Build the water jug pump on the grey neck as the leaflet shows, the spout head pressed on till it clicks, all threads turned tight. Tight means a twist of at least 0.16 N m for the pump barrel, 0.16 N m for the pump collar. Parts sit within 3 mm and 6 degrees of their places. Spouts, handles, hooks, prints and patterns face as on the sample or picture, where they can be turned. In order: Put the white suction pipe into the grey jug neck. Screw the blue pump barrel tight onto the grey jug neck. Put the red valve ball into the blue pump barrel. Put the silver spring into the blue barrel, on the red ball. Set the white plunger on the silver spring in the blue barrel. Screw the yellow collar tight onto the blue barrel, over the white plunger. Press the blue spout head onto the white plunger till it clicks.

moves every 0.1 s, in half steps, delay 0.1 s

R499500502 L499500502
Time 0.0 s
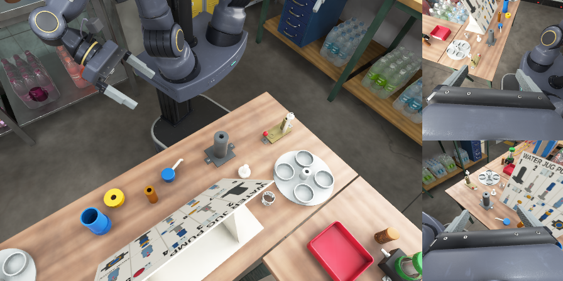C557 R459623363579557476479488403110e448557439 L562609437457568440422506562110e543561537

B500496497
B500485488
B499469475
L494498494 B499455464
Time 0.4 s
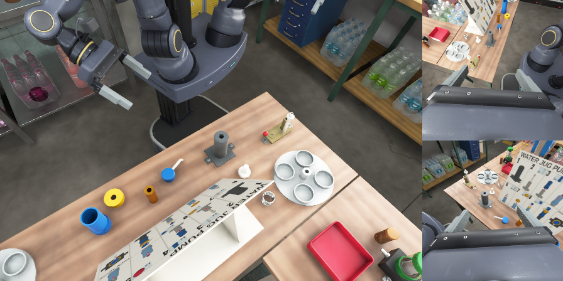C557 R454623361578557474477487403110e446557438 L559609433456567441423506564110e542561534

R492502493 B498446457
B498442454
B497441452
B498445456
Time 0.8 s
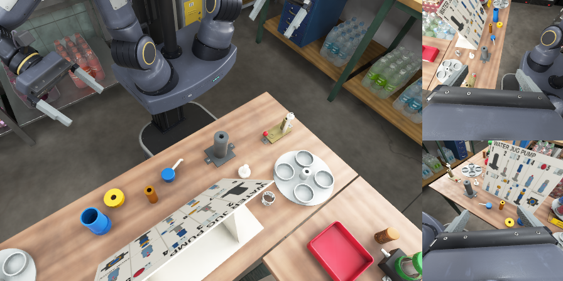C557 R422623348574557464465488407110e426557426 L535609405449568447432506573110e533561510

B498454463
B499465472
B499481484
hold
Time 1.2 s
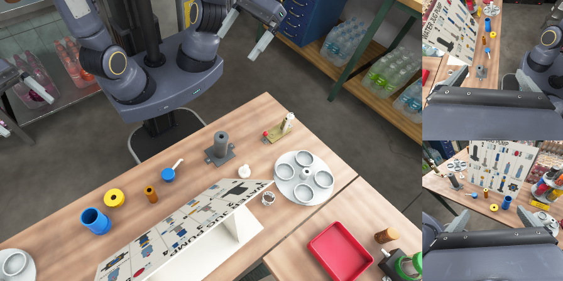C557 R395623341571557457456488411110e405557418 L513609386444568453440506580110e522561489

hold
hold
hold
hold
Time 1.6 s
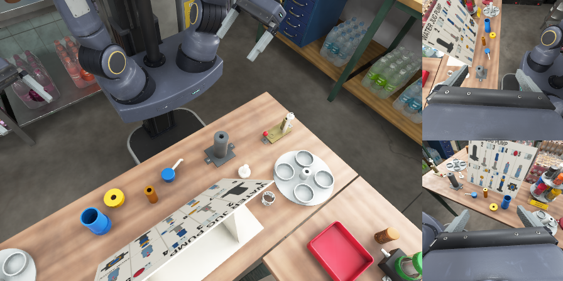C557 R396623342570557457455488411110e404557418 L514609387444568453440506580110e521561488

hold
hold
R512506486496494507461 L517510503503498499460
R523514467489488515500 L536520504505494498460
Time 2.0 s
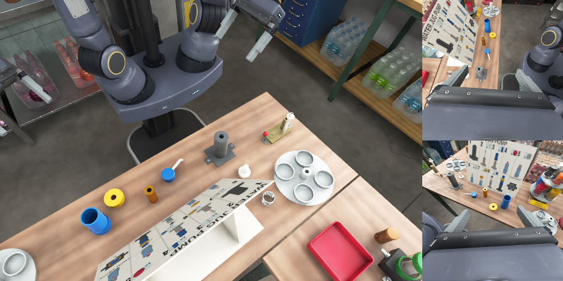C557 R396623341570557457456487411110e404557418 L514609387444568453440506580110e521561488

R531520458482476529500 L557532505511486497460
R532522456473466540500 L570542507516480495460
R531522458470460545500 L577544509519474495460
R529522457472456546500 L580546508520472493465
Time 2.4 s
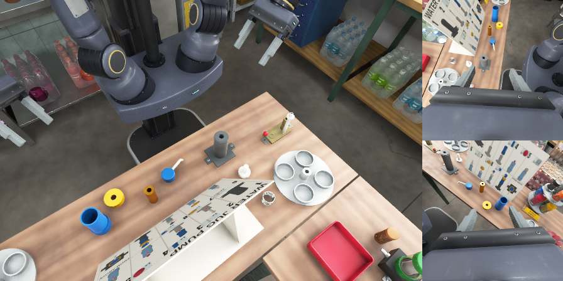C557 R402628332564566461480466408071e401558417 L526617388451574454432500573071e522561485

R529522457473454544500 L578546507518470492500
R530522455474452543500 L577546506517470494500
R531520458477450540500 L575548505516470493500
R529520457479448541500 L574554503516470493500
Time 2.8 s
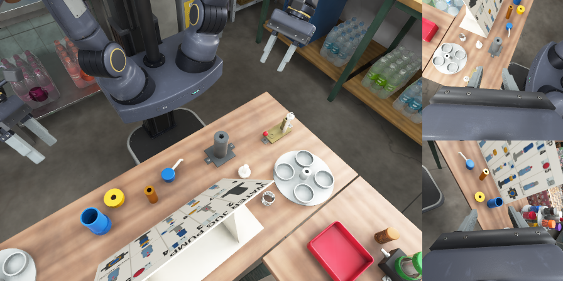C557 R408632324554577467519450415071e398558413 L541625389462581454419495558044e524561481

R528522458482446540500 L567558499514470492500
R528524458483444539500 L562562496511468492500
R527526460487444536500 L553568491511468492500
R524528461488444534500 L546572487511468492500
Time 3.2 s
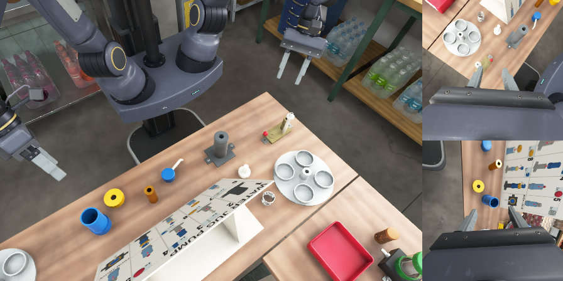C557 R415638313540589476569454444071e394560402 L557640388479587456407495535044e528562475

R523530463490442534500 L534572480508468491500
R524532465491440532500 L523570479505468491500
R523536467495440529500 L513556482504476493500
R519540470498440529500 L505536487503484495500
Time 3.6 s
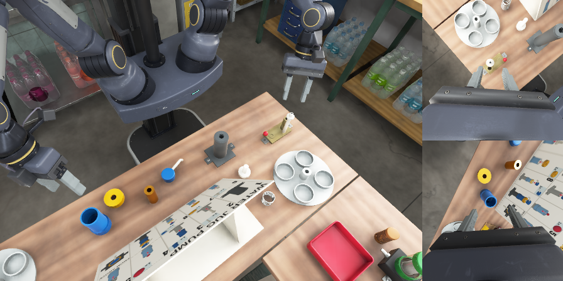C557 R420645304526595485595472484071e392563389 L564656383493591459401499513044e531563466

R516546475500438528500 L501516494
R512550479501436526500
R509554484502436524500 L499500502500500500500
R505552491506440522500
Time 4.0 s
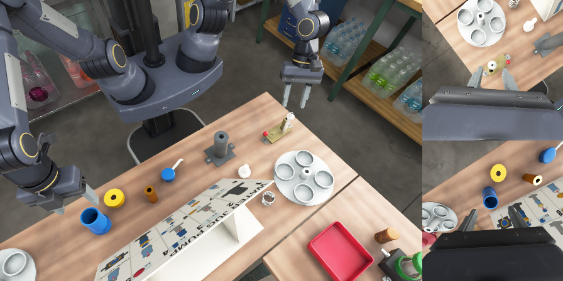C557 R424655299511599494595491529071e394569374 L565659382497591459400500508044e531564463

R501544498506452517500e504526456
R500530500505466512500
R498514503503482506500
hold
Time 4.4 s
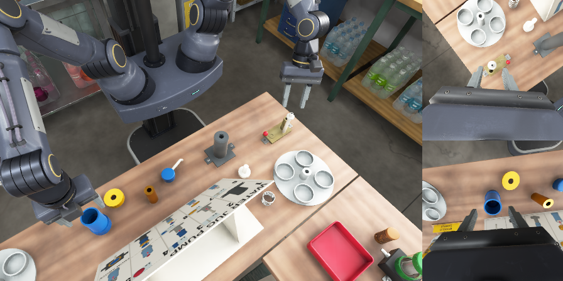C557 R424664298500600500581499558071e395574364 L565659382497591459400500508044e531564462

R499498502
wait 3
R500498504 L500498504
R500496504
hold
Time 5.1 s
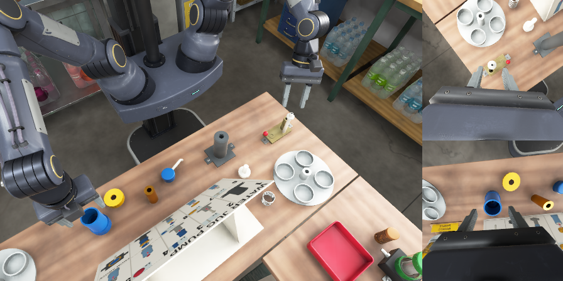C557 R424664298500600501581500559071e396575364 L565659382497591459400500508044e531564463

hold
hold
R499518502 L500512496500498500500
R500536500497500501500 L500526491
R500548500 L500534488
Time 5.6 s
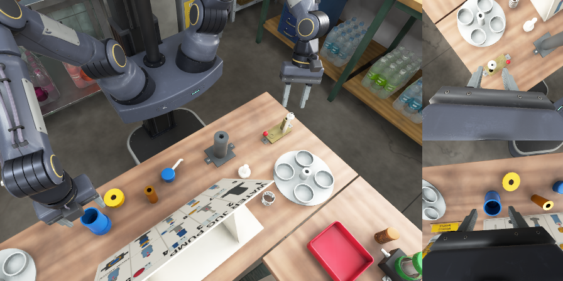C557 R424665298500600500581500559071e396575364 L565660382497591459400500507044e532564462

R501548503 L500532488
R500540504 L499528490
R499526502 L499520493
R499512502 L499508497
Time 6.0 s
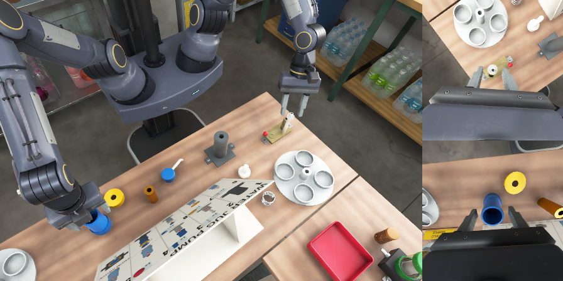C557 R424675298500600500581501559071e396577360 L565667379497591460400500507044e534566457

hold
R501498503 L499498502
R501498503500500500471 L499500502500500500478
hold
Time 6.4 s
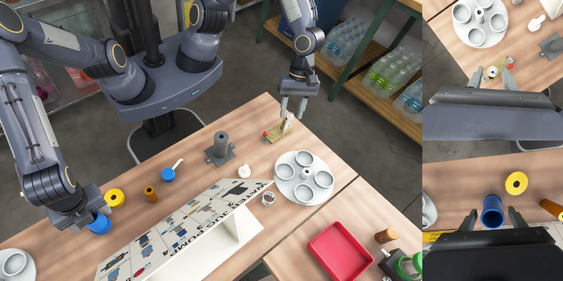C557 R424677298500600499581501559071e396578359 L565668378497591459400500507044e535567456

hold
L501498503
hold
hold
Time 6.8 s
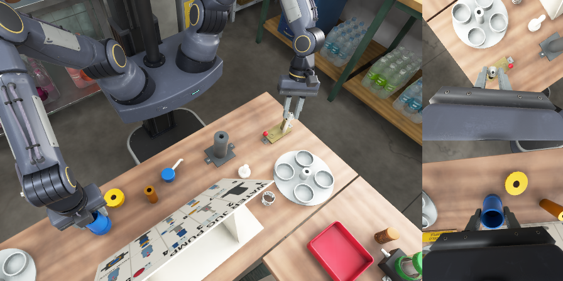C557 R424677298500600500581500559046e396578359 L565668378497591460400500507024e535567455

hold
L499498502500500500497
R499498502500500500494
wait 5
L499476502
L498450499
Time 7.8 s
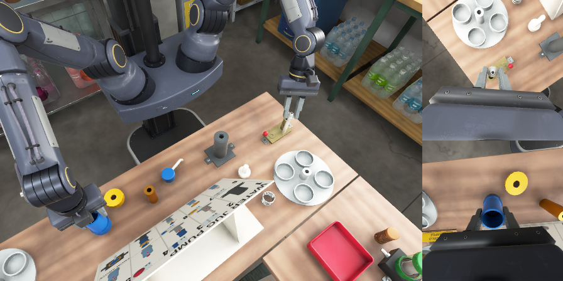C557 R424677298500600500581500559046e396578359 L565668378497592460400500507024e535567455

L493422487500504500500
R501498503 L486408472500506500500
L473414446500506500500
L464432425500506500500
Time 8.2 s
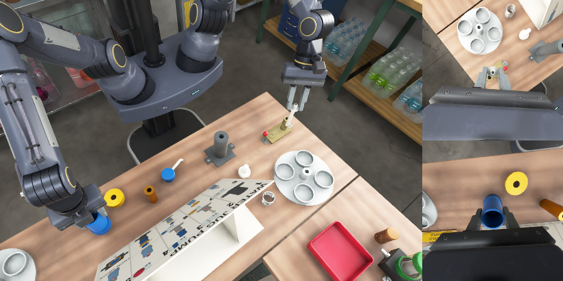C557 R424677298500600500581500559046e396578359 L563652374496591460400500510024e530564459

L453454412500508500500
L446472412500508500500
L427476427499508502500
L409476454497508501500
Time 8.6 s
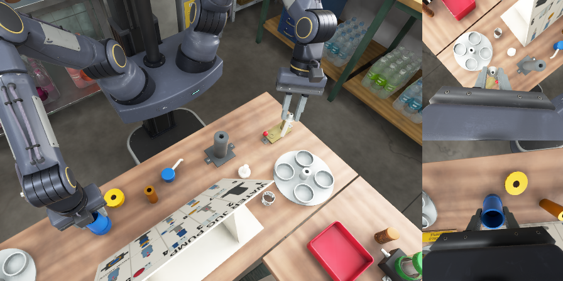C557 R424677298500600500581500559046e396578359 L552643355494592461401500515024e528565449

L400476494498508499500
L400478527500506500500
L401480545500506500500
L406486553500508500500
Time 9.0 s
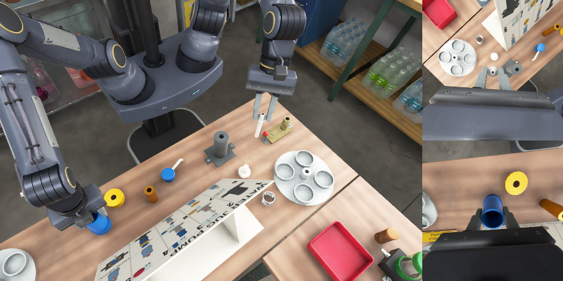C557 R424677298500600500581500559046e396578359 L531638355492592461402500520024e521562450

L427496544499506502500
L451502530499504502500
L474504518
hold
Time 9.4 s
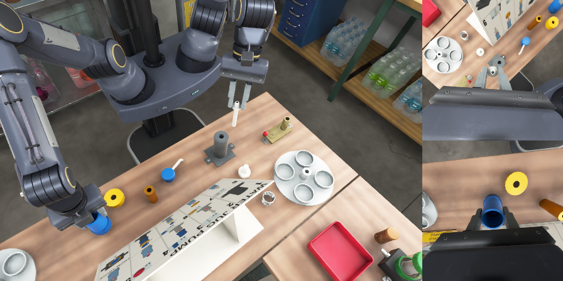C557 R424677298500600500581500559046e396578359 L517637362490591460403500524024e517560460

hold
hold
L484500491
L468502480
L462504474
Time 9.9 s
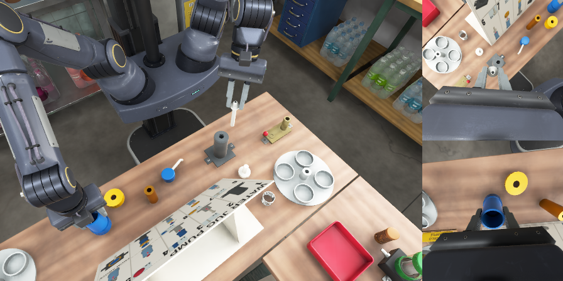C557 R424677298500600500581500559046e396578359 L515638362490591461403500524024e517559459

L469506478
L481512489
L492518498
L499522502
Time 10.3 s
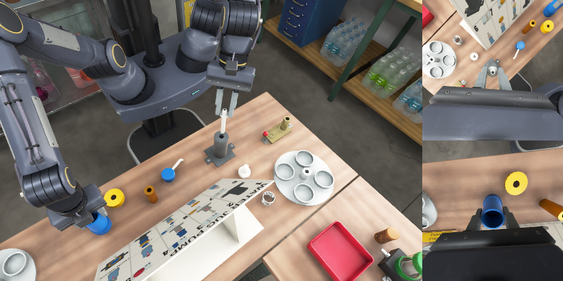C557 R424677298500600500581500559046e396578359 L509640357490591461403500524024e514560454

L501524503
L501522503
L501520503
L501512503
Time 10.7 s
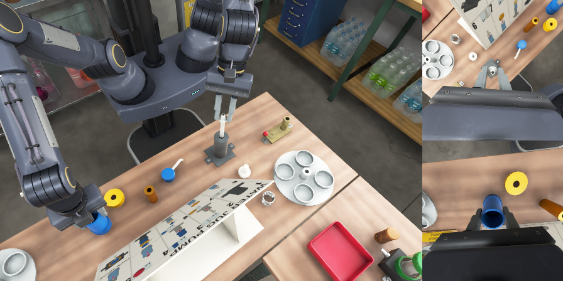C557 R424677298500600500581500559046e396578359 L509645357490591461403500524024e514560452

hold
hold
L499516502
L499538502
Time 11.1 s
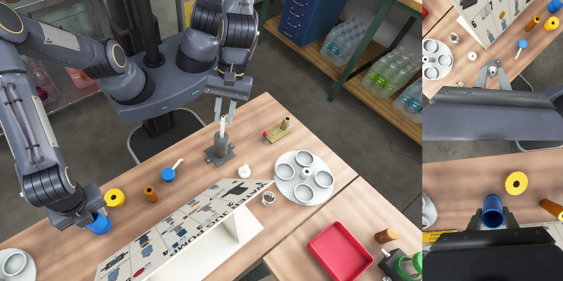C557 R424677298500600500581500559046e396578359 L509646357490591461403500524024e514560452

L501554503
L503558504
L501550503
L500540504
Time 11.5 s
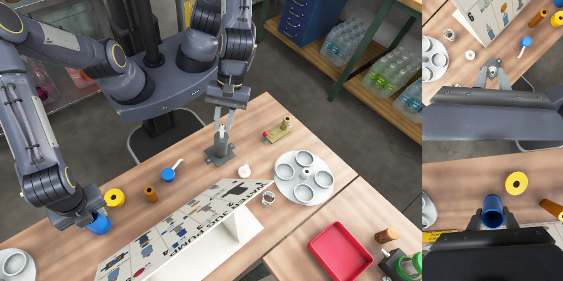C557 R424677298500600500581500559046e396578359 L509655357490591461403500524024e515562447

L500528504
L501520503500500500513
L501510503
hold
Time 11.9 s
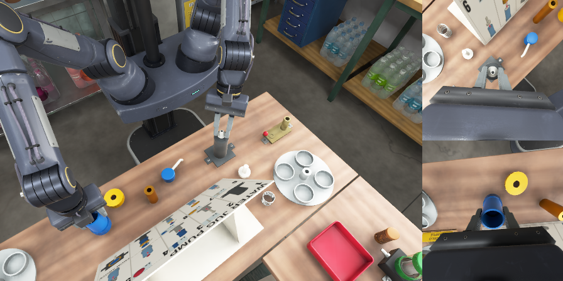C557 R424677298500600500581500559046e396578359 L508663357490591461403500524024e515563443

L501498503
hold
hold
hold
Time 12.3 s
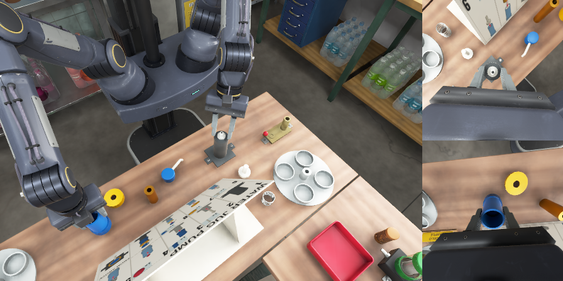C557 R424677298500600500581500559046e396578359 L509664357490591461403500524037e515563443

hold
R501478503 L501478507
R503454504500494500500 L506454510500500500517
R512430511498476499500 L525434512500500496500
R521420519500458500500 L551428508501500494500
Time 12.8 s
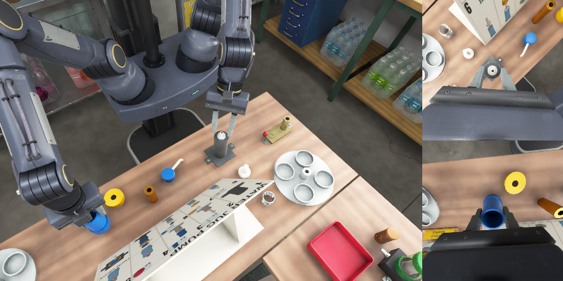C557 R424673298500600500580500560046e396576361 L509660357490591461403500524037e515562446

R532424525500444500500 L578436500501498489500
R538436530500438500500 L601454492502496488500
R546448537500434500500 L609472486503498486500
R551456540500434500500 L611482482502498488500
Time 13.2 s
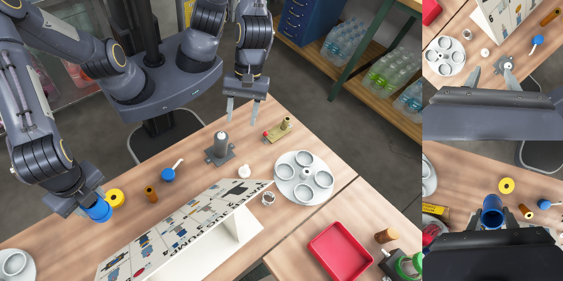C557 R430658302500600500552500585046e396572368 L524647357497592462403506523054e517561451

R554462542500436500500 L611490482502498488500
R557466546500434500500 L612492480502496485500
R557472546500434500500 L609496481502496485500
R558476548500434500500 L610496479501498487500
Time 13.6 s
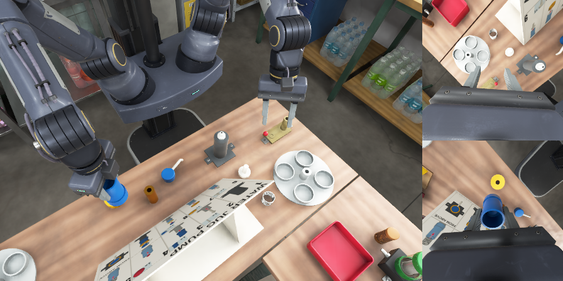C557 R442650311500600499506501600046e396569372 L548644353506593464403515521054e521564445

R560478548500436500500 L612498480502498488500
R559480547500438500500e505504491 L609498481502498488500
R559484549500434500500 L609498481502496485500
R559486547500436500500 L602498482501496487500
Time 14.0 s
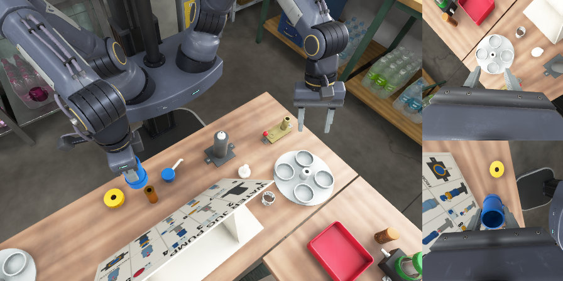C557 R454645321500600499459501591046e398569372 L572644348516593466405523520054e527570436

R560486548503436499500 L584496485501498489500
R560486548503436499500 L558498491500500491500
R558486548500436500500 L526498494
R559488549498434499500 L509496500
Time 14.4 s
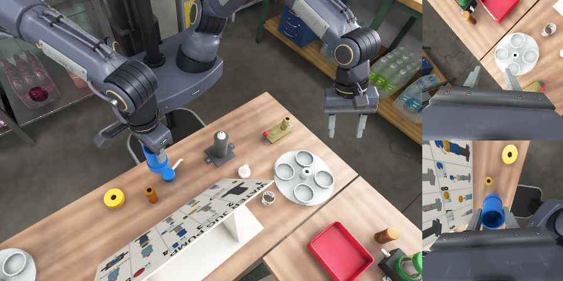C557 R467643330500600501421500562046e401570369 L590644344523592467407531519054e533577429

R560488548500436500500
R560488548501436498500
R560490548501436498500
R558492548500436500500
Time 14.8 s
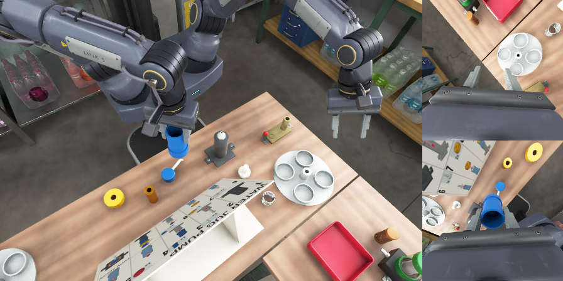C557 R480640340500600500402500518046e406572365 L591644344524591467407531519054e533578428

R560492548500436500500
R555494545501440498500
R544500536501452498500
R528504523500468500500
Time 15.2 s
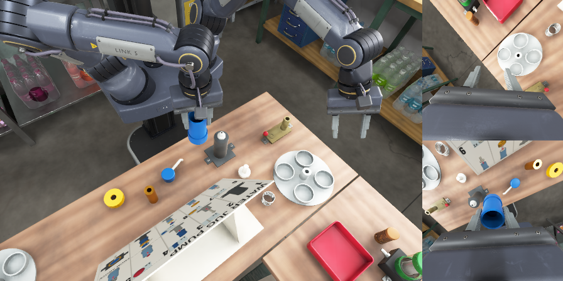C557 R493639350500600501404500471046e415575359 L591644344524591467407532519054e533578428

R514502512498484499500
hold
hold
R497500501500500500500
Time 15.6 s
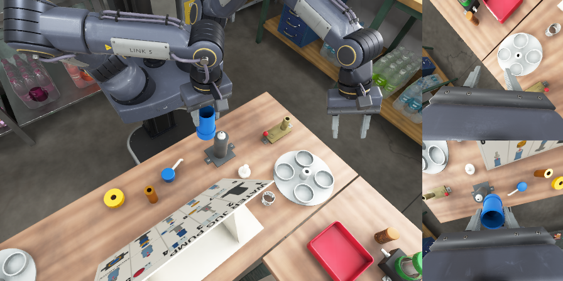C557 R497640353500600500410500456046e419576358 L591644344524591467407532519054e533578428

hold
R501498503500498500500
R512502507500492500500
R525506512500484500500
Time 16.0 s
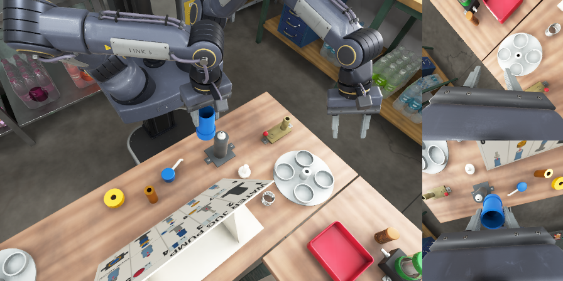C557 R497640353500600500410500456046e419576358 L591644344524591467407532519054e533578428

R538510514500478500500e541524480
R543512517500474500500
R539512517500476500500
R529506514500480500500
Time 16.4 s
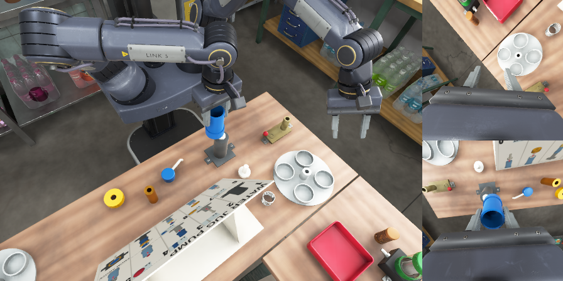C557 R505642356500600501418500443046e426580354 L591644344524591467407532519054e533578428

R515502506
R505500503
hold
hold
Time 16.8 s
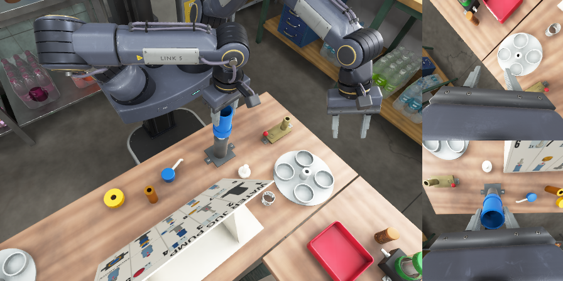C557 R509643357500600501423500436046e431582353 L591644344524591467407532519054e533578428

hold
hold
R497498501
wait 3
R497504501500492500500
R497512501500482500500
R499520502498472499500
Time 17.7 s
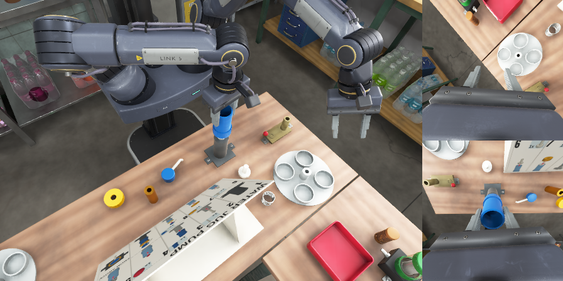C557 R509644357500600501425500434046e431582353 L591644344524591467407532519054e533578428

R499524502498466499500
R499526502500466500500
R499524502500470500500
R499518502500480500500
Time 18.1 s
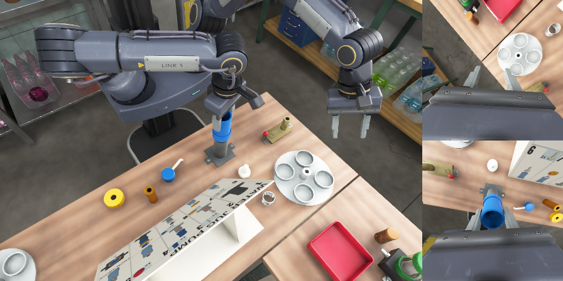C557 R509649357500600500442500419046e431585351 L591644344524591467407532519054e533578428

R498516503500488500500
R499514502
R499514502500504500500
R497508501500528500500
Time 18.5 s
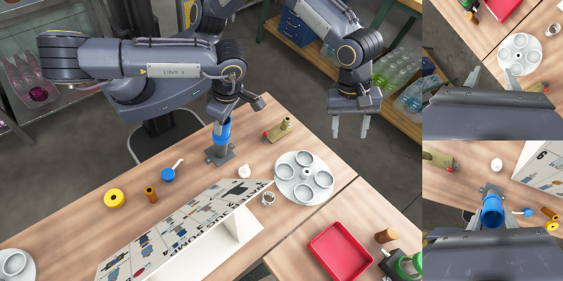C557 R509653357500600500451500413046e431587349 L591644344524591467407532519054e533578428

R497506501500556500500
R497506501500584500500e501488510
R497506501500600500500
R497506501500608500500
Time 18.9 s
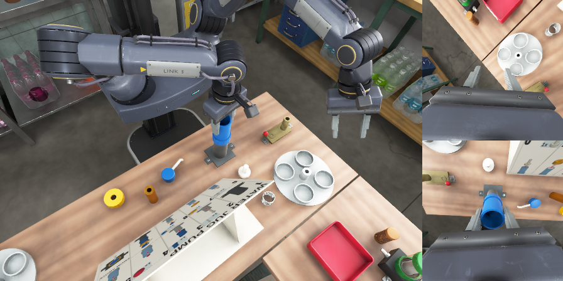C557 R509653357500600500423500437046e431584351 L591644344524591467407532519054e533578428

R497506501500608500500
R497506501500610500500
R497506501500610500500
R497506501500610500500
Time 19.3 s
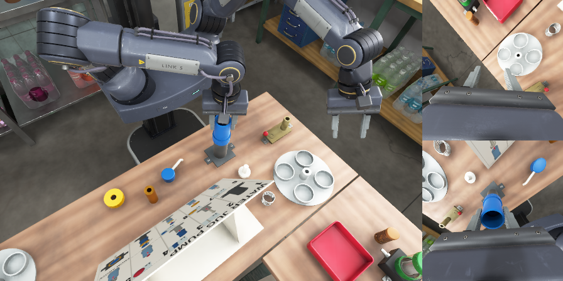C557 R509654357500600501400500509046e432580356 L591644344524591467407532519054e533578428

R497506501500610500500e506486517
R497506501500606500500
R497506501499608502500
R497506501499610502500
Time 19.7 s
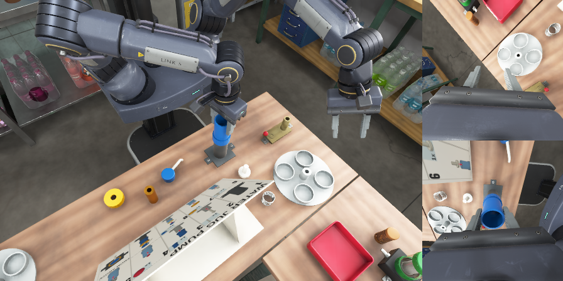C557 R509654357500600500436500577046e432576361 L591644344524591467407532519054e533578428

R497506501500610500500
R499506502500610500500
R499506502499610502500
R499506502500610500500
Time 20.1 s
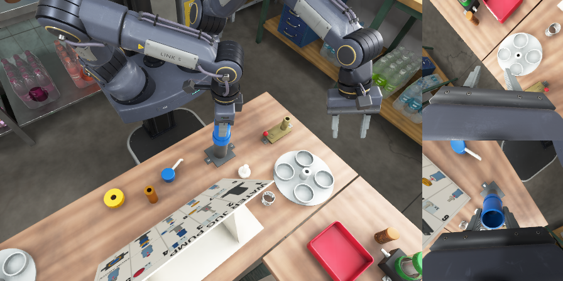C557 R508654357500600500510500600046e434572366 L591644344524591467407532519054e533578428

R499506502500608500500e510494515
R499506502500608500500
R499506502500610500500
R499506502502610501500
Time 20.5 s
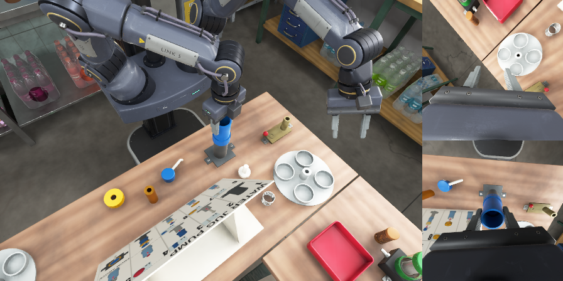C557 R509654358500600500578500563046e435570370 L591644344524591467407532519054e533578428

R499506502502608501500
R499506502500610500500
R499506502500610500500
R499506502500608500500
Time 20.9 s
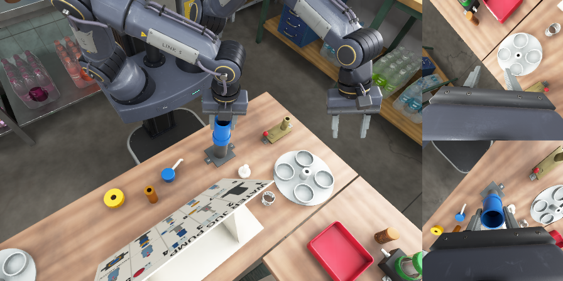C557 R509654358500600499599500489046e437568375 L591644344524591467407532519054e533578428

R497506501500608500500
R497506501500608500500
R498506499500610500500
R498506499500608500500e512498516
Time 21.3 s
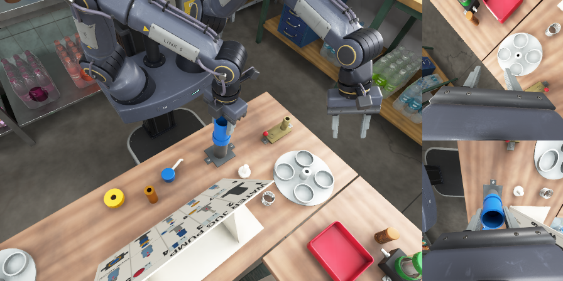C557 R509654358500600500562500422046e440566381 L591644344524591467407532519054e533578428

R497506501500604500500
R497506501500590500500
R497506501500570500500
R497506501500540500500
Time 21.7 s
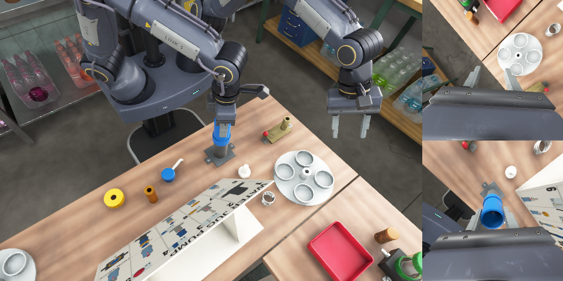C557 R509654357500600500495500400046e442565385 L591644344524591467407532519054e533578428

Re509500509
hold
hold
R497506501500502500510
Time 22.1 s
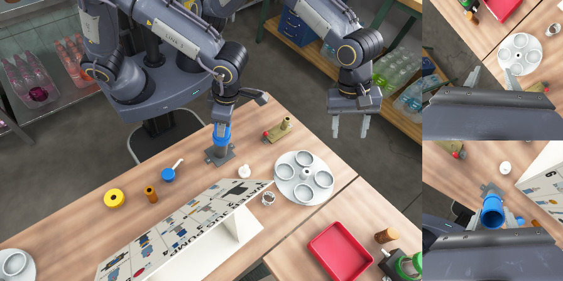C557 R509654357500600500478500402046e443565387 L591644344524591467407531519054e533578428

hold
hold
hold
hold
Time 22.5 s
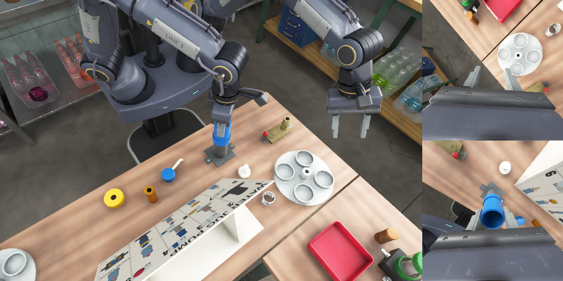C557 R509654357500600500477500403047e443565387 L591644344524591467407532519054e533578428

hold
R499496502501494498500
R499496502501470498500
R499496502500442500500
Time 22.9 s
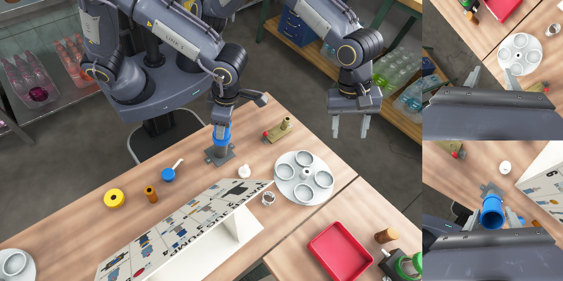C557 R509655357500600500479500402056e443565386 L591644344524591467407532519054e533578428

R499496502500416500500
R497498501500400500500
R497498501500392500500
R496498503500388500500
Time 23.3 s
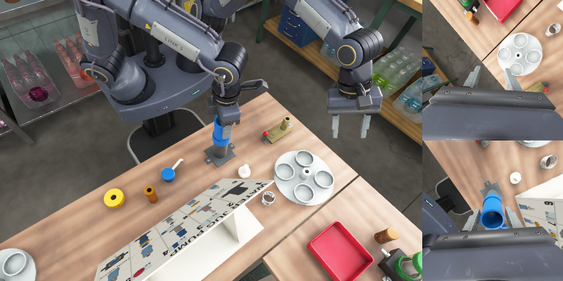C557 R509655357500600500535500406056e441566383 L591644344524591467407532519054e533578428

R499498502501390498500
R499498502500390500500
R497498501500390500500
R496500503500390500500
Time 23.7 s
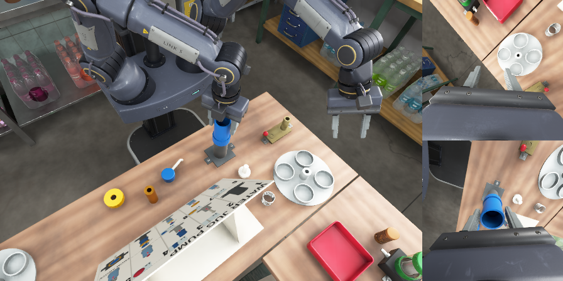C557 R509655357500600500592500462056e439567378 L591644344524591467407532519054e533578428

R497500501500392500500
R499498502500388500500
R499498502500388500500e490514469
R497498501500388500500
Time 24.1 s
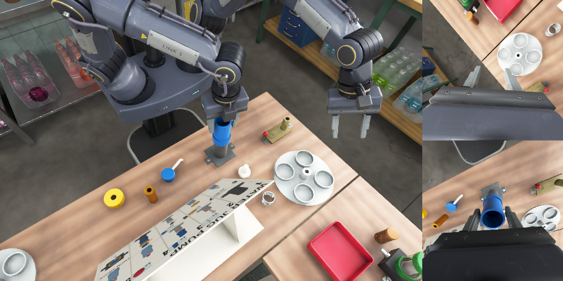C557 R509655357500600500591500541056e437569374 L591644344524591467407532519054e533578428

R497500501500390500500
R499498502500392500500
R499498502500388500500
R500498500500390500500
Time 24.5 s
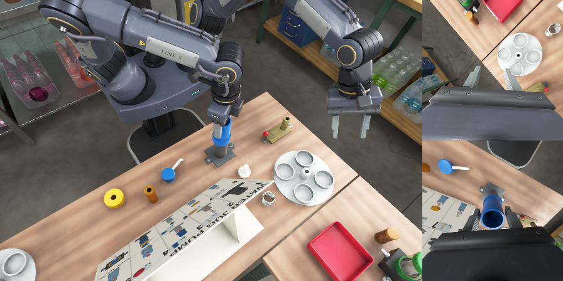C557 R509654357500600500532500595056e434571368 L591644344524591467407532519054e533578428

R499500502500390500500
R499500502500396500500
R497498501500410500500
R499498502500432500500
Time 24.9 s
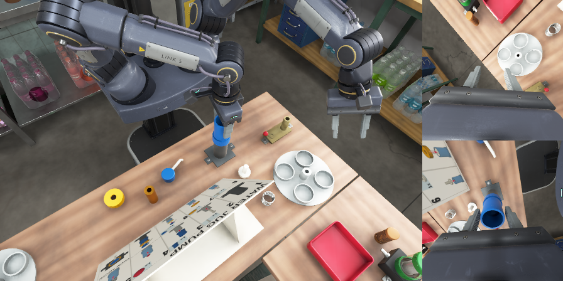C557 R509654357500600500454500589056e433574363 L591644344524591467407532519054e533578428

R499500502500462500500
R499500502500486500500
hold
R497498501500500500486
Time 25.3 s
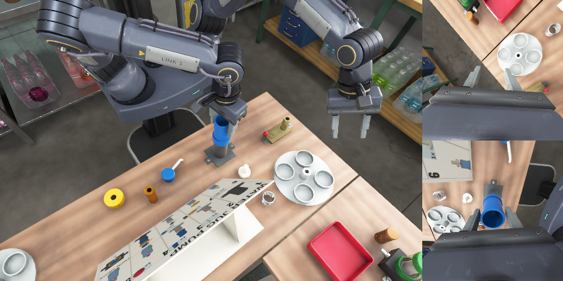C557 R509654357500600500428500570056e433575361 L591644344524591467407532519054e533578428

hold
hold
hold
hold
hold
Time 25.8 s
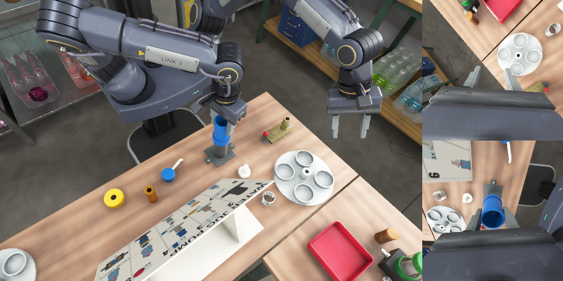C557 R509654357500600500428500569046e433575361 L591644344524591467407532519054e533578428

hold
R499498502500500500494
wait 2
R499500502500530500500
R499500502500562500500
R499500502500588500500e507494513
R499500502500602500500
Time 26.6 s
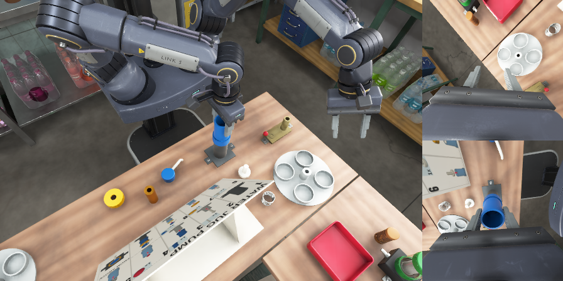C557 R508654357500600500452500588046e433574363 L591644344524591467407532519054e533578428

R499500502500608500500
R499500502500610500500
R500500500500610500500
R500500500500612500500
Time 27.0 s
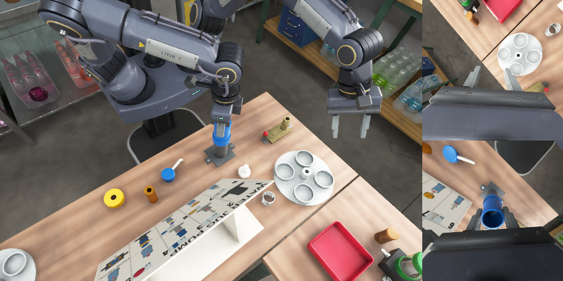C557 R508654357500600500520500598046e434572367 L591644344524591467407532519054e533578428

R500500500500610500500
R500500500500610500500
R500500500500614500500
R498500499500610500500
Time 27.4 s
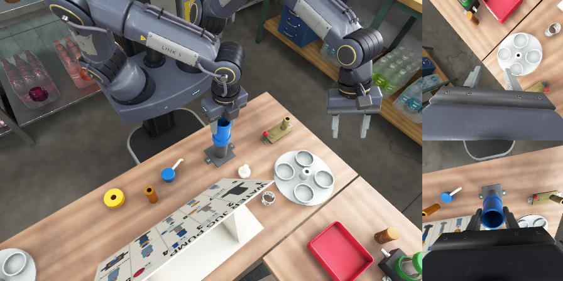C557 R509655358500600500590500544046e436569373 L591644344524591467407532519054e533578428

R498500499500612500500e510494515
R498500499500610500500
R498500499500612500500
R498500499500612500500
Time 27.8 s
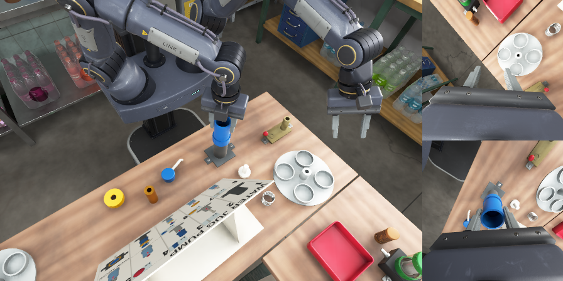C557 R509655358500600500593500463046e438567377 L591644344524591467407531519054e533578428

R498500499500610500500
R497500501500612500500
R497500501500612500500
R497500501500606500500
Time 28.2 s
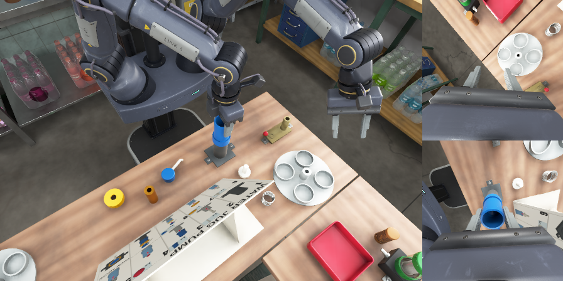C557 R509655357500600500536500407046e441566382 L591644344524591467407531519054e533578428

R497500501500590500500
R497500501500568500500
R497500501500538500500
hold
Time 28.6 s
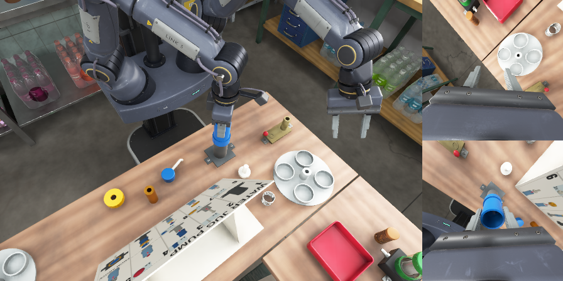C557 R509655357500600500478500402046e443565387 L591644344524591467407531519054e533578428

hold
R497500501500500500510
hold
hold
hold
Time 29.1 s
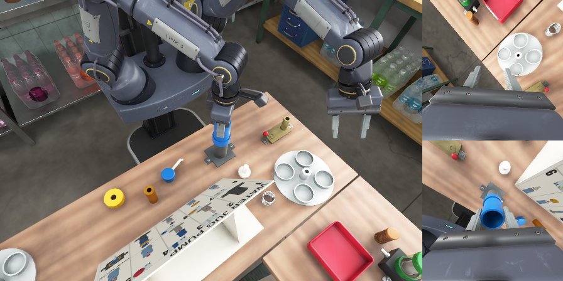C557 R509655357500600500475500403050e443565387 L591644344524591467407531519054e533578428

R498498503500494500500
R498498503500470500500
R497498501500442500500
R498498499500414500500
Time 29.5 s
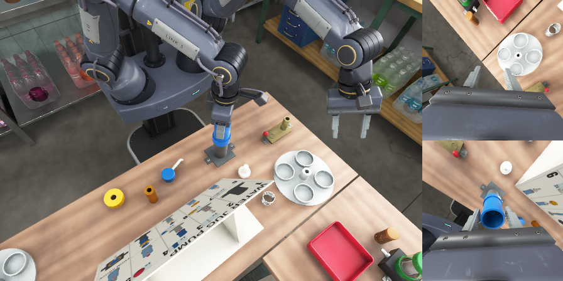C557 R509655358500600500484500401056e443565387 L591644344524591467407531519054e533578428

R499498502500398500500
R499498502500392500500
R497498501501392498500
R498498499501388498500
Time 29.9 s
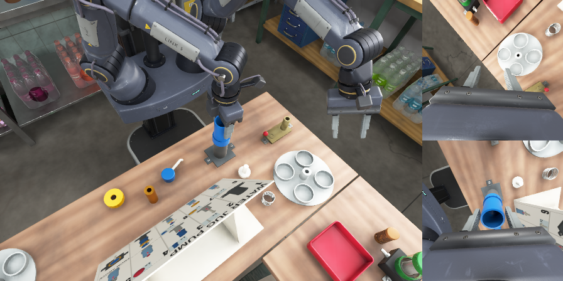C557 R509655358499600500551500414056e441566383 L591644344524591467407531519054e533578428

R497500501500390500500
R499498502500390500500
R499498502500392500500
R499498502500390500500
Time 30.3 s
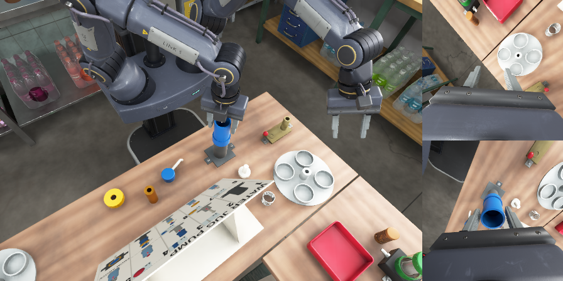C557 R509655357500600500598500479056e438567377 L591644344524591467407531519054e533578428

R499500502500390500500
R499500502500390500500
R497498501500388500500
R497498501500388500500
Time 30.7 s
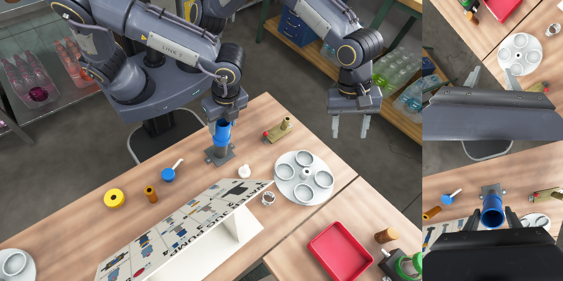C557 R509655357500600500582500557056e436569373 L591644344524591467407532519054e533578428

R499500502500392500500
R499500502500390500500e494516469
R499498502500390500500
R497498501500388500500
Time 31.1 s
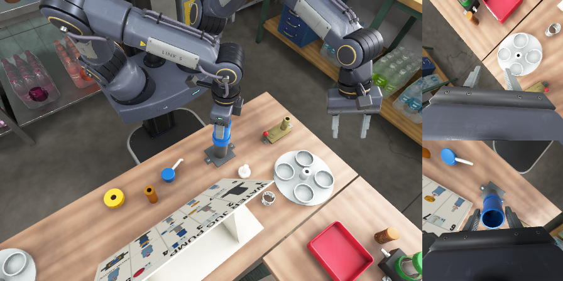C557 R509655357500600500515500599056e435572368 L591644344524591467407532519054e533578428

R499500502500392500500
R499500502500410500500
R497498501500432500500
R497498501500462500500
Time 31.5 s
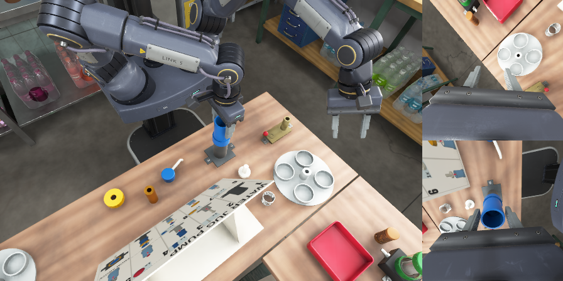C557 R509655357500600500443500582056e433574363 L591644344524591467407531519054e533578428

hold
hold
R499498502500500500486
hold
hold
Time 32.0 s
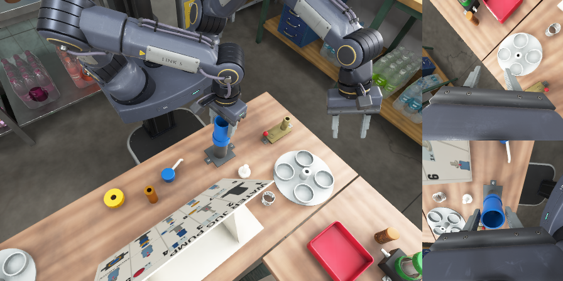C557 R509655357500600500430499571056e433575362 L591644344524591467407532519054e533578428

hold
R499500502
hold
R499500502498500499493
R499500502498500499504
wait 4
R499500502498530499500
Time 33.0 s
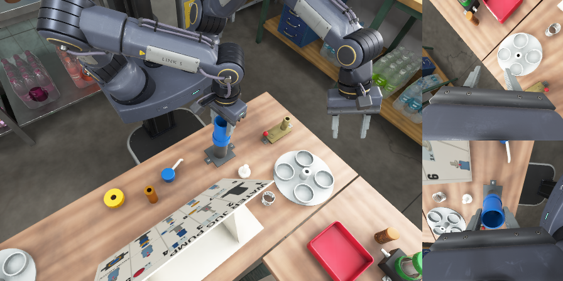C557 R508655357500600500430499571046e433575362 L591644344524591467407532519054e533578428

R499500502498562499500
R499500502498586499500
R499500502498600499500
R499500502498606499500
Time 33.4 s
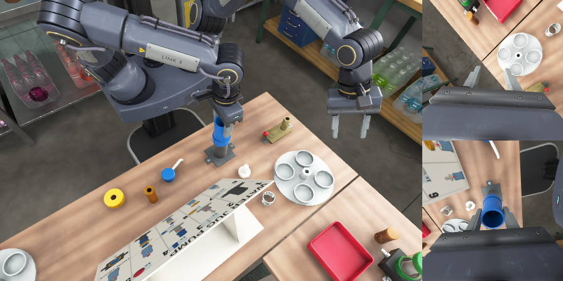C557 R508655357500600500453499589046e434573364 L591644344524591467407532519054e533578428

R500500500498608499500
R500500500498610499500e509494517
R500500500499608502500
R500500500499610502500
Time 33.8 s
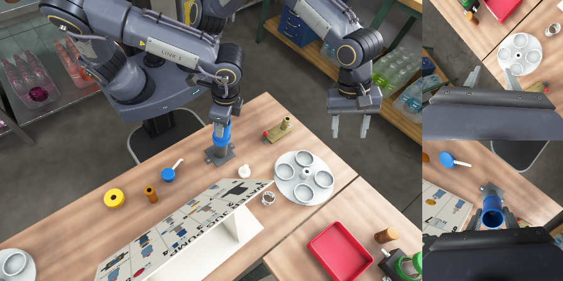C557 R508655358500600501539499592046e435571369 L591644344524591467407532519054e533578428

R500500500499610502500
R498500499499610502500
R498500499499608502500
R498500499499610502500
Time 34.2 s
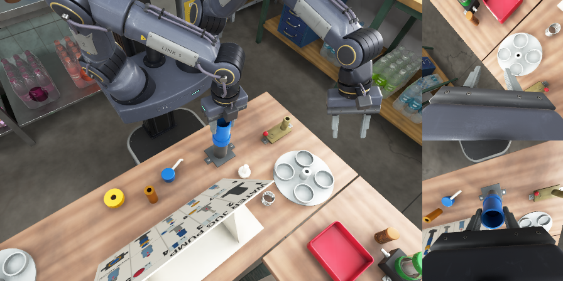C557 R509655358500600500590499544046e437569374 L591644344524591467407532519054e533578428

R498500499499610502500
R498500499499608502500
R498500499499608502500
R497500501502610501500
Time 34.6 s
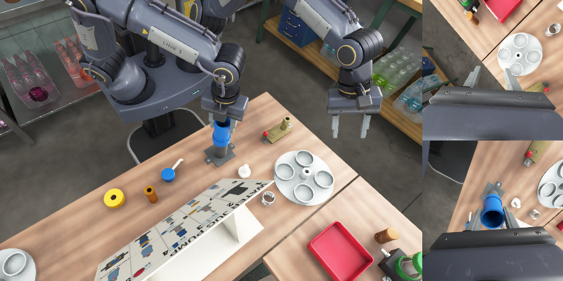C557 R509655358501600500590499457046e439567379 L591644344524591467407532519054e533578428

R497500501502608501500
R497500501502592501500
R497500501502574501500
R497500501502556501500
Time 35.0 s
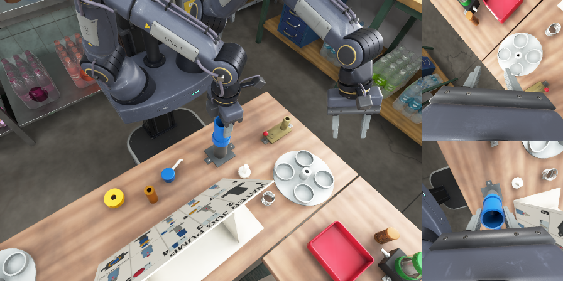C557 R509655357500600500543499410046e442565384 L591644344524591467407531519054e533578428

R497500501502544501500
R499500502500528500500e504502497
hold
hold
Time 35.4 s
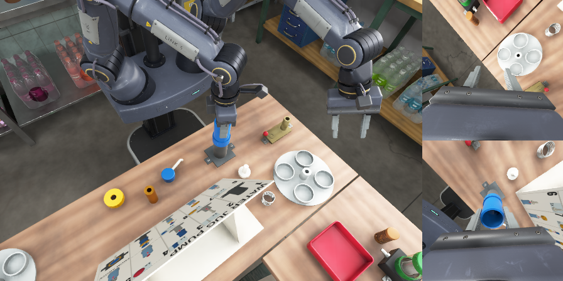C557 R509655357500600500508500400046e442565386 L591644344524591467407532519054e533578428

hold
R499500502500506500513
hold
hold
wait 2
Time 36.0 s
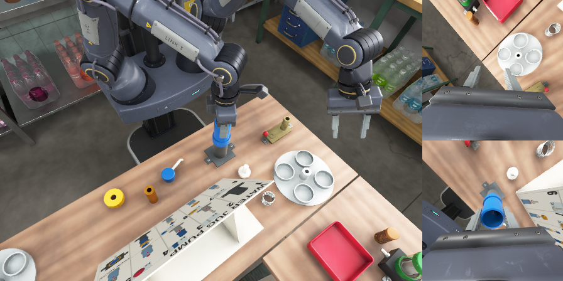C557 R509656357500600500507500400053e442565385 L591644344524591467407532519054e533578428

R497498501
hold
hold
hold
R499476502
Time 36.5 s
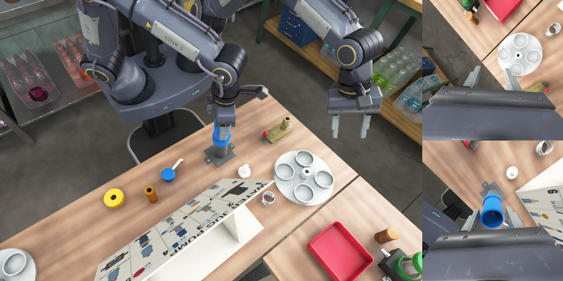C557 R509656357500600500505500400059e442565386 L591644344524591467407532519054e533578428

R499452502
R506440501
R520444502500500496474
R549476507500500491500
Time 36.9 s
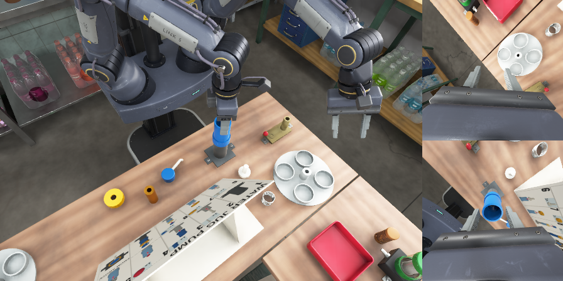C557 R509647357500600500505500400059e440564387 L591644344524591467407532519054e533578428

R577510509502498485500
R595538514502496480500
R597550520501496478500
R575548538501498478500
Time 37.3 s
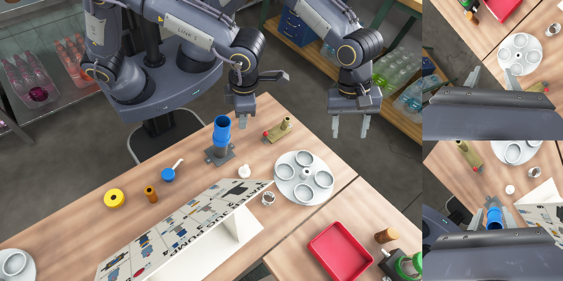C557 R524648359509600501507501400034e448567386 L591644344524591467407532519054e533578428

R552544554502498480500
R535554561502498480500
R526572556501498478500
R527588538501498478500
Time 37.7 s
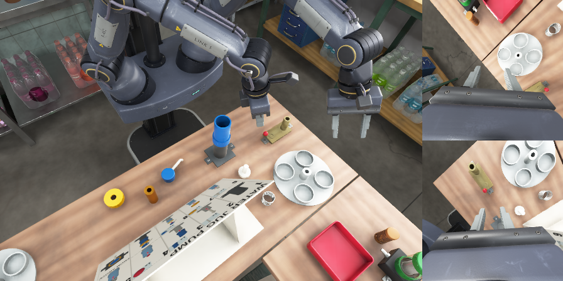C557 R537659369523597503508501400033e454570387 L591644344524591467407532519054e533578428

R529592521501498478500
R525580512501498482500
R515554506501498487500
R508526502
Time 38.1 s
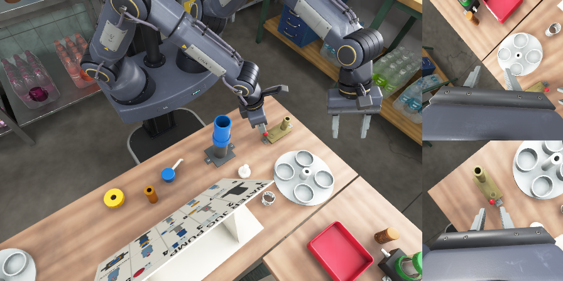C557 R543678375537593504510500400033e461575385 L591644344524591467407531519054e533578428

hold
R499498502
hold
R499500502
R503508502
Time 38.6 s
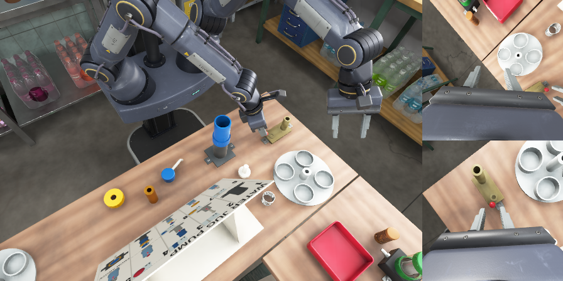C557 R545681375540591504510500401033e462576383 L591644344524591467407531519054e533578428

R510518503
R514526503
R512526502
R508520502
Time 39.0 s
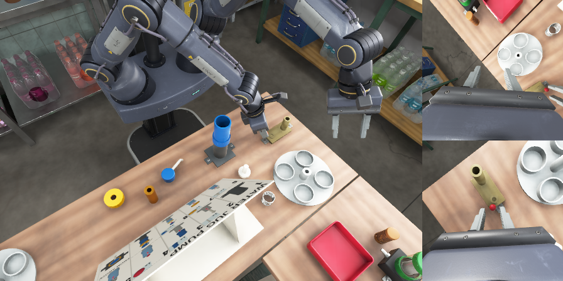C557 R547685375540592504510500401033e465579383 L591644344524591467407531519054e533578428

R506516501
hold
hold
hold
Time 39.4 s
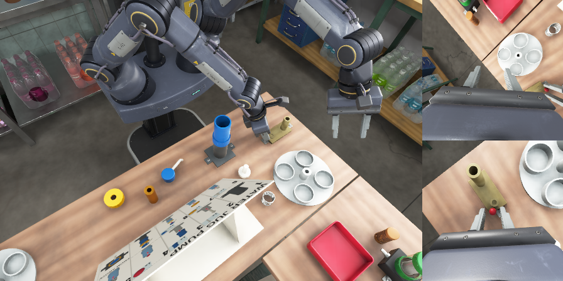C557 R548689375540592504510500401033e468581383 L591644344524591467407531519054e533578428

R497498501500500500481
hold
hold
hold
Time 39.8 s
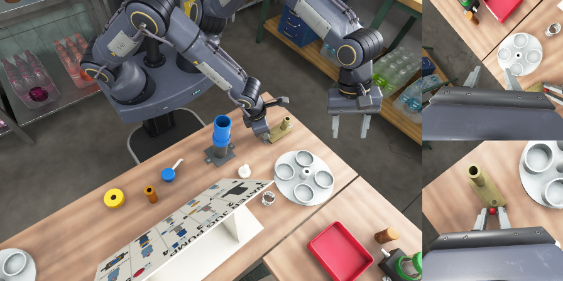C557 R548689375540592504510500401017e468581383 L591644344524591467407531519054e533578428

hold
hold
R499498502500500500497
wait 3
R497476501e488492493
R496450500e474480497
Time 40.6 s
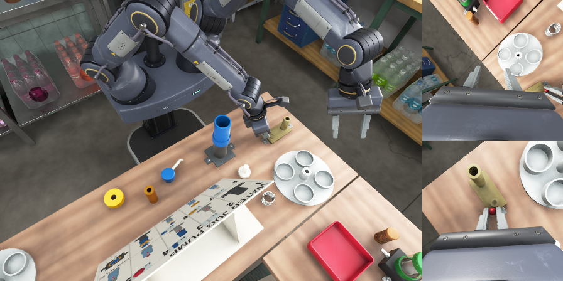C557 R548688376540592504510500401016e468581383 L591644344524591467407531519054e533578428

R491422495e460466505
R482402495
R472392489
R459396484
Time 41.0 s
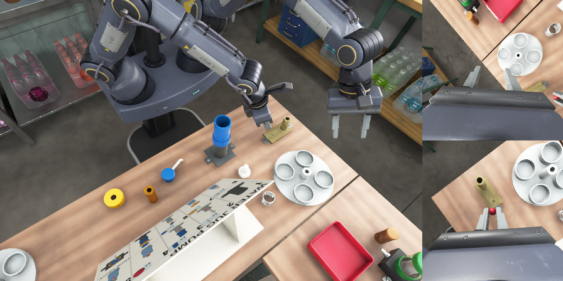C557 R546671375540591504510500401016e460574384 L591644344524591467407531519054e533578428

R447406477
R435410473
R428422469
R423426466
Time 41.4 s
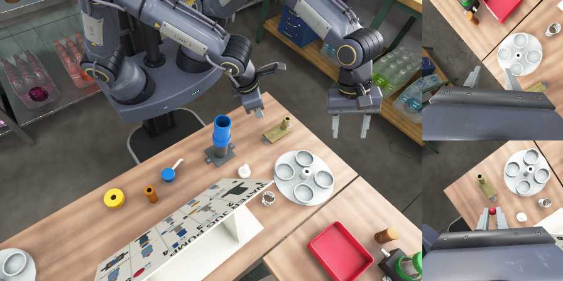C557 R535651369540591504510500401016e444566385 L591644344524591467407531519054e533578428

R415436464
R413446463
R418470466500500500500
R432494471
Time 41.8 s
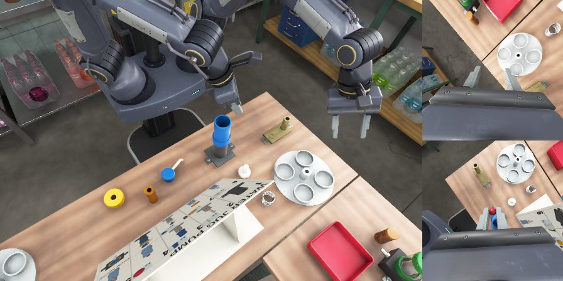C557 R517638361541591504510500401016e425561386 L591644344524591467407531519054e533578428

R455518482
R478532490
R492526498
hold
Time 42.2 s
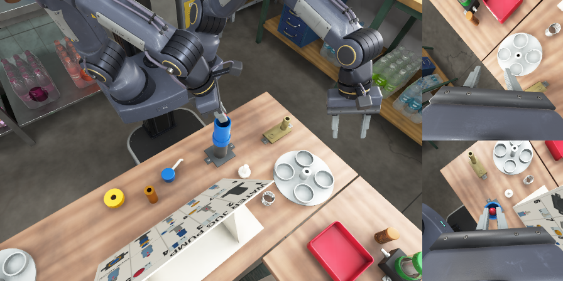C557 R509643357540591504510500401016e418561386 L591644344524591467407531519054e533578428

hold
hold
R499504502
R499510502
R499514502
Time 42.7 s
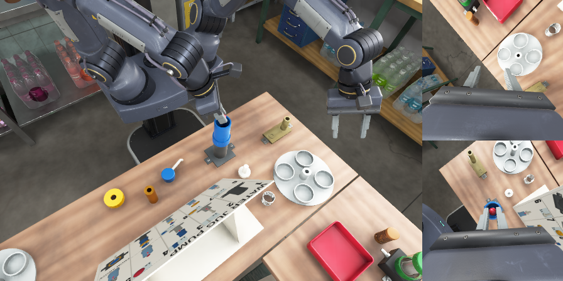C557 R509643357540591504510500401016e418561386 L591644344524591467407532519054e533578428

R499510502500500500505
R499506502
hold
hold
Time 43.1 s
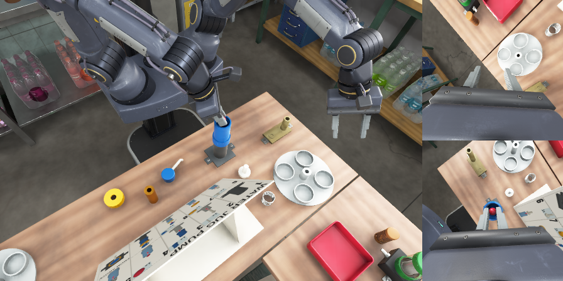C557 R509646357540591504510500401017e419561385 L591644344524591467407532519054e533578428

hold
hold
R489482499498498499500 L480508495499500502500
R478468494497492501540 L459516486500500504500
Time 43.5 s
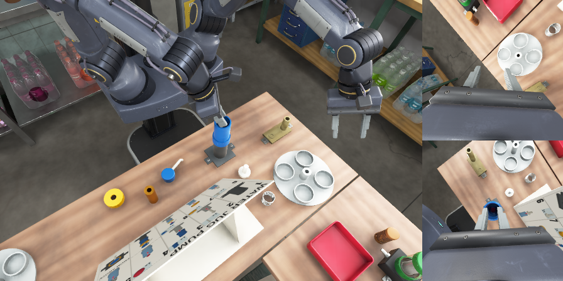C557 R509646357540591504510500401021e419561385 L591644344524591467407532519054e533578428

R453472481489476503540 L435526477498502508500
R434484470482460504540 L417536472495502513500
R427498466478448506540 L407540469495502518500
R427506466475440507540 L404542467495504518500
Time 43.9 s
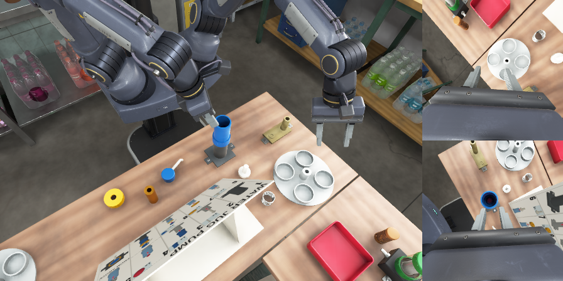C557 R500641353538592504526493404036e412561386 L579649340518592465406526519054e530577427

R432514466475438507500 L408544464495504518500
R434514467477440508500 L412548464493504517500
R433516469479438509500 L419556461493504517500
R434518467480438507500 L429562460495504518500
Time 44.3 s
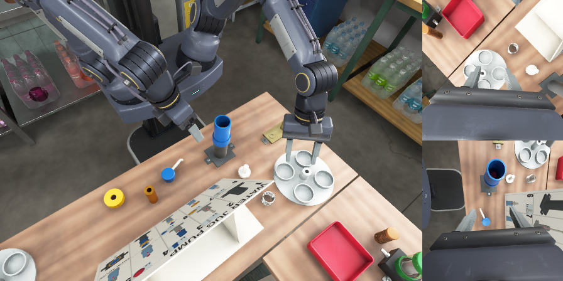C557 R485643346532595503566480427076e406561387 L559659332505592461403515521054e528579423

R434520467480438507500 L440570459495504518500
R435520468482438508500 L455570461493504517500
R437520469482438508500 L472558468495502513500
R437522469484438507500 L485540478495502509500
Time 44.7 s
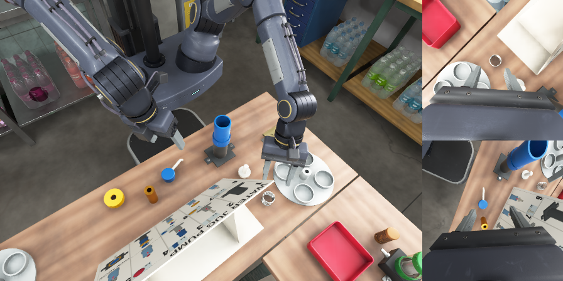C557 R471648338525597503592477468076e403561387 L546674323493590458403503524054e529587415

R436522471484438507500 L491520491
R435524468486436508500
R437526469486436508500 L499498502500500500500
R439530470488438509500
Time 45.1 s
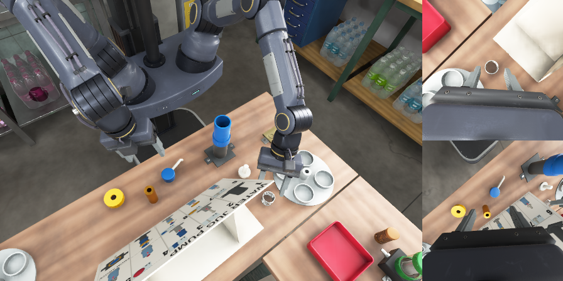C557 R457653331519598502597481515076e401562386 L544680319489589456403500524054e531591412

R441532471488436509500 L501498503
R441536471489434508500
R442538472491436509500
R446542474492436509500
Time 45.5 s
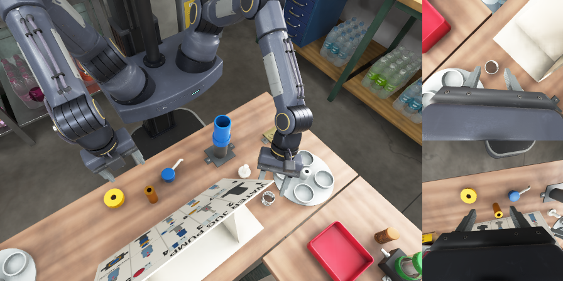C557 R444660325512599501580489559076e401563382 L544680319489589456403500524054e531591412

R449550476492434509500
R456554480493436508500
R465558485495436509500
R473560487495438509500
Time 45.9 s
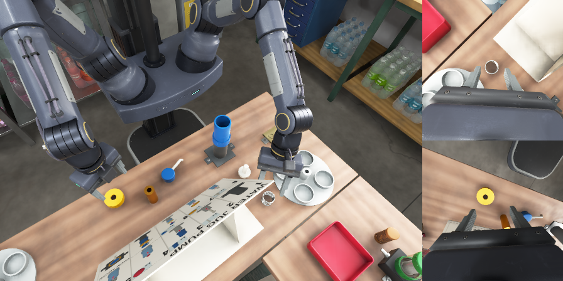C557 R433671319506600501544497590076e403566376 L544680319489589456403500524054e531591412

R483552493498450508500
R492536498500466504500
R499516502499484502500
hold
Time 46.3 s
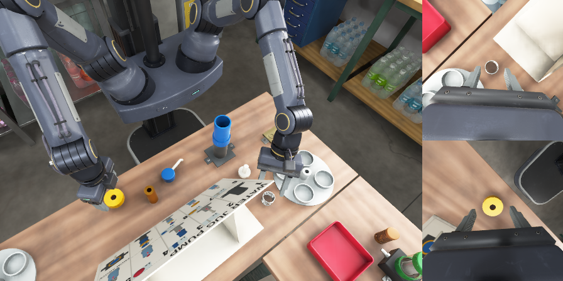C557 R429681317500600501512499599076e405569369 L544680319489589456403500524054e531591412

hold
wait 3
R501498503
R503498504
hold
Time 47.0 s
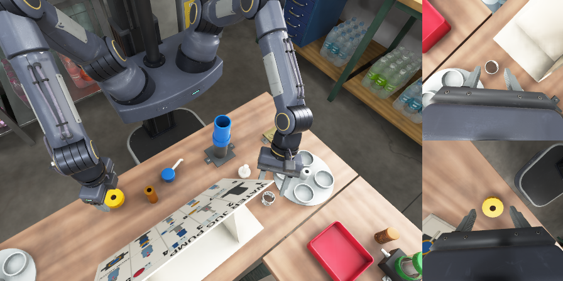C557 R429683317500600500507500600076e405570368 L544680319489589456403500524054e531591412

hold
hold
R499510502 L501514498
R501522503 L502528492
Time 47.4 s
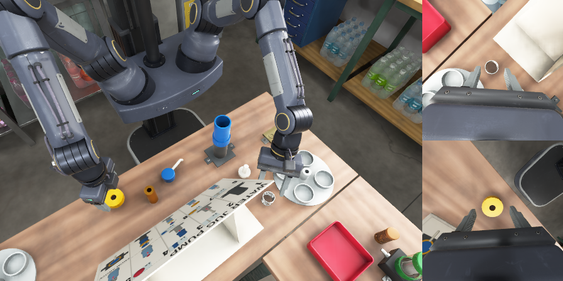C557 R430683317500600500507500600076e405569368 L544680319489589456403500524054e531591412

R502528501 L499530490
R501528503 L498520492500500500479
R499524502 L497510496
R499516502
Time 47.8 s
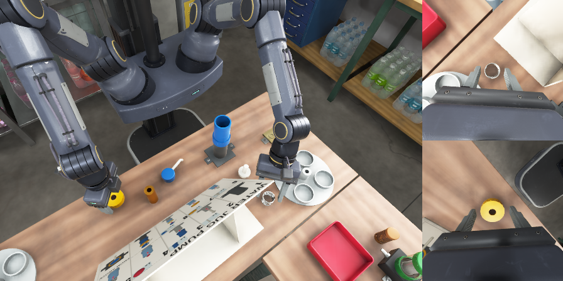C557 R430689317500600501507499600076e407572365 L543686317489589456403500524054e532595409

R501508503
R501502503 L501498503
hold
R502498501500498500474
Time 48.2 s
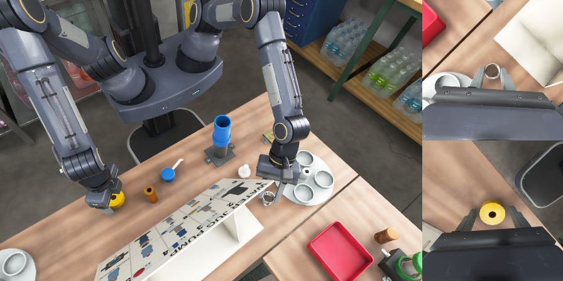C557 R430691317500600500507500600076e407573363 L544686317489589456403500524036e532595409

L501498503500500500496
hold
hold
hold
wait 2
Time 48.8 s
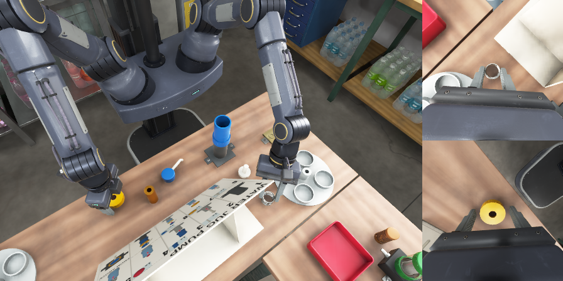C557 R430691317500600501507499600076e407573363 L544686317489589456403500524035e532595409

hold
R499498502
R499498502497500501495
hold
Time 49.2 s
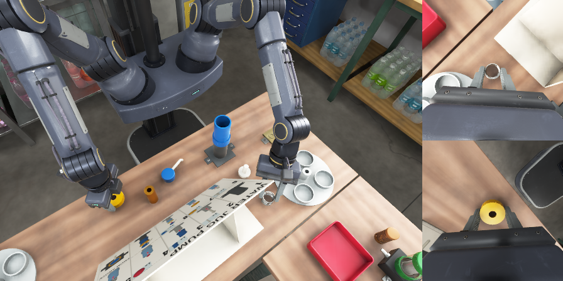C557 R430691317500600501507499600054e407573363 L544686317489589456403500524035e532595409

R501498503500500500500
hold
hold
L499476502
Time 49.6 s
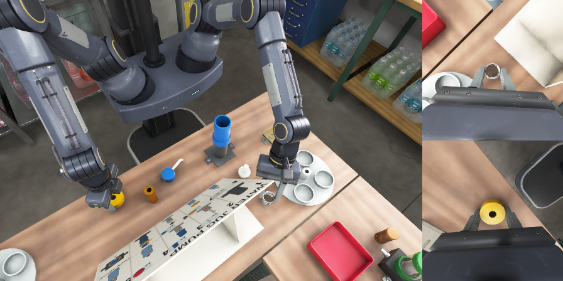C557 R430691317500600500507500600053e407573363 L544686317489589456403500524035e532595409

L498450503
L492420509500506500500
L487402518500512500500e498458536
L479394529500514500500e495450545
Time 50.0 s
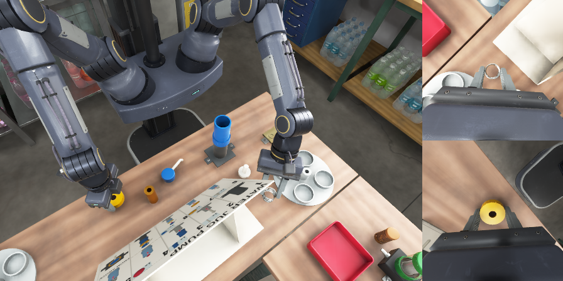C557 R430691317500600500507500600053e407573363 L543677317488589457403500526035e530591411

L466402540500514500500e489446549
L454412552500514500500e485444556
L447418562502516501500
L440430570502516501500
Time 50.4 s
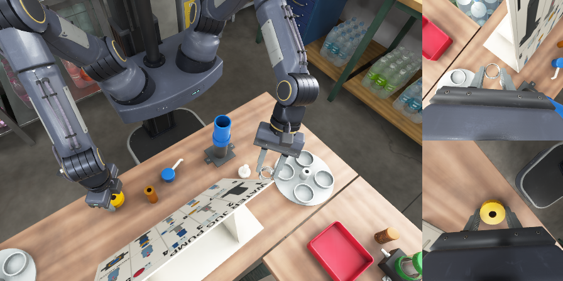C557 R430691317500600500507500600053e407573363 L536656325484589458407500536035e528579423

L438440573500516500500
L434448580500516500500
L434454580502516501500
L432460581502514501500
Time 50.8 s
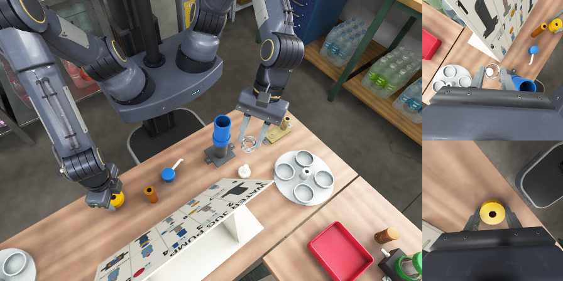C557 R430691317500600500507500600053e407573363 L523643340480589460411500546035e524568438

L435472576500514500500
L452492558499512502500
L471508534499508502500
L487510515
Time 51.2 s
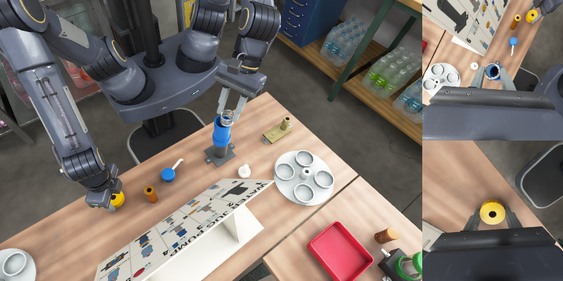C557 R430691317500600500507500600053e407573363 L510637355475589462416500555035e521562453

L496502507
hold
L501498503
L501500503
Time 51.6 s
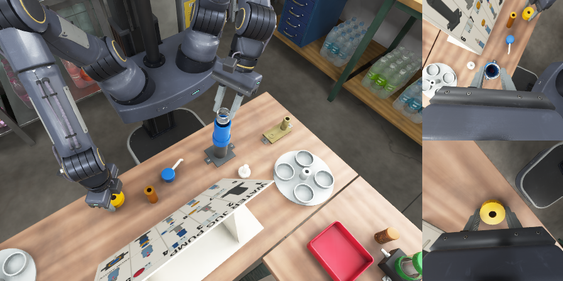C557 R430691317500600500507500600053e407573363 L508639357474589462417500556035e521562454

L499508502
L501516503
L501520503
L501522503
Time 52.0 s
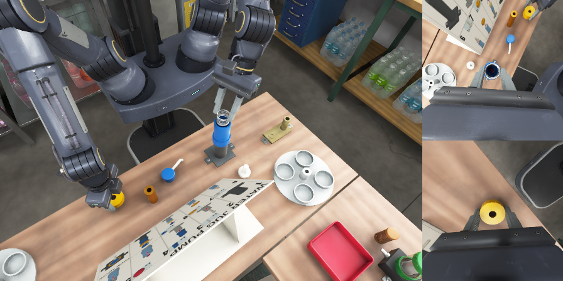C557 R430691317500600500507500600053e407573363 L508641357474589462417500556035e522562453

L499522502
L501518503
L501510503
hold
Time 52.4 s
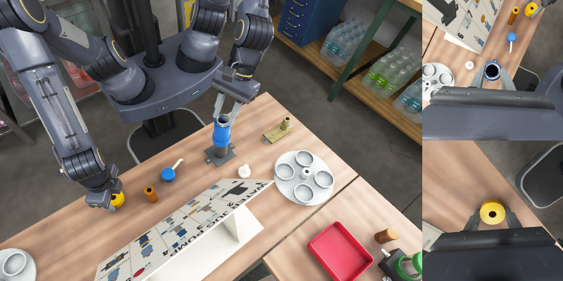C557 R430691317500600500507500600053e407573363 L509646357474589462417500556035e522563452

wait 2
L501498503500500500510
L501498503500500500508
hold
L499498502
hold
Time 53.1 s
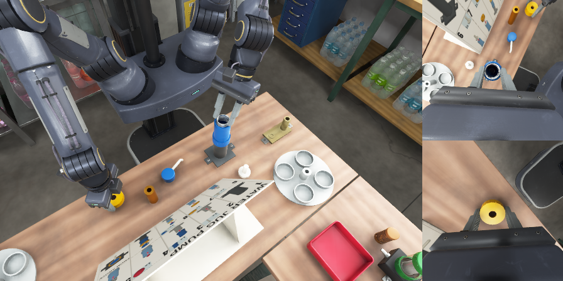C557 R430691317500600500507500600053e407573363 L509646357474589462417500556043e522563451

hold
hold
hold
L506484506
L516468504500500500494
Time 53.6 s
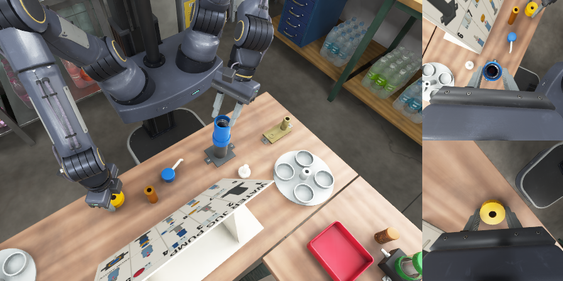C557 R430691317500600500507500600053e407573363 L508646357474589463417500556043e522563451

L540466495
L561478481501500498500
L575498473
L572518469
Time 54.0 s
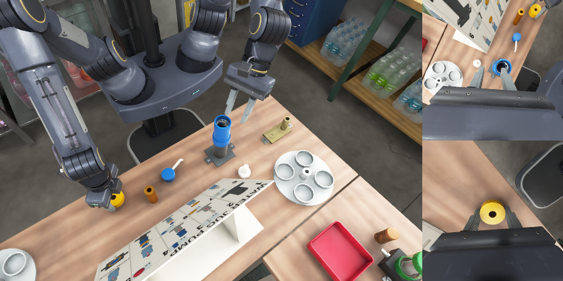C557 R430691317500600500507500600053e407573363 L518640354475589463417500556037e523563451

L559548469501500498500
L542572471
L524586474501500498500
L512592479
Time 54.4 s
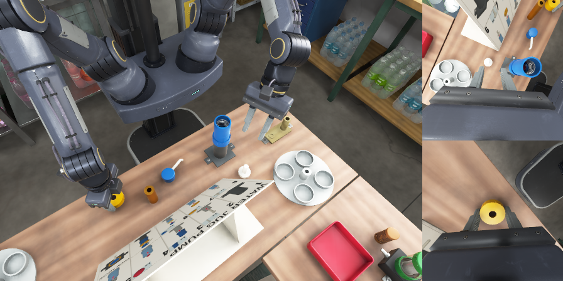C557 R430691317500600500507500600053e407573363 L529649348475590464417500556037e528568441

L503592483501500498500e523536451
L498586487
L496564491
L496542495
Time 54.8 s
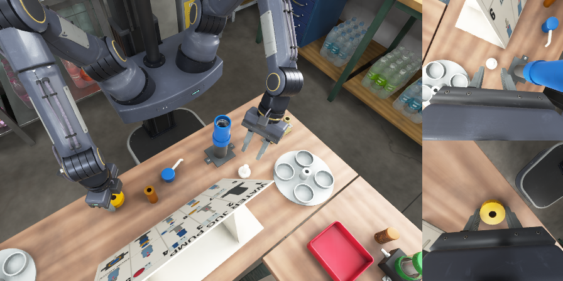C557 R430691317500600500507500600053e407573363 L530671344476591465417500556037e533576431

L498522499
hold
hold
hold
L497514496
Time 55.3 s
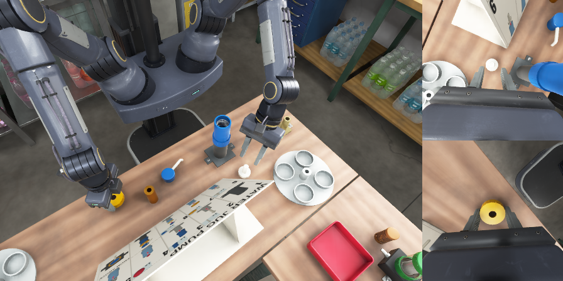C557 R430691317500600500507500600053e407573363 L530675343476591465417500556037e533578428

L496530491
L494538490
L492534489
L491528491500500500500
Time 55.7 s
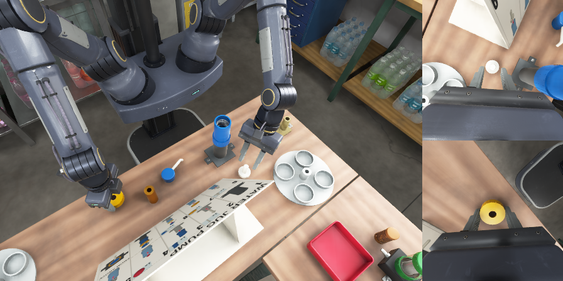C557 R430691317500600500507500600053e407573363 L529680341476591465417500556037e534581425

L493520492
hold
L499502502
hold
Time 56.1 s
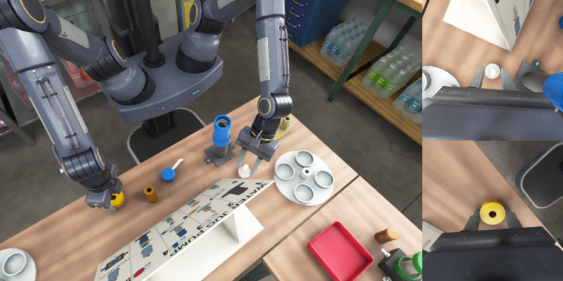C557 R430691317500600500507500600053e407573363 L528685339476591465417500556037e534584421

L501498503500500500473
L501498503
hold
hold
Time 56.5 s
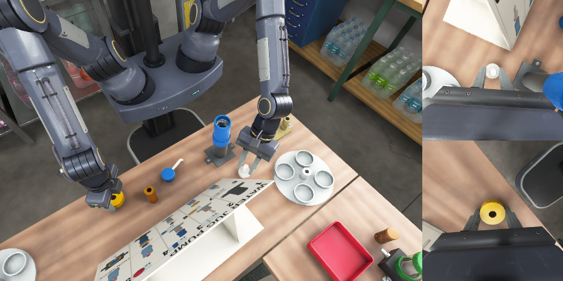C557 R430691317500600500507500600053e407573363 L528685339476591465417500556022e534584421

hold
L499498502500500500495
hold
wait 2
L501476503
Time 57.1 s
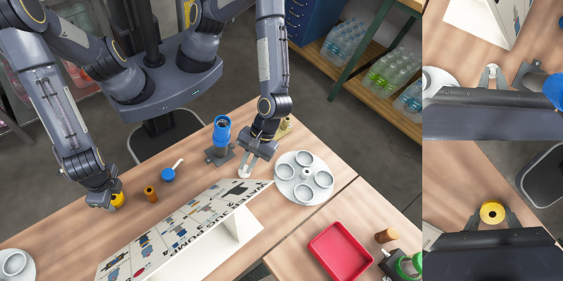C557 R430691317500600500507500600053e407573363 L528685339476591465417500556014e534584421

L502450505
L508420511
L513404521
L525400537
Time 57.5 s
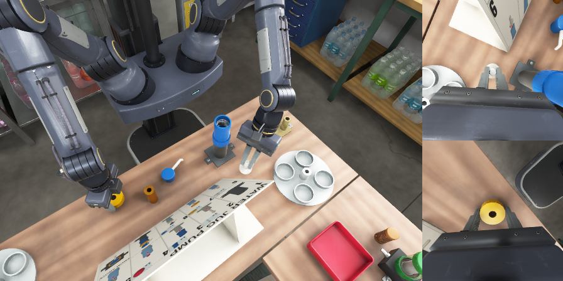C557 R430691317500600500507500600053e407573363 L528676340476591465417500556014e532579425

L539414554
L552434571
L559454583
L554470588
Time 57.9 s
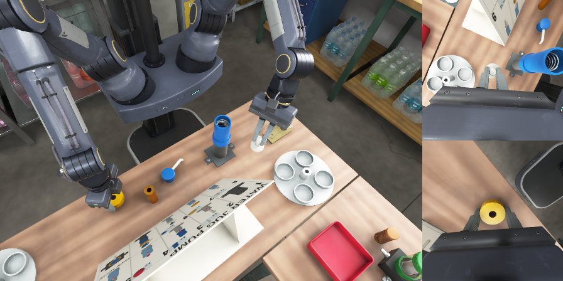C557 R430691317500600500507500600053e407573363 L536658350476591465417500556014e532571440

L544474585
L516468566
L481460542
L443452512
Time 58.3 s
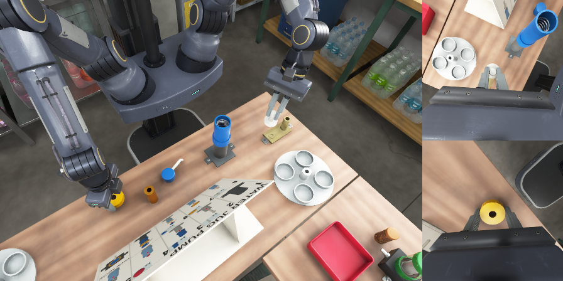C557 R430691317500600500507500600053e407573363 L545652366476591465417500556014e533566455

L417452485
L403452468
L403458464
L402464461
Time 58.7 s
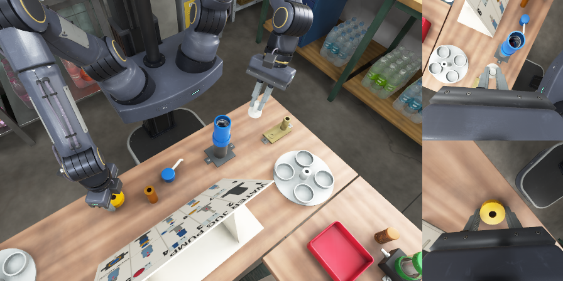C557 R430691317500600500507500600053e407573363 L529641366477591465417500556014e527563458

L408474464
L434492474
L458506485
L482508495
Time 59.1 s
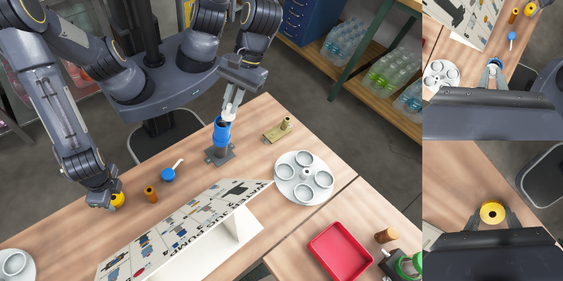C557 R430691317500600500507500600053e407573363 L511636358477591466417500556014e521562454

hold
hold
hold
hold
L501508503
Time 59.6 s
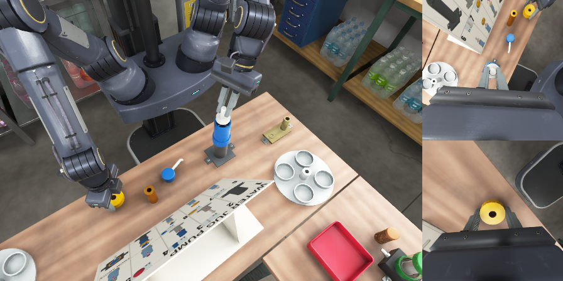C557 R430691317500600500507500600053e407573363 L508638357476591465417500556014e521562453

L501516503
L501518503
L501516503
L500518504
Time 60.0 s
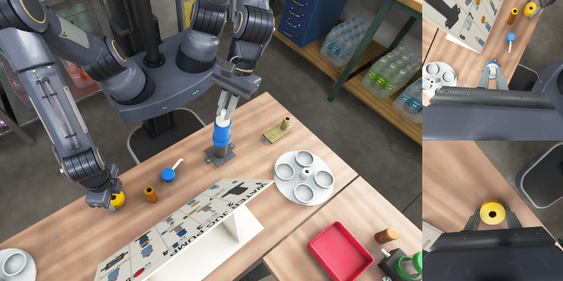C557 R430691317500600500507500600053e407573363 L508640357476591465417500556014e521562452

L500518504
L499518502e508504493
L499518502
hold
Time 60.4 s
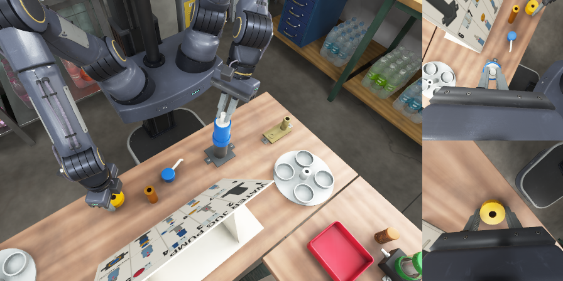C557 R430691317500600500507500600053e407573363 L508643357476591465417500556014e522563451

hold
L499522502
L499526502
L499532502
L499536502
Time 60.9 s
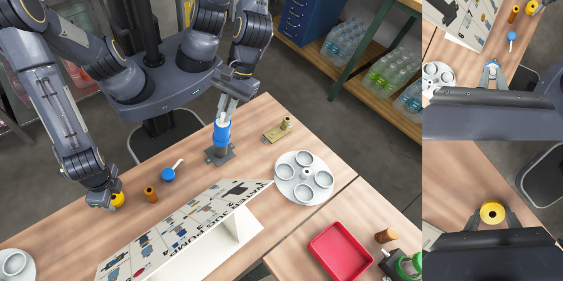C557 R430691317500600500507500600053e408573363 L508643357476591465417500556014e522563451

hold
hold
L501528503
L501520503
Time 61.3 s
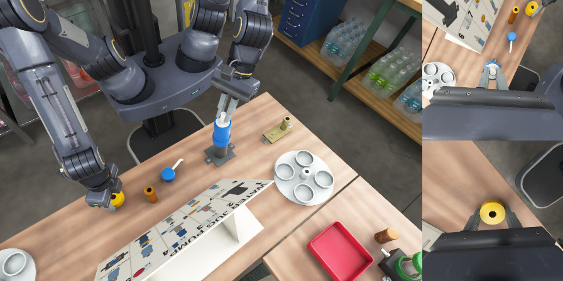C557 R430691317500600500507500600053e408573363 L508644357476590464417501556014e523563451

L499510502
L499504502503500499513
L501502503
hold
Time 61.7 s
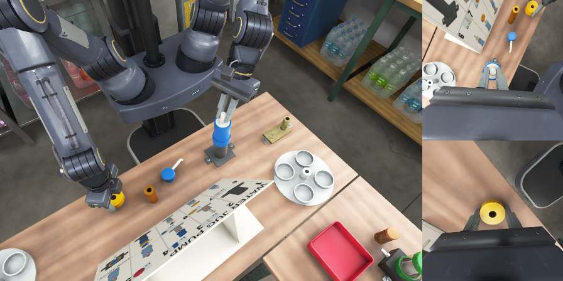C557 R430691317500600500507500600053e407573363 L508643357476590465417500556014e522563451

hold
hold
hold
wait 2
R501478503 L502480505
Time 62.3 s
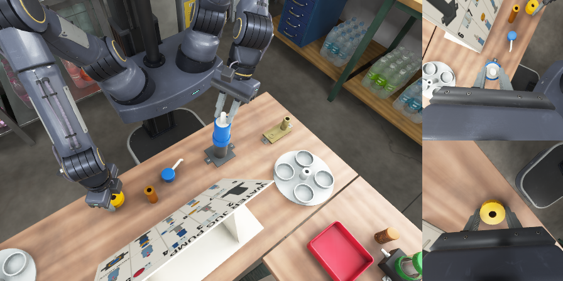C557 R430691317500600500507500600053e407573363 L508644357476591465417500556027e522563451

R501454503500498500500 L503460511
R508426507500484500500 L506444522499500497500
R515410511500470500500 L508440534498498495500
R525408516500458500500 L510452560499498490500
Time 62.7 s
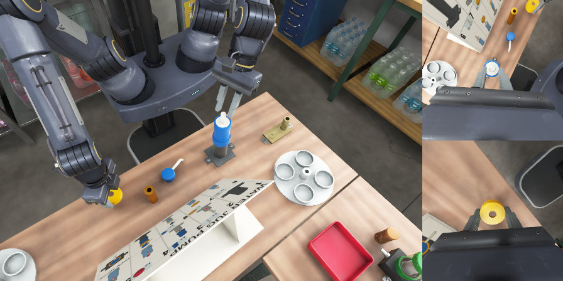C557 R430682317500600500502500600053e405569368 L509637359477591465417501556027e522562455

R535414520500452500500 L510468584497496485500
R544420525500450500500 L508484596497496480500
R551428528500450500500 L506496600499496481500
R559434533500448500500 L505504601499496481500
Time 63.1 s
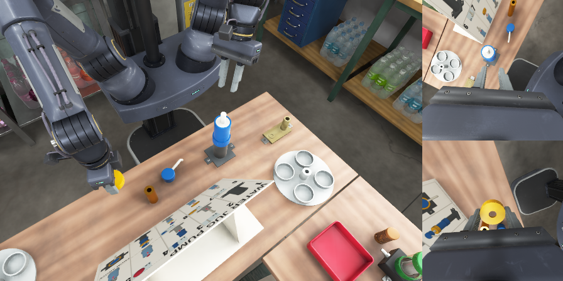C557 R437664321500600500469500595053e401565378 L511629374487592463416510554027e520560473

R564442534500450500500 L506506600497496480500
R567448535500450500500 L504506599497496480500
R571452537500450500500 L504506592498496483500
R571458540500450500500 L504506571501498487500
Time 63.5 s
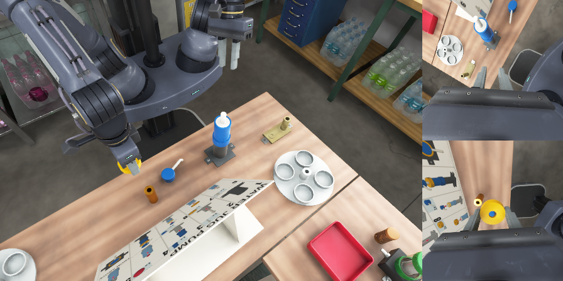C557 R451651328500600500436500577053e401564382 L512630395502592461417523551027e521563495

R573462541500450500500 L502504549500498491500
R574464539501450498500 L500500525501500494500
R576466540501450498500 L500500509
R576472540500452500500 L499500502500500500500
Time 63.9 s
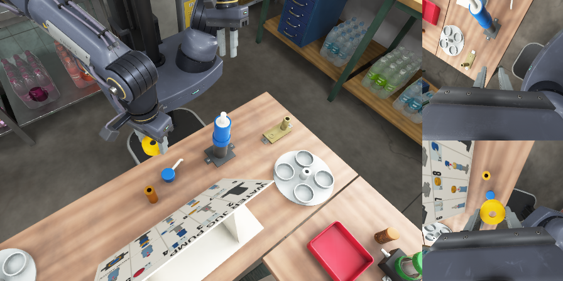C557 R467642336500600500412500547053e405564380 L513631407509591460419530550027e522568506

R579472542500450500500
R578472541500450500500
R578474541500450500500
R578476541501450498500
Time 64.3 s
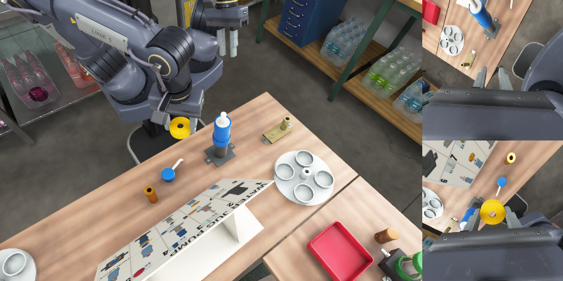C557 R481637344500600500401500517053e413565376 L513631407509591460419530550027e522568506

R578478544501450498500
R577486543500452500500
R571494540500454500500
R554506530500464500500
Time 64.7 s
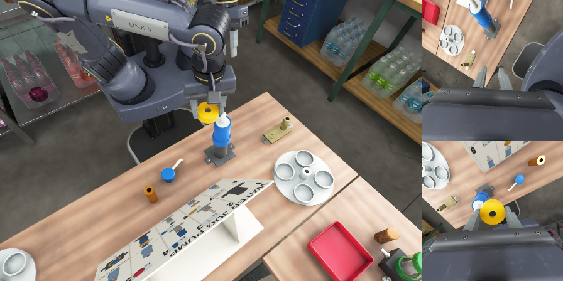C557 R500632353500600500403500475053e425567372 L513631407509591460419530550027e522568506

R531516518501474498500
R512512507
hold
R497498501498500499500
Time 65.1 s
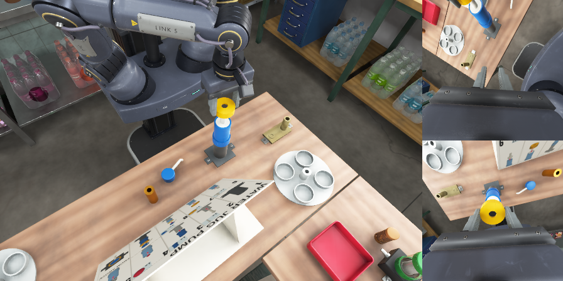C557 R509634358500600501410500456053e432570370 L513631407509591460419530550027e522568506

hold
hold
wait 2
R497500501
R496500500 L497498501
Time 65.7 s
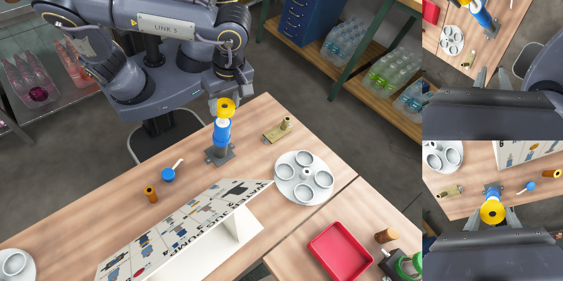C557 R509634358500600500410500456053e431569370 L513631407509591460419530550027e522568506

hold
hold
hold
R499508502500492500500
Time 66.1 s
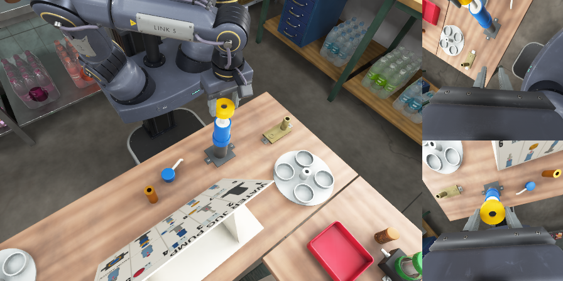C557 R509634357500600500410500456053e431569370 L513631407509591460419530550027e522568506

R499518502500482500500
R499528502500474500500
R497534501500468500500
R497536501500466500500
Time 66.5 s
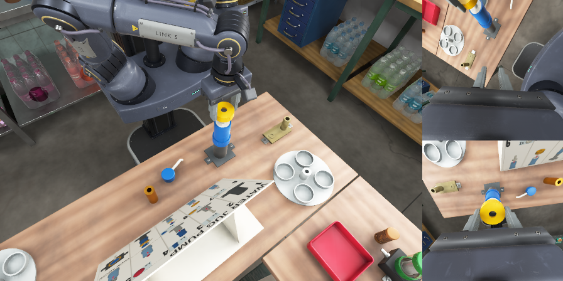C557 R509639358500600500417500444053e432570369 L513631406509591460419530550027e522568506

R497536501500468500500
R499526502500480500500
R499518502500490500500
R499516502
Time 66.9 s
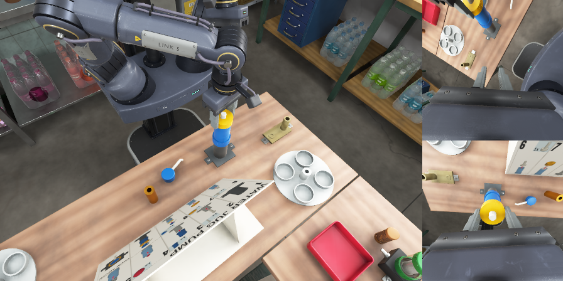C557 R509646357500600500430500429053e432572366 L513631406509591460419530550027e522568506

R497516501500502500500
R497510501500528500500
R499506502501558498500
R499506502501584498500
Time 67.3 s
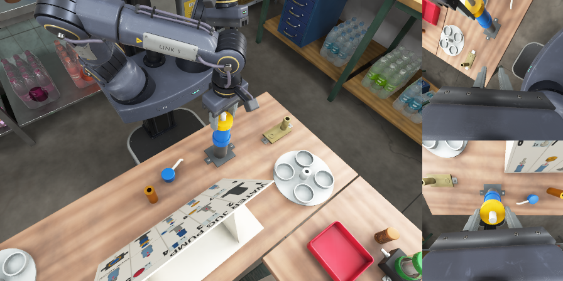C557 R509648357500600500421500438053e433572366 L513631407509591460419530550027e522568506

R499506502500600500500
R499506502500606500500
R499506502501608498500
R499506502500610500500
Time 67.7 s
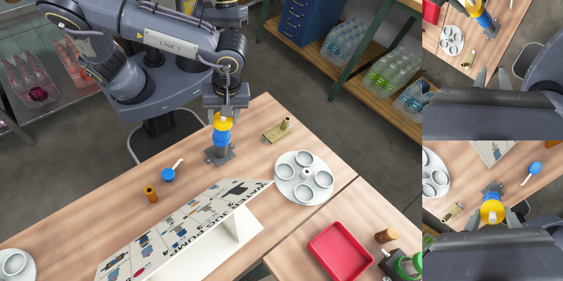C557 R509648358500600500400500506053e434570370 L513631407509591460419530550027e522568506

R499506502500608500500
R499506502498608499500
R499506502498610499500
R499506502500608500500
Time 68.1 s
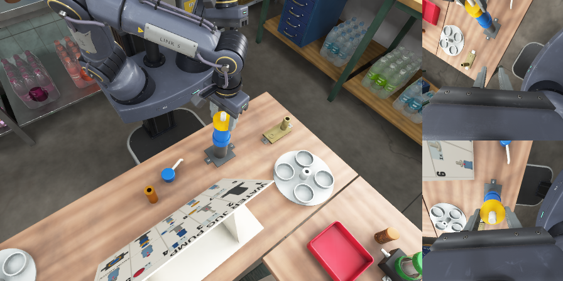C557 R509648358500600500427500569053e435568374 L513631407509591460419530550027e522568506

R499506502500608500500
R499506502498608499500
R497506501500608500500
R497506501500608500500
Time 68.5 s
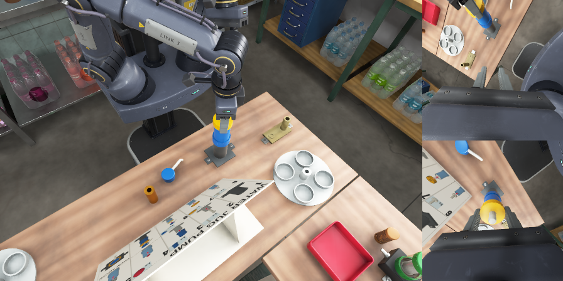C557 R509648357500600500507500600053e437566378 L513631407509591460419530550027e522568506

R499506502499608502500
R499506502499610502500
R497506501500610500500
R497506501500610500500
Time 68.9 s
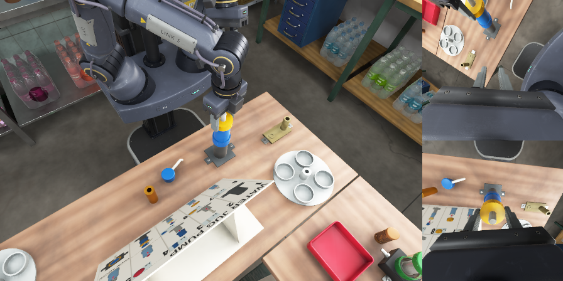C557 R509648357500600500576500565053e439565383 L513631407509591460419530550027e522568506

R497506501499612502500
R497506501499610502500
R497506501500608500500
R497506501500608500500
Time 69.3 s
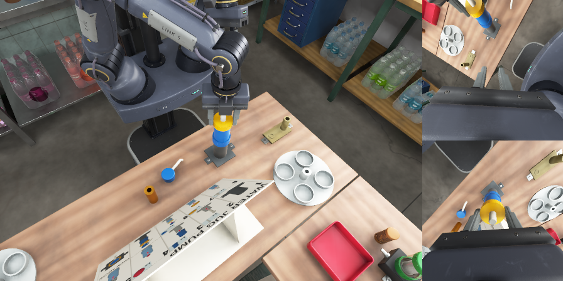C557 R509648357500600500600500491053e441564388 L513631407509591460419530550027e522568506

R497506501502610501500
R499506502502610501500
R499506502500610500500
R499506502502608501500
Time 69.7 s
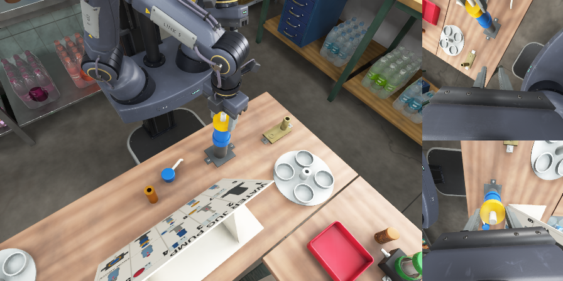C557 R509648357500600500563500422053e444563393 L513631407509591460419530550027e522568506

R499506502502606501500
R499506502500610500500
R499506502502606501500
R499506502502590501500e527506534
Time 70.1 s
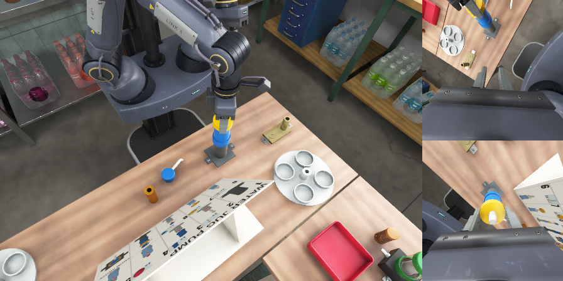C557 R509649357500600500491500400053e447564399 L513631407509591460419530550027e522568506

R499506502500568500500e532510541
R499506502500538500500
R499506502501516498500
hold
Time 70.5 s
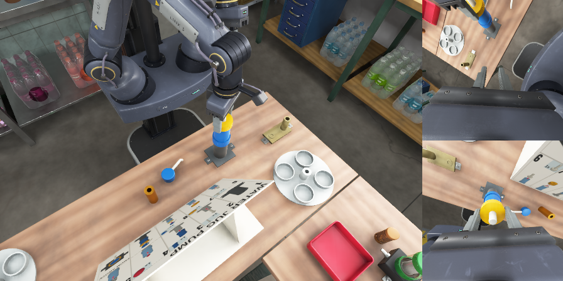C557 R509649357500600500452499412053e452565406 L513631407509591460419530550027e522568506

hold
R499506502502500501510
hold
hold
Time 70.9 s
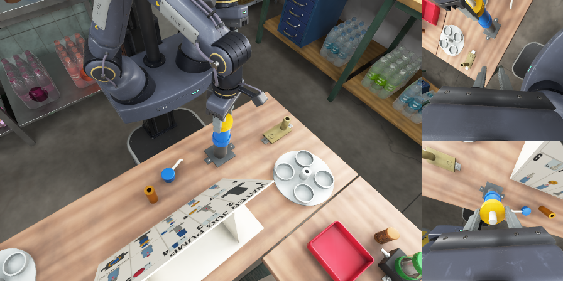C557 R509649357499600500451499413053e453565406 L513631407509591460419530550027e522568506

hold
hold
hold
R497496501499496497500
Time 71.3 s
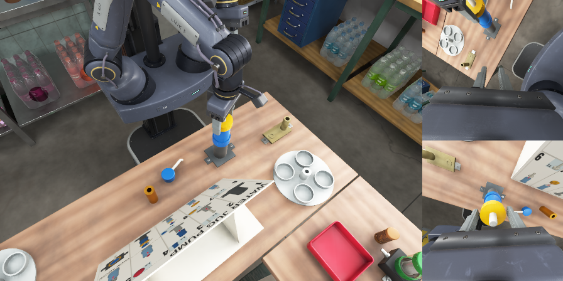C557 R509650358499600500451500413063e453565406 L513631407509591460419530550027e522568506

R497496501499472497500
R497496501500442500500
R497496501500414500500
R497496501500398500500
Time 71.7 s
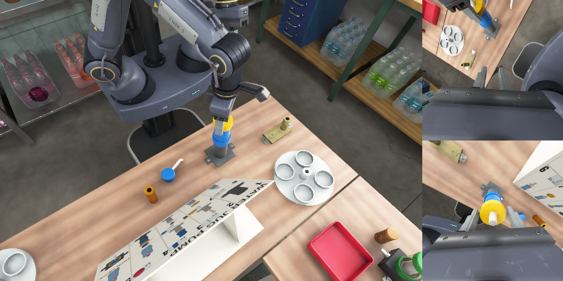C557 R509649357500600500478500402063e451565404 L513631407509591460419530550027e522568506

R497498501500390500500
R500498500500390500500
R500498500500388500500
R497498501500392500500
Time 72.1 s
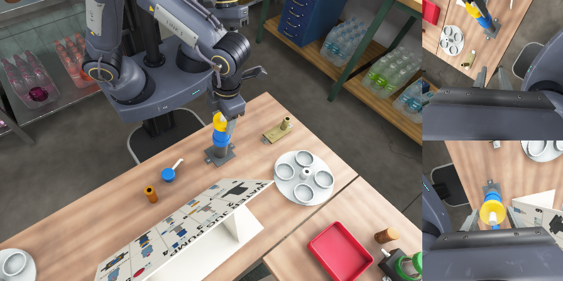C557 R509649357500600500556500417063e447564397 L513631407509591460419530550027e522568506

R497498501500392500500
R497498501500390500500
R497498501500390500500
R497500501500388500500
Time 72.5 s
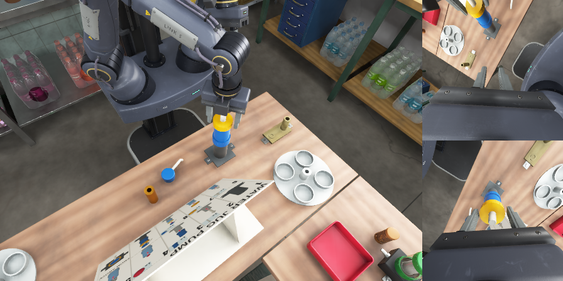C557 R509649357500600499599500483063e443564391 L513631407509591460419530550027e522568506

R499500502500388500500
R499498502502388501500
R497498501502390501500
R497498501500388500500
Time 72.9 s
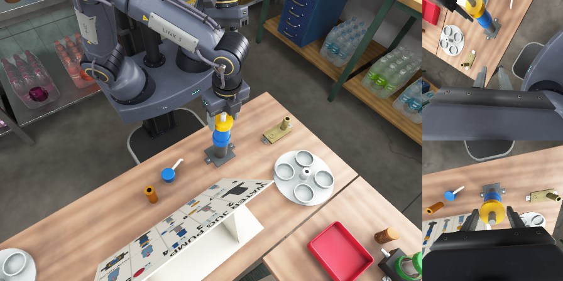C557 R509649357500600500580500560063e440565386 L513631407509591460419530550027e522568506

R496498503500390500500
R498498503500390500500
R499500502500390500500
R497500501500394500500e493504484
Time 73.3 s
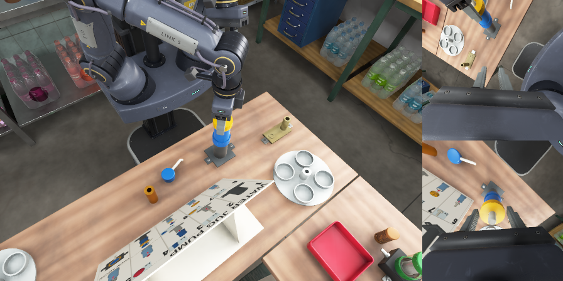C557 R509649358500600500511500599063e438566380 L513631407509591460419530550027e522568506

R497498501500408500500
R499498502501434498500
R497498501500462500500
R497498501500488500500
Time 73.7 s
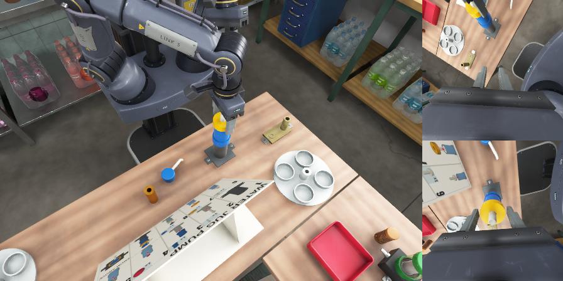C557 R509649357500600500453500588063e436567377 L513631407509591460419530550027e522568506

hold
R499500502500500500487
hold
hold
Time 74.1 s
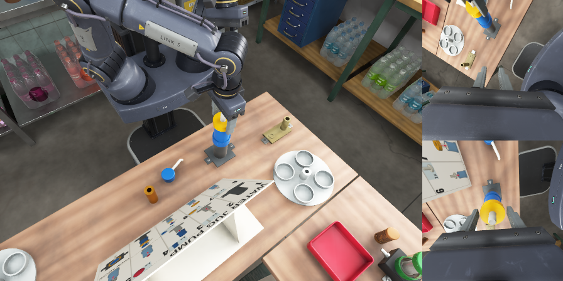C557 R509649357500600500451500587062e436567377 L513631407509591460419530550027e522568506

hold
R497498501500500500494
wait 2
R497500501500530500500
R497500501500562500500
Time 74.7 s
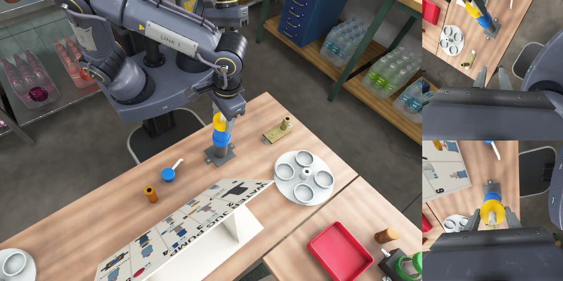C557 R509649357500600500452500588054e436567377 L513631407509591460419530550027e522568506

R497500501500588500500
R497500501500602500500
R497500501500610500500
R499500502500610500500
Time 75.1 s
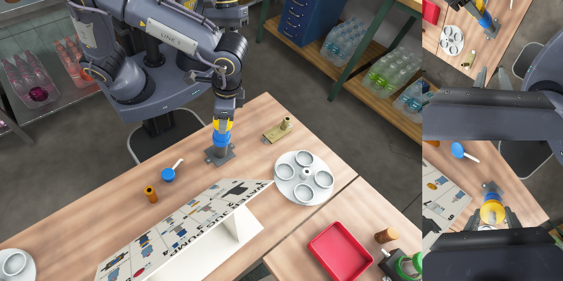C557 R509649357500600500517500599054e438566380 L513631407509591460419530550027e522568506

R499500502500614500500
R499500502500612500500
R499500502500608500500
R499500502500610500500
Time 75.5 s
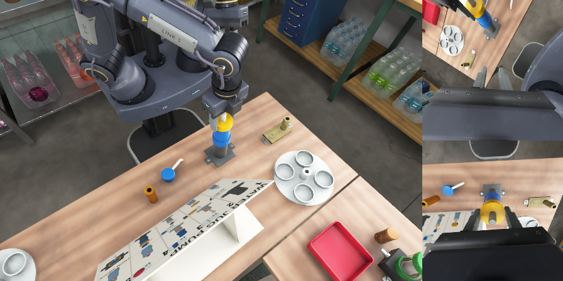C557 R509649357500600500584500555054e440565385 L513631406509591460419530550027e522568506

R499500502500612500500
R499500502500610500500
R499500502500610500500
R499500502500610500500e520498534
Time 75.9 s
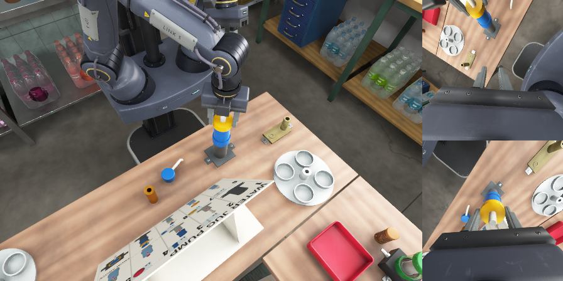C557 R509649357500600500597500475054e442564390 L513631406509591460419530550027e522568506

R499500502500610500500
R499500502500612500500
R499500502500612500500
R499500502500612500500
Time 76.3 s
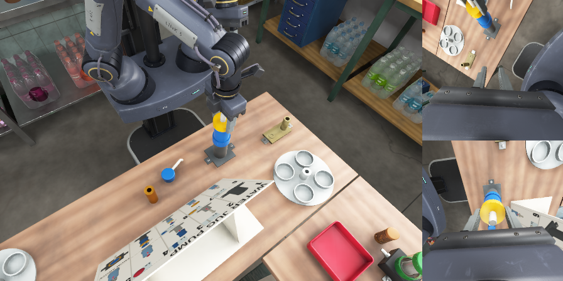C557 R509649357500600500548500412054e446563397 L513631407509591460419530550027e522568506

R499500502500610500500
R499500502500606500500
R499500502500590500500
R499500502500566500500e529512535
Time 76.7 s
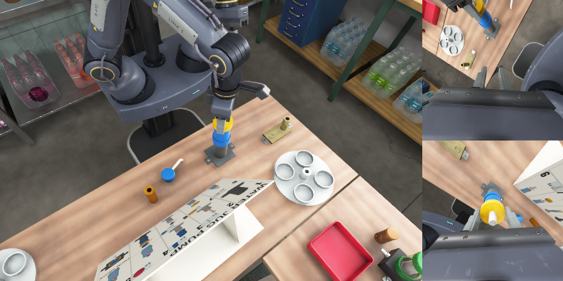C557 R509649357500600500471500404054e451564404 L513631407509591460419530550027e522568506

R499500502500538500500
hold
hold
R499500502500498500510
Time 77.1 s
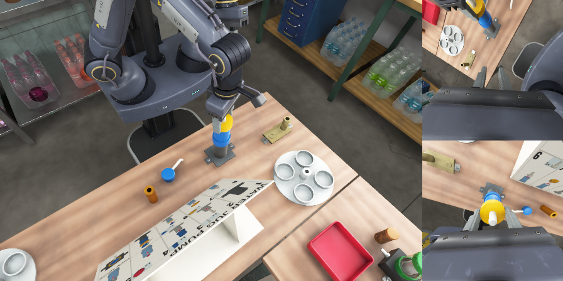C557 R509649357500600500449500414054e454566408 L513631407509591460419530550027e522568506

hold
hold
hold
hold
hold
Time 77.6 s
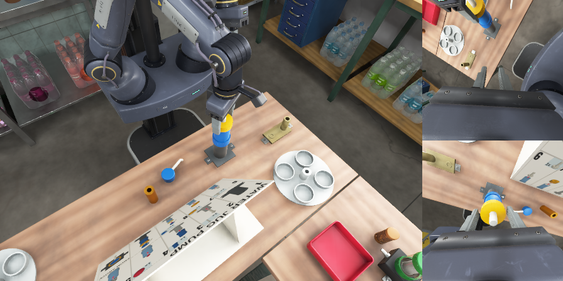C557 R509649358500600500450500414064e454566408 L513631407509591460419530550027e522568506

R497498501500496500500
R497498501500472500500
R497498501500442500500
R497498501500414500500
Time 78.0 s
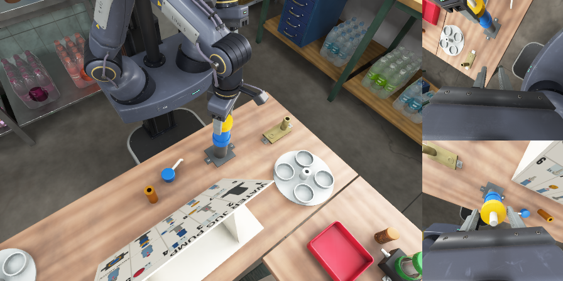C557 R509649358500600500457500410064e454566408 L513631407509591460419530550027e522568506

R497498501500400500500
R498498499500392500500
R497498501500390500500
R497498501500390500500
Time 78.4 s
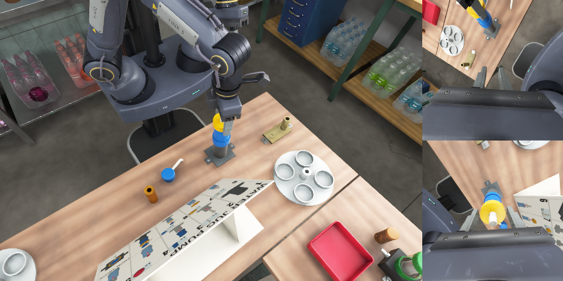C557 R509649357500600500536500407064e449564401 L513631407509591460419530550027e522568506

R497498501502392501500
R497498501502392501500
R497500501501392498500
R499500502501388498500
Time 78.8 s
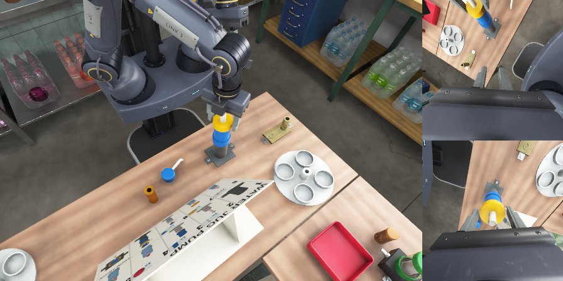C557 R509649357499600500592500461064e445564394 L513631407509591460419530550027e522568506

R497498501500388500500
R497498501500390500500
R497498501500392500500
R499498502500390500500e492502482
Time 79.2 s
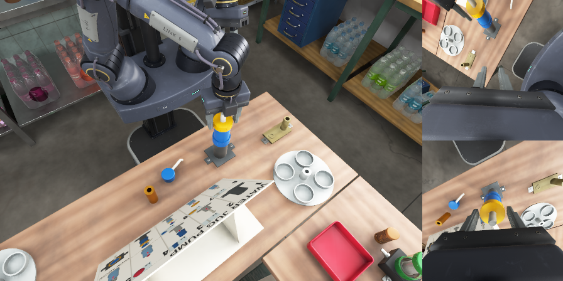C557 R509649357500600500592500540064e442564388 L513631407509591460419530550027e522568506

R499498502500390500500
R498498503500390500500
R497500501500392500500
R497500501500390500500
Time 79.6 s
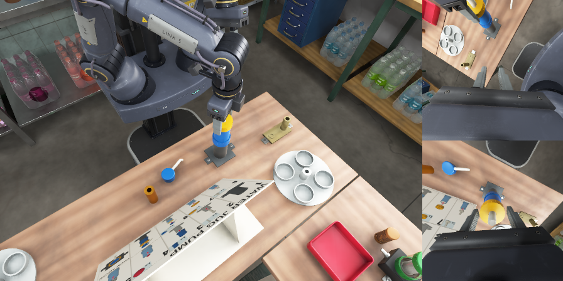C557 R509649357500600500533500594064e440565384 L513631407509591460419530550027e522568506

R497498501500396500500
R497498501500410500500
R497498501500432500500
R499500502500462500500
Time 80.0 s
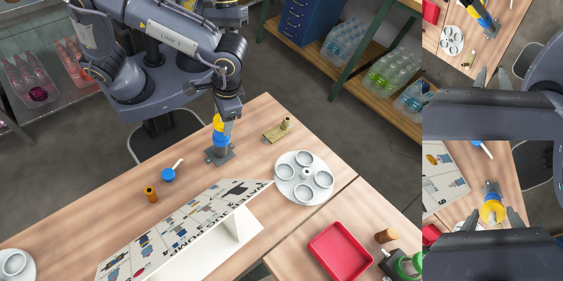C557 R509649357500600500464500593064e437566379 L513631407509591460419530550027e522568506

hold
hold
R497498501500500500486
hold
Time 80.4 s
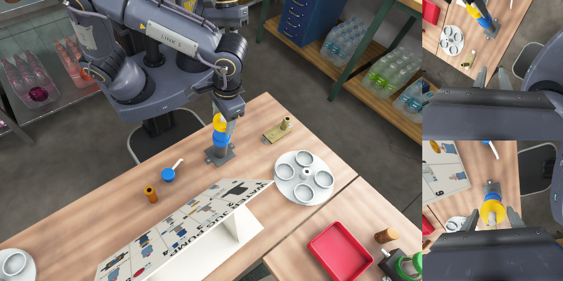C557 R509649357500600500455500589064e437566378 L513631407509591460419530550027e522568506

hold
hold
hold
hold
R499500502500530500496
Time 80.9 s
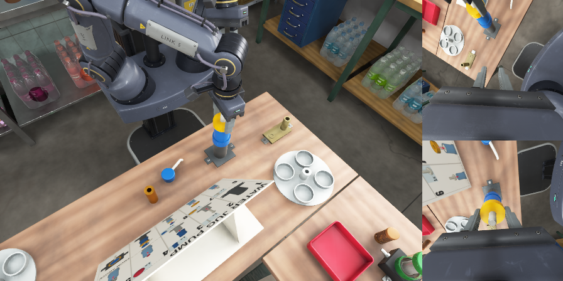C557 R509649357500600500454500589053e437566378 L513631407509591460419530550027e522568506

R499500502500562500500
R499500502500586500500
R499500502500600500500
R499500502498608499500
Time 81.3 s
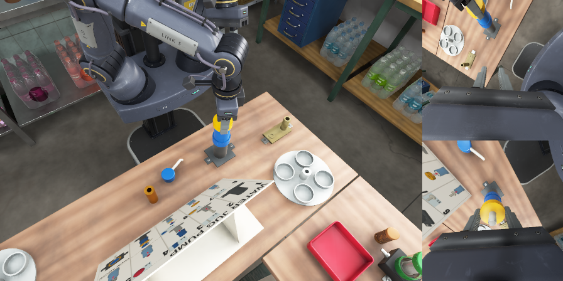C557 R509649357500600500492500600053e438566380 L513631406509591460419530550027e522568506

R499500502498612499500
R499500502500610500500
R499500502500608500500
R499500502500608500500e515496531
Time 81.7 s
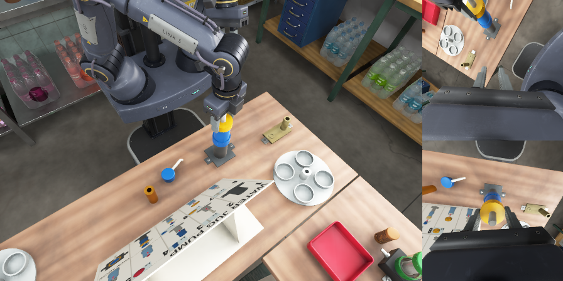C557 R509649357500600500566500575053e440565385 L513631406509591460419530550027e522568506

R499500502500612500500
R499500502500610500500
R499500502500610500500
R499500502500612500500
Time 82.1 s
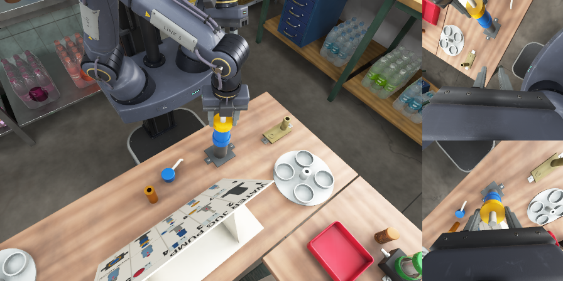C557 R509650357500600500600500494053e443564391 L513631407509591460419530550027e522568506

R499500502500610500500
R499500502499608502500
R499500502500608500500
R499500502500612500500
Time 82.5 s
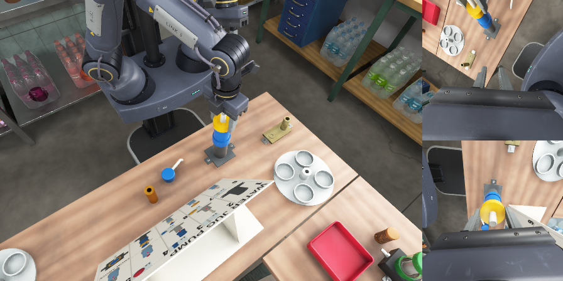C557 R509650357500600500564500423053e447564397 L513631407509591460419530550027e522568506

R499500502500608500500
R499500502500592500500
R499500502500572500500
R499500502500556500500
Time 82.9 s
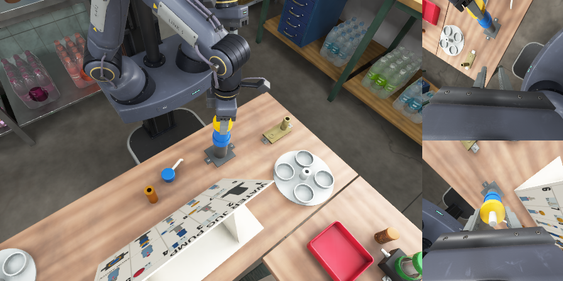C557 R509650357500600500497500400053e451564403 L513631407509591460419530550027e522568506

R499500502502544501505
R496500503500532500500
hold
hold
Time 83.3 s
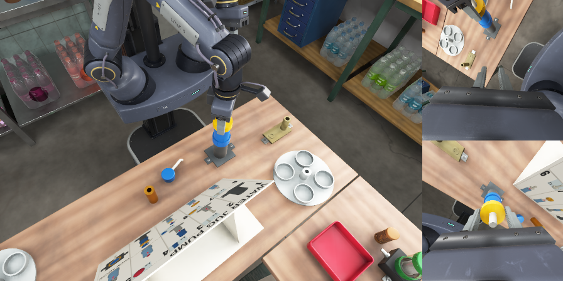C557 R509650357500600500475500403054e453565406 L513631407509591460419530550027e522568506

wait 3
R496500503502506501513
hold
hold
R496500503500506500500
hold
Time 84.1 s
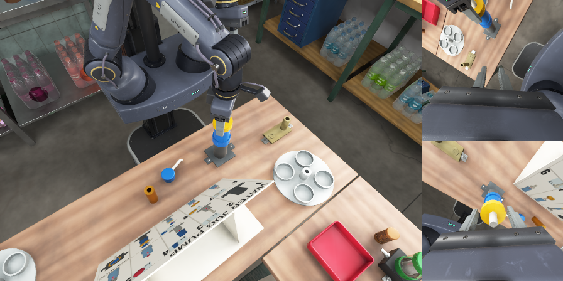C557 R509650358500600500473500404067e453565406 L513631407509591460419530550027e522568506

hold
hold
hold
R496478500
R497456501
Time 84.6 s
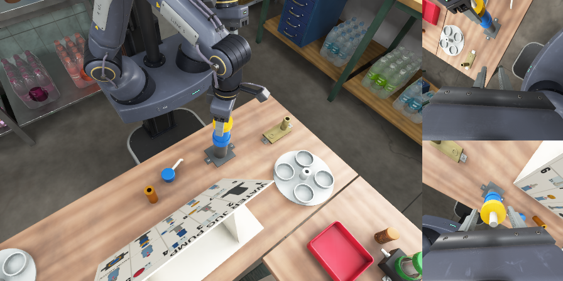C557 R509650358500600500472500404067e453565406 L513631407509591460419530550027e522568506

R497434501
R493426501500498500497
R477442501500496500500
R456470501500490500500
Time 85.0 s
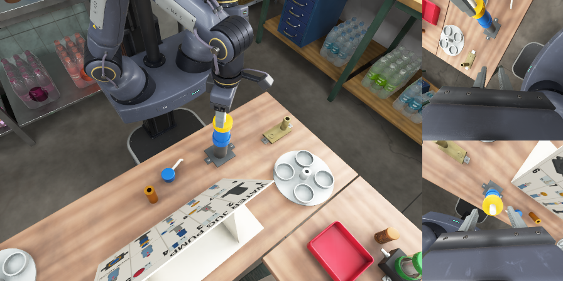C557 R508638357500600500472500404067e449563406 L513631407509591460419530550027e522568506

R433504501500482500500
R416530499500476500500
R410546493500472500500
R414552482500470500500
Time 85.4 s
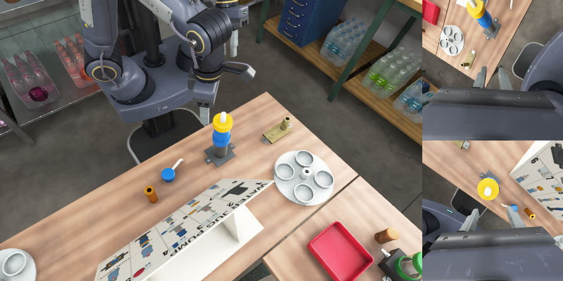C557 R496637357500600500484500401064e437559406 L513631407509591460419530550027e522568506

R422554468500470500500
R428554453500470500500
R438556442499472502500
R450558438499472502500
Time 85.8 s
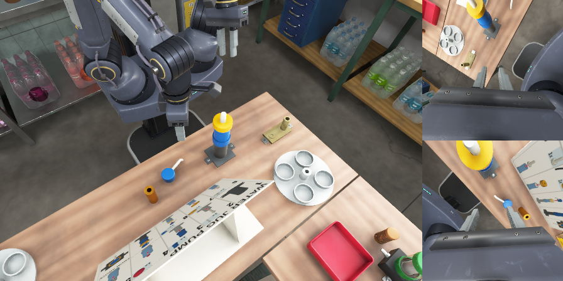C557 R481648352501600500504500400064e427558400 L513631407509591460419530550027e522568506

R459568442500470500500
R466580454500470500500
R476588468500472500500
R486588481498474499500
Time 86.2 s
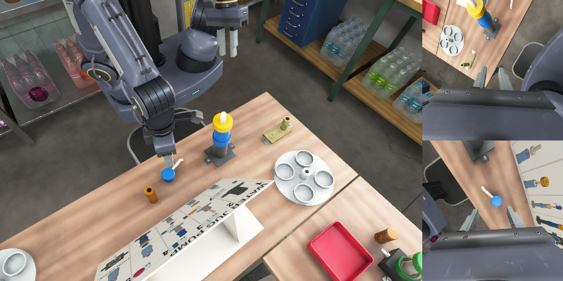C557 R470664339500600501527501404064e432561391 L513631406509591460419530550027e522568506

R491570491498478499500
R497548498500484500500
R497524501500492500500
R499506502
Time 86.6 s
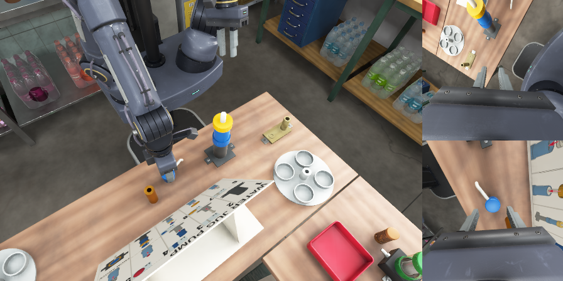C557 R468680336500600501543501410064e439565382 L513631406509591460419530550027e522568506

hold
R500498500
R500500500
R499512502
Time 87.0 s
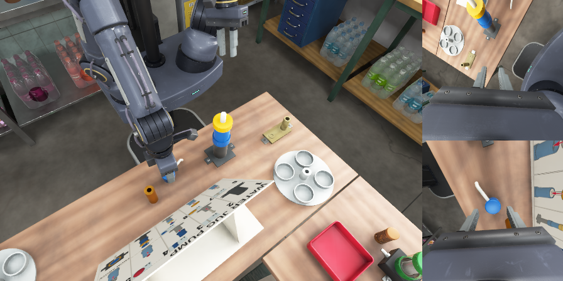C557 R468681336500600500544500410064e440566382 L513631407509591460419530550027e522568506

R499526502
R499532502
R499532502
R499526502
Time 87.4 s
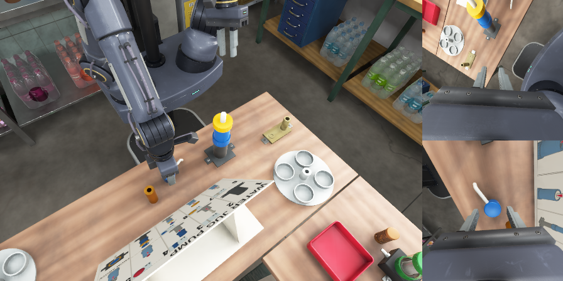C557 R468685336500600500544500410064e442568380 L513631406509591460419530550027e522568506

R499518502
R499510502
hold
hold
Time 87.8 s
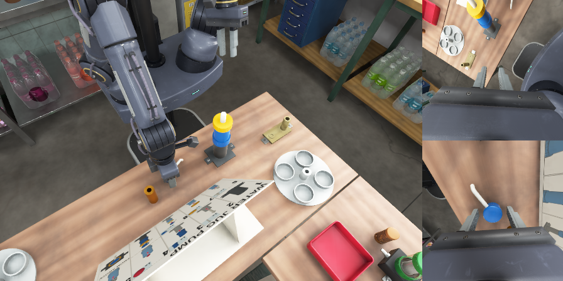C557 R468690336500600500543500410064e445569377 L513631406509591460419530550027e522568506

R497498501500500500460
R497498501500500500460
R499498502498500499460
hold
R499498502500500500460
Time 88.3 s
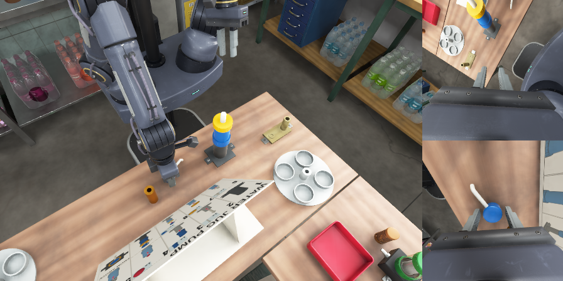C557 R468690336500600500544500410049e444569377 L513631406509591460419530550027e522568506

R497498501500500500460
R497500501500500500490
R499500502500500500490
R499498502500500500490
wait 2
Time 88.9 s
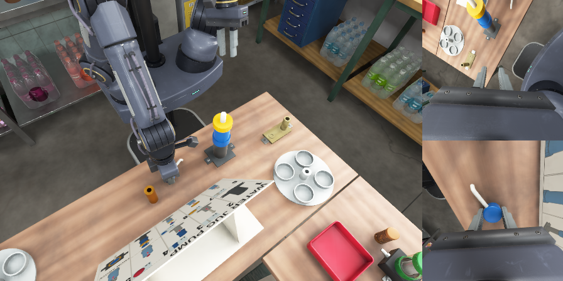C557 R468690336500600500544500410039e444569378 L513631406509591460419530550027e522568506

hold
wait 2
R500480500
R500456500500498500500
R503432504500486500500
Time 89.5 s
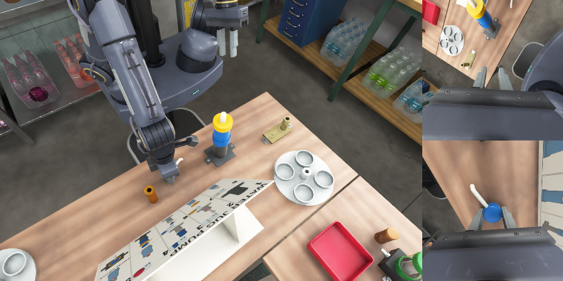C557 R468687335500600500544500410039e444569378 L513631406509591460419530550027e522568506

R506422506500474500500
R510420506500468500500
R514422508500466500500
R520426514500466500500
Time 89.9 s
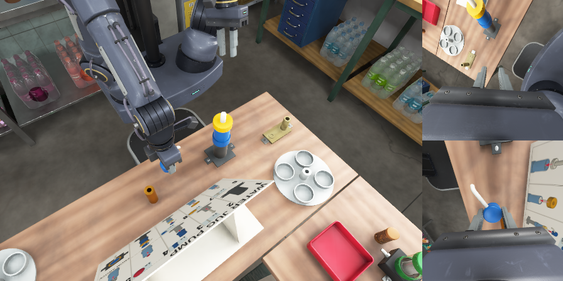C557 R470671336500600500560500420039e435563385 L513631407509591460419530550027e522568506

R525428516500464500500
R529432518500464500500
R534436521502464501500
R539440524502466501500
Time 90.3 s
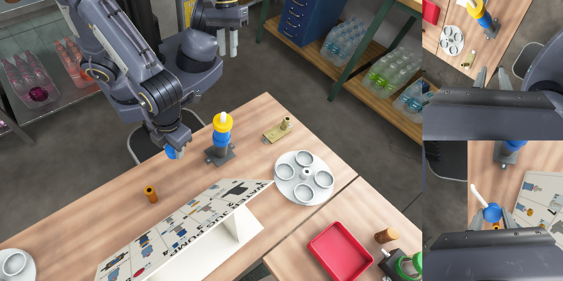C557 R476656340500600500579500438039e427561389 L513631406509591460419530550027e522568506

R545442525500464500500
R547448526500464500500
R550452530500466500500
R553456532500466500500
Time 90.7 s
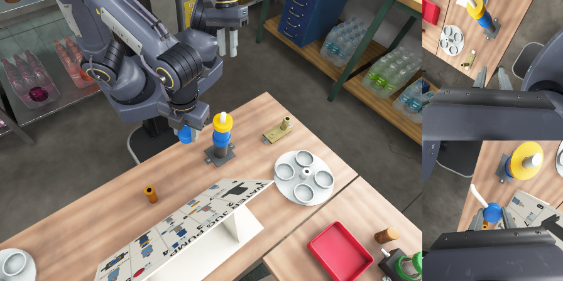C557 R486644345500600500592500461039e427560391 L513631406509591460419530550027e522568506

R556456531500464500500
R556460531501464498500
R557462534501464498500
R557468534500466500500
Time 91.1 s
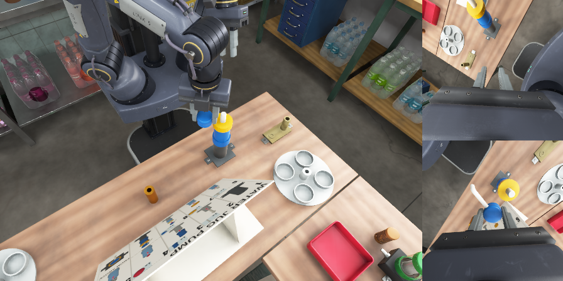C557 R498635352500600500599500487039e432561391 L513631406509591460419530550027e522568506

R553476532500468500500
R537494523500476500500
R520508514500484500500
R508510507
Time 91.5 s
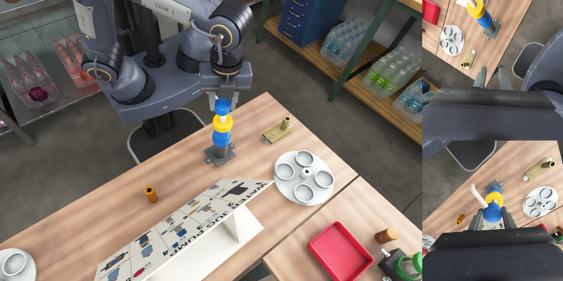C557 R508632357499600500600501508039e438562392 L513631407509591460419530550027e522568506

R501504503501498498500
hold
hold
R497506501
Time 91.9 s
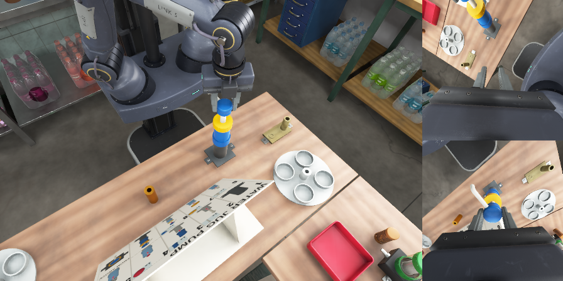C557 R509633358500600501600500510039e439562392 L513631407509591460419530550027e522568506

R498514499
R498518499
R497516501498500499500
R496516503
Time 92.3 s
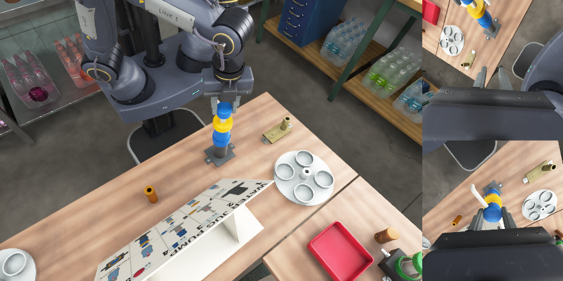C557 R509636357500600500600500510039e440563391 L513631407509591460419530550027e522568506

R497518501
R497522501 L497500501
R497526501
R497532501
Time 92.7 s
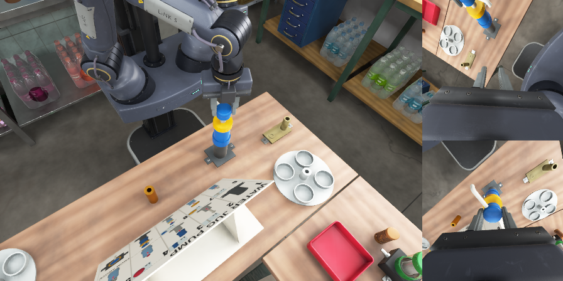C557 R509638358501600499600499510039e440562391 L513631407509591460419530550027e522568506

R497538501
hold
hold
hold
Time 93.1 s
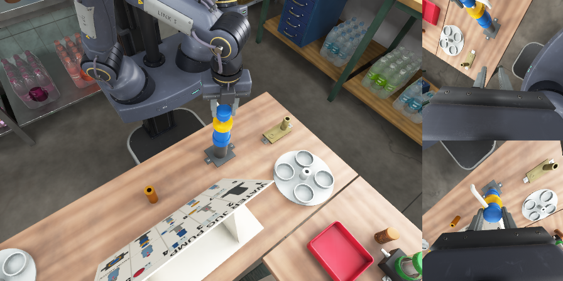C557 R509639358501600499599499510039e440562391 L512631407509591460419530550027e522568506

R497530501
R497528501
R497520501
R497510501
R497500501
R497492501e506498506
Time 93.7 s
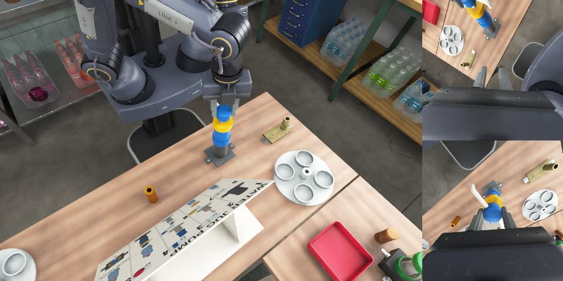C557 R509639358501600499600499510039e440563391 L513632407509591460419530550027e522568506

R497490501
hold
hold
R499498502
R499502502500500500514
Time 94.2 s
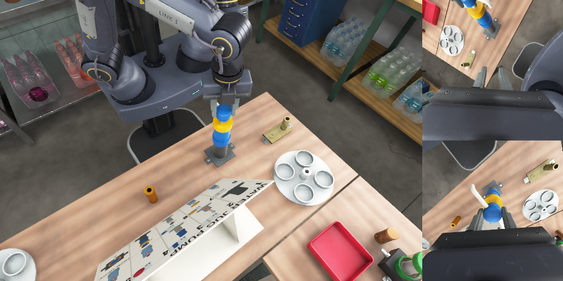C557 R509638357500600500600500510039e440562392 L513631406509591460419530550027e522568506

R499504502
hold
hold
hold
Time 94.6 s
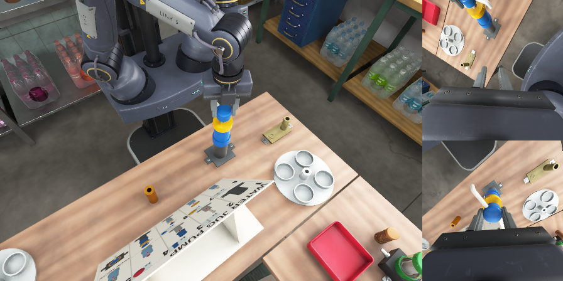C557 R509639357500600500600500510045e440562392 L513631407509591460419530550027e522568506

hold
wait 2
R497480501
R496460500
R488444498496500495500
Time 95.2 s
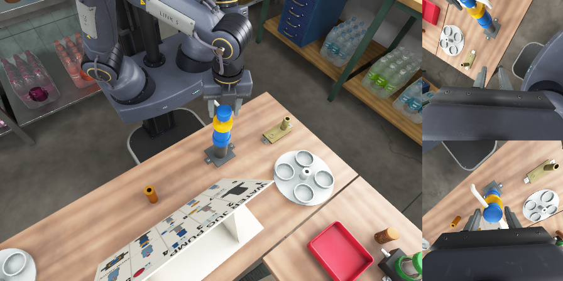C557 R509638357500600500600500510053e440562392 L513631406509591460419530550027e522568506

R476438493492500489500
R450450483489500482500
R428474478486500481500
R417492492485500478500
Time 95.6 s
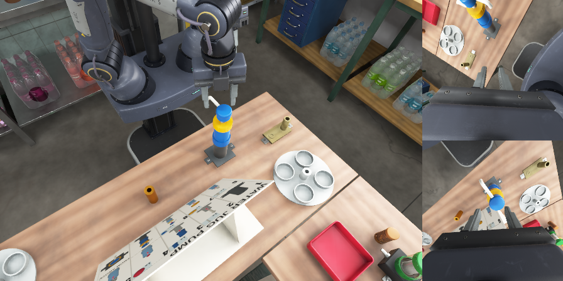C557 R504626355508600495599493510053e429559394 L513631407509591460419530550027e522568506

R416500515484500475500
R427502544483500477500
R445500561483500477500
R463500557486500483500
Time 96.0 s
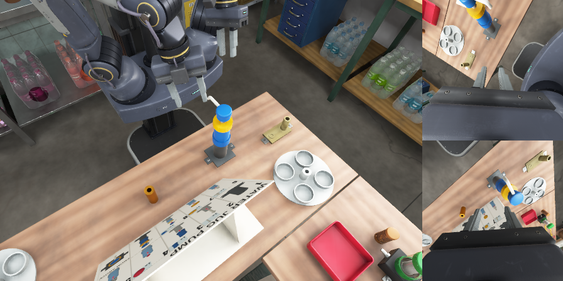C557 R487626358524596483597477512053e400560395 L513631406509591460419530550027e522568506

R476500542492500489500
R490500522
R496500507498500499500
hold
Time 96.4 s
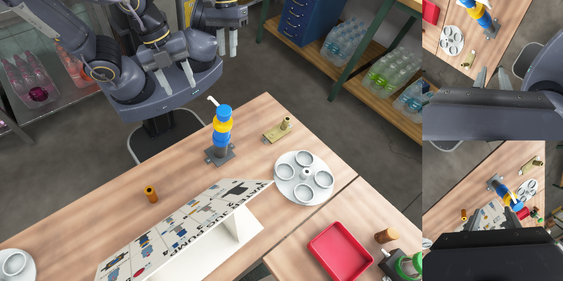C557 R482626367534591477594469514053e385564394 L512631407509591460419530550027e522568506

hold
hold
hold
hold
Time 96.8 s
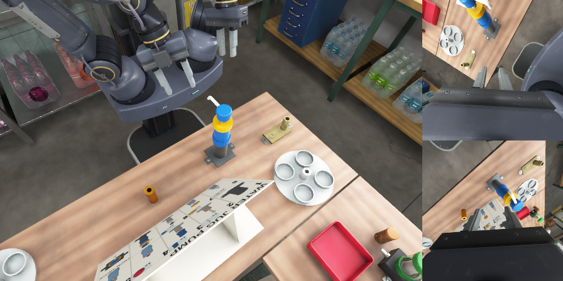C557 R481626367534591476594469514053e385564394 L513631407509591460419530550027e522568506

hold
hold
hold
hold
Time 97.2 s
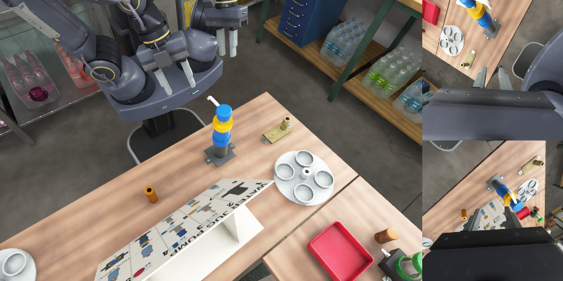C557 R481626367534591476594469514053e385564394 L513631407509591460419530550027e522568506

hold
hold
hold
hold
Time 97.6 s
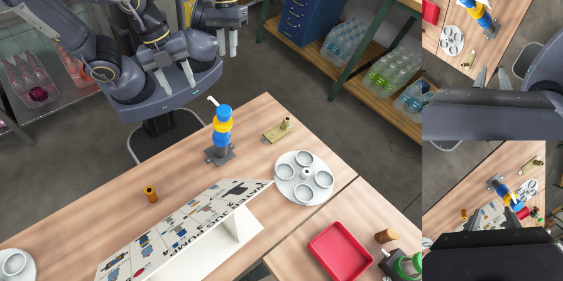C557 R481626367534591476594469514053e385564394 L513631407509591460419530550027e522568506

done
